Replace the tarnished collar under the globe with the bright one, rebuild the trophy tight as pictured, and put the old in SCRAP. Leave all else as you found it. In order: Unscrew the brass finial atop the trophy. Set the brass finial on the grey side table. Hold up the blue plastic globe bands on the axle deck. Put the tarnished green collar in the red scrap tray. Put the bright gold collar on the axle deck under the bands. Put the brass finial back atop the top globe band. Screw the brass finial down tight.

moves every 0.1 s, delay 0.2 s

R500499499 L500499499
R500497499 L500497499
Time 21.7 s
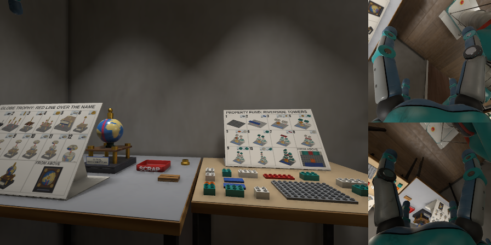C500 R506455281500600500401500517126t500427623i572500623m500572623r428500623e570435276 L431454303500600500599499483126t500573623i573500623m500427623r427500623e376436269 E510500

R500491499e500493499 L500491499e500493500
R499484498e500485498 L500484498e499486499
R499478498e499480498 L500478498e500480498
R500474498e498478497 L500474498e501478499
R500473499e499477496 L500473499e502478499
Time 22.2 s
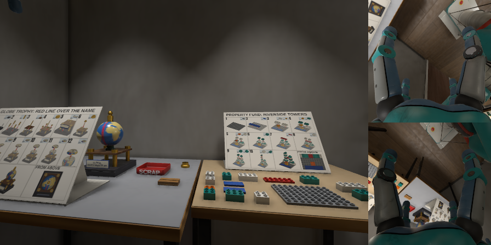C500 R506454281500600500401500517126t500427623i572500623m500572623r428500623e570435275 L431453303501600500599499483126t500573623i573500623m500427623r427500623e377436269 E510500

R500477500e499479497 L500476500e501479499
R500479499e500481498 L499479499e500481499
R500479499e500481499 L499479499e500481499
R500479500e500480499 L500479499e500481500
R500479500e500480498 L500478500e500480500
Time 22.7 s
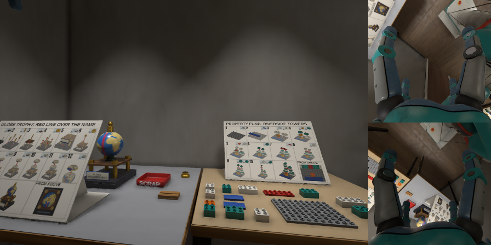C500 R506453281500600500401500517126t500427623i572500623m500572623r428500623e569435274 L431452303501600500599499483126t500573623i573500623m500427623r427500623e377435269 E510500

R500480499e501480499 L500479500e500480500
R500479499e501480499 L500479499e500480500
R500478499e500479499 L500479499e500480500
R500479500e500480499 L500479500e500480500
R500484500e502483501 L500484500e499481499
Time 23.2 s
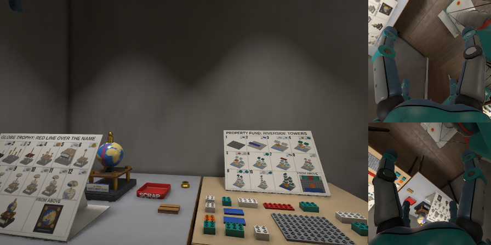C500 R506454282500600500401500517126t500427623i572500623m500572623r428500623e569435273 L431453303501600500599499483126t500573623i573500623m500427623r427500623e378436269 E510500

R500490500e502489501 L500490499e498487499
R500496499 L500496499
hold
hold
hold
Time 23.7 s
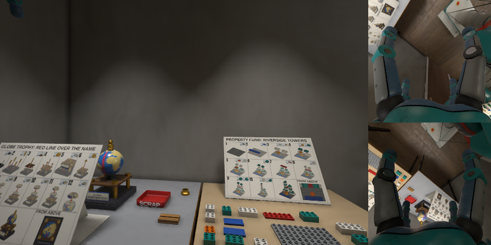C500 R506456282500600500401500517126t500427623i572500623m500572623r428500623e570436273 L431455304501600500599499483126t500573623i573500623m500427623r427500623e377437269 E510500

hold
L506496501500505500500
L514492505500512500500
L526488510500521500500
L535484513500528499500e530485519
L540481515499532499500e537482518
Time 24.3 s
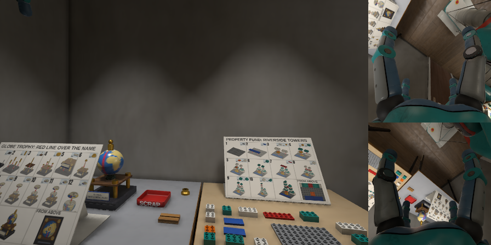C500 R506456282500600500401500517126t500427623i572500623m500572623r428500623e570436273 L434454305501600499597499475126t500573623i573500623m500427623r427500623e380436271 E510500

L542480515500535499500e541482516
L543481515500536498500e544483514
L543480515500535498500e546483509
L542480516500535498500e550482505
L542480515501535498500e553482500
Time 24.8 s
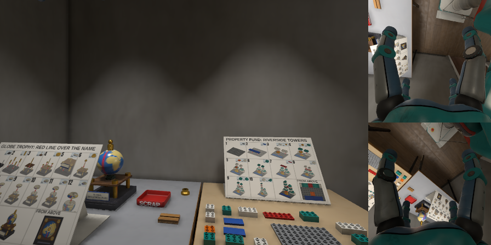C500 R506456282500600500401500517126t500427623i572500623m500572623r428500623e570436273 L458444314502600497559496420126t500573623i573500623m500427623r427500623e406425281 E510500

L541481514501534498500e557483495
L538483513500532498500e561484489
L528487510500524499500e554488486
L517490506501515499500e542493486
L507494503501507499500e523497490
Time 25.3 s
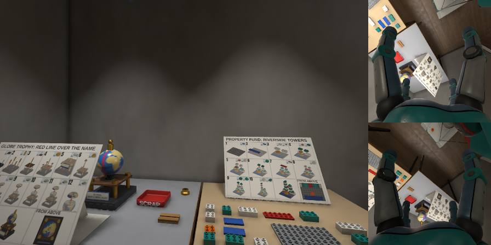C500 R506456282500600500401500517126t500427623i572500623m500572623r428500623e570436273 L480435322504600495502495400126t500573623i573500623m500427623r427500623e437416278 E510500

hold
L499498500
L499498499500500500500
hold
B500500504
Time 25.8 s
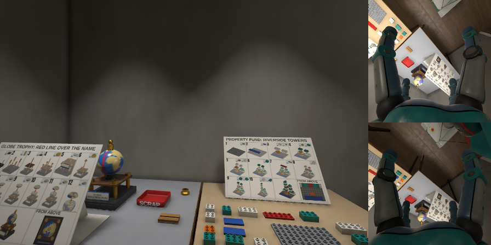C500 R506456282500600500401500517126t500427623i572500623m500572623r428500623e570436273 L484433323504600496492496400126t500573623i573500623m500427623r427500623e443416275 E510500

B500500510
B500500518
B500501526
B500501533
L499499499 B500503538
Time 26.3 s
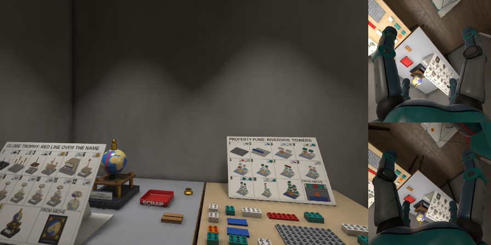C500 R506456282500600500401500517126t500427623i572500623m500572623r428500623e569436274 L483433323504600496492496400126t500573623i573500623m500427623r427500623e442416274 E510500

B500504544
R499499501 B500505550
B500506555
L499498499 B500508559
B500510564
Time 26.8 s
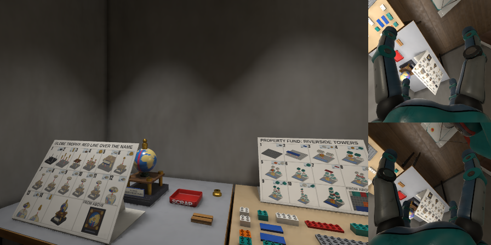C500 R506456282500600500401500517126t500427623i572500623m500572623r428500623e568436275 L483433323504600496492496400126t500573623i573500623m500427623r427500623e441416274 E510500

L499499500 B500512569
B501514573
B502517575
B502519577
B503521579
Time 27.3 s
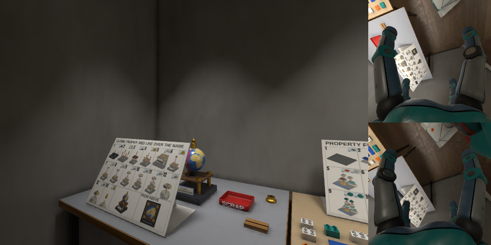C500 R506456282500600500401500517126t500427623i572500623m500572623r428500623e568436276 L483433323504600496492496400126t500573623i573500623m500427623r427500623e441416274 E510500

R499499499 B504524579
L499499500 B504526576
B504529570
B504532568
B503534567
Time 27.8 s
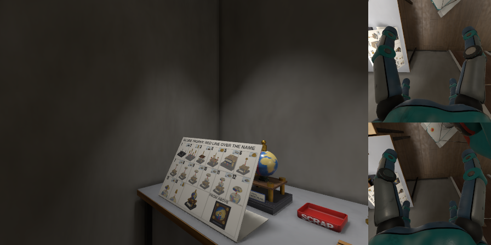C500 R506456282500600500401500517126t500427623i572500623m500572623r428500623e570436273 L483433323504600496492496400126t500573623i573500623m500427623r427500623e442416275 E510500

B503537560
R500499500 B502539559
B502542556
B502545550
B502547545
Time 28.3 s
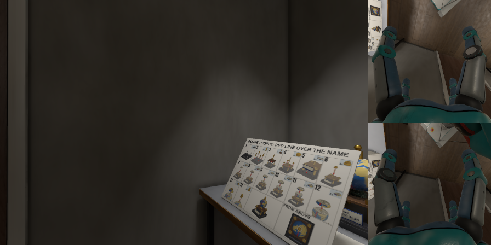C500 R506456282500600500401500517126t500427623i572500623m500572623r428500623e569436273 L483433323504600496492496400126t500573623i573500623m500427623r427500623e442415275 E510500

B501550540
B500552534
B500554528
B499556522
B498557517
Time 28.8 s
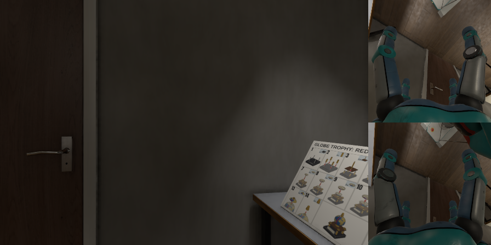C500 R506456282500600500401500517126t500427623i572500623m500572623r428500623e569436275 L483433323504600496492496400126t500573623i573500623m500427623r427500623e441415275 E510500

B498559514
B497560514
B497561500
B497562498
B497562498
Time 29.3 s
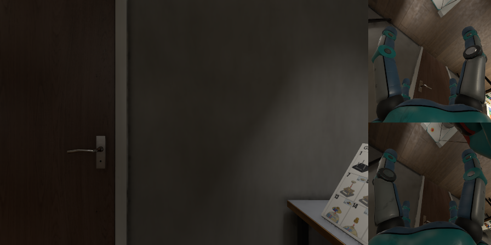C500 R506456282500600500401500517126t500427623i572500623m500572623r428500623e570436273 L483433323504600496492496400126t500573623i573500623m500427623r427500623e442415275 E510500

L499498498 B503562493
B513562490
L501500503 B525562483
B535561479
B543560478
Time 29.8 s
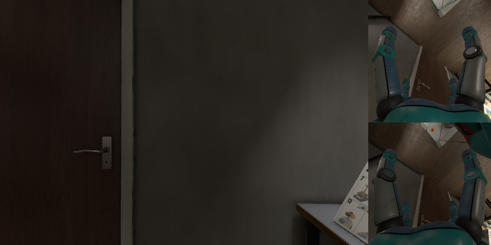C500 R506455282500600500401500517126t500427623i572500623m500572623r428500623e570436277 L483433323504600497492497400126t500573623i573500623m500427623r427500623e443416279 E510500

B550559478
B556558478
B559557477
R501499501 B561556477
B560554477
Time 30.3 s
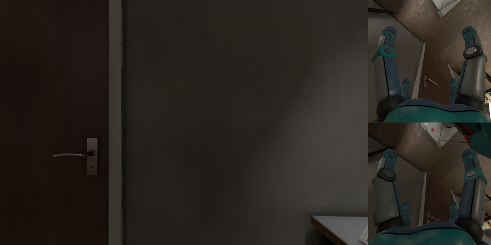C500 R506456282500600500401500517126t500427623i572500623m500572623r428500623e570436277 L483433323504600496492497400126t500573623i573500623m500427623r427500623e443416279 E510500

L500498498 B557553477
B552553477
B545552476
B537551476
B527551476
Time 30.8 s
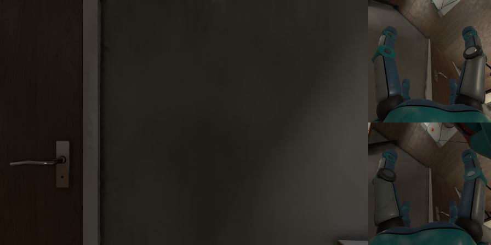C500 R506456282500600500401500517126t500427623i572500623m500572623r428500623e570436275 L483433323504600496492496400126t500573623i573500623m500427623r427500623e443416277 E510500

B515551476
hold
B499550472
B499549480
B502548479
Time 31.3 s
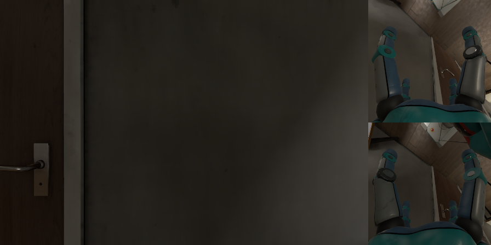C500 R506455282500600500401500517126t500427623i572500623m500572623r428500623e570436273 L483433323504600496492496400126t500573623i573500623m500427623r427500623e443416275 E510500

B504548462
R501499501 L501500501 B506547447
L503498496 B509546436
R501498497 B511544429
L500499501500501500500 B512542423
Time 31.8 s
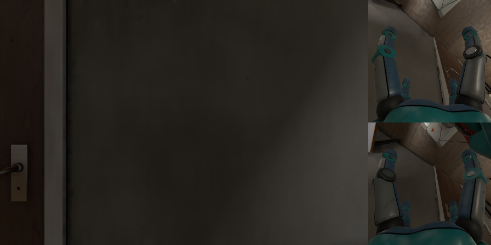C500 R506456282500600500401500517126t500427623i572500623m500572623r428500623e571436273 L483433323504600496492496400126t500573623i573500623m500427623r427500623e444416277 E510500

L501500502 B514540416
R501499499 B517538411
B519535407
R501499500 L501499501 B520532403
Le503499497 B522529398
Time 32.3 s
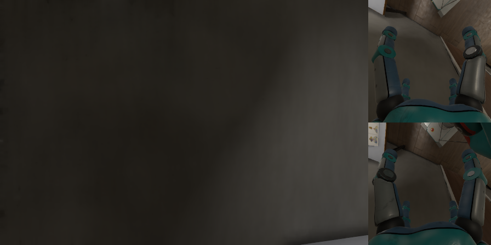C500 R506456282500600500401500517126t500427623i572500623m500572623r428500623e571436273 L484433323504600496491497400126t500573623i573500623m500427623r427500623e444416278 E510500

B524526395
B525522393
L500499500 B526519391
B528515389
R501499500500501500500 B530512388
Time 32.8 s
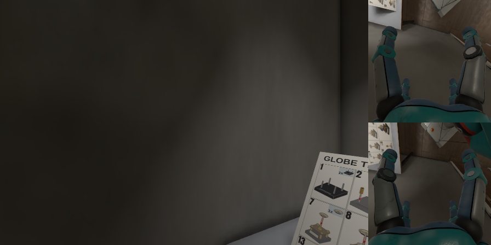C500 R506456282500600500401500517126t500427623i572500623m500572623r428500623e572436273 L484433324504600496491497400126t500573623i573500623m500427623r427500623e446416278 E510500

R501499500 L501499500 B530508388
B531505388
B531501390
R501499499 B531497394
B532494405
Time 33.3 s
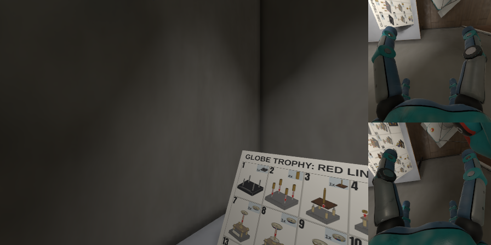C500 R506456282500600500402500518126t500427623i572500623m500572623r428500623e573436272 L484433324504600496491497400126t500573623i573500623m500427623r427500623e447416279 E510500

B532491419
L500499500 B530489432
B528486447
R500499499500499500500 B526484461
B523482465
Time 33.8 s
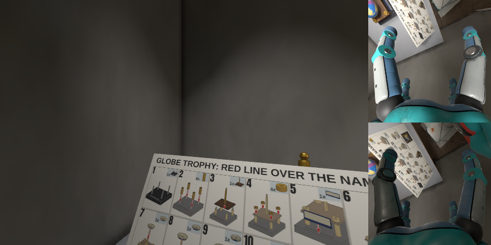C500 R507456282500600500402500518126t500427623i572500623m500572623r428500623e570436273 L484433324504600496491496400126t500573623i573500623m500427623r427500623e444416275 E510500

R500499500 B520480468
L500499499 B518479473
B514477479
B511475486
B509474493
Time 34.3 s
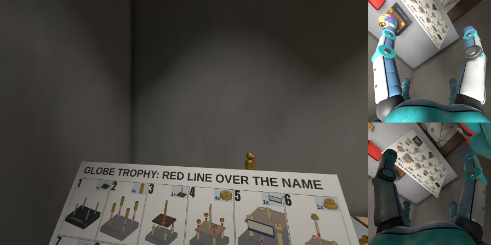C500 R507456282500600500401500517126t500427623i572500623m500572623r428500623e570436273 L484433323504600496491496400126t500573623i573500623m500427623r427500623e444415275 E510500

B507473499
B504472504
B502471506
hold
hold
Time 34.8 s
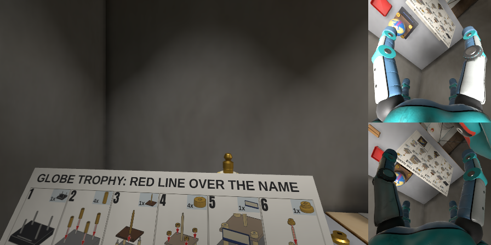C500 R507456282500600500401500517126t500427623i572500623m500572623r428500623e570436273 L484433323504600496491496400126t500573623i573500623m500427623r427500623e443415274 E510500

L500499500500499500500
hold
hold
B500500500 E499501
E491514
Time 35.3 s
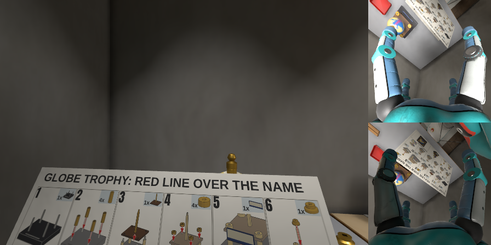C500 R507456282500600500401500517126t500427623i572500623m500572623r428500623e570436273 L484433323504600496492497400126t500573623i573500623m500427623r427500623e444415275 E510500

E474541
E454571
E441590
E442588
E457565
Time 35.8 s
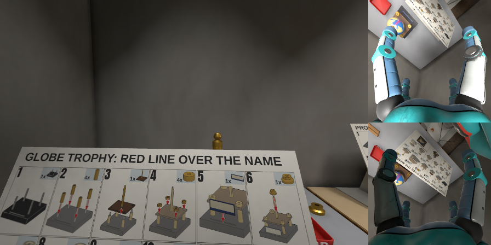C508 R502453282500600500400500508126t500427623i572500623m500572623r428500623e566433279 L475430321504600497501497400126t500573623i573500623m500427623r427500623e440412269 E504508

hold
hold
hold
hold
hold
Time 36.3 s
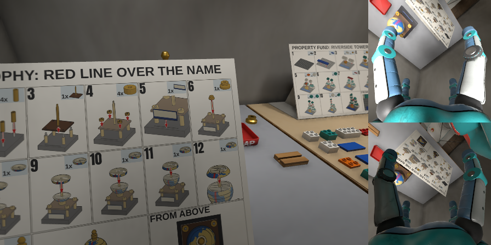C527 R490445281500600500401500486126t500427623i572500623m500572623r428500623e554426292 L456423313505600498522496403126t500573623i573500623m500427623r427500623e432405255 E492527

hold
hold
B505500499
B518500495
B532500491
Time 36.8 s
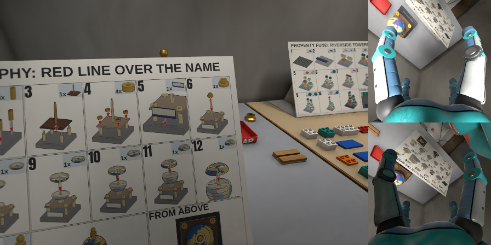C527 R490445281500600500401500486126t500427623i572500623m500572623r428500623e553426293 L456423313505600498523497403126t500573623i573500623m500427623r427500623e432405256 E492527

B538500493
B535501493
B524500496
hold
hold
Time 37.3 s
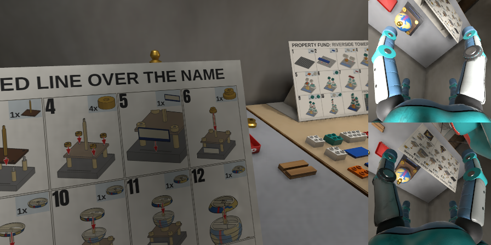C527 R490446281500600499401500486126t500427623i572500623m500572623r428500623e554426291 L456423314505600497523496403126t500573623i573500623m500427623r427500623e433405254 E492527

hold
hold
hold
hold
hold
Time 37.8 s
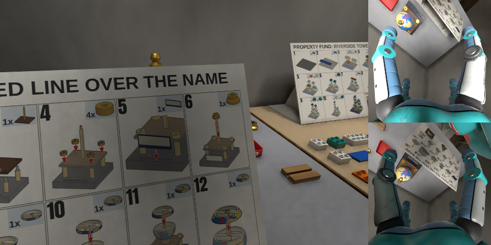C527 R490445281500600499401500486126t500427623i572500623m500572623r428500623e553426291 L456423314505600497523496403126t500573623i573500623m500427623r427500623e432405254 E492527

hold
hold
R500499503500506500500t500502500i498500500m500498500r502500500e504494497 L506504506498498495500 B500500500
R500499504500514500500t500511500i489500500m500489500r511500500e508487493 L513509511495494489500e506513516
R500499508500525500500t500512500i488500500m500488500r512500500e513478486 L523519521491489480500e503525529
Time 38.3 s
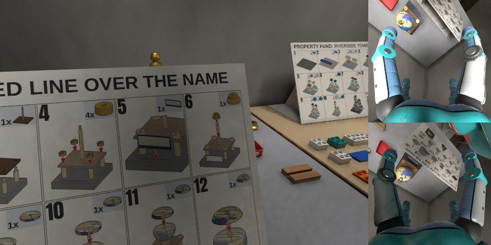C527 R490446281500600500401500487126t500428623i572500623m500572623r428500623e554425291 L456423314506600497523496403126t500573623i573500623m500427623r427500623e432406256 E492527

R500500513500535500500t500510499i490500499m500490499r510500499e513476483 L530529529487485473500e492533535
R499502518500540500500t500507499i490500499m500490499r510500499e508485489 L528540533484481470500e478532530
R498506519500542500500t500506500i489500500m500489500r511500500e504495496 L525546531483478470500e469527521
R498511521500543500500t500505500i488500500m500488500r512500500e502499499 L520551528481476473500
R499515522500542500500t500506500i488500500m500488500r512500500e501501501 L515555524479476476500
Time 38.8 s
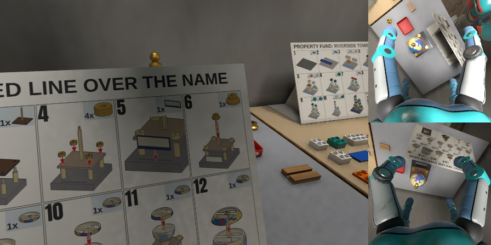C527 R490447288500600499410500544100t500443623i556500623m500556623r444500623e559417285 L471439327550585483538461416126t500573623i573500623m500427623r427500623e426421271 E492527

R499519525500543500500t500507500i488500500m500488500r512500500e501503503 L509559521477476479500
R498523527500543500500t500508500i488500500m500488500r512500500e500505505 L502561518475478483500
R498525527500542500500t500509500i488500500m500488500r512500500e498506505 L496562514474480486500
R499527528501543500500t500509500i489500500m500489500r511500500e497509507 L493560511474482489500
R499528529501543499500t500512500i495500500m500495500r505500500e495513510 L491554508475485492500
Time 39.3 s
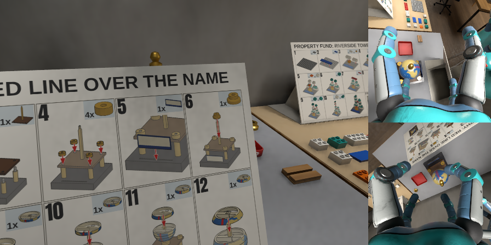C527 R489458302500600499471501596072t500453623i538500623m500538623r462500623e559418287 L477470340585550484542417464126t500573623i573500623m500427623r427500623e411440279 E492527

R498529529500543500500t500512500i496500500m500496500r504500500e493513510 L490549506477488495500
R498529529500543500500t500503500i494500499m500494499r506500499e493512508 L489544504480490496500
R499529529500542500500t500514496i476500491m500476491r524500491e491512507 L488540502481492497500
R499529529501542500500t500503499i496500499m500496499r504500499e489513507 L487538501481493498500
R498530530501543500500t500514496i486500494m500486494r514500494e487515507 L487538501481493499500
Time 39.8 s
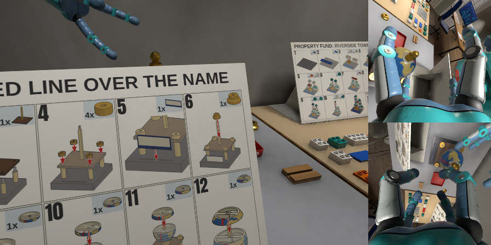C527 R488474319500600499550501586047t500467623i527500623m500527623r473500623e555425292 L471498344594532488533407514126t500573623i573500623m500427623r427500623e406458283 E492527

R498530530500543500500t500497502i512500504m500512504r488500504e485517507 L487536501482493499500
R498529530500542500500 L487533501483494499500
R498528528501541499500 L490525500487496500500
R499526526501538499500 L494515499492498500500
R500519519500528500500 L497506499497499500500
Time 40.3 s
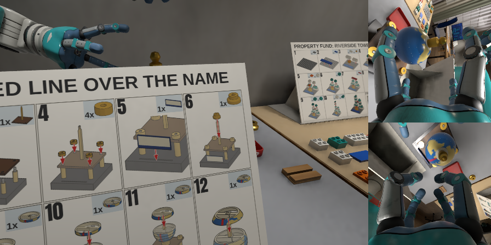C527 R487491336500600499597500523040t500472623i526500622m500526622r474500622e546436295 L464518345596526489528417548126t500573623i573500623m500427623r427500623e407474285 E492527

R500511512500518500500
R500504505501509500500
hold
hold
hold
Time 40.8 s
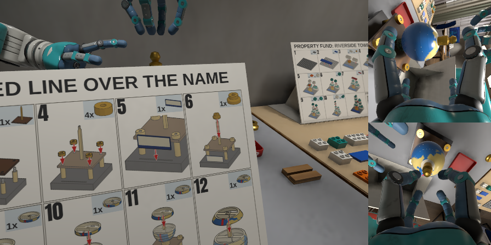C527 R487499344500600499599500484045t500471623i529500623m500529623r471500623e542442297 L463521346596525490527419553126t500573623i573500623m500427623r427500623e407476285 E492527

R500499499500500500500
L500497499
L501496498
hold
hold
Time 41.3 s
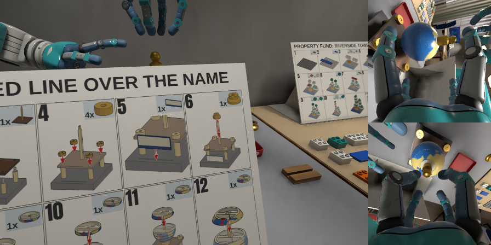C527 R487499344500600499599500484045t500471623i529500623m500529623r471500623e542442297 L463520346596525490527419552126t500573623i573500623m500427623r427500623e407476285 E492527

R500498499 L500499499
hold
R500500498500502500500t500502499i497500499m500497499r503500499
R499504498500505500500t500508498i489500497m500489497r511500497
R498510498500508500500t500502499i497500499m500497499r503500499
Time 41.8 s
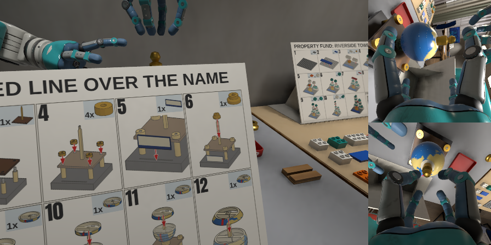C527 R487499344500600499599500484045t500471623i529500623m500529623r471500623e542442297 L463520345596525490527419552126t500573623i573500623m500427623r427500623e407476285 E492527

R497517498500512500500t500508498i489500497m500489497r511500497
R498519498500512500500t500498502i504500502m500504502r496500502e498504500
R499519497500509500500t500498502
R499517498501505500500
R500515499
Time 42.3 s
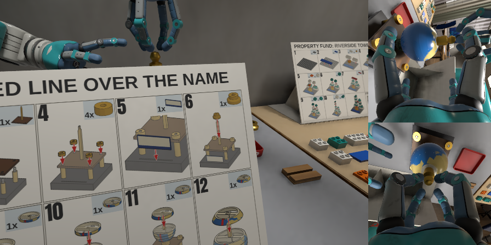C527 R485509343500600499594500466035t500475623i524500623m500523623r477500623e541444298 L463520345596525490527419552126t500573623i573500623m500427623r427500623e407476285 E492527

R500512499500500500500t500499500
R500508499
R500504499
hold
hold
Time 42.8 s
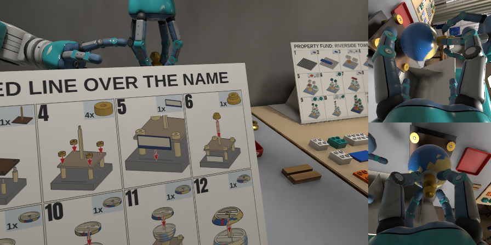C527 R485515343500600499593500464039t500473623i526500623m500526623r474500623e541447299 L463520345596525490527419552126t500573623i573500623m500427623r427500623e407476285 E492527

Rt500505500i495500500m500495500r505500500
Rt500513500i488500500m500488500r512500500
Rt500509500i492500500m500492500r508500500
Rt500506497i491500496m500491496r509500496
Rt500511494i484500492m500484492r516500492
Rt500516490i477500486m500477486r523500486
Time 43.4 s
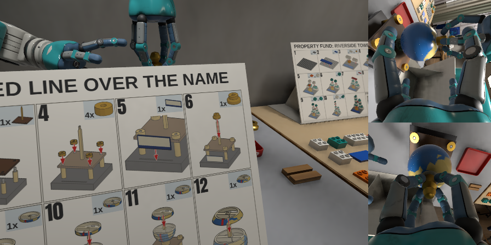C527 R485515343500600499593500464023t500482624i518500624m500518624r481500624e541447299 L463520345596525490527419552126t500573623i573500623m500427623r427500623e407476285 E492527

Rr523500487
Rt500515492i479500488
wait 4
R501495498
R501494497
hold
hold
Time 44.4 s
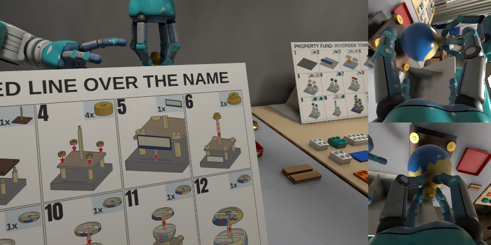C527 R485515343500600499593500464019t500483622i516500622m500516622r483500622e542447298 L463520345596525490527419552126t500573623i573500623m500427623r427500623e407476284 E492527

R501494497500475500500
R501494497500451500500
R501494498500442501500e503502502
R501494497500441501500
R500494497500440500500
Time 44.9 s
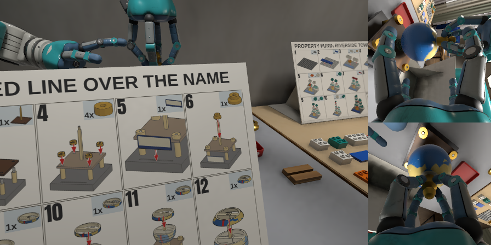C527 R485515343500600499598500521019t500483622i516500622m500516622r483500622e543449299 L463520345596525490527419552126t500573623i573500623m500427623r427500623e407476284 E492527

R501495497500440500500
R501494497500440501500e505503502
R501494497500440501500e501503503
R501494497500440500500e501504502
R501494497500440500500e502505502
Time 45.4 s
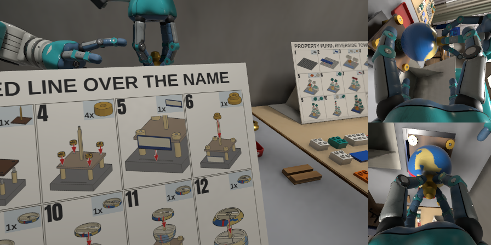C527 R485515343500600499524501597019t500484622i516500622m500516622r483500622e545452301 L463520345596525490527419552126t500573623i573500623m500427623r427500623e407476284 E492527

R501495498500440501500e502504502
R501494498500440501500e502504502
R501494498500440500500e501504501
R501495498500440500500e502504501
R501495498500441501500e502504502
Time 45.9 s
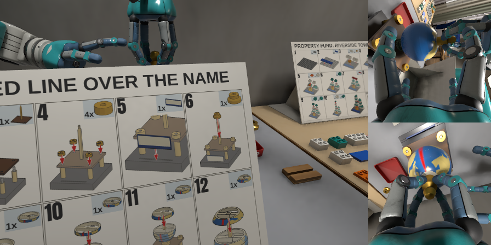C527 R485515343500600499423501564019t500484622i516500622m500517622r483500622e545455302 L463520345596525490527419552126t500573623i573500623m500427623r427500623e407475284 E492527

R501494498500441501500e502502501
R501494498500440500500
R501495498500440500500
R501495498500440501500
R501494497500441501500e501501501
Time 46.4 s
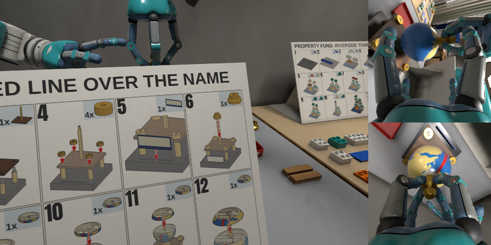C527 R485515343500600499408500460019t500484622i516500622m500517622r483500622e546458303 L463520345596525490527419552126t500573623i573500623m500427623r427500623e407476284 E492527

R501494497500441500500i479499488m499478487r523499486e500500500
R501495497501440500500e500500501
R501495497500440501500e501502501
R501495498500440501500t500511494i484499491m499483491r518499490e500502501
R501495498500441500500t500504498i494500497m500494497r507500497e500502500
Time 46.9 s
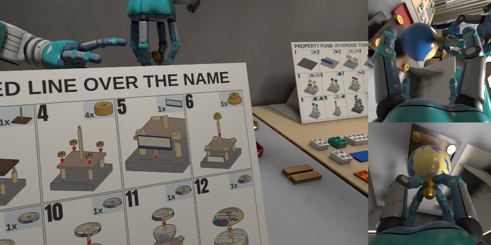C527 R485515343500600499496499400019t500484622i516500622m500516622r483500623e547459303 L463520345596525490527419552126t500573623i573500623m500427623r427500623e407476284 E492527

R501494497500444500500t500499500i501500500m500501500r499500500e501502500
R501495498500465500500t500499500i502500500m500502500r498500500
R500496498500487500500t500498499i503500500m500504500r497500500
Rt500498499i503500500m500504500
Rr498500500
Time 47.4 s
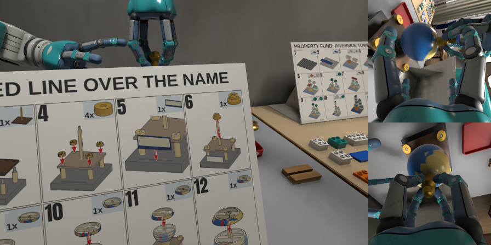C527 R486514343500600499565499424024t500480623i518500623m500518622r480500623e547460304 L463520345596525490527419552126t500573623i573500623m500427623r427500623e407476285 E492527

hold
Ri501500500r499500500
R500500499t500499500i502500500m500501500r499500500
Rt500499501m500502501r499500500
R501500499t500499501i502500500r499500500
hold
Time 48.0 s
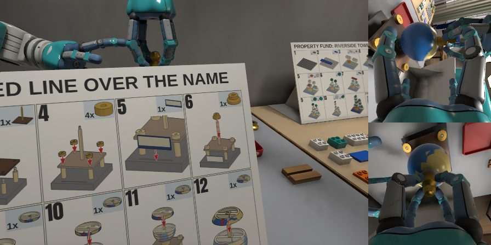C527 R485514343500600499566499425030t500478623i522500623m500522622r478500623e546460304 L463520345596525490527419552126t500573623i573500623m500427623r427500623e407476285 E492527

Rt500499500
hold
R500498499500513500500
R500498499501536500500
R500498499501552500500e500497500
R500498499500557500500
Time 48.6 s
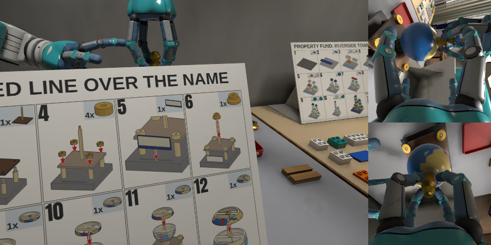C527 R485515343500600499553499415033t500477623i523500623m500523623r477500623e547460304 L463520345596525490527419552126t500573623i573500623m500427623r427500623e407476285 E492527

R500498499500557500500e498497500
R500499499500557500500
R500499499500557499500e498495498
R500499499500557499500
R500498499500557500500
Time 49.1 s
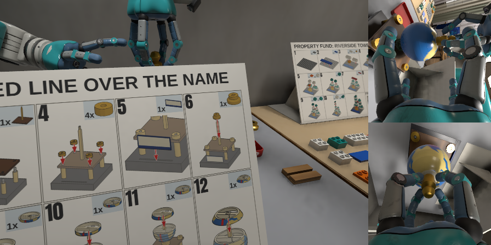C527 R485515343500600499451499413033t500477623i523500623m500523623r477500623e546458303 L463520345596525490527419552126t500573623i573500623m500427623r427500623e407476285 E492527

R501498499500557500500e500495499
R501498499500558499500
R500498499500558499500
R499499499500557500500
R500498499501557500500e499494499
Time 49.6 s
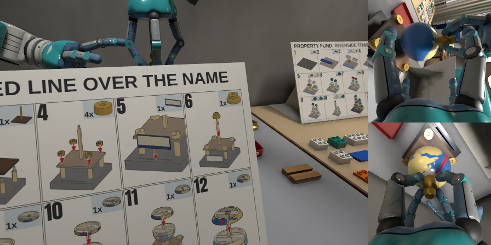C527 R485514343500600499400500502033t500477623i523500623m500523623r477500623e546456303 L463520345596525490527419552126t500573623i573500623m500427623r427500623e407476285 E492527

R501498499500557499500
R500498499500557499500
R500499499500557500500e498494498
R500498499501558500500
R501498499500557500500
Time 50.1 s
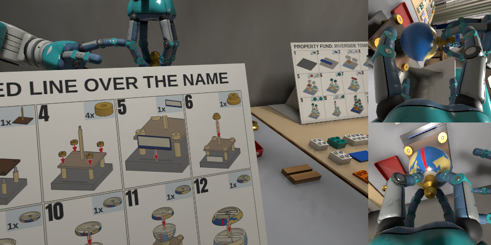C527 R485515343500600499445501584033t500477623i523500623m500523623r477500623e545455302 L463520345596525490527419552126t500573623i573500623m500427623r427500623e407476285 E492527

R500498499500557500500
R500499499500558499500e496495497
R500499499500557499500
R500498499500557500500
R500498499501557500500e497492497
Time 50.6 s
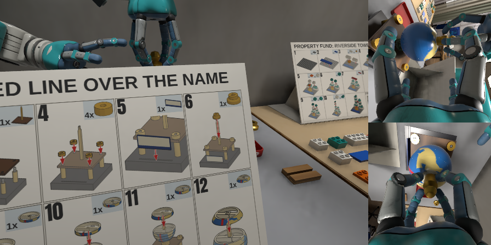C527 R485515343500600499549501587033t500477623i523500623m500523623r477500623e544452301 L463520345596525490527419552126t500573623i573500623m500427623r427500623e407476285 E492527

R500498499501557499500t500508500i493500500m500495500r505500500
R500498498500557499500t500510500i490500500
R500499499500545500500t500505500i496500500m500495500r505500500
R501499499500522500500i501500500m500495500r505500500e498497498
Rt500500499m500495500r505500500
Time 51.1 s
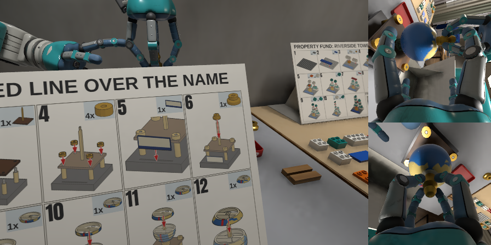C527 R485515343500600499599500490023t500483624i519500624m500519623r481500623e542448299 L463520345596525490527419552126t500573623i573500623m500427623r427500623e407476285 E492527

Rt500509496i489500495m500492496r508500496
Rt500515493i480500491m500485491r515500491
R501499500500487500500t500515493i480500491m500484491r515500491
R501498499500464500500t500515492m500484491r515500491
R501498499500448501500t500514493m500485492r514499492e503504503
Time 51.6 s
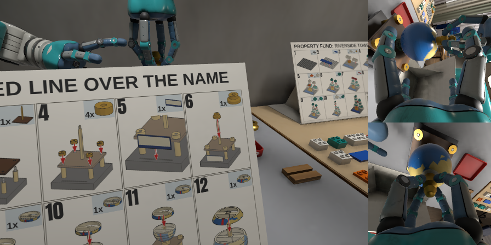C527 R485515343500600499598500482020t500483623i518500623m500516623r485500622e542448299 L463520345596525490527419552126t500573623i573500623m500427623r427500623e407476285 E492527

R500498499500443501500r513499493
R500498499500442500500i482499491r513499493
R500498499500443500500
R500498499500443501500e502503502
R500498498500442501500
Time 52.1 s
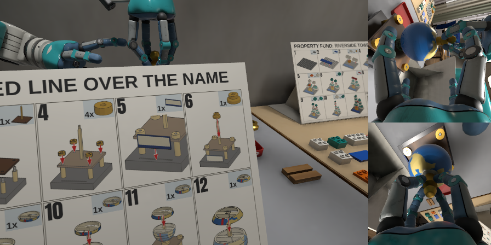C527 R486515343500600499570500572019t500483623i518500623m500516623r485500622e544451301 L463520345596526490527419552126t500573623i573500623m500427623r427500623e407476285 E492527

R499498498500442500500i482499491r513499493
R499498498500443500500t500515493i480499490m500484491r515499492
R499498497500443500500t500516492i478499489m500482490r517499491e501504501
R500498497500443500500t500518491i476499487m500479488r519498489
R500498497500442500500t500518490i475499486m500478487r520498488
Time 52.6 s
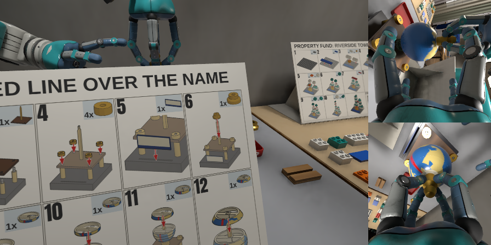C527 R486515343500600500470500595019t500483623i518500623m500516623r485500622e545454302 L463520345596526490527419552126t500573623i573500623m500427623r427500623e407476284 E492527

R500498497499442500500i475498486r520498488e499505501
R500498497499442500500i475498486r520498488
R500498496500442500500i475498486r520498488
R501498496500443500500i476498486r520498488e502503501
R501498497500443500500i476498486r520498488e501501500
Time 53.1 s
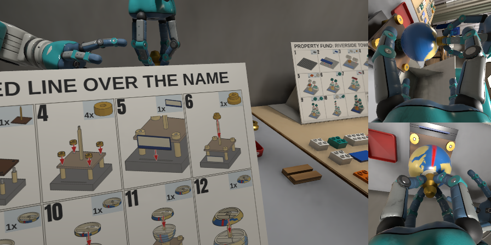C527 R485514343500600499401500517019t500484623i517500623m500516623r485500622e546457303 L463520345596525490527419552126t500573623i573500623m500427623r427500623e407476284 E492527

R501498497500442500500i476498486r520498488
R502498497500442500500i476498486r520498488
R502498497499442500500i476498486r520498488
R502498497499443500500i476498486r520498488e501501500
R502498497500443500500i476498486m499479487r520498488
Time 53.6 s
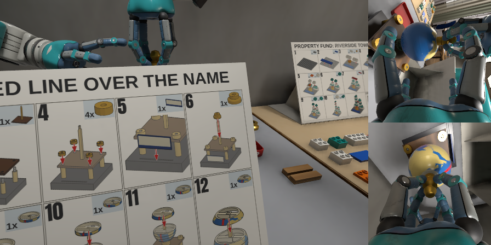C527 R485514343500600500431500428019t500484623i517500623m500516623r485500622e546458303 L463520345596525490527419552126t500573623i573500623m500427623r427500623e407476284 E492527

R502498498500443500500i476498486m499479487r520497488
R502498498500443500500t500510496i487499494m500489495r511499495
R502498498500443500500t500501500i499500500m500500501r501500500e502503501
R502498499499455500500t500499500i501500500m500502500r498500500
R502499499499478500500t500498500i502500500m500503500r497500500
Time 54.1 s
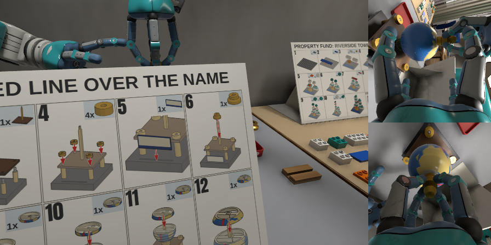C527 R485514343500600500542500409020t500483624i518500623m500516623r485500622e547460304 L463520345596525490527419552126t500573623i573500623m500427623r427500623e407476285 E492527

Rt500497499i503500499m500503499r497500499
Rt500495499i505500500m500505500r495500500
Ri503500500
hold
R500498499500513500500t500500499
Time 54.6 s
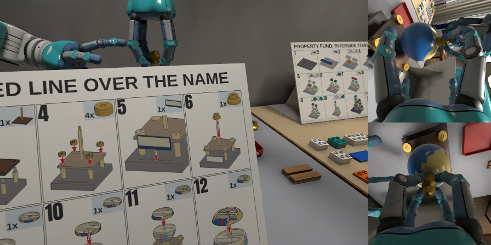C527 R485514343500600499567499426030t500477623i522500623m500521623r480500622e547461304 L463520345596525490527419552126t500573623i573500623m500427623r427500623e407476285 E492527

R500498499501536500500t500501500m500501500e500497500
R500498499501552500500r499500500
R500498499500557500500e499495499
R500499499500557500500
R500498499500558499500
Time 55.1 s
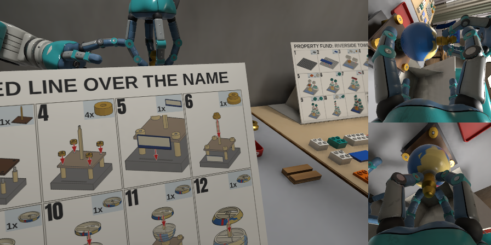C527 R485514343500600500516500401033t500477623i523500623m500523623r477500623e547459304 L463520345596525490527419552126t500573623i573500623m500427623r427500623e407476285 E492527

R501498499500558499500
R500499499500557500500e499495499
R500499499500557500500
R500498499500558499500
R501498499500558499500e499497499
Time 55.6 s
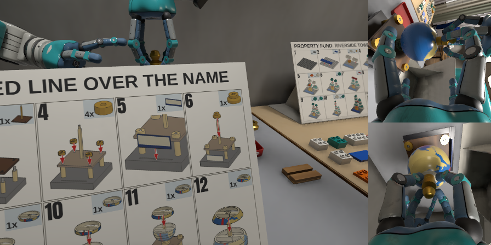C527 R485514343500600499420499440033t500477623i523500623m500523623r477500623e546457303 L463520345596526490527419552126t500573623i573500623m500427623r427500623e407476285 E492527

R500498499501557500500
R500498499501557500500e499494499
R500499499500557500500
R500499499500558500500
R501499499500558500500e498495499
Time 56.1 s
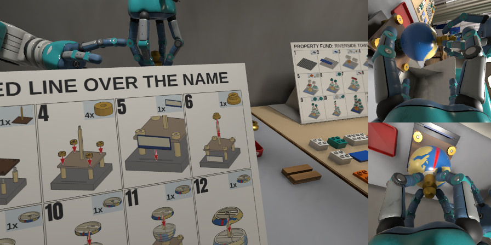C527 R485514343500600500410500543033t500477623i523500623m500523623r477500623e546455303 L463520345596525490527419552126t500573623i573500623m500427623r427500623e407476285 E492527

R501498499500558500500
R500497498500557500500
R500498498500557499500e497496498
R500499499500557499500
R500499499500558500500e497493497
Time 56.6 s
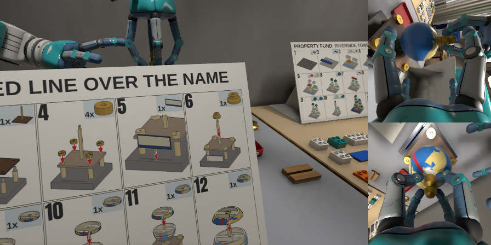C527 R485514343500600500485500599033t500477623i523500623m500523623r477500623e545453302 L463520345596525490527419552126t500573623i573500623m500427623r427500623e407476285 E492527

R500499499500558500500
R500498499500557500500
R500498499500557500500e497493497
R500498499500557499500t500505500i495500500m500492500r508500500
R500498499500558499500m500490500r510500500
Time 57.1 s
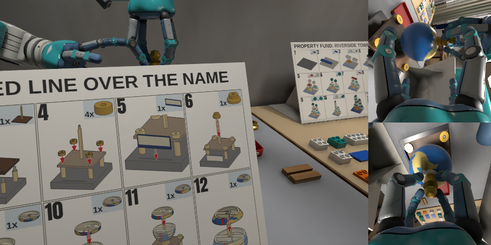C527 R485514343500600499587501550033t500477623i523500623m500523623r477500623e543449300 L463520345596525490527419552126t500573623i573500623m500427623r427500623e407476285 E492527

R500499499501545500500t500505500i494500500m500495500r505500500
R501499499501521500500t500505500i499500500m500497500r505500500
Rt500504498i494500497m500494497r505500497
Rt500510494i485500492m500485492r515500492
Rt500516491i477500487m500477486r522500487
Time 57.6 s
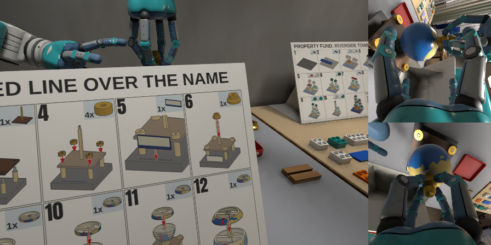C527 R485514343500600500598500479022t500482624i520500624m500517624r484500624e543448299 L463520345596525490527419552126t500573623i573500623m500427623r427500623e407476285 E492527

R500498499500487500500t500517491i476500486m500476486r523500486
R500497499500464500500t500511494i483500492m500484492r515500492e499502501
R500497499500448500500
R500497499500443500500
R500497499500443501500t500512494i481500491m500483491r516500491
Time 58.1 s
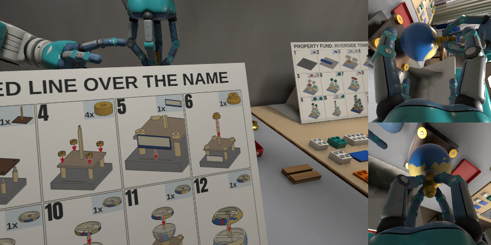C527 R485514343500600500599500514019t500483623i518500623m500515623r485500622e543449300 L463520345596525490527419552126t500573623i573500623m500427623r427500623e407476285 E492527

R499497499500443501500e502506503
R499498498500442500500i483500491m500484491r515500492
R499498498500442500500t500513494i481500490m500481490r517500491e501504501
R499498498499442501500t500515493i478500488m500479488r520500489
R499498497499442500500t500516491i476500486m500477486r522500487
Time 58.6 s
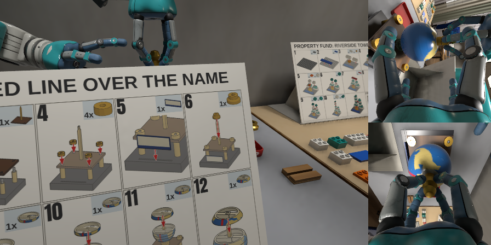C527 R486514343500600500534500594019t500483622i518500623m500515623r485500622e545452301 L463520345596526490527419552126t500573623i573500623m500427623r427500623e407476285 E492527

R500497497500443500500e500504502
R500498497500442500500
R500498496499442500500
R500497496499442500500e501503500
R501497496500442500500e501503502
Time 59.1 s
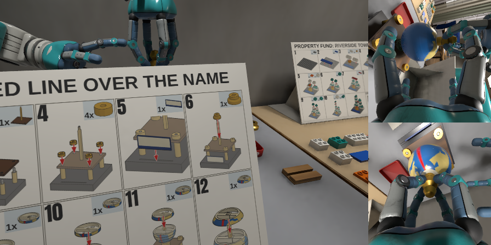C527 R485514343500600500432500573019t500483622i518500623m500515623r485500622e546455302 L463520345596525490527419552126t500573623i573500623m500427623r427500623e407476284 E492527

R501497496500442500500e502503501
R501498496499443500500e501503500
R502498497499443500500e501502500
R502497497500442500500
R502498497500442500500
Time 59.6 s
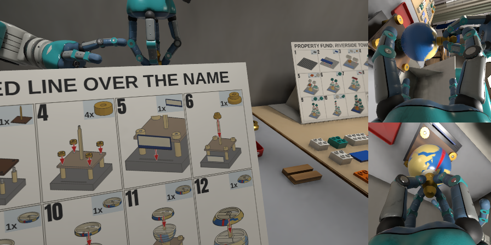C527 R485514343500600500403500474019t500483622i518500623m500515623r485500622e546457303 L463520345596525490527419552126t500573623i573500623m500427623r427500623e407475284 E492527

R503498497500442500500
R503497498500443500500
R503497498500443500500e500500501
R503498498500442500500
R502498499500442500500t500509496i488500494m500488494r512500494
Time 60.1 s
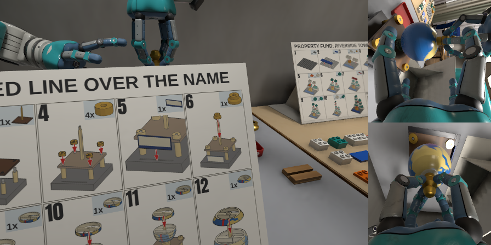C527 R485514343499600499479499402019t500483623i518500623m500515623r485500622e547459303 L463520345596525490527419552126t500573623i573500623m500427623r427500623e407476284 E492527

R502498499500443500500t500501500i499500500m500500501r501500500
R502498499500456500500t500499500i501500500m500502500r499500500
R502498499500479500500t500497500i502500500m500502500r497500500
Rt500497499i503500499m500503499r497500499
Rt500497499m500503499r497500499
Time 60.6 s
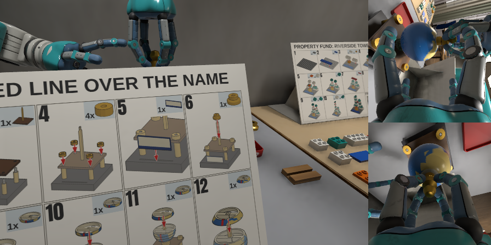C527 R485514343500600499566499425023t500481623i519500623m500517623r483500623e547461304 L463520345596525490527419552126t500573623i573500623m500427623r427500623e407476285 E492527

R500499499500500500500i502500500
Rt500500501m500504500r497500500
Rt500500501r497500501
R500498499500513500500i501500501m500503501e499496499
R500498499501536500500t500499500
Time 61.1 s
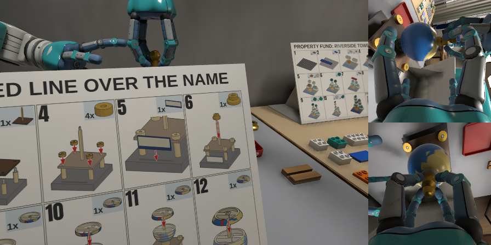C527 R485514343500600499567499426030t500478623i522500623m500521622r479500622e547461304 L463520345596525490527419552126t500573623i573500623m500427623r427500623e407476285 E492527

R500498499501552499500i501500500r499500500
R500499499500557499500e499497498
R500498499500557500500
R500498499500557500500
R501498499500557500500e499496500
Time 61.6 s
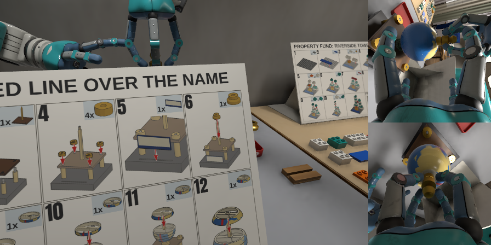C527 R485514343500600500495500400033t500477623i523500623m500523623r477500623e547459303 L463520345596525490527419552126t500573623i573500623m500427623r427500623e407476285 E492527

R500499499500558499500
R500498499500558499500
R500499498500557500500e498496500
R501498499500557500500
R501498499500557500500
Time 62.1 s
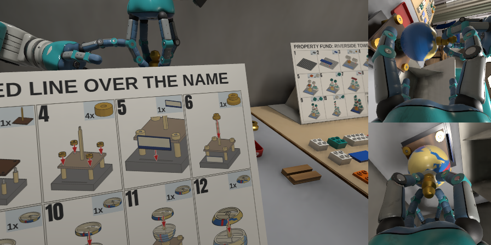C527 R485514343500600499409500458033t500477623i523500623m500523623r477500623e546457303 L463520345596525490527419552126t500573623i573500623m500427623r427500623e407476285 E492527

R500498499500558499500e497495498
R500498499500558499500
R499498499501557500500
R500499499500557500500e499495498
R501499499500557500500
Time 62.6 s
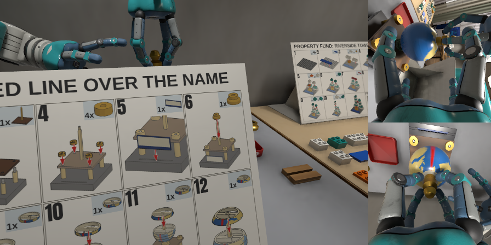C527 R485514343500600499421500561033t500477623i523500623m500523623r477500623e546455302 L463520345596525490527419552126t500573623i573500623m500427623r427500623e407476285 E492527

R500498499500557499500
R500498499500557499500
R500498499500557500500e498494498
R500498499501558500500
R500498499500558500500
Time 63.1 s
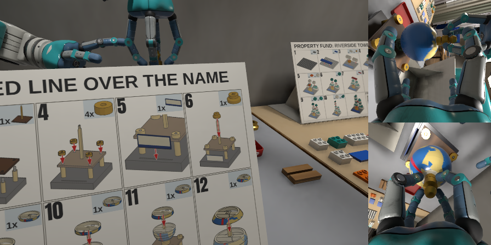C527 R485514343500600499517501599033t500477623i523500623m500523623r477500623e544452301 L463520345596525490527419552126t500573623i573500623m500427623r427500623e407476285 E492527

R500499498500557500500e497493497
R501499499500557499500
R500498499500557499500t500505500i495500500m500495500r505500500
R500498499500558500500e496494497
R500498499501545500500t500505500i495500500m500495500r505500500
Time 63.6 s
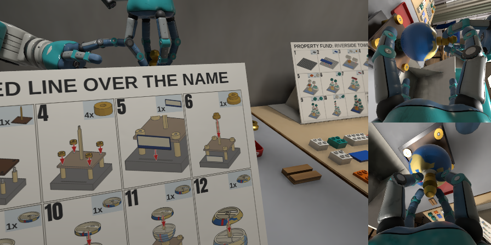C527 R486514343500600499595500531033t500477623i523500623m500523623r477500623e543449300 L463520345596525490527419552126t500573623i573500623m500427623r427500623e407476285 E492527

R500499499500521500500t500505500i495500500m500494500r505500500
R501499499500505500500t500500499i499500500m500495500r505500500
R501499499t500503498i494500497m500495497r504500498
Rt500510495i485500492m500487492r512500493
R500499499500487500500t500514494i481500491m500484491r516500491
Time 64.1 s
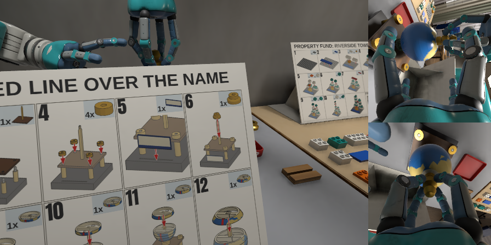C527 R485514343500600499598500480022t500481623i519500624m500517624r483500624e542447299 L463520345596525490527419552126t500573623i573500623m500427623r427500623e407476285 E492527

R500498499500464500500
R500498499500448500500
R500498499500444500500e502505502
R500498498500443501500
R500498498500442501500
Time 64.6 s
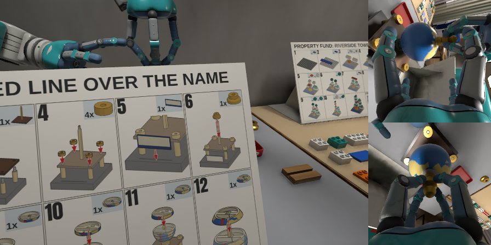C527 R485514343500600499593500536019t500483623i518500623m500516622r485500622e543450300 L463520345596526490527419552126t500573623i573500623m500427623r427500623e407476285 E492527

R500498498500442500500t500513494i481499490m500483491e501505502
R500498498500443500500t500514492i479499488m500481489r518499490
R500498498500443500500t500516491i477499486m500479488r520499488
R500498498499442500500i476499486m500478487r521499488e501506501
R500498497500442500500t500516491i476499486r521499488
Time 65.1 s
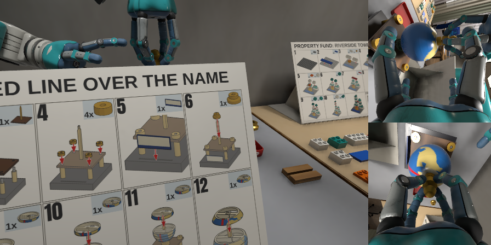C527 R486514343500600500523500597019t500483623i518500623m500516622r485500622e545452301 L463520345596525490527419552126t500573623i573500623m500427623r427500623e407476284 E492527

R500498497500442500500i476499486r520499488
R500498497499443500500e499503500
R500498497499443500500
R501498497500443500500
R501498497500442501500
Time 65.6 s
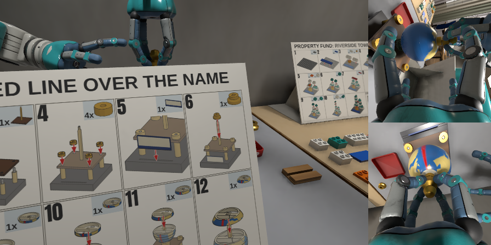C527 R485514343500600499418500557019t500484623i517500623m500516622r485500622e545455302 L463520345596525490527419552126t500573623i573500623m500427623r427500623e407476284 E492527

R501498497500442500500e501503501
R501498497500442500500
R502498497500443500500
R502498497500443500500e502502501
R502498497500443500500
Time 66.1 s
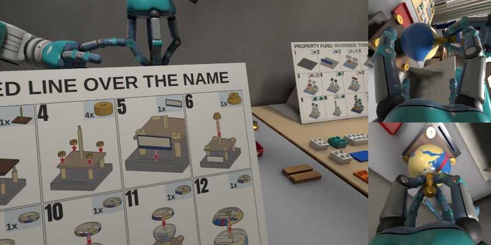C527 R485514343500600500411500453019t500483623i517500623m500516622r485500622e547458303 L463520345596525490527419552126t500573623i573500623m500427623r427500623e407476284 E492527

R502498498500442500500
R502498498499442500500e500502500
R502498498500443500500
R502498498500443500500t500509496i487499494m500489495r511499495
R502498499500443500500t500501500i499500500m500500501r500500501
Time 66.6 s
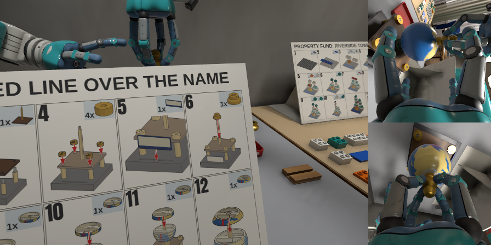C527 R485514343500600499500499400019t500483623i517500623m500515622r485500622e547459303 L463520345596525490527419552126t500573623i573500623m500427623r427500623e407476284 E492527

R502498499500456500500t500499500i501500500m500502500r499500500
R501498499500478500500t500498500i502500500m500502500r498500500
R501499499t500497499i503500499m500503499r497500499
Rt500497499i503500499m500503499r497500499
hold
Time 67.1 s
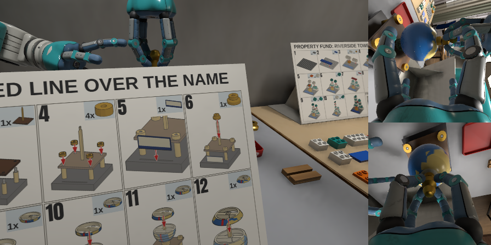C527 R485514343500600500567500426024t500480623i520500623m500518623r482500623e547461304 L463520345596525490527419552126t500573623i573500623m500427623r427500623e407476285 E492527

Rt500499500i502500500m500503500r497500500
R500498499500513500500m500503501e499496499
R500498499500536500500t500499501r498500501
R500498499500552500500
R500499499500556500500e500497499
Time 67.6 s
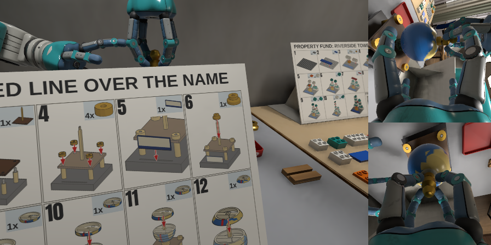C527 R485514343500600500561500421030t500478623i522500623m500521622r479500622e547460304 L463520345596525490527419552126t500573623i573500623m500427623r427500623e407476285 E492527

R501499499500557499500m500501500r499500500
R500498499500557499500
R500498499500557500500e498496500
R500498499501557500500
R500498499501557499500
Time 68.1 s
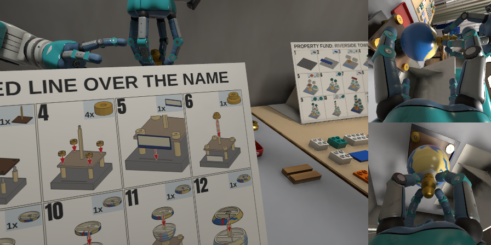C527 R485514343500600499454499411033t500477623i523500623m500523623r477500623e546458303 L463520345596525490527419552126t500573623i573500623m500427623r427500623e407476285 E492527

R500499499500557499500e498497498
R500499499500557500500
R500498499500557500500
R501498499500557500500e499495499
R500498499500557500500
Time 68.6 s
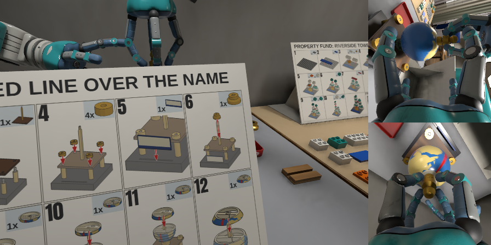C527 R485514343500600500401500489033t500477623i523500623m500523623r477500623e546457303 L463520345596525490527419552126t500573623i573500623m500427623r427500623e407476285 E492527

R500498499500557500500
R500499499500557499500e498495497
R501499499500557499500
R500498499500557500500
R500498499500557500500
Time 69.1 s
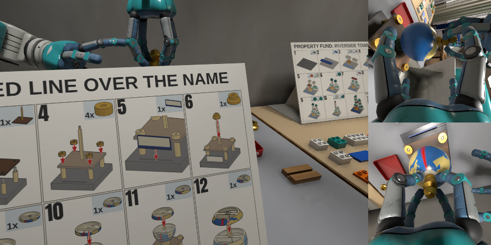C527 R485514343500600499452501588033t500477623i523500623m500523623r477500623e545454302 L463520345596525490527419552126t500573623i573500623m500427623r427500623e407476285 E492527

R501498499501557499500e497492497
R500499499501557499500
R500498498500557500500
R500498499500557500500t500506499i493500500m500492500r508500500
R501498500500557500500i491500500m500490500r510500500e496493497
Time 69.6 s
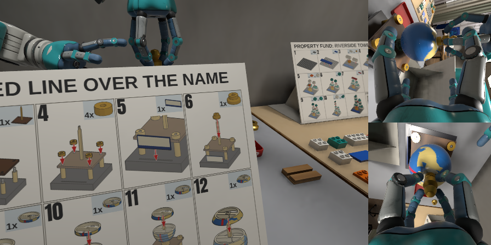C527 R485514343500600500554500584033t500477623i523500623m500523623r477500623e544451301 L463520345596525490527419552126t500573623i573500623m500427623r427500623e407476285 E492527

R500499499500544500500t500505500i496500500m500495500r505500500
R500499498500521500500t500500501i502500500m500495500r505500500
Rt500506498i491500496m500491496r509500496
Rt500512493i480500490m500482490r517500490
Rr515500491
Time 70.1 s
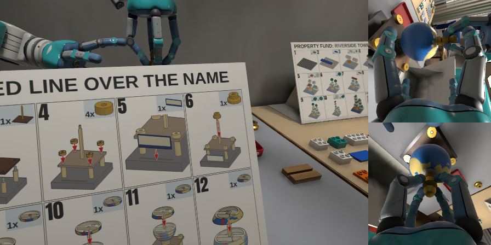C527 R485513343500600499596501526022t500481624i520500623m500517624r484500624e543449300 L463520345596526490527419552126t500573623i573500623m500427623r427500623e407476285 E492527

R500498499500487500500t500511494i482500491m500484491
R500497499500464500500
R499497499500449500500
R499497498500444501500m501485492e502504502
R499497498500442501500i482500491m501484491r515500492
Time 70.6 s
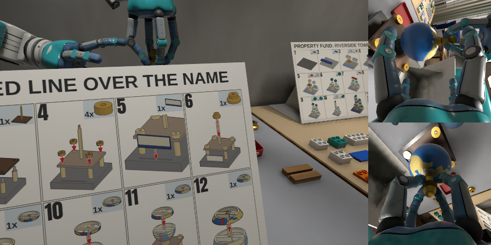C527 R486514343500600499587500550019t500482622i518500623m500515623r485500622e544450300 L463520345596525490527419552126t500573623i573500623m500427623r427500623e407476285 E492527

R499497498500443501500t500513493i479500489m501481489r517500490
R499497498500443501500t500515492i477500487m501479487r520500488e501503501
R499496497500442500500i476500486m501478486
R500496497500443500500m501478487
R500496497500443500500m501478487
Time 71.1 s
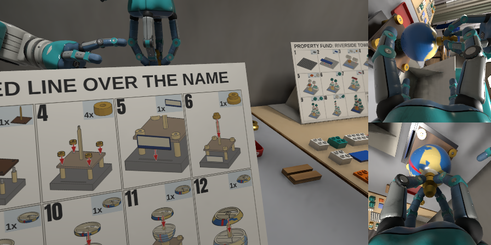C527 R485514343500600500487500599019t500483622i518500623m500515623r485500622e545453302 L463520345596525490527419552126t500573623i573500623m500427623r427500623e407476284 E492527

R500496496500442500500m501478487e501503501
R500496496500442500500i476499486m501478487r520499488e500502501
R501496496499443500500i476499486m501478486r520499488e500503501
R501496496499443500500i477499486m501478486r520499488e500504501
R501496496500443500500i477499486m501478486r520499488e501503501
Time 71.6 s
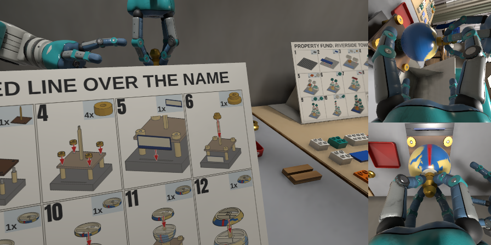C527 R485514343500600500406500535019t500483622i517500623m500515623r485500622e546456302 L463520345596525490527419552126t500573623i573500623m500427623r427500623e407476284 E492527

R502495497500443500500m502478487r520499488e503502500
R502495497500442500500i477499487m502478487r521499488e502502501
R502495497500443500500i477499487m502478487r520499488e502503501
R502497498499443500500i477499487m502479487r520499488e501503500
R502498498499443500500t500516491i477499486m502479486r520499488
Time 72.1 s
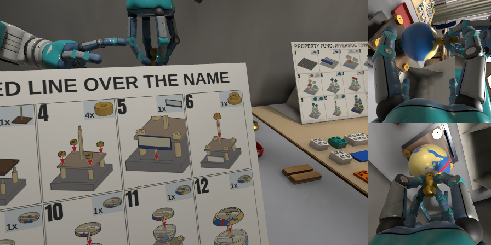C527 R485513343500600500425500434019t500483622i517500623m500515623r485500622e546458303 L463520345596525490527419552126t500573623i573500623m500427623r427500623e407476284 E492527

R502498498500443500500i477499486m502479486r520499488
R502498498500443500500i477499486m502479487r520499488
R501498499500443500500i477499486m502479487r520499488e501500499
R501498499500443500500i477499486m502479487r520499488
R501497499500456500500i477499487m502479488r519499489
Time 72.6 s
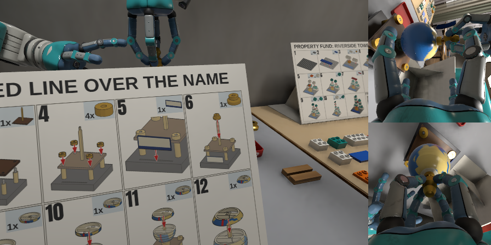C527 R485513343500600499523499403019t500483622i517500623m500515622r485500622e546459303 L463520345596525490527419552126t500573623i573500623m500427623r427500623e407476285 E492527

R501498499500479500500i477499487m502479488r519499489
Rt500513493i480499489m502483490r516499491
Rt500511494i483498491m503486492r513498494
R501498499500500500500i483498491m503486492r513498494
Ri483498491m503486492r513498494
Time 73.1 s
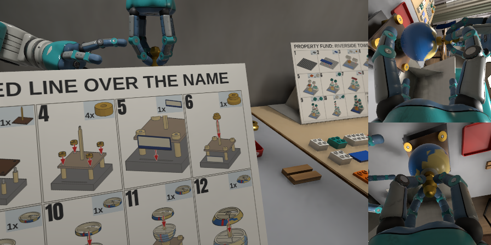C527 R485513343500600499568499427019t500483622i518500623m500515622r485500622e546460304 L463520345596525490527419552126t500573623i573500623m500427623r427500623e407476285 E492527

Ri483498491m503486492r513498493
R501497499i483498491m503487493r512498494
R501494499t500511495i484498492m503487494r511498495
R501489499i482498491m503486493r513498494
R503484498500501500500t501513494i481498490m503484492r515498493 L502499498499499500500
R510483493500505500500t500510495i485498492m503488494r510498495 L506502498498498499500
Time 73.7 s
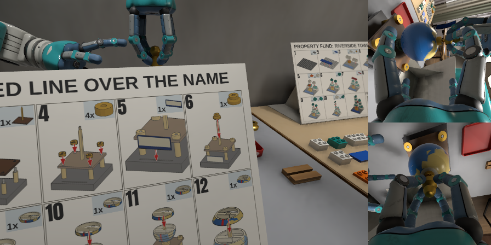C527 R486511343500600499568499427020t500482622i518500623m500515622r485500622e547459303 L463520345596525490527419552126t500573623i573500623m500427623r427500623e407476285 E492527

R521485487500510500500i484498492m503488494r511498495 L511507498496497498500
R534492481500515500500t501512494i482498491m503486493r513498494e548489506 L518511497493496498500
R545501475500520500500t501513493i480498489m503484491r515498492e559490504 L523514496491494497500
R549512473500522500500i480498489m503483491r515498492e560496501 L525515496491494497500
R546523474500522500500i480498489m503483491r515498492 L525515496492495497500
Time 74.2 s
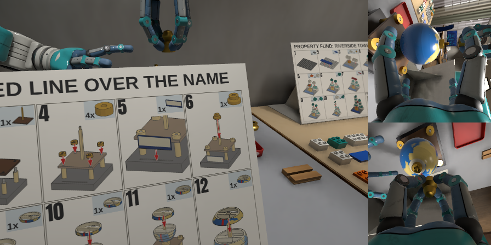C527 R497506337500600500554500416020t500482622i518500623m500515622r485500623e566453305 L469524345597522493522423561126t500573623i573500623m500427623r427500623e408478285 E492527

R541533476499520500500i480498489m503483491r515498492 L523513497494495497500
R537541479499517500500i480498489m503483491r515498492 L519510498497497498500
R532546481500515499500i480498489m503484491r515498492 L517507498499499499500
R529550483500513499500i480498489m503484491r514498492e526520496 L516505499
R527551484499512500500t501513493i480498489m503484491r514498492e521520496 L513504499
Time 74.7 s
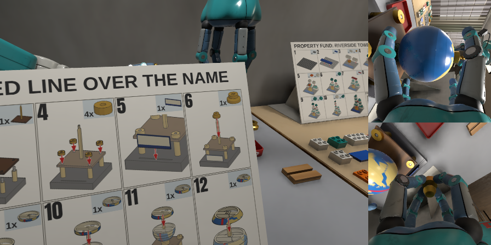C527 R520523324500600500519500402019t500483622i518500623m500515622r485500622e591460304 L481532344599517498513430570126t500573623i573500623m500427623r427500623e412484285 E492527

R526551485500512500500t501513493i480498489m503484491r514498493e519524496 L508502499
R525551486500512500500t501513493i480498489m503484491r514498493 L505501499t500492500i491500500m500509500r508500500
R522550487500510500500t501513493i480498489m504484491r514498493 Lt500488500i488500500m500512500r512500500
R517546489500508500500i480498489m504484491r514498493 Lt500489500i489500500m500511500r511500500
R511537493500505500500i480498489m504484491r514498493 Lt500491499i490500499m500510499r511500499
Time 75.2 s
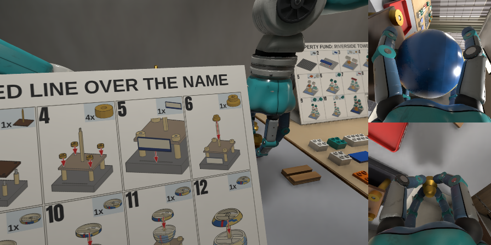C527 R534553316500600499496499400019t500483622i518500623m500515622r485500622e601474301 L486535344599516498513430570122t500568624i567500624m500433624r432500624e415486286 E492527

R506528496i480498489m504484491r514498493 Lt500499501i489500500m500511500r499500500
R502520498i480498489m504484491r514498493 Lt500502501i497500501m500504501r504500501
R500512499t501514493i480498489m504484492r514498493 Lt500496502i489500502m500512502r514500502
R500507499t501514493i480498489m504484492r514498494 Lt500488502i481500502m500520502r524500502
R500503499501501500500t500507497i489499495m502492496r507499497 Lt500486502i478500501m500522501r524500501
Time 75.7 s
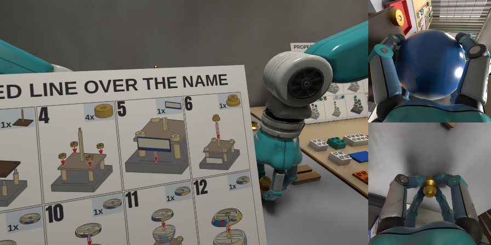C527 R538570314500600499490499401019t500483622i518500623m500515622r485500622e602483300 L486535344599516498513430570110t500563624i560500623m500440623r438500623e415486286 E492527

Rt500499500i499500500m500499500r501500500
Rt500498500i501500500m500501500r499500500 Li478501500
R500499500t500497500i502500500m500502500r497500500 Li478501500
Rt500497499i503500499m500503499r496500499 Li478501500
Rt500496500i504500500m500506500r493500500
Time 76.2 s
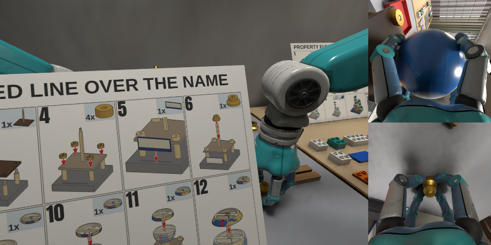C527 R538572314500600500489500401023t500480623i520500623m500517623r483500623e602484300 L486535344599516498513430570107t500561624i559500624m500441624r440500624e415486286 E492527

Ri504500500m500506500
Rt500498501
Li478501500r523501500
Rr499500500 Li478501500r523501500
Lt500488501i478502500r523502500
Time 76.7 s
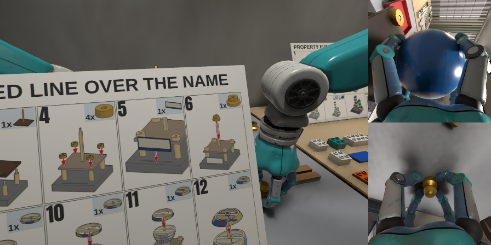C527 R538572314500600500489500401034t500476623i524500623m500524623r476500623e601484300 L486535344599516498513430570107t500561624i559500624m500441624r440500623e415486286 E492527

Li478502500r523502501
Li478502500m500522500r523502501
R500497499t500491500i509500500m500509500r491500500 L500497499i478502500r523502501
R500494499t500487500i513500500m500513500r487500500 L500495499i478502500r523502500
R500488499 L500490499i478502500r523502500
R500482499 L500485499i478502500r523502500
R500479499e502485501 L500483499i478502500r523502501
R500478499 L500483499i478502500r523502501
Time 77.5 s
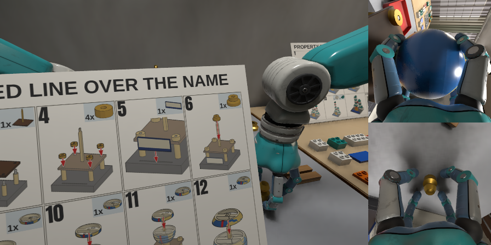C527 R538569314500600500489500401058t500464623i536500623m500535623r465500623e602482300 L486533343599516498513430570107t500561624i559500624m500441624r440500623e414484286 E492527

R500481499 L499485499i477503500r523503501e498487501
R500486499 L500487499i478503500r523503500
R500491499 L500492499i478503500r523503500
Li478503500r523503500
Li477503500r523503501
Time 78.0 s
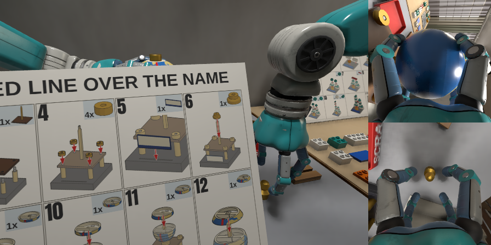C527 R538559314500600500489500401060t500463623i537500623m500537623r463500623e603475300 L486526344599517499513430570107t500561624i559500624m500441624r440500623e412478286 E492527

Li477503500r523503501
Li477503500r523503501
R500498500500503501500 L499496499i477503500r523503500
R500496503500509502500 L499492499i478503500r523503500
R499494506501519504500 L500486499i477503500r523503500
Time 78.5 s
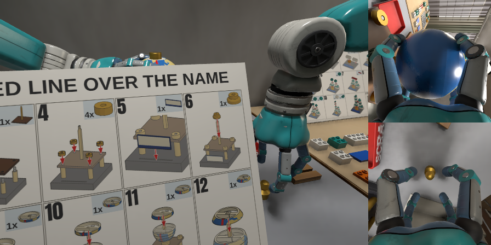C527 R538559314499600500487499401060t500463623i537500623m500537623r463500623e604475300 L486525343599516498513430570107t500561624i559500624m500441624r440500623e412477286 E492527

R497491510501530507500 L500481499i477503500r523503501
R496488513500537510500 L500478499t500489501i477504500r523504501
R497488515499541511500 L500475499i477504500r523504501
R497488516497542512500 L500475499i477504500r523504500
R496488515495541512500e510500494 L500475499i477504500r523504500
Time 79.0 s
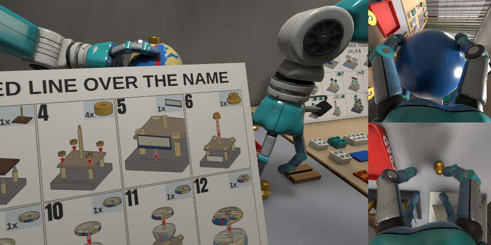C527 R536554321486599504436493424061t500463623i537500623m500537623r463500623e609476297 L486516344599517498513430570107t500561624i559500624m500441624r440500623e409470285 E492527

R496487514494541513500e509500494 L500475499i477504500r523504500
R495487514493541513500e509501494 L500474499i477504500r523504500
R495488513491541514500 L500474499i477504500r523504500
R493487512489540514500 L499475499i477504500r523504500
R493488510487539515500 L497474500i477504500r523504500
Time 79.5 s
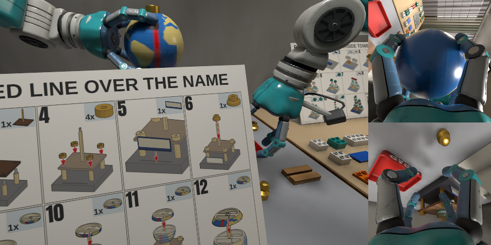C527 R533549329466594510406467492061t500463623i537500623m500537623r463500623e614477294 L486504344599517499513430570107t500561624i559500624m500441624r440500623e408462284 E492527

R492488509486538516500 L493472502i477504500r523504500e499484496
R491488507484538516500e504503497 L487468506500499500500i477504501r523504501e499483496
R490487506483537516500 L481465510i477504501r523504501e499485496
R488487505481536516500 L476463512t500488501i477504500r523504501
R488488503480535517500 L475463513i477504500r523504501
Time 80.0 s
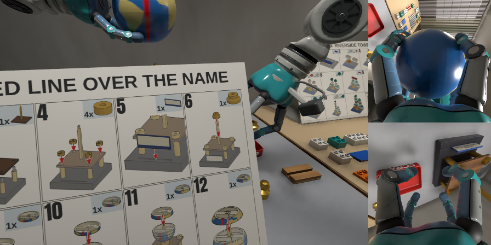C527 R528542335449585515440452564061t500463623i537500623m500537623r463500623e617479292 L481488347599517499512430571107t500561624i559500624m500441624r440500623e407453282 E492527

R487488502479534518500 L476463513500499500500i477504500r523504501
R486488501477533518500 L478464512i477504500r523504501
R485488499476532518500 L481470510i477505500r523505501
R484488499475531519500 L487479507i477505500r523505500
R484488498474529519500e499505500 L492488503i477505500r523505500
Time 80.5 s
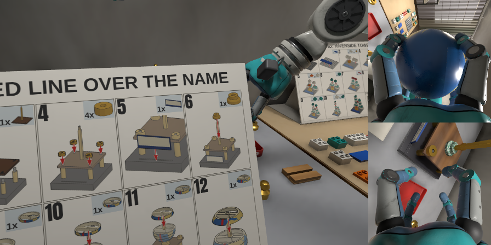C527 R520536336433572520507480598061t500463623i537500623m500537623r463500623e618482291 L468470354599517500512430571107t500561624i559500624m500441624r440500624e408451282 E492527

R483488498473528519500e498505501 L497494500i477505500m500521501r523505501
R481489498472527520500e497509501 Li477505500r523505501
R480491499471525520500e494513502 Li477505500r523505501
R478495501475520517500 Li477505500r523505500
R475500503481514513500 Li477505500r523505500
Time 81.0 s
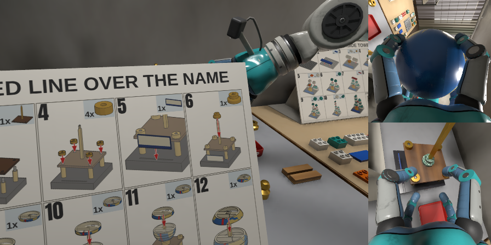C527 R510530336421556524551540576061t500463623i537500623m500537623r463500623e616487291 L466467355599517500512430571107t500561624i559500624m500441624r440500624e409452283 E492527

R477503503488509508500 Li477505500r523505500
R483504503494505504500 Li477505500r523505501
R490503501 Li477505500r523505501
Li477505500r523505501
Li477505500r523505501
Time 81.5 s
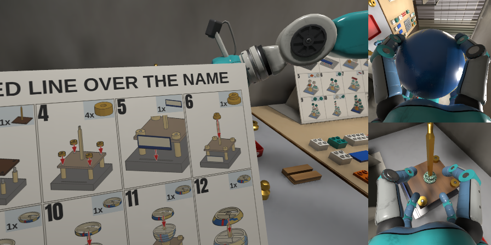C527 R499532338417550525554562557061t500463623i537500623m500537623r463500623e609494294 L466468355599517500512430571107t500561624i559500624m500441624r440500624e409452283 E492527

Li477505500r523505501
R500498499 Li477505500r523505501
Li477505500r523505501
Li477505500r523505501
Li477505500r523505500
R500497499 Li477505500r523505500
Li477505500r523505501
R500498499 Li477505500r523505501
Li477505500r523505501
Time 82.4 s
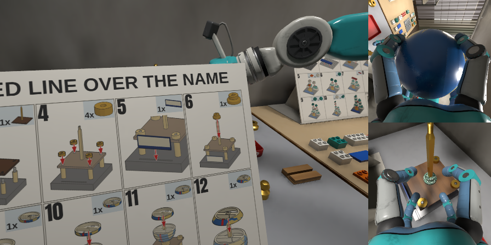C527 R499531338417550525554562557061t500463623i537500623m500537623r463500623e609494294 L466467355599517500512430571107t500561624i559500624m500441624r440500624e409452283 E492527

R499499499t500501500i499500500m500499500r501500500 Li477505500r523505501
R495500500 Li477505500r523505501
R489502502 Li477505500r523505501
R480504505 Li477505500r523505501
R474507508 Li477506500r523506501
R473508508e473506510 Lt500488501i477506500r523506501
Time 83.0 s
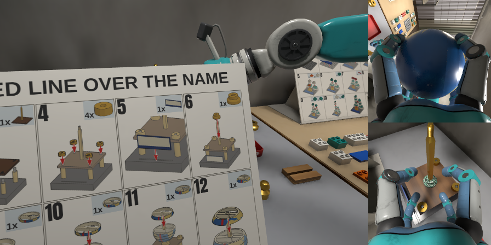C527 R494533340417550525554562557059t500464623i537500623m500536623r464500623e604496296 L466467355599517500512430571107t500561624i559500624m500441624r440500624e409452283 E492527

R476509506 Li477506500r523506500
R485511504 Li477506500r523506500
R493513501 Li477506500r523506501
R498510499 Li477506500r523506501
R500506499t500504500i496500500m500496500r504500500 Li477506500m501521501r523506501
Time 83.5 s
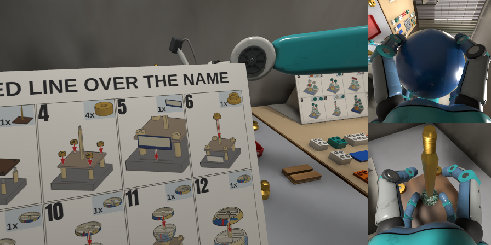C527 R484539343417550525554562557059t500464623i537500623m500536623r464500623e594499300 L466467355599517500512430571107t500561624i559500624m500441624r440500624e409452282 E492527

R501505499t500505500i495500500r505500500 Li477506500r523506500
R500504499t500505500m500496500 Li477506500m501521501r523506500
R500502498t500502500i497500500m500497500r503500500 Li477506500m501521501r523506500
R500500498t500506498i492500498m500492498r508500498 Li477506500m501521501r523506501
R501500499t500502500i498500500m500498500r502500500 Li477506500m501521501r523506501
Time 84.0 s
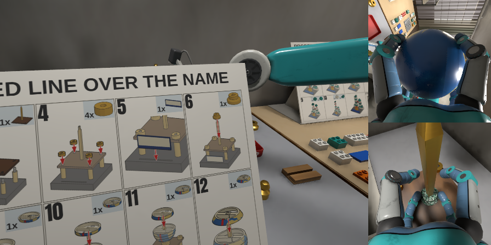C527 R484543343417550525554562557050t500469623i532500623m500532623r468500623e592502299 L466467355599517500512430571107t500561624i559500624m500441624r440500624e409452282 E492527

R501500499t500505499i494500499m500494499r506500499 Li477506500m501521501r523506501
R500501499t500506498i491500497m500491497r509500497 Li477506500m501521501r523506500
Rt500507498i490500497m500490497r510500497 Li477506500m501520501r523506500
R500500499t500507498i491500497m500489496r511500496 Li477506500m501520501r523506500
Rm500489497r511500497 Li477506500m501520501r523506501
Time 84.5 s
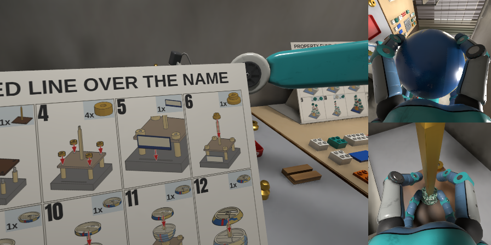C527 R484544343417550525554562557036t500477621i521500620m500526622r474500622e592502299 L466467355599517500512430571107t500561624i559500624m500441624r440500624e409452283 E492527

Li477506500m501520501r522506501
Ri499500500 Li477506500m501520501r522506501
Li477506500m501520501r523506500
R500498499 Li477506500m501520501r523506500
R500495499 Li477506500m501520501r523506500
R500492499 Li476506500m501520501r522506501
R500486499 Li476506500m501520501r522506501
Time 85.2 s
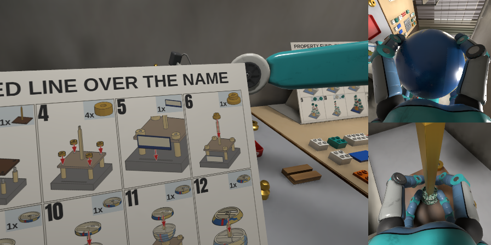C527 R484544343417550525554562557031t500482620i516500619m500526622r475500622e592502299 L466467355599517500512430571107t500561624i559500624m500441624r440500624e409452283 E492527

R500482499 Li476506500m501520501r522506501
R499487498 Li477506500m501520501r523506500
Li477506500m501520501r523506500
Li476506500m501520501r523506500
Li476506500m501520501r522506501
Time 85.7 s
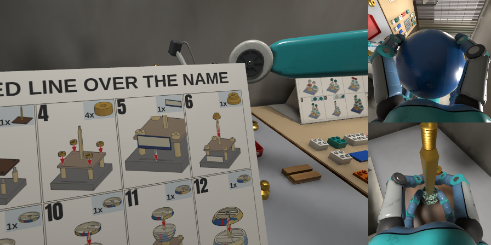C527 R484539343417550525555562557031t500482620i516500619m500526622r475500622e593500299 L466467355599517500512430571107t500561624i559500624m500441624r440500624e409452282 E492527

Li476506500m501520501r522506501
R500498499 Li476506500m501520501r522506500
Li476506500m501520501r523506500
Lt500487501i476506500m501520501r523506500
Li476506500m501520501r522506501
R500494499 Li476506500m501520501r522506501
R500489499 Li476506500m501520501r522506500
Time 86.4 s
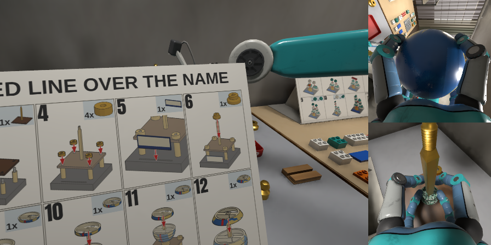C527 R484539343417550525554562557031t500482620i516500619m500526622r475500622e593500299 L466467355599517500512430571107t500561624i559500624m500441624r440500624e409452282 E492527

R500481499e502488503 Li476506500m501520501r523506500
R500473499e504483504 Li476506500m501520501r523507500
R500467499 Li476507500m501520501r522507501
R500464499 Li476507500m501520501r522507501
R500463499 Li476507500m501520501r522507501
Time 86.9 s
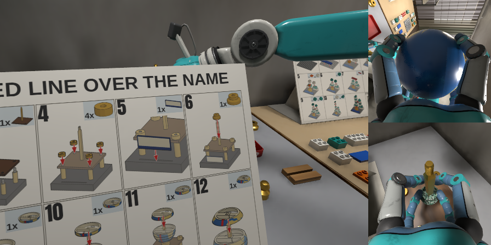C527 R484528343417550525554562557031t500482620i516500619m500526622r474500622e594494301 L466468355599517500512430571107t500561624i559500624m500441624r440500624e409452283 E492527

R500463499 Li476507500m501520501r523507500
R500464499 Li476507500m501520501r523507500
R500464499e501479503 Li476507500m501520501r523507500
R506470500 Li476507500m501520501r522507501
R515480500 Li476507500m501520501r522507501
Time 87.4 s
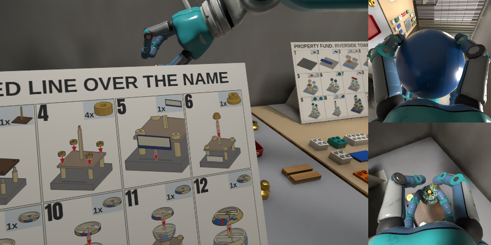C527 R484509343417550525554562557031t500482620i516500619m500526622r474500622e595483303 L466467355599517500512430571107t500561624i559500624m500441624r440500624e409452282 E492527

R529497501 Li476507500m501520501r522507501
R542514503 Li476507500m501520501r523507500
R550526504 Li476507500m501520501r523507500
R553530505 Li476507500m501520501r523507500
R554532505 Li476507500m501520501r522507501
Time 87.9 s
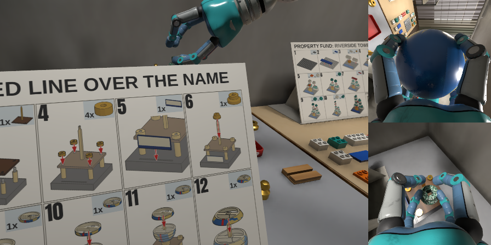C527 R498510345417550525555562557031t500482620i516500619m500526622r475500622e605483299 L466467355599517500512430571107t500561624i559500624m500441624r440500624e409452282 E492527

R554532504 Li476507500m501520501r522507501
R554532504 Li476507500m501520501r522507501
R554532505500499500500 Li476507500m501520501r522507500
R552531505 Li476507500m501520501r523507500
R550530504 Li476507500m501520501r523507500
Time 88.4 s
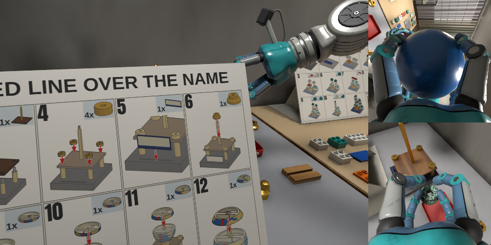C527 R531530349417550525554562557031t500482620i516500619m500526622r475500622e624497281 L466467355599517500512430571107t500561624i559500624m500441624r440500624e409452283 E492527

R541524503e509511484 Li476507500m501520501r522507501
R528516502 Li476507500m501520501r522507501
R515507501 Li476507500m501520501r522507501
R505502499 Li476507500m501520501r522507500
Li476507500m501520501r522507500
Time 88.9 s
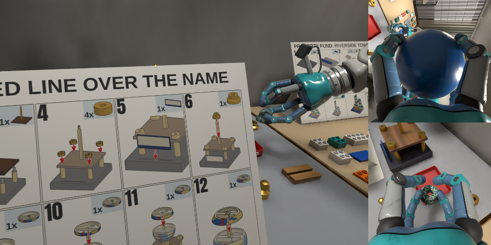C527 R550542351417550525554562557031t500482620i516500619m500526622r475500622e628503274 L466467355599517500512430571107t500561624i559500624m500441624r440500624e409452283 E492527

Li476507500m501520501r522507501
Li476507500m501520501r522507501
Li476507500m501520501r522507501
Li476507500m501520501r522507501
Li476507500m501520501r522507501
Li476507500m501519501r522507501
Li476507500m501519501r522507501
Li476507500m501519501r522507501
Li476507500m501519501r522507501
Li476507500m501519501r522507501
Li476507500m501519501r522507501
Li476507500m501519501r522507501
Li476507500m501519501r522507501
Li476507500m501519501r522507501
Li476507500m501519501r522507501
Li476507500m501519501r522507501
Li476507500m501519501r522507501
Li476507500m501519501r522507501
Li476507500m501519501r522507501
Li476507500m501519501r522507501
Li476507500m501519501r522507501
Li476507500m501519501r522507501
Li476507500m501519501r522507501
Li476507500m501519501r522507501
Li476507500m501519501r522507501
Li476507500m501519501r522507501
Li476507500m501519501r522507501
Li476507500m502519501r522507501
Li476507500m502519501r522507501
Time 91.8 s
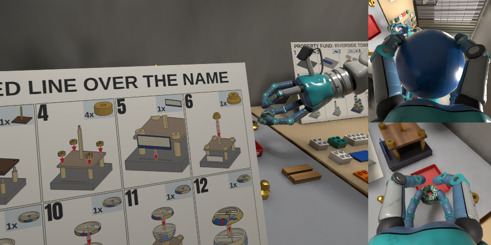C527 R550542351417550525554562557031t500482620i516500619m500526622r475500622e628503274 L466467355599517500512430571107t500561624i559500624m500441624r440500624e409452282 E492527

Li476507500m502519501r522507501
Li476507500m502519501r522507501
R496500500 Li476507500m502519501r522507501
R490502502 Li476507500m502519501r522507501
R481507505 Li476507500m502519501r522507501
R473511507 Li476507500m502519501r522507501
R468514508 Li476507500m502519501r522507501
R468515508 Li476507500m502519501r522507501
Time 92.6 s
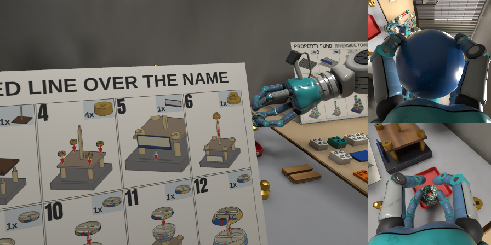C527 R542546353417550525554562557031t500482620i516500619m500526622r475500622e623506278 L466467355599517500512430571107t500561624i559500624m500441624r440500624e409452283 E492527

R472518507 Li476507500m502519501r522507501
R479521505 Li476507500m502519501r522507501
R488522502 Li476507500m502520501r522507501
R495521500 Li476507500m502520501r522507501
R499517499 Li476507500m502519501r522507501
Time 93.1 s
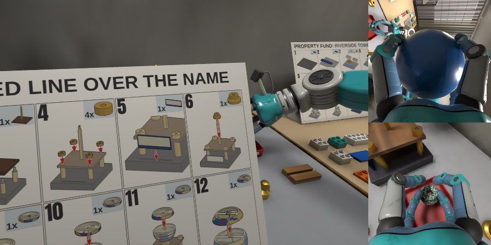C527 R529558357417550525554562557031t500482620i516500619m500526622r475500622e611514283 L466467355599517500512430571107t500561624i559500624m500441624r440500624e409452282 E492527

R500512498 Li476507500m502519501r522507501
R500507499 Li476507500m502520501r522507501
R500504499 Li476507500m502520501r522507501
R501501499t500498501i502500501m500492497r508500497 Li476507500m502520501r522507501
Rt500493502i508500503m500498499r502500499 Li476507500m502520501r522507501
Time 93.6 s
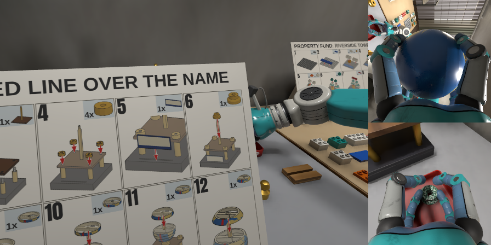C527 R529565357417550525554562557031t500482620i516500619m500526622r475500622e607518283 L466467355599517500512430571107t500561624i559500624m500441624r440500624e409452282 E492527

Rt500489503i513500504m500503501r496500501 Li476507500m502520501r522507501
Rt500490503i512500503m500504501r495500501 Li476507500m502520501r522507501
Rm500504501r495500501 Li476507500m502520501r522507501
Rm500503501 Li476507500m502520501r522507501
Li476507500m502520501r522507501
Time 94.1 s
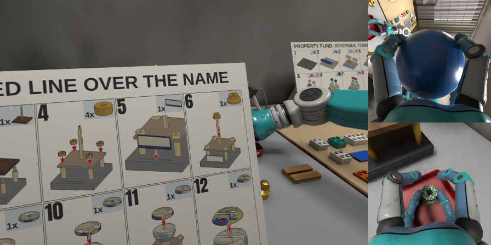C527 R529565357417550525554562557046t500470623i529500623m500529623r471500623e608518283 L466467355599517500512430571107t500561624i559500624m500441624r440500624e409452283 E492527

Rr496500500 Li476507500m502520501r522507501
Rm500503500 Li476507500m502520501r522507501
Li476507500m502520501r522507501
R500499499t500498500i502500500m500505500r495500501 Li476507500m502520501r522507501
R500496499t500494499i506500500m500509500r490500500 Li476507500m502520501r522507501
R500492499m500510500r489500500 Li476507500m502520501r522507501
R500485499m500506500r494500500e506490503 Li476507500m502520501r522507501
R501478500500501500500t500499500m500501500r499500500 Li476507500m502520501r522507501
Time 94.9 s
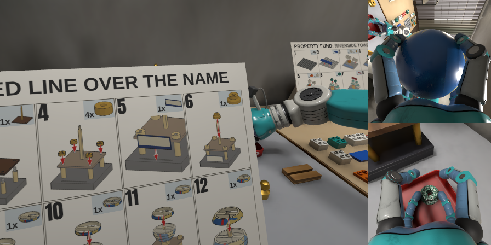C527 R529564357417550525554562557056t500466623i534500623m500535623r464500623e608518283 L466467355599517500512430571107t500561624i559500624m500441624r440500624e409452283 E492527

R507476506500504500500m500498500r503500500 Li476507500m502520501r522507501
R515480514500508500500m500497500 Li476507500m502520501r522507501
R526486525501513500500m500498500 Li476507500m502520501r522507501
R534491534501517500500 Li476507500m502520501r522507501
R539495539500518500500 Li476507500m502520501r522507501
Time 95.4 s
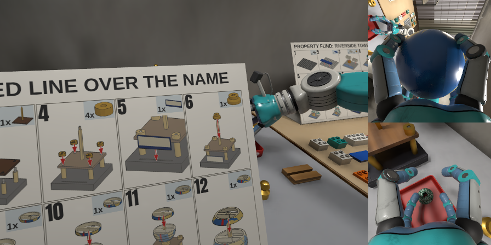C527 R533555362420550532559562552060t500464623i536500623m500537623r463500623e613511284 L466467355599517500512430571107t500561624i559500624m500441624r440500624e409452283 E492527

R540498541500517500500 Li476507500m502520501r522507501
R536503536500514500500 Li476507500m502520501r522507501
R529507528501511500500 Li476507500m502520501r522507501
R517508517501507500500 Li476507500m502520501r522507501
R508507507500504500500 Li476507500m502520501r522507501
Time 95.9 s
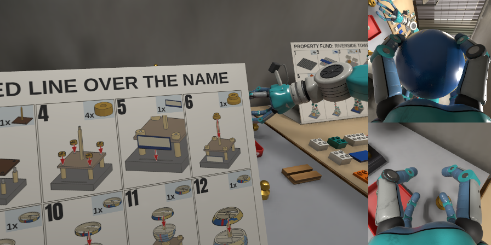C527 R554555383433550554572562532060t500464623i536500623m500537623r463500623e609511287 L466468355599517500512430571107t500561624i559500624m500441624r440500624e409452282 E492527

R503504501 Li476507500m502520501r522507501
Li476507500m502520501r522507501
Li476507500m502520501r522507501
Li476507500m502520501r522507501
Li476507500m502520501r522507501
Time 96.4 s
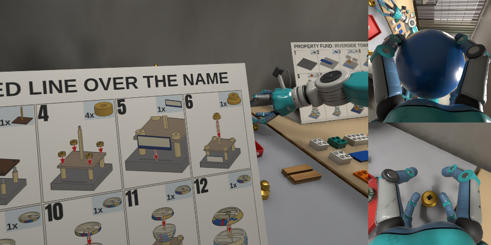C527 R557558387435550558573562528060t500464623i536500623m500537623r463500623e607512287 L466467355599517500512430571107t500561624i559500624m500441624r440500624e409452283 E492527

R500501499 Li476507500m502520501r522507501
R500504499 Li476507500m502520501r522507501
R500507498 Li476507500m502520501r522507501
R501509498 Li476507500m502520501r522507501
R501509499 Li476507500m502520501r522507501
R500506499t500502500i498500500m500498500r502500500 Li476507500m502520501r522507501
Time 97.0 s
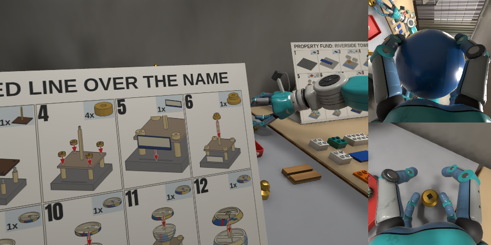C527 R558562387436550558573562528060t500464623i536500623m500537623r463500623e605514287 L466467355599517500512430571107t500561624i559500624m500441624r440500624e409452282 E492527

R500504499t500505500i495500500m500495500r505500500 Li476507500m502520501r522507501
R500503499 Li476507500m502520501r522507501
R500502499t500504500i496500500m500495500r505500500 Li476507500m502520501r522507501
R500501499i495500499m500495499r504500499 Li476507500m502520501r522507501
R500500499i499500500m500499500r501500500 Li476507500m502520501r522507501
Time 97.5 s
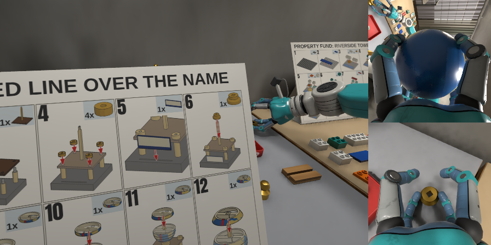C527 R558565387436550558573562528050t500469623i532500623m500532623r468500623e603516287 L466467355599517500512430571107t500561624i559500624m500441624r440500624e409452283 E492527

R500500499t500502499i496500499m500497499r503500499 Li476507500m502520501r522507501
R500500499t500501501i500500501m500500501r500500501 Li476507500m502520501r522507501
R500500499t500504501i496500501m500496501r508500501 Li476507500m502520501r522507501
Rr508500501 Li476507500m502520501r522507501
Rt500506500i495500500m500495500r499500500 Li476507500m502520501r522507501
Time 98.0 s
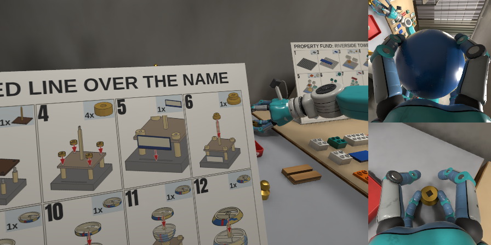C527 R558566387436550558573562528045t500471623i529500623m500529623r470500623e602516288 L466467355599517500512430571107t500561624i559500624m500441624r440500624e409452283 E492527

Rt500506499i494500499m500499499r498500499 Li476507500m502520501r522507501
Rt500504498i495500498m500494498r508500497 Li476507500m502520501r522507501
Rt500505497i491500496m500489496r514500496 Li476507500m502520501r522507501
Rt500506497i489500495m500485495r517500495 Li476507500m502520501r522507501
R500496499i492500497m500486495 Li476507500m502520501r522507501
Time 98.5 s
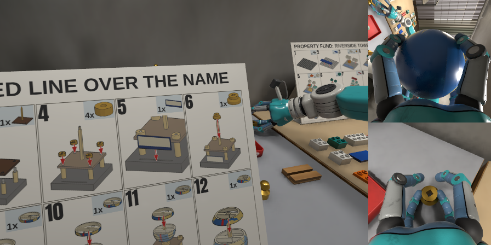C527 R558566387436550558573562528034t500479622i520500621m500526623r474500623e602516288 L466468355599517500512430571107t500561624i559500624m500441624r440500624e409452283 E492527

R500492499 Li476507500m502520501r522507501
R500486499e509492501 Li476507500m502520501r522507501
R501482499 Li476507500m502520501r522507501
R501486499 Li476507500m502520501r522507501
Li476507500m502520501r522507501
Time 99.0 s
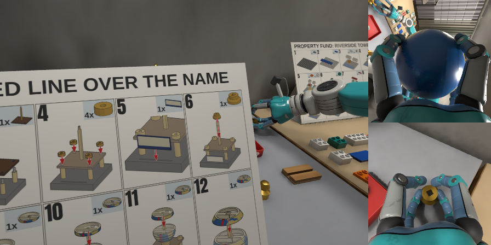C527 R558562387436550558573562528029t500484620i513500618m500526623r475500623e605513287 L466467355599517500512430571107t500561624i559500624m500441624r440500624e409452282 E492527

Li476507500m502520501r522507501
Li476507500m502520501r522507501
Li476507500m502520501r522507501
R500494498 Li476507500m502520501r522507501
R499489498 Li476507500m502520501r522507501
R494479494500499500500 Li476507500m502520501r522507501
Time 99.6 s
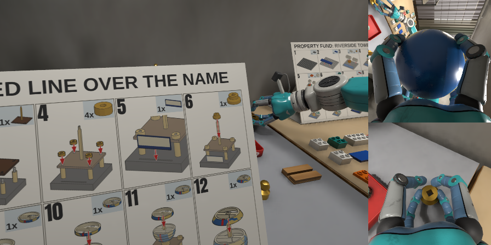C527 R557561386435550558573562528029t500484620i512500618m500526623r475500623e606513287 L466467355599517500512430571107t500561624i559500624m500441624r440500624e409452282 E492527

R486470488500497500500 Li476507500m502520501r522507501
R477466479500495500500 Li476507500m502520501r522507501
R469463471500494500500 Li476507500m502520501r522507501
R464462467500493500500e518468501 Li476507500m502520501r522507501
R462462466500492500500 Li476507500m502520501r522507501
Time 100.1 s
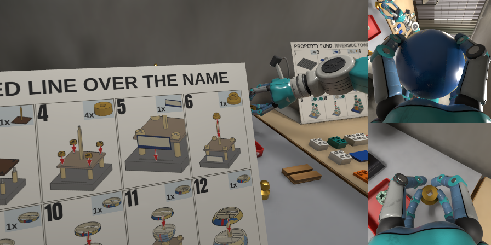C527 R550548380433550554572562532029t500484620i512500618m500526623r475500623e613506286 L466467355599517500512430571107t500561624i559500624m500441624r440500624e409452282 E492527

R461462466500492500500 Li476507500m502520501r522507501
R461461466500493500500 Li476507500m502520501r522507501
R462461466500493500500 Li476507500m502520501r522507501
R461462465500492500500 Li476507500m502520501r522507501
R461463465499492500500 Li476507500m502520501r522507501
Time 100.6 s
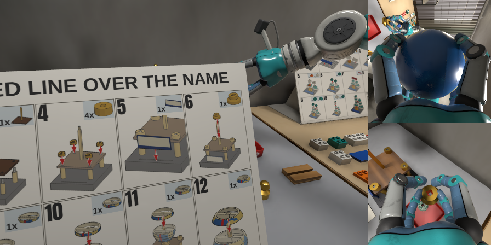C527 R526526360425550544566561543029t500484620i512500618m500526623r475500623e620485289 L466467355599517500512430571107t500561624i559500624m500441624r440500624e409452282 E492527

R461462466500493501500 Li476507500m502520501r522507501
R462462467500493501500 Li476507500m502520501r522507501
R465465468500493500500e485484511 Li476507500m502520501r522507501
R472472475500494500500e488484509 Li476507500m502520501r522507501
R482481483500496500500e491492506 Li476507500m502520501r522507501
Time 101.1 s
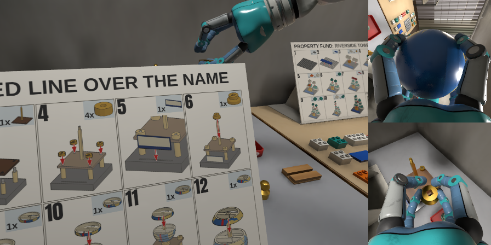C527 R505507342420550533560561552029t500484620i512500618m500526623r475500623e614476294 L466468355599517500512430571107t500561624i559500624m500441624r440500624e409452283 E492527

R491490490e495499503 Li476507500m502520501r522507501
R497494496e498500501 Li476507500m502520501r522507501
Li476507500m502520501r522507501
Li476507500m502520501r522507501
Li476507500m502520501r522507501
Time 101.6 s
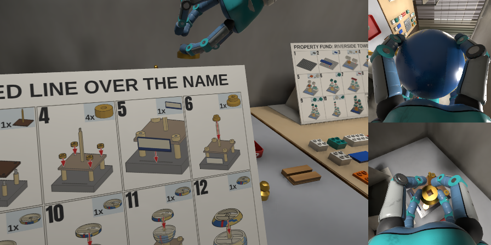C527 R500502338419550530558561554029t500484620i512500618m500526623r475500623e611474296 L466468355599517500512430571107t500561624i559500624m500441624r440500624e409452283 E492527

Li476507500m502520501r522507501
R498498499500499500500 Li476507500m502520501r522507501
R494499501 Li476507500m502520501r522507501
R487499503500499500500 Li476507500m502520501r522507501
R480499505500498499500 Li476507500m502520501r522507501
R476500507500497499500 Li476507500m502520501r522507501
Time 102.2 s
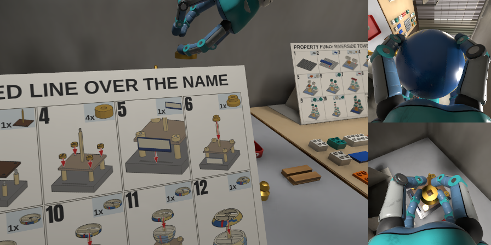C527 R497503339418550529557562554029t500484620i512500618m500526623r475500623e609475297 L466468355599517500512430571107t500561624i559500624m500441624r440500624e409452283 E492527

R475500508500497499500 Li476507500m502520501r522507501
R478501506500497499500 Li476507500m502520501r522507501
R483503504e483500507 Li476507500m502520501r522507501
R489503502500499500500 Li476507500m502520501r522507501
R496502501 Li476507500m502520501r522507501
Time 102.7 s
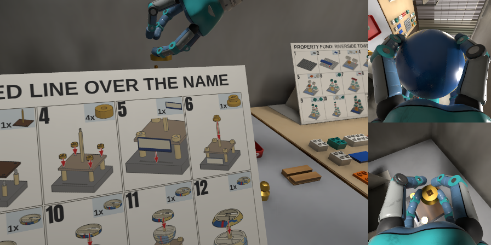C527 R485504343418552524555561557029t500484620i512500618m500526623r475500623e597476303 L466468355599517500512430571107t500561624i559500624m500441624r440500624e409452282 E492527

R499499500 Li476507500m502520501r522507501
Li476507500m502520501r522507501
Li476507500m502520501r522507501
Li476507500m502520501r522507501
R501498498 Li476507500m502520501r522507501
Li476507500m502520501r522507501
R500499498 Li476507500m502520501r522507501
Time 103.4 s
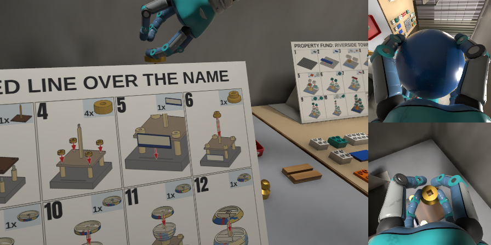C527 R484505343418552524555561557029t500484620i512500618m500526623r475500623e595476303 L466467355599517500512430571107t500561624i559500624m500441624r440500624e409452282 E492527

R500501499 Li476507500m502520501r522507501
R500503499 Li476507500m502520501r522507501
R501504499 Li476507500m502520501r522507501
R501504498 Li476507500m502520501r522507501
R500503498 Li476507500m502520501r522507501
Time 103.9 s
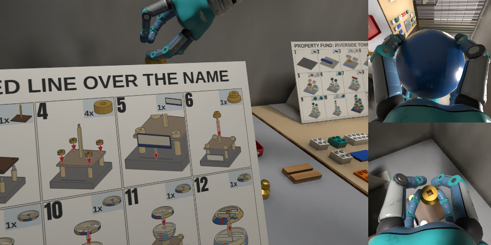C527 R484506343418552524555561557029t500484620i512500618m500526623r475500623e595477303 L466467355599517500512430571107t500561624i559500624m500441624r440500624e409452282 E492527

R500503498 Li476507500m502520501r522507501
R500504499 Li476507500m502520501r522507501
R501504498 Li476507500m502520501r522507501
R501503498 Li476507500m502520501r522507501
R500503498 Li476507500m502520501r522507501
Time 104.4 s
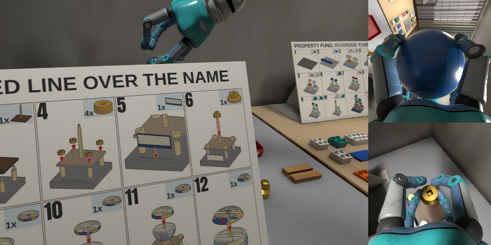C527 R484509343418552524555561557029t500484620i512500618m500526623r475500623e595478303 L466467355599517500512430571107t500561624i559500624m500441624r440500624e409452282 E492527

R500503499 Li476507500m502520501r522507501
R500503499 Li476507500m502520501r522507501
R501503498 Li476507500m502520501r522507501
R501502498 Li476507500m502520501r522507501
Li476507500m502520501r522507501
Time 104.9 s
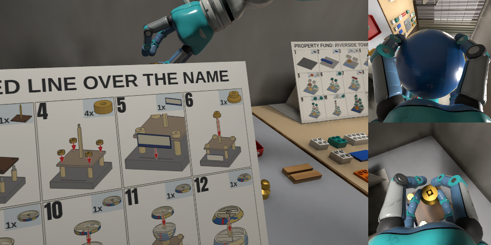C527 R484512343418552524555561557029t500484620i512500618m500526623r475500623e595480303 L466467355599517500512430571107t500561624i559500624m500441624r440500624e409452282 E492527

Rr514500494 Li476507500m502520501r522507501
Li476507500m502520501r522507501
Li476507500m502520501r522507501
R500500499 Li476507500m502520501r522507501
R500505499 Li476507500m502520501r522507501
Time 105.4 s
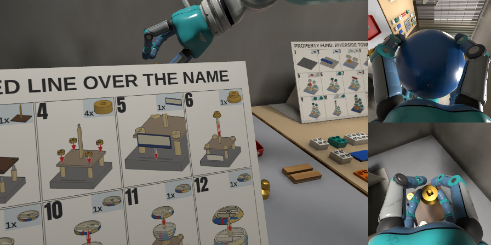C527 R484513343418552524555561557029t500484620i512500618m500526623r475500623e595481303 L466467355599517500512430571107t500561624i559500624m500441624r440500624e409452282 E492527

R500512498 Li476507500m502520501r522507501
R501519498 Li476507500m502520501r522507501
R501525498 Li476507500m502520501r522507501
R500528498 Li476507500m502520501r522507501
R501528498e497514498 Li476507500m502520501r522507501
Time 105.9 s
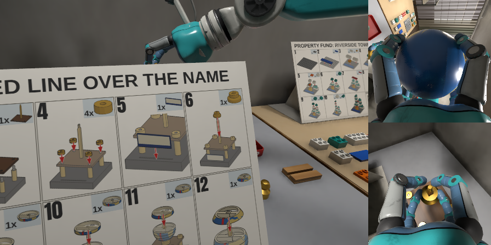C527 R484520343418552524555561557029t500484620i512500618m500526623r475500623e595484303 L466467355599517500512430571107t500561624i559500624m500441624r440500624e409452282 E492527

R501527498e497512498 Li476507500m502520501r522507501
R500526498 Li476507500m502520501r522507501
R501525498 Li476507500m502520501r522507501
R501521498 Li476507500m502520501r522507501
R501516498 Li476507500m502520501r522507501
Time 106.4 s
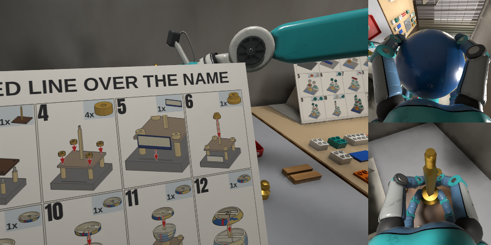C527 R484538343418552524555561557029t500484620i512500618m500526623r475500623e593495301 L466467355599517500512430571107t500561624i559500624m500441624r440500624e409452282 E492527

R501510498 Li476507500m502520501r522507501
R501505498 Li476507500m502520501r522507501
Rt500498501i502500501m500488496r512500496 Li476507500m502520501r522507501
R500499498t500493502i509500503m500495498r504500498 Li476507500m502520501r522507501
Rt500488503i516500504m500502500r497500500 Li476507500m502520501r522507501
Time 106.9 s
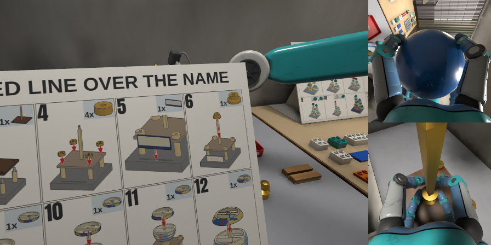C527 R484544343418552524555561557029t500484620i513500619m500526623r475500623e592498301 L466467355599517500512430571107t500561624i559500624m500441624r440500624e409452282 E492527

Rt500488503i516500504m500504500r495500500 Li476507500m502520501r522507501
Rm500504500r495500500 Li476507500m502520501r522507501
Rm500504500 Li476507500m502520501r522507501
Rt500499500i502500500m500504500r498500500 Li476507500m502520501r522507501
Rr499500500 Li476507500m502520501r522507501
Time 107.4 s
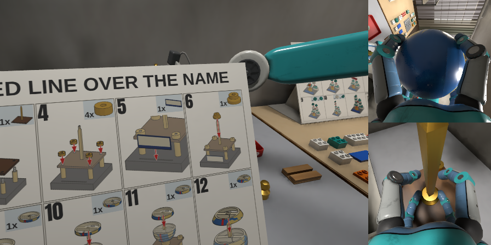C527 R483544343418552524555561557046t500470623i530500623m500530622r470500623e592498301 L466467355599517500512430571107t500561624i559500624m500441624r440500624e409452282 E492527

R501500499m500504501 Li476507500m502520501r522507501
Li476507500m502520501r522507501
Li476507500m502520501r522507501
Li476507500m502520501r522507501
Rt500499500i501500500m500504501 Li476507500m502520501r522507501
R501498498t500493500i507500500m500511501r492500500 Li476507500m502520501r522507501
R501495498m500513501r491500500 Li476507500m502520501r522507501
R504489498i505500500m500513501r494500500 Li476507500m502520501r522507501
R508483497m500509500r498500500 Li476507500m502520501r522507501
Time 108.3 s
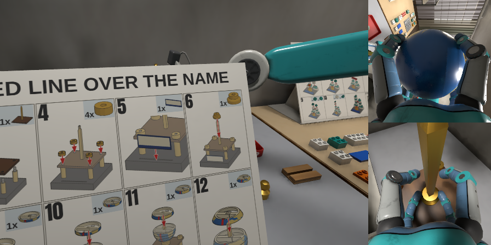C527 R484543343418552524555561557054t500466623i534500623m500533623r466500623e592498301 L466467355599517500512430571107t500561624i559500624m500441624r440500624e409452283 E492527

R518479494m500499500r501500500 L501498498i476507500m502520501r522507501
R529479491m500495500r501500500e530483493 L502499497i476507500m502520501r522507501
R539483489503498497500e535478490 L505504495i476507500m502520501r522507501
R545488488506495493500 L510510493i476507500m502520501r522507501
R546494490510489486500 L514517490i476507500m502520501r522507501e496496498
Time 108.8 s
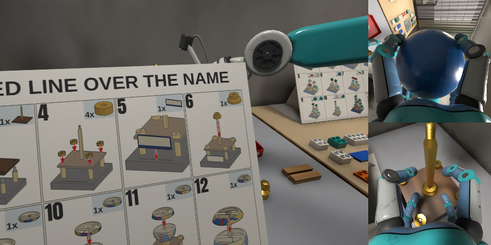C527 R494535340418552524555560558063t500463623i537500623m500540624r463500623e604490298 L467468355599517500512430571107t500561624i559500624m500441624r440500624e408451282 E492527

R545502494515483479500 L518522488i476507500m502520501r522507501
R542507496518477475500 L520525488i476507500m502520501r522507501
R537511496519473473500 L520525487i476507500m502520501r522507501
R533513493517470472500 L520525487500501500500i476507500m502520501r522507501
R529514489515468472500t500501500i499500500m500498500r501500500 L519525487i476507500m502520501r522507501
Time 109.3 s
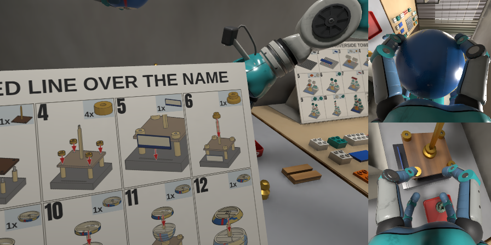C527 R516535337431570519551528581062t500463623i537500623m500538624r463500623e615480293 L475479351599517500512430571107t500561624i559500624m500441624r440500624e406451281 E492527

R524514483512466473500t500505500i495500500m500494500r505500500 L518524488i476507500m502520501r522507501e502508503
R520515477510465474500 L516522490i476507500m502520501r522507501e504508504
R516515472507463475500t500505500i495500500m500494500r505500500 L512519492500501500500i476507500m502520501r522507501e504510504
R513515468503463476500t500504499i495500499m500494498r505500499 L506515495i476507500m502520501r522507501e503509503
R510517468500466479500t500507498i490500498m500489497r510500498 L502510497i476507500m502520501r522507501
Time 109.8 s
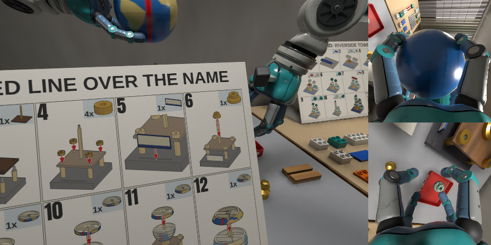C527 R533546328469595508489488599052t500467623i533500623m500533624r467500623e612473295 L485495344599517499512431571107t500560624i559500624m500441624r440500624e407456283 E492527

R508519472499471482500t500501500i499500500m500499500r501500500 L501505498i476507500m502520501r522507501
R505517481498480488500t500498501m500503501e483502509 L500501498i476507500m502520501r522507501
R503513490499490494500t500497501e490504505 L500499499i476507500m502520501r522507501
R501508495499496498500e496504502 Li476507500m502520501r522507501
Li476507500m502520501r522507501
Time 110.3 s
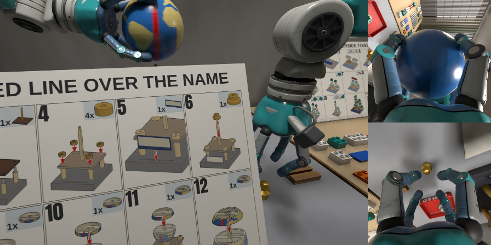C527 R538556315499600500438499579045t500470623i529500623m500529623r471500623e604474300 L486500344599517498513431571107t500560624i559500624m500441624r440500624e408459284 E492527

Li476507500m502520501r522507501
Li476507500m502520501r522507501
Li476507500m502520501r522507501
L500499499i476507500m502520501r522507501
L500501499i476507500m502520501r522507501
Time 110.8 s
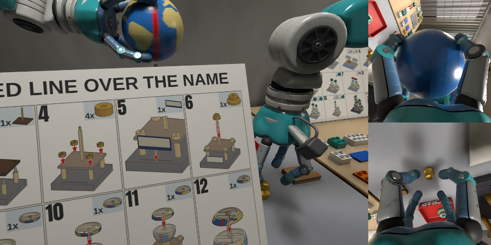C527 R538558314500600499437501578047t500470623i530500623m500530623r470500623e603474300 L486500344599517498513431571107t500560624i559500624m500441624r440500624e408459284 E492527

L500502498i476507500m502520501r522507501
L500503498i476507500m502520501r522507501
L500503499i476507500m502520501r522507501
L500503499i476507500m502520501r522507501
L500503499i476507500m502520501r522507501
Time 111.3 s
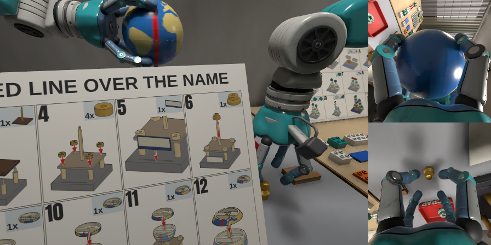C527 R538558314500600499437501578047t500470623i530500623m500530623r470500623e603474300 L486502344599517499513431571107t500560624i559500624m500441624r440500624e408460284 E492527

L500503498i476507500m502520501r522507501
L500503498i476507500m502520501r522507501
L500503498i476507500m502520501r522507501
L501503499i476507500m502520501r522507501
L501503499i476507500m502520501r522507501
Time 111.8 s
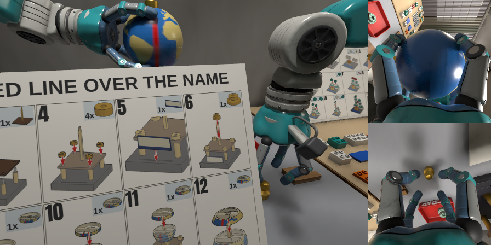C527 R538558314500600499437501578047t500470623i530500623m500530623r470500623e603474300 L486505344599517499513431571107t500560624i559500624m500441624r440500624e408462284 E492527

L500503499i476507500m502520501r522507501
L499503499i476507500m502520501r522507501
L500502499i476507500m502520501r522507501
Li476507500m502520501r522507501
Li476507500m502520501r522507501
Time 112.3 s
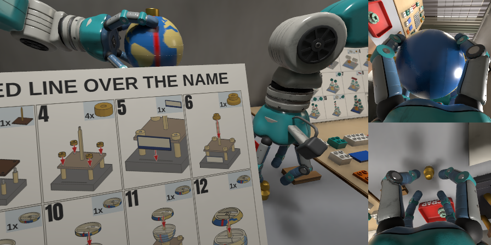C527 R538558314500600499437501578047t500470623i530500623m500530623r470500623e603474300 L486508344599517498513431571107t500560624i559500624m500441624r440500624e408465285 E492527

Li476507500m502520501r522507501
Li476507500m502520501r522507501
R500501499 L500499498i476507500m502520501r522507501
R500505499 L500501498i476507500m502520501r522507501
R501510499 L500506499i476507500m502520501r522507501
R501514498 L500511499i476507500m502520501r522507501
R501516498 L500514499i476507500m502520501r522507501
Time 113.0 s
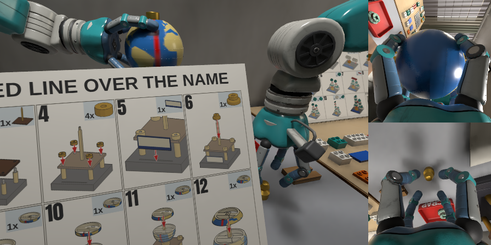C527 R539561314500600499437501578047t500470623i530500623m500530623r470500623e603476300 L486510344599517499513430571107t500560624i559500624m500441624r440500624e408466285 E492527

R501515499 L500515499i476507500m502520501r522507501
R500514499 L500515499i476507500m502520501r522507501e505510501
R500513499501500500500 L500516498i476507500m502520501r522507501
R500510499 L500516499i476507500m502520501r522507501
R500506499t500501500i499500500m500499500 L500515499i476507500m502520501r522507501
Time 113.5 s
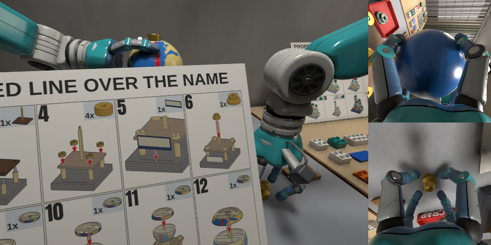C527 R539569314500600499437500578047t500470623i530500623m500530623r470500623e602481301 L486519344599516499513431571107t500560624i558500624m500441624r440500624e410473286 E492527

R500502499t500509500i491500500m500491500r509500500 L500515499i476507500m502520501r522507501
Rt500512500i488500500m500488500r511500500 L500516499i476507500m502521501r522507501
Rt500512500i488500500m500488500r512500500 L500515499i476507500m502521501r522507501
Ri493500500m500493500r507500500 L500512499i476507500m502521501r522507501
Rt500505498i493500497m500493497r507500497 L500510499i476507500m502521501r523507501
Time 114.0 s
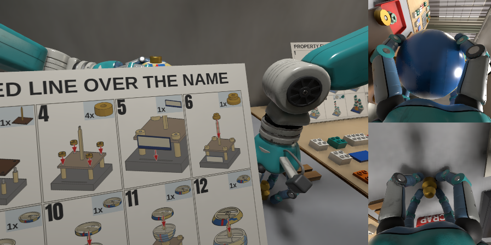C527 R539571314500600500437500578027t500481623i520500623m500521623r479500623e601483301 L486529344599516499513430571107t500560624i558500624m500441624r440500624e413481286 E492527

Rt500509496i488500494m500487494r513500494 L500508499i476507500m502521501r523507501
Rt500511494i484500492m500483491r517500491 L500505499i476507500m502520501r522507501
Rt500508496i489500495m500487494r513500494 L500503499t500488501i477504500m502519501r522505501
L500501499t500494501i489503501m501509501r510503501
Lt500501500i501500500m500499500r499500500
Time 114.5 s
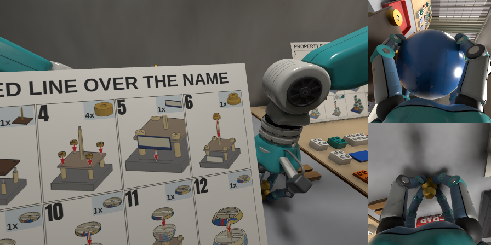C527 R539571314500600500437500578020t500484622i516500622m500517623r482500623e601483301 L486534344599516499512430571107t500560624i558500624m500441624r440500624e414485286 E492527

Lt500502500i502500500m500498500r498500500
Lt500503500i503500500m500498500r498500500
Lt500503500i503500500m500497500r497500500
Lt500508499i509500500m500491500r492500500
Lt500509499i510500500m500490500r491500500
hold
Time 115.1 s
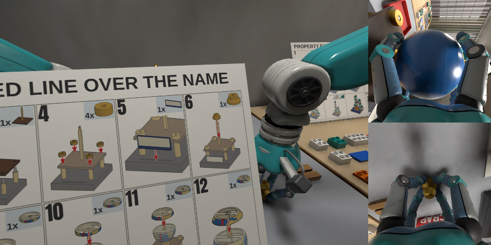C527 R539571314500600500437500578020t500484622i516500622m500517623r482500623e601483301 L486534344599516499512430571116t500565624i563500624m500436623r436500623e414486286 E492527

Lm500498500
Lr499500500
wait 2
R500495499 L497498499
R500490499 L493496499
R499481501500499500500 L487493499
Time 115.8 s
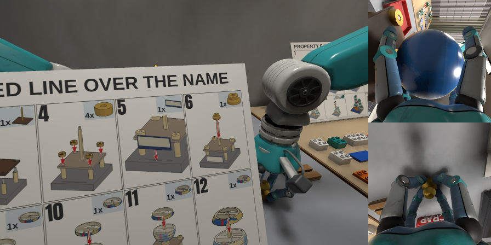C527 R539571314500600500437500578020t500484622i516500622m500517623r482500623e601483301 L486534344599516499513430571126t500573623i572500624m500427623r427500623e414486286 E492527

R496474504500496500500 L483491499501500500500
R490466510500488500500t500508496i489500495m499486493r514500493 L477489500503502501500e492489498
R483460516500480500500t500510495i487500494m499484492r516500492 L472486501506504503500
R477456522500473500500t500511494i485500492m499482491r518500491 L468483502509505504500
R472454526500468500500t500512494i484500492m499482490r518500490 L467483502510506504500
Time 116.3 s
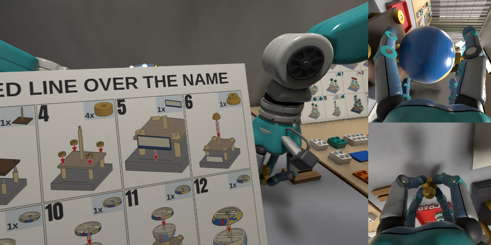C527 R537561316500600500430500572020t500484622i516500622m500517623r482500623e601477301 L478531344599517498514429569126t500573623i572500624m500427623r427500623e410482285 E492527

R470452528500466500500m499482490e472478508 L474486502508505503500
R471452528500466500500m499482490e470480507 L484491501505504502500
R471453528500466500500e468484506 L492495500
R471453527500465500500e467484504 L498497499
R470452527500464500500e462485503
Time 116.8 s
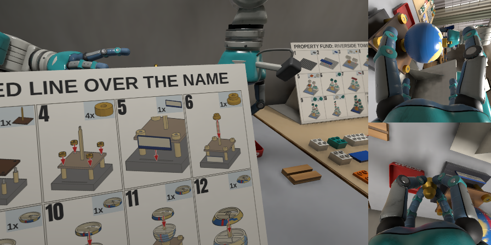C527 R520533332500600499401500515019t500484622i516500622m500517622r483500622e584463306 L463524345597524492524421556126t500573623i572500624m500427623r427500623e407478284 E492527

R469454525500463500500e459488501
R465456521501461501500e454488499 L500498499501500500500
R462460515501458501500e449489496
R460471504500456500500e450493492
R461483494500457500500e456497491
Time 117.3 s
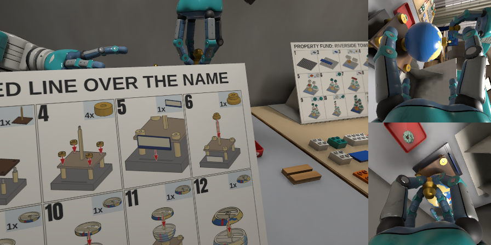C527 R502509346500600499415499447019t500484622i516500622m500517622r483500622e560456306 L463524345597524492524420556126t500573623i572500624m500427623r427500623e406478284 E492527

R469498490501466501500
R479508490501477501500
R490511494501488500500 L501499499
R496508497
R500504498
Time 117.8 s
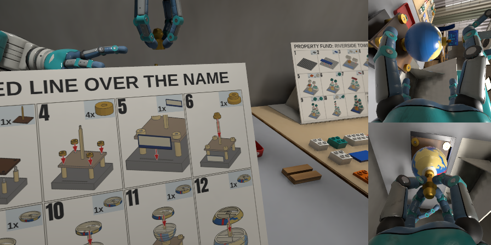C527 R486506343500600499460499409019t500484622i516500622m500517622r483500622e547457303 L463524345597524492524420555126t500573623i572500624m500427623r427500623e406478284 E492527

R500500499500500501500
Rm499482490
R500498499500500500500i485501492m499482490
Ri485501492m499482490r518501490
R501500499i485501492m499482490r518501490
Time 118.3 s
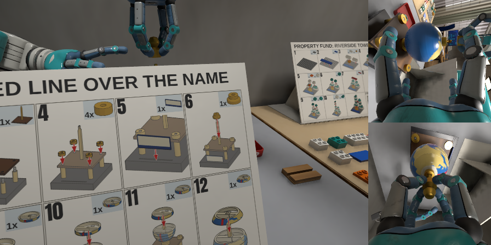C527 R485508343500600499463499407019t500484622i516500622m500517622r483500622e546458303 L463524345597524492524420555126t500573623i572500624m500427623r427500623e406478284 E492527

R501502499i485501492m499482490r518501490
R501503499i485501492m499482490r518501490
R500503500i485501492m499482490r518501490
R500504499i485501492m499482490r518501490
R500504499i485501492m499482490r518501490
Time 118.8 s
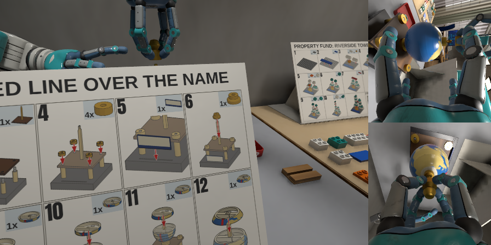C527 R486510343500600500463500407019t500484622i516500622m500517622r483500622e546459303 L463524345597524492524420555126t500573623i572500624m500427623r427500623e406478284 E492527

R501504499i485501492m499482490r518501490
R500504499i485501492m499482490r518501490
R500504499i485501492m498481490r518501490
R500503499i485501492m498481490r518501490
R500503498i485501492m498481490r518501490
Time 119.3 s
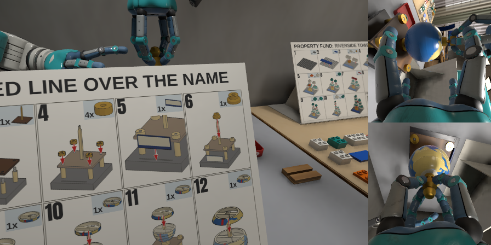C527 R485513343500600499463499407019t500484622i516500622m500517622r483500622e547461304 L463524345597524492524420555126t500573623i572500624m500427623r427500623e406478284 E492527

R500504499i485501492m498481490r518501491
R500498499i485501492m498482490r518501491
Ri485501492m498482490r518501491
R500499499i485501492m498481490r518501490
Ri485501492m498481490r518501490
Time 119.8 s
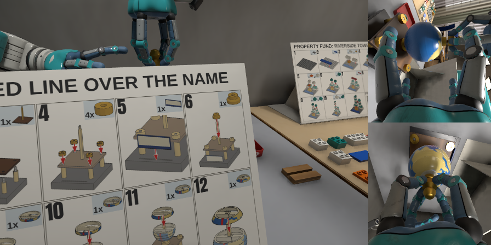C527 R485514343500600500463500407019t500484622i515500622m500517622r483500622e547462304 L463524345597524492524420555126t500573623i572500624m500427623r427500623e406478284 E492527

Ri485501492m498481490r518501490
Ri485501493m498481490r518501491
Ri485501493m498481490r518501491
R500499499500514500500t500511494i486501493m498482491r517501491
R500499499500537500500t500510495i486501493m498483491r517501492
R500499499500551500500i487501493m498483491r516501492
R500499499500554499500i487501494m498484492r516501492e498497499
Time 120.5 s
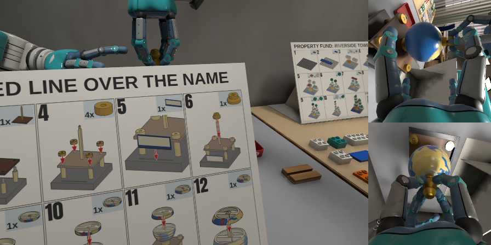C527 R485514343500600499448499414019t500484622i516500622m500517622r483500622e547462304 L463524345597524492524420555126t500573623i572500624m500427623r427500623e406478284 E492527

R500499499500554499500i487501494m498484492r516501492
R500499499500554500500i487501494m498484492r516501492
R501499500500554500500i487501494m498484492r515501492
R501499500500555499500t500509495i487501494m498484492r515501492e498497499
R501499500500555499500i487501494m498484492r515501493
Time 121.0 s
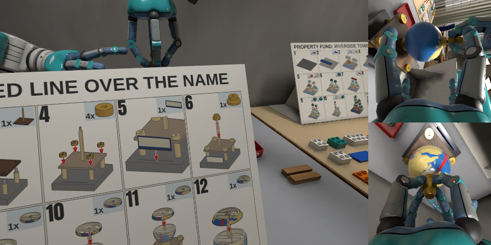C527 R485514343500600499400500499020t500484622i516500622m500517622r483500622e547461304 L463524345597524492524420555126t500573623i572500624m500427623r427500623e406478284 E492527

R501499500501555500500i487501494m498484492r515501493
R501499500501555500500i487501494m498484492r515501493e500495500
R501499500500554499500i487501494m498484492r515501493
R501499500500554499500i487501494m498484492r515501493
R502499500500555500500i488501494m498484492r515501493
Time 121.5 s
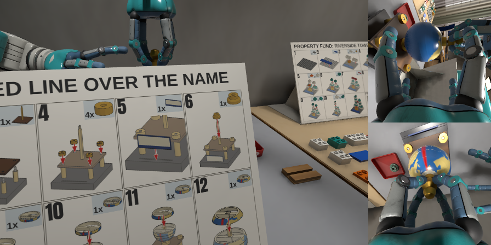C527 R485514343500600500448500585020t500484622i516500622m500517622r483500622e546459303 L463524345597524492524420555126t500573623i572500624m500427623r427500623e406478284 E492527

R502499500500555500500i488501494m498484492r515501493e501495499
R502499500500555499500i487501494m498484492r515501493
R502499500500555499500i487501494m498484492r515501493
R502499499501555500500i487501494m498484492r515501493
R502499499501554500500i487501494m498484492r515501493e500494500
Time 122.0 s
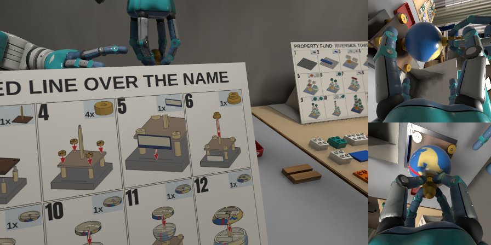C527 R485514343500600499547501588020t500484622i516500622m500517622r483500622e546457303 L463524345597524492524420555126t500573623i572500624m500427623r427500623e407478284 E492527

R502499499500554499500i488501494m498485493r514501493
R502499499500555499500t500504498i494501497m499493497r507501497
R502499499500555500500t500499500i500500501m500501500r500500501
R502499499500540500500t500499500i502500500m500502500r499500500
R501500499500518500500t500498500i503500500m500503500r498500500
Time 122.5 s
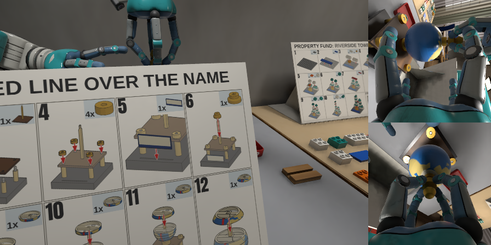C527 R485514343500600500599500516020t500484622i516500622m500517623r482500622e546455302 L463524345597524492524420555126t500573623i572500624m500427623r427500623e406478284 E492527

Rt500497500i503500499m500503500r497500499
R501499499m500503500
Ri503500500e499495499
Rt500498500
Rm500501500r499500500
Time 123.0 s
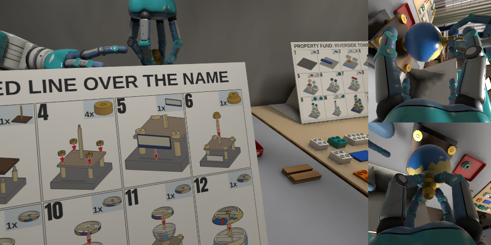C527 R486514343500600500598500479029t500479623i520500622m500521623r479500622e546454302 L463524345597524492524420555126t500573623i572500624m500427623r427500623e406478284 E492527

Ri502500501r499500501
Rr499500501
Rm500501500
Rt500499500
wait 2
R500499499500476500500
R500499498500451500500
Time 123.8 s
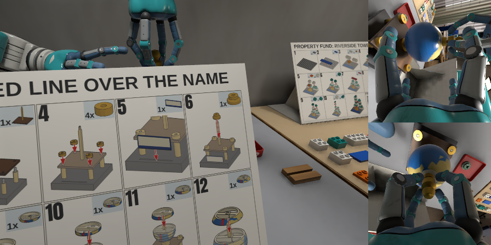C527 R486514343500600500598500479033t500477623i523500623m500523623r477500623e546454302 L463524345597524492524420555126t500573623i572500624m500427623r427500623e406478284 E492527

R500499499500443500500
R501498499500442500500
R501499499500442500500e501504501
R500498499500442501500
R500498499500442501500
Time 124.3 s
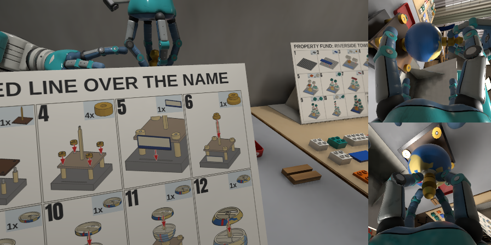C527 R486515343500600499576500564033t500477623i523500623m500523623r477500623e546457303 L463524345597524492524420555126t500573623i572500624m500427623r427500623e406478284 E492527

R500499499500442500500e500502500
R500499499500442500500
R500498499500441500500
R501499499500441500500
R500498499500442500500e500503500
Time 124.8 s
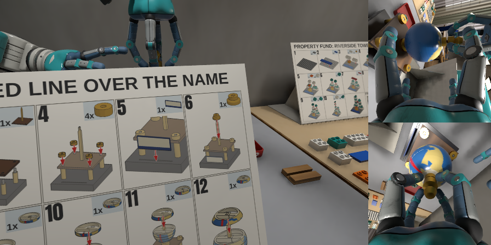C527 R486515343500600500478500597033t500477623i523500623m500523623r477500623e547459304 L463524345597524492524420555126t500573623i572500624m500427623r427500623e407478284 E492527

R500499499500442501500
R500498499500442501500e500501501
R501499499500442500500
R500498499500442500500
R500499499500442500500
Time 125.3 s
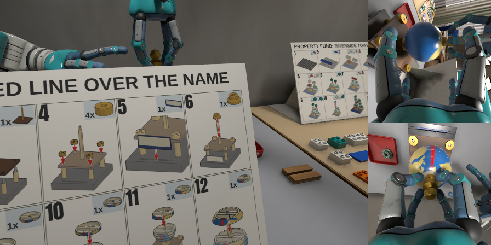C527 R486514343500600500403500524033t500477623i523500623m500523623r477500623e547461304 L463524345597524492524420555126t500573623i572500624m500427623r427500623e406478284 E492527

R500498499500442500500e498501500
R500499498500442500500
R500498499500442501500
R500499499500442501500e500502501
R500499499500442500500
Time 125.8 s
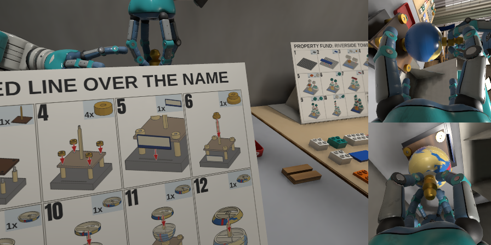C527 R486514343500600499435500424033t500477623i523500623m500523623r477500623e547462304 L463524345597524492524420555126t500573623i572500624m500427623r427500623e406478284 E492527

R500498499500442500500
R500499499500442500500t500503501i495500500m500497501r504500500
R500498499500442501500t500510501m500490501r505500500e501500500
R500498499500446501500t500508500i494500500m500493500r505500500
R500498499500466500500t500506500i494500500m500493500r505500500
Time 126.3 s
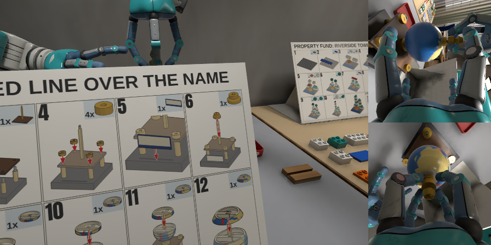C527 R486514343500600499527499404032t500477623i522500623m500523623r478500623e547463304 L463524345597524492524420555126t500573623i572500624m500427623r427500623e406478284 E492527

R501499498500488500500t500504499i497500499m500495498r504500499
Rt500508496i492500496m500489495r510500495
Rt500513493i486500492m500483491r516500492
R500499498500504500500t500514492i485500491m500482490r518500490
R500499498500524500500i486500493r517500491
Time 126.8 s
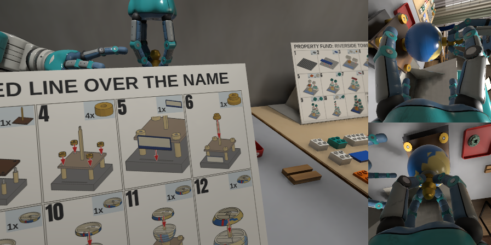C527 R486515343500600499572500430020t500483624i516500623m500517624r481500623e547464304 L463524345597524492524420555126t500573623i572500624m500427623r427500623e406478284 E492527

R501498498500547499500i487500493e500498499
R501498498500557499500t500513494
R500498499500558499500
R500498499501558500500t500511495i490500495m500485492r514500493e500497500
R500498499501558500500t500510495i491500496m500486493r513500494
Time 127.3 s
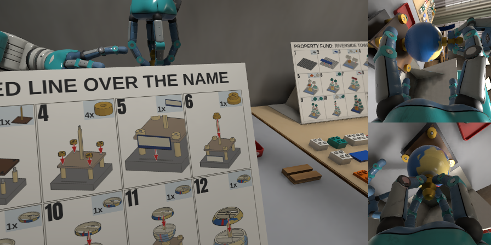C527 R486515343500600499511499401019t500484623i515500622m500516623r482500623e547463304 L463524345597524492524420555126t500573623i572500624m500427623r427500623e406478284 E492527

R500498499500559500500t500509496i492500497m500487494r512500495
R501498500500559499500i492500496e500496498
R501498500500558499500
R501498500500558499500t500510495i490500495m499485492r514500493
R501499500500558500500t500511494i488500494m499483491r515500492
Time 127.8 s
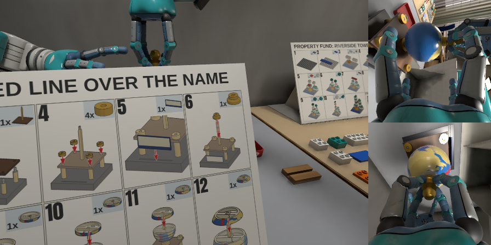C527 R485514343500600500416500445020t500484623i516500623m500517624r482500623e547461304 L463524345597524492524420555126t500573623i572500624m500427623r427500623e406478284 E492527

R501499500501558500500t500513493i487500493m499481490r517500491e501496500
R502498500500558499500m499482491
R502498500500559499500t500512494m499482491
R502498500500559499500m499482491e500497499
R502498500500558500500
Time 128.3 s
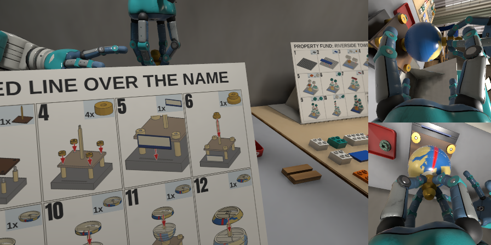C527 R485515343500600499413500549019t500484623i515500622m500517623r482500623e547460304 L463524345597524492524420555126t500573623i572500624m500427623r427500623e407478284 E492527

R502498500500558499500
R503498500500559499500e500496499
R503498499501558499500
R503498499501558499500
R503498499500559500500e500495500
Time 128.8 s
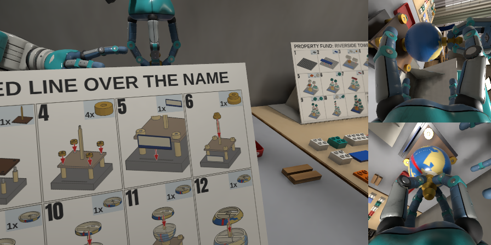C527 R485515343500600499504501600020t500484623i516500622m500517623r482500623e546458303 L463524345597524492524420556126t500573623i572500624m500427623r427500623e407478284 E492527

R503498499500559500500
R503498499500558499500
R502498498500558499500t500509495i490500495m499486493r512500494e499495498
R502498498500558500500t500503498i497500498m500495498r504500498
R502498498500554500500t500499500i501500500m500501500r499500500
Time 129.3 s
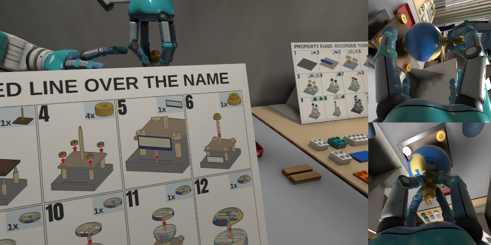C527 R485515343500600500591500542020t500484623i516500622m500517623r482500623e546456303 L463524345597524492524420555126t500573623i572500624m500427623r427500623e407478284 E492527

R502498498500534500500t500498500i502500500m500502500r498500500
R501498498500513500500t500498500i503500500m500504500r497500500
Rt500497500i504500500m500504500r496500500
Rt500496499i505500500m500505500
Ri503500500r498500500
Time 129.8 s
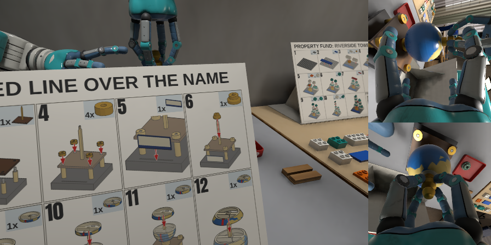C527 R486515343500600500598500479026t500480624i519500623m500520624r479500623e546455303 L463524345597524492524420555126t500573623i572500624m500427623r427500623e406478284 E492527

R500499499500495500500
R500499499500475500500e499499499
R500499499500454500500
R500498499500444500500
R500499499500442500500
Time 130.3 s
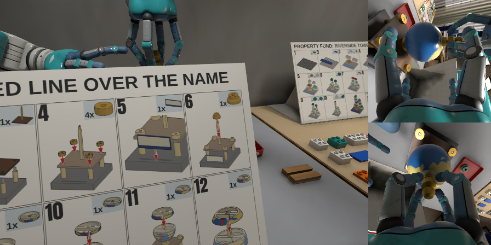C527 R486515343500600500600500505034t500476623i523500623m500524624r477500623e546455303 L463524345597524492524420555126t500573623i572500624m500427623r427500623e406478284 E492527

R500499499500442500500e501503500
R500498499500442500500
R500498499500442501500
R501499499500441501500
R501499499500442500500e501501500
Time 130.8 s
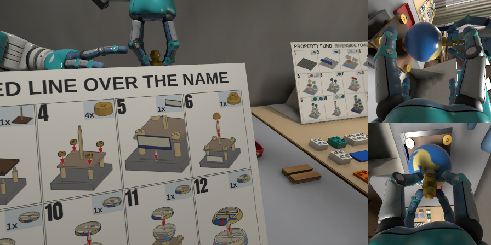C527 R485515343500600500541500591034t500476623i523500623m500524624r477500623e546458303 L463524345597524492524420555126t500573623i572500624m500427623r427500623e406478284 E492527

R500498499500442500500
R499498499500441500500
R500499499500441500500
R501499499500442500500
R501499499500442500500e501500500
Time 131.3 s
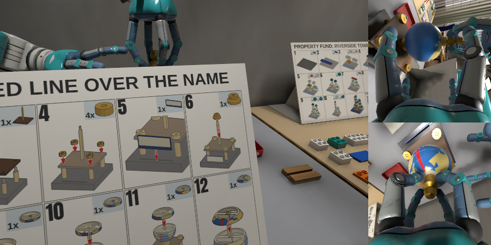C527 R485515343500600500437500578034t500476623i523500623m500524624r477500623e547460304 L463524345597524492524420555126t500573623i572500624m500427623r427500623e406478284 E492527

R500498499500442500500
R500497499500442501500
R500499499499441500500
R500499499500442500500
R500499498500442501500e500500501
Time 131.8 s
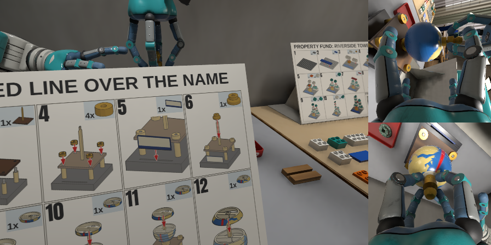C527 R486515343500600500402500479034t500476623i523500623m500524624r477500623e547462304 L463524345597524492524420555126t500573623i572500624m500427623r427500623e406478284 E492527

R501498499500442500500
R500498499500442500500
R499499499500442501500
R500499499500442501500e502500500
R501498499500442500500t500503500i497500500m500495499r504500500
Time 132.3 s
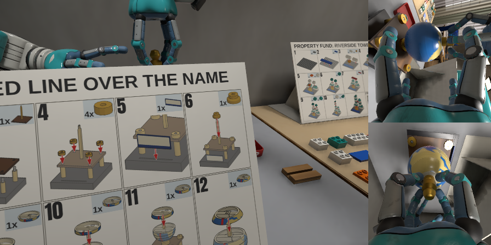C527 R486515343500600499474499403034t500476623i523500623m500524624r477500623e547463304 L463524345597524492524420555126t500573623i572500624m500427623r427500623e406478284 E492527

R500498499500441500500t500510500i491500500m500494499r510500500
R500499499500445501500i493500500r505500500
R500499499500466501500t500504500m500495500r505500500
R501499498500488500500t500498500i501500500r500500499
Rt500505498i494500498m500495498r508500497
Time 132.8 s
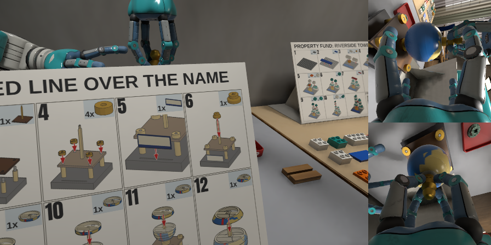C527 R486515343500600499570500429023t500483624i517500623m500519623r481500624e547464304 L463524345597524492524420555126t500573623i572500624m500427623r427500623e406478284 E492527

Rt500511496i488500495m500490495r514500494
R501499499500505500500t500511495i487500494m500491495
R501498499500525500500t500511495i487500494m500490495r514500494e500497500
R501498499500547500500t500512494i485500493m500488494r516500492
R501498499500557499500t500513494i484499492m500486493r518499491
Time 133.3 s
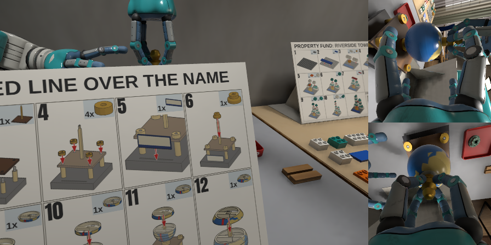C527 R486515343500600499568500426021t500483623i516500623m500517622r482500623e547463304 L463524345597524492524420555126t500573623i572500624m500427623r427500623e406478284 E492527

R501498499500558499500t500509496i489499495m500491496r513499494e500497499
R501498499501558499500m500490495
R501498499501559499500i490499495m500491496r513499494
R501498499500559500500t500510495i488499494m500489495r515499493
R501499499500558500500t500511495i486499493m500487494r516499492e500497500
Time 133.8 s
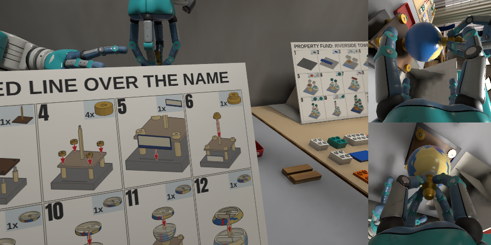C527 R486515343500600500480500402021t500484623i516500623m500517623r482500623e547463304 L463524345597524492524420555126t500573623i572500624m500427623r427500623e406478284 E492527

R501498500500558500500t500512494i484499492m500485493r518499491
R501498500500559499500i484499492m500485492r517499491
R501498500500559499500i484499492e499495498
R501498500500559500500i484499491r517499491
R502498500501558500500
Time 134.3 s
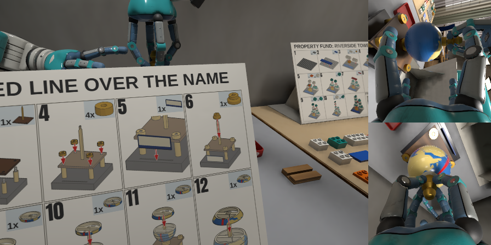C527 R485515343500600499401500485020t500484623i516500623m500517622r483500623e547461304 L463524345597524492524420555126t500573623i572500624m500427623r427500623e406478284 E492527

R502498500500558499500
R502498500500559499500
R502498499500559500500i484499491r516499492e500494500
R502498499501559500500
R502498499500558499500
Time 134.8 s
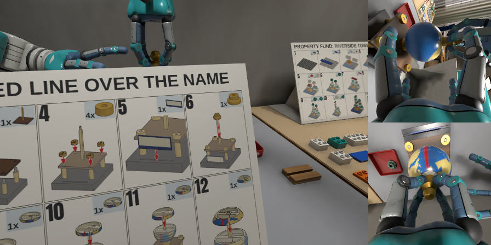C527 R485515343500600499442501581020t500484623i516500623m500517622r483500623e547460304 L463524345597524492524420555126t500573623i572500624m500427623r427500623e407478284 E492527

R502498499500559499500
R502498499500559500500e501494499
R502498499500559500500
R502498499500558499500
R502498499500558499500
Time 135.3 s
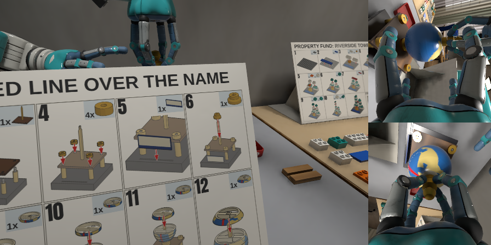C527 R485515343500600499546501589020t500484623i516500623m500517622r483500623e546457303 L463524345597524492524420555126t500573623i572500624m500427623r427500623e406478284 E492527

R502498499500559499500t500509496i487499494m500489495r512499495
R502498499501559499500t500503499i496500499m500496499r504500499e499493498
R502498499501555499500t500499500i501500500m500501500r499500500
R501498498500534500500t500498500i502500500m500502500r498500500
R501499499t500498499i503500499m500503499r497500499
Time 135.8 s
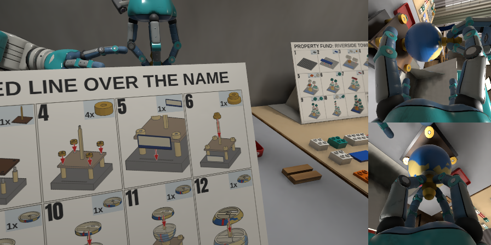C527 R485515343500600499600500510021t500483624i517500623m500517622r483500623e546456302 L463524345597524492524420555126t500573623i572500624m500427623r427500623e406478284 E492527

R501499499500502500500t500497499i504500499m500505500r496500499
Rt500496500i504500500m500503501
R500498499t500496500m500502501
R500498499500496500500t500498500m500501501
R500498499500475500500m500501500
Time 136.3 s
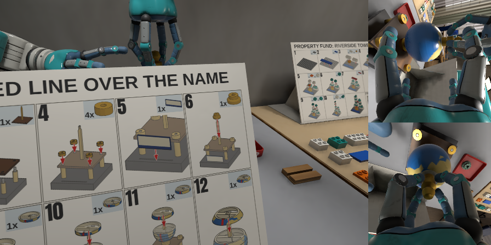C527 R486515343500600499598500479031t500478623i522500623m500522623r478500623e546455302 L463524345597524492524420555126t500573623i572500624m500427623r427500623e406478284 E492527

R500499499500453501500r499500501
R500499499500444501500e501503501
R500499499500443500500
R500498499500442500500
R500498499500441501500
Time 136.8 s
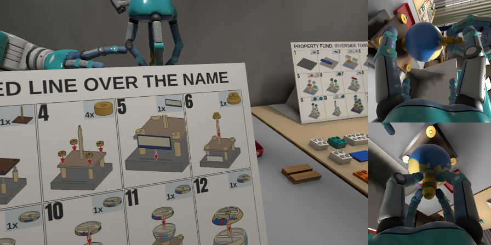C527 R486515343500600499589500546033t500476623i523500623m500523623r477500623e546457303 L463524345597524492524420555126t500573623i572500624m500427623r427500623e406478284 E492527

R501498499500441501500e503502501
R501499499500442500500
R500498499500442500500
R499499499500442500500
R500499499500442501500e499501501
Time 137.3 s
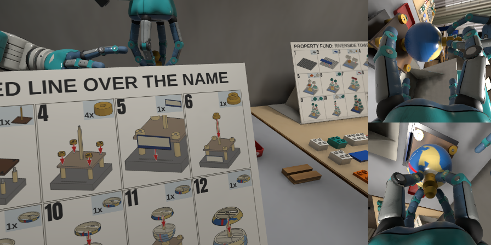C527 R486515343500600500499500600033t500476623i523500623m500523623r476500624e547459304 L463524345597524492524420555126t500573623i572500624m500427623r427500623e406478284 E492527

R500499498500442501500
R500498499500442500500
R501499499500441500500
R500499499500441500500e500502500
R500498499500442500500
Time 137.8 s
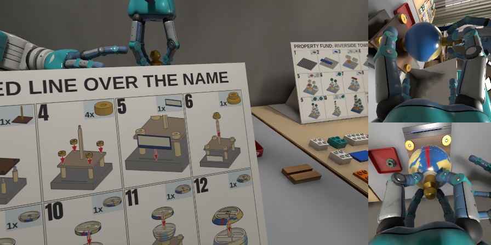C527 R486515343500600499410500544033t500476623i523500623m500523623r477500624e547461304 L463524345597524492524420555126t500573623i572500624m500427623r427500623e406478284 E492527

R500498499500442500500
R500499499500442501500
R500499499500442501500e502500500
R501498499500442500500
R500498499500442500500
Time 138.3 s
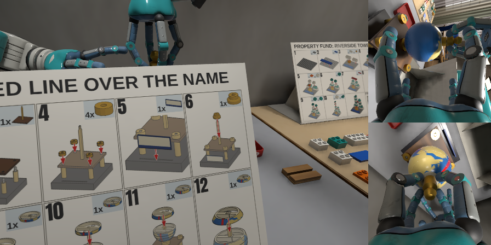C527 R486515343500600499420499440033t500476623i523500623m500523623r477500624e547462304 L463524345597524492524420555126t500573623i572500624m500427623r427500623e406478284 E492527

R500499499500442500500
R500499499500442500500e499502500
R500498498500442501500t500505500i496500500m500496500r505500500
R500498498500442501500t500510500i490500500m500490500r506500500
R501499499500445500500t500505500i495500500m500495500r506500500e499499500
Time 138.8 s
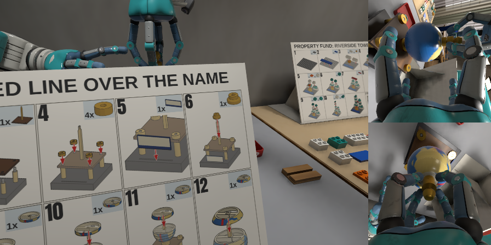C527 R486515343500600499517499401033t500476623i523500623m500523623r477500624e547464304 L463524345597524492524420555126t500573623i572500624m500427623r427500623e406478284 E492527

R500499499500466500500t500500499i495500500m500495500r506500500
R500498499500488500500t500504498i497500499m500496499r506500498
Rt500509496i490500495m500490495r511500494
Rt500512495i485500492m500486492r515500491
R501498499500504500500m500486492r515500492
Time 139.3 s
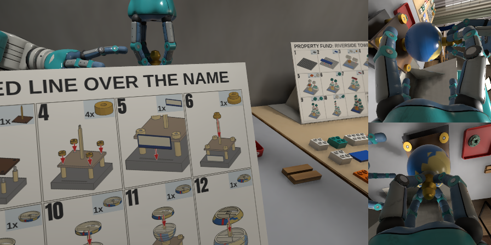C527 R486515343500600499572499431022t500482623i517500624m500517624r482500624e547463304 L463524345597524492524420555126t500573623i572500624m500427623r427500623e406478284 E492527

R501498499500525500500t500508497i489500495m500489495r512500494
R501498499500547500500
R501498499501556500500i490500495
R500498499501558499500e500498499
R500498499500559499500t500509496i489500495m500487494r513500494
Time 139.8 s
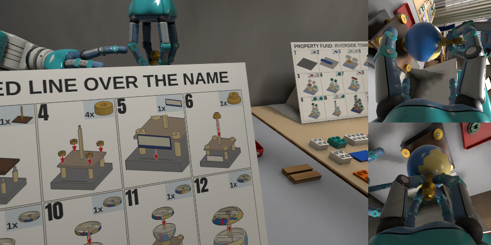C527 R486515343500600499533499406020t500483623i516500623m500517623r482500623e547464304 L463524345597524492524420555126t500573623i572500624m500427623r427500623e406478284 E492527

R501498499500558500500t500510496i487500494m500486493r515500493e500496500
R501498500500558500500t500511495i486500493m500484492r517500492
R501498500500559500500t500509496i487500494m500485493r515500493
R501498500500559499500t500510495i486500493m500484492r516500492
R501498500500558499500t500511495i485500492m500483491r517500491e498497499
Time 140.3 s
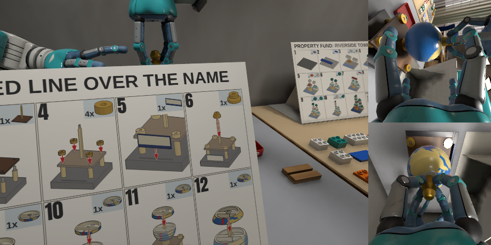C527 R485515343500600499431499428020t500484623i516500623m500517623r482500623e547462304 L463524345597524492524420555126t500573623i572500624m500427623r427500623e406478284 E492527

R501498500501558500500
R502498500501559500500
R502498500500559500500e500497500
R502498500500558499500
R502498500500558499500
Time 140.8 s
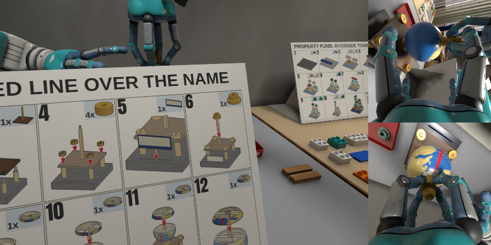C527 R485515343500600500404500529020t500484623i516500623m500517623r482500623e547461304 L463524345597524492524420555126t500573623i572500624m500427623r427500623e406478284 E492527

R502498500500559500500e501495499
R502498499500559500500
R502498499500558499500
R502498499500558499500
R502498499500559499500e500494498
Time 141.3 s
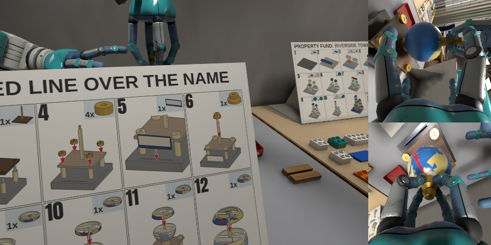C527 R485515343500600499472500596020t500484623i516500623m500517623r483500623e547460303 L463524345597524492524420555126t500573623i572500624m500427623r427500623e406478284 E492527

R502498499500559500500
R502498499501558499500i484501492r516501492
R502498498500558499500
R502498498500559499500t500508496i488501494m500487493r512501494e500496499
R502498498500559500500t500503499i496500498m500495498r504500498
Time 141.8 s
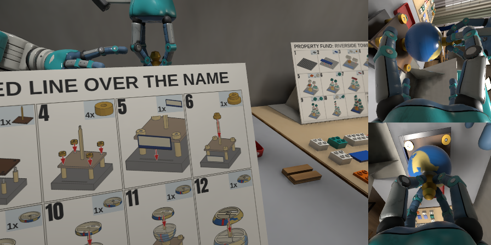C527 R485516343500600500580500560020t500483623i516500623m500517623r483500623e546458303 L463524345597524492524420555126t500573623i572500624m500427623r427500623e406478284 E492527

R501498498500554500500t500499500i501500500m500501500r499500500e498494499
R501498498500534499500t500498500i502500500m500502500r498500500
Rt500497500i503500500m500503500r497500500
R501499499500502500500t500497500i504500500m500504500r496500500
Rt500496499i504500500m500504500
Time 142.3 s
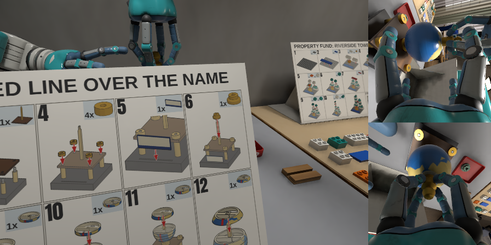C527 R486515343500600499598500479024t500481624i519500623m500518623r481500623e546455302 L463524345597524492524420555126t500573623i572500624m500427623r427500623e406478284 E492527

Rm500503500
R499498499500496500500m500502500
R500498499500475500500
R500499499500453500500
R501499499500444501500
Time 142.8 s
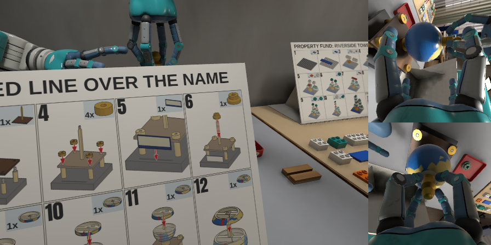C527 R486515343500600499599500486033t500476623i523500623m500523623r477500623e546456303 L463524345597524492524420555126t500573623i572500624m500427623r427500623e406478284 E492527

R500499499500442501500t500501500e502503501
R500498499500442500500
R500498498500442500500
R500499499500442501500
R501499499500442501500e502502501
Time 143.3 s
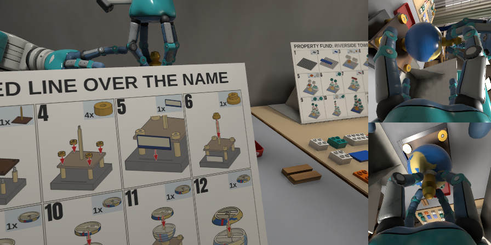C527 R486515343500600500560500580033t500477623i523500623m500523623r477500623e546459303 L463524345597524492524420555126t500573623i572500624m500427623r427500623e406478284 E492527

R500498499500442500500
R500498499500442500500
R500499499500442500500
R501499499500442500500e500500500
R500498499500442501500
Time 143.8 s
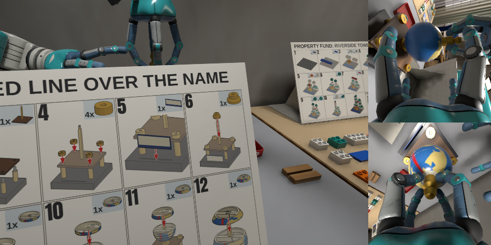C527 R486515343500600499456500590032t500477623i523500623m500523623r477500623e547461304 L463524345597524492524420555126t500573623i572500624m500427623r427500623e406478284 E492527

R500497499500442501500
R500499499500442500500
R500499499500442500500
R500499498500441500500e500501500
R500499498500441500500
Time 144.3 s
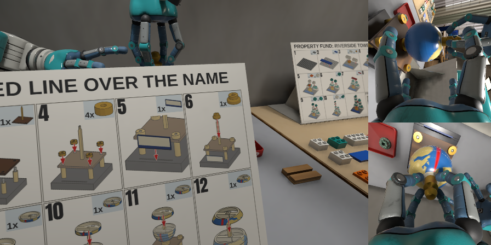C527 R486515343500600500400500502032t500477623i523500623m500523623r477500623e547462304 L463524345597524492524420555126t500573623i572500624m500427623r427500623e406478284 E492527

R500498499500442500500
R500499499500442501500
R500499499500442501500e502499500
R501498499500442500500
R500497499500442500500
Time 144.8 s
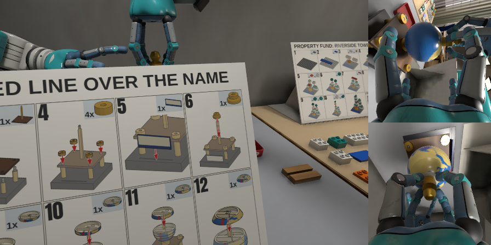C527 R486516343500600499453499412032t500477623i523500623m500523623r477500623e547463304 L463524345597524492524420555126t500573623i572500624m500427623r427500623e406478284 E492527

R500499499500442501500t500503500i496500500m500496500r505500500
R500499499500442501500t500509500i495500500m500495500
R500499499500446500500t500504500i495500500r506500500e500500499
R500498499500466500500t500500501i495500500m500495500r506500500
R500498498500488500500t500498500i495500500m500495500r501500499
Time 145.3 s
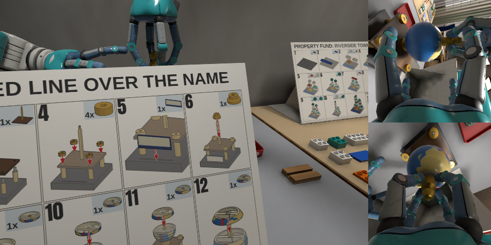C527 R486515343500600499557500418025t500481623i520500623m500520623r480500624e547464304 L463524345597524492524420555126t500573623i572500624m500427623r427500623e406478284 E492527

Rt500501500i497500500m500497500r503500499
Rt500506498i493500497m500494497r509500496
R500499499500504500500t500510496i488500494m500489494r515500494
R501499499500524500500i488500493m500489494r515500493
R501498499500546500500
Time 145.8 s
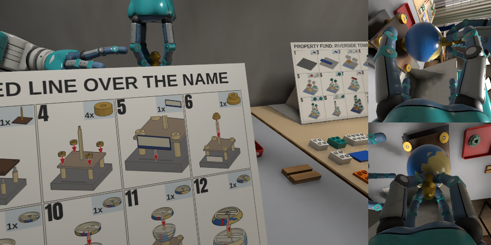C527 R486515343500600499572499430021t500482623i517500624m500517623r482500624e547464304 L463524345597524492524420555126t500573623i572500624m500427623r427500623e406478284 E492527

R501498499501556499500i489500494e499498500
R501498499501558499500
R501498499500558500500t500509496i488500494m500487494r516500493
R501498500500559500500t500510495i486500493m500486493r517500491e500495499
R501498500500559499500t500511495i485500492m500484492r519500490
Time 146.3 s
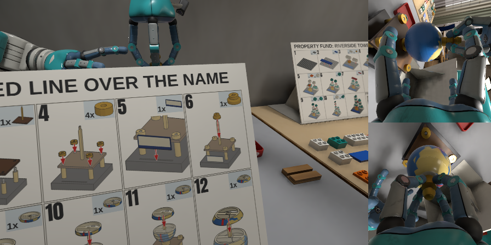C527 R486516343500600500490500400020t500483623i516500623m500517623r482500624e547464304 L463524345597524492524420555126t500573623i572500624m500427623r427500623e407478284 E492527

R501498500500558499500
R501498500500558499500t500510495i485501492r519501490
R501498500500558499500i485501492m500485492r519501490
R502498500501559499500e502496499
R502498500501559500500
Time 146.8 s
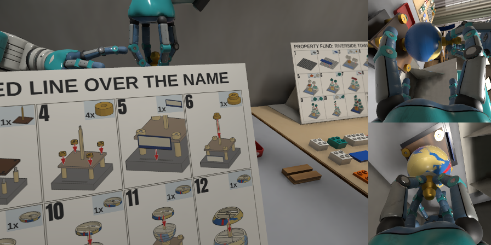C527 R485516343500600499407500464020t500483623i516500623m500517623r483500623e547463304 L463524345597524492524420555126t500573623i572500624m500427623r427500623e406478284 E492527

R502498500500558500500i485501492r518501491
R502498500500558500500i485501492m500484492r518501491e499496500
R502498499500559499500i485502492r518502491
R502498499500559499500i484502492r518502491
R502498499500558499500i485502492m500485492r518502490
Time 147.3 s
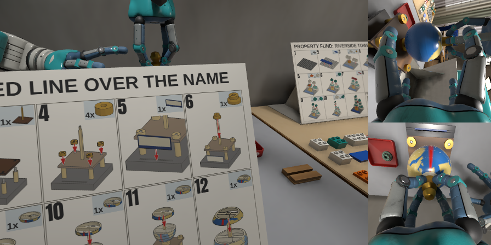C527 R485516343500600500425500567020t500484623i516500623m500517623r483500623e547460304 L463524345597524492524420555126t500573623i572500624m500427623r427500623e406478284 E492527

R502498499500558499500i485502492r518502491e500494498
R502498499500558500500i484502492r518502491
R502498499500559500500i484502492r518502491
R502498499500559499500i484502492m501484492r518502491
R501498499500558499500i485503492m501484492r518503491e499495498
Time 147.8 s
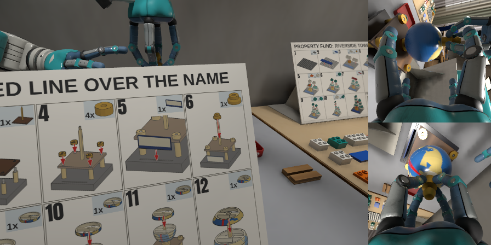C527 R485516343500600499526501597020t500483623i516500623m500517623r483500623e547459303 L463524345597524492524420555126t500573623i572500624m500427623r427500623e407478284 E492527

R501498499501558499500i485503492m501484492r518503491
R501498498501559500500i484503492m501484492r518503491
R501498499500559500500i484503492m501484492r518503491
R501498499500555500500i485503492m501484492r517503491e498495499
R501498499500534499500i485503492m501484492r517503491
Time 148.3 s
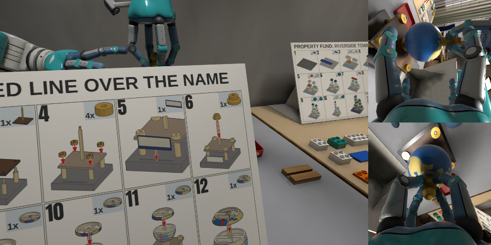C527 R485516343500600500598500521020t500483623i517500623m500517623r483500623e546457303 L463524345597524492524420555126t500573623i572500624m500427623r427500623e407478284 E492527

R501498500500513500500i483503492m501485493r515503492
Ri482503491m502486493r514503493
Ri481503491m502486493r514503493
Rt500509496i486502494m501489495r511502495
Rt500503499i495501498m501496498r504501498
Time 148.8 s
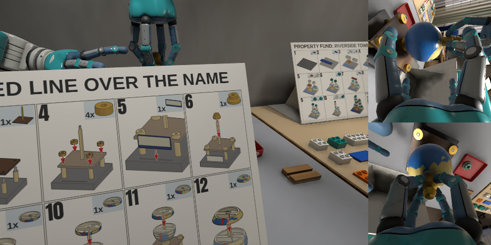C527 R486516343500600499598500480020t500482623i518500623m500515622r485500623e546456303 L463524345597524492524420555126t500573623i572500624m500427623r427500623e406478284 E492527

Rt500499500i501500500m500501500r499500500
Rt500498500i502500500m500502500r498500500
Rt500497500i503500500m500503500r497500500
Rt500497500i504500500m500504500r497500500
Rt500497499r497500499
Rt500499500
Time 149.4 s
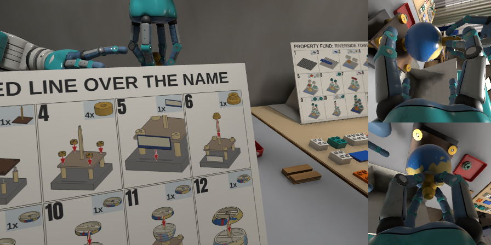C527 R486516343500600499598500479027t500478624i521500624m500519623r481500623e546456303 L463524345597524492524420555126t500573623i572500624m500427623r427500623e406478284 E492527

Rm500502500r497500500
Rm500502500
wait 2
R500498499501476500500m500501500
R500498499500451500500
R500499499500443500500e501503500
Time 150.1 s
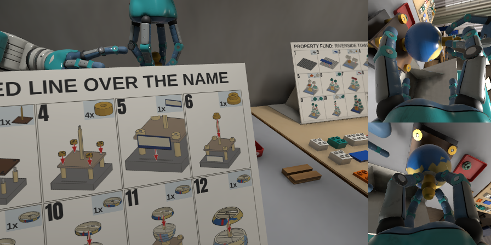C527 R486516343500600499599500484032t500477624i523500624m500522623r477500623e546456303 L463524345597524492524420555126t500573623i572500624m500427623r427500623e406478284 E492527

R500499499500443501500
R500498499500443501500
R501498499500442500500
R501499499500442500500e500501500
R500499499500442500500
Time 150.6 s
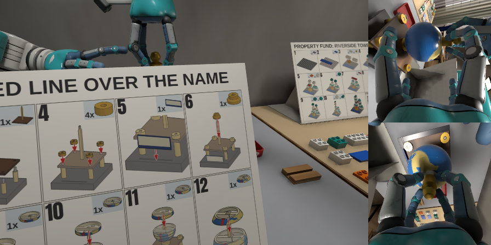C527 R486516343500600500552500585032t500477624i523500624m500523623r477500623e547459303 L463524345597524492524420555126t500573623i572500624m500427623r427500623e406478284 E492527

R500498499500442500500
R500498498500443501500t500505499i495500499m500497500r504500500
R500498499500443501500t500506499i494500499m500491500
R500499499500446500500t500506500i494500500r505500501e499502500
R500499499500466500500t500504500i499500500m500496500r505500500
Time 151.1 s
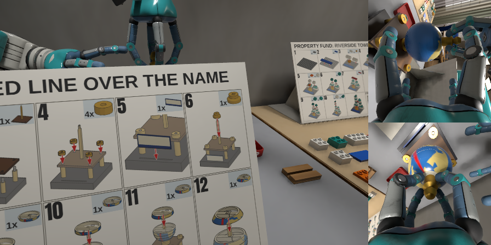C527 R486515343499600500448500586026t500481623i520500623m500520623r480500623e547461304 L463524345597524492524420555126t500573623i572500624m500427623r427500623e406478284 E492527

Rt500499500i501500500m500501500r505500500
Rt500503499i495500498m500494498r504500498
Rt500507496i488500495m500487494r509500495
R500499499500504500500t500509496i486500494m500485493r511500494
R500498499500524499500i488500495
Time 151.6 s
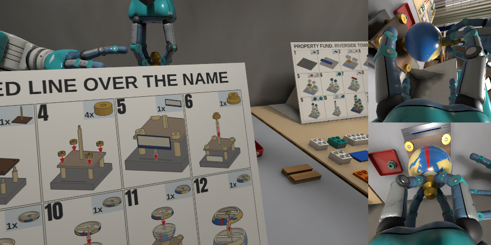C527 R486516343500600499426500567022t500483623i518500623m500518624r483500623e547461304 L463524345597524492524420555126t500573623i572500624m500427623r427500623e406478284 E492527

R500498499500546499500
R501498499500556500500t500508496i487500494m500484492r512500494e500495500
R501498500501555500500t500509496i485500493m500483492r513500494
R500499499500490500500t500510495i483500492m500483492
Rm500484492
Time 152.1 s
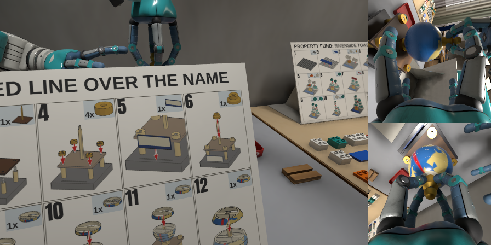C527 R486516343500600499493501600020t500483623i518500623m500517623r485500622e547459304 L463524345597524492524420555126t500573623i572500624m500427623r427500623e406478284 E492527

R500499498t500512494i484500492
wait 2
Rt500509496i487500494m500489495r509500496
Rt500503499i496500499m500496499r503500499
Rt500499500i501500500m500501500r499500500
Rt500498500i502500500m500502500r498500500
R500499498t500497500i503500500m500503500r497500500
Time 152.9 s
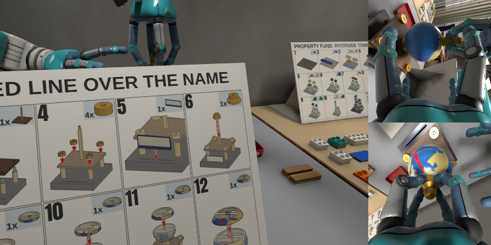C527 R486516343500600499465501594021t500482623i519500624m500517623r484500623e547460304 L463524345597524492524420555126t500573623i572500624m500427623r427500623e406478284 E492527

Rt500496500i504500500m500503500r496500500
Rt500489500i511500499m500513499r487500500
Rt500488499i512500499m500513499r486500500
Rt500491500m500511500
Ri505500500
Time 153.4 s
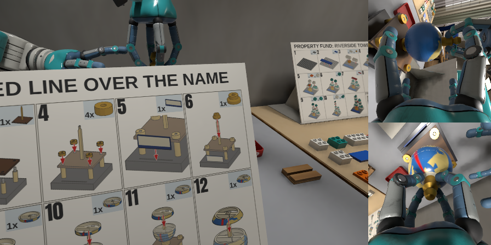C527 R485516343500600499465501594038t500474623i526500623m500525623r475500623e547460304 L463524345597524492524420555126t500573623i572500624m500427623r427500623e406478284 E492527

Rt500498500
Rm500501500
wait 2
R500497499
R500495499
R500492499
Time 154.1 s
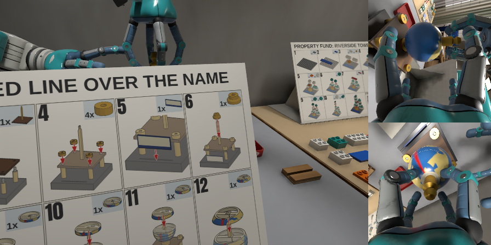C527 R486516343500600499465501594053t500467623i533500623m500533623r467500623e547460304 L463524345597524492524420555126t500573623i572500624m500427623r427500623e406478284 E492527

R500486499
R501480499
R503472498 L500497499
R506467497 L500494501500499500500
R513465493 L500486505500498500500
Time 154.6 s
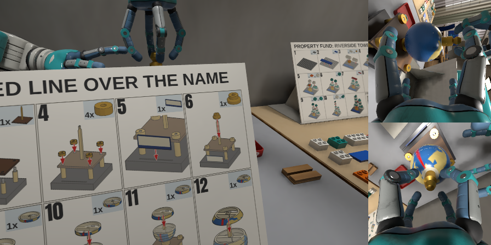C527 R486507343500600499465501594053t500467623i533500623m500533623r467500623e547456303 L463524345597524492524420555126t500573623i572500624m500427623r427500623e406478284 E492527

R519464490 L499478508500497500500
R525466488e529478500 L499471511500496500500
R526469487 L499466514500495500500
R520477489 L499465514500494500500
R513485493 L499467513501495500500
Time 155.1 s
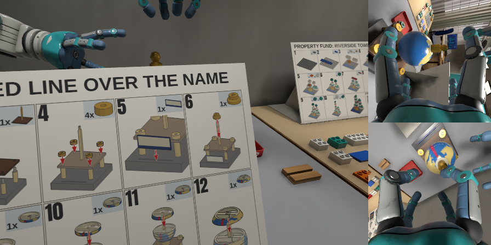C527 R497489338500600500465500594053t500467623i533500623m500533623r467500623e559445303 L463512351597524498521421557126t500573623i572500624m500427623r427500623e406472284 E492527

R506493496 L499475510501496500500
L499484507
L500491502500499500500
hold
hold
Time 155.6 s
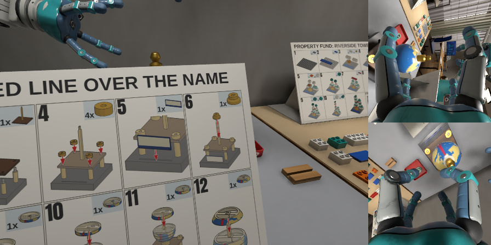C527 R500486336500600499465501594053t500467623i533500623m500533623r467500623e563443302 L462501356597524504517420558126t500573623i572500624m500427623r427500623e406466284 E492527

L500499499
hold
hold
hold
hold
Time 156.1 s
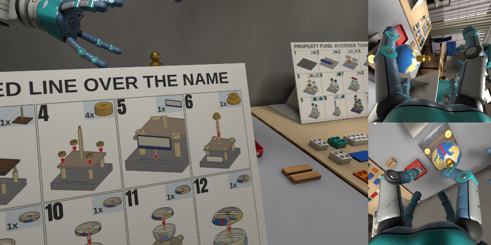C527 R500486336500600499465501594053t500467623i533500623m500533623r467500623e563444302 L462501356597524504517420558126t500573623i572500624m500427623r427500623e406466284 E492527

hold
hold
hold
hold
hold
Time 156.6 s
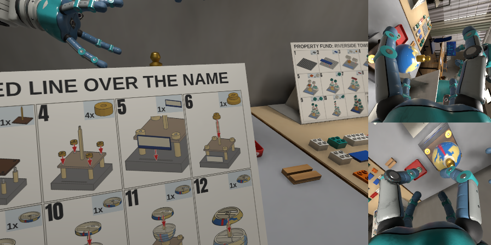C527 R500486336500600499465501594053t500467623i533500623m500533623r467500623e563444302 L462501356597524504517420558126t500573623i572500624m500427623r427500623e406466284 E492527

done
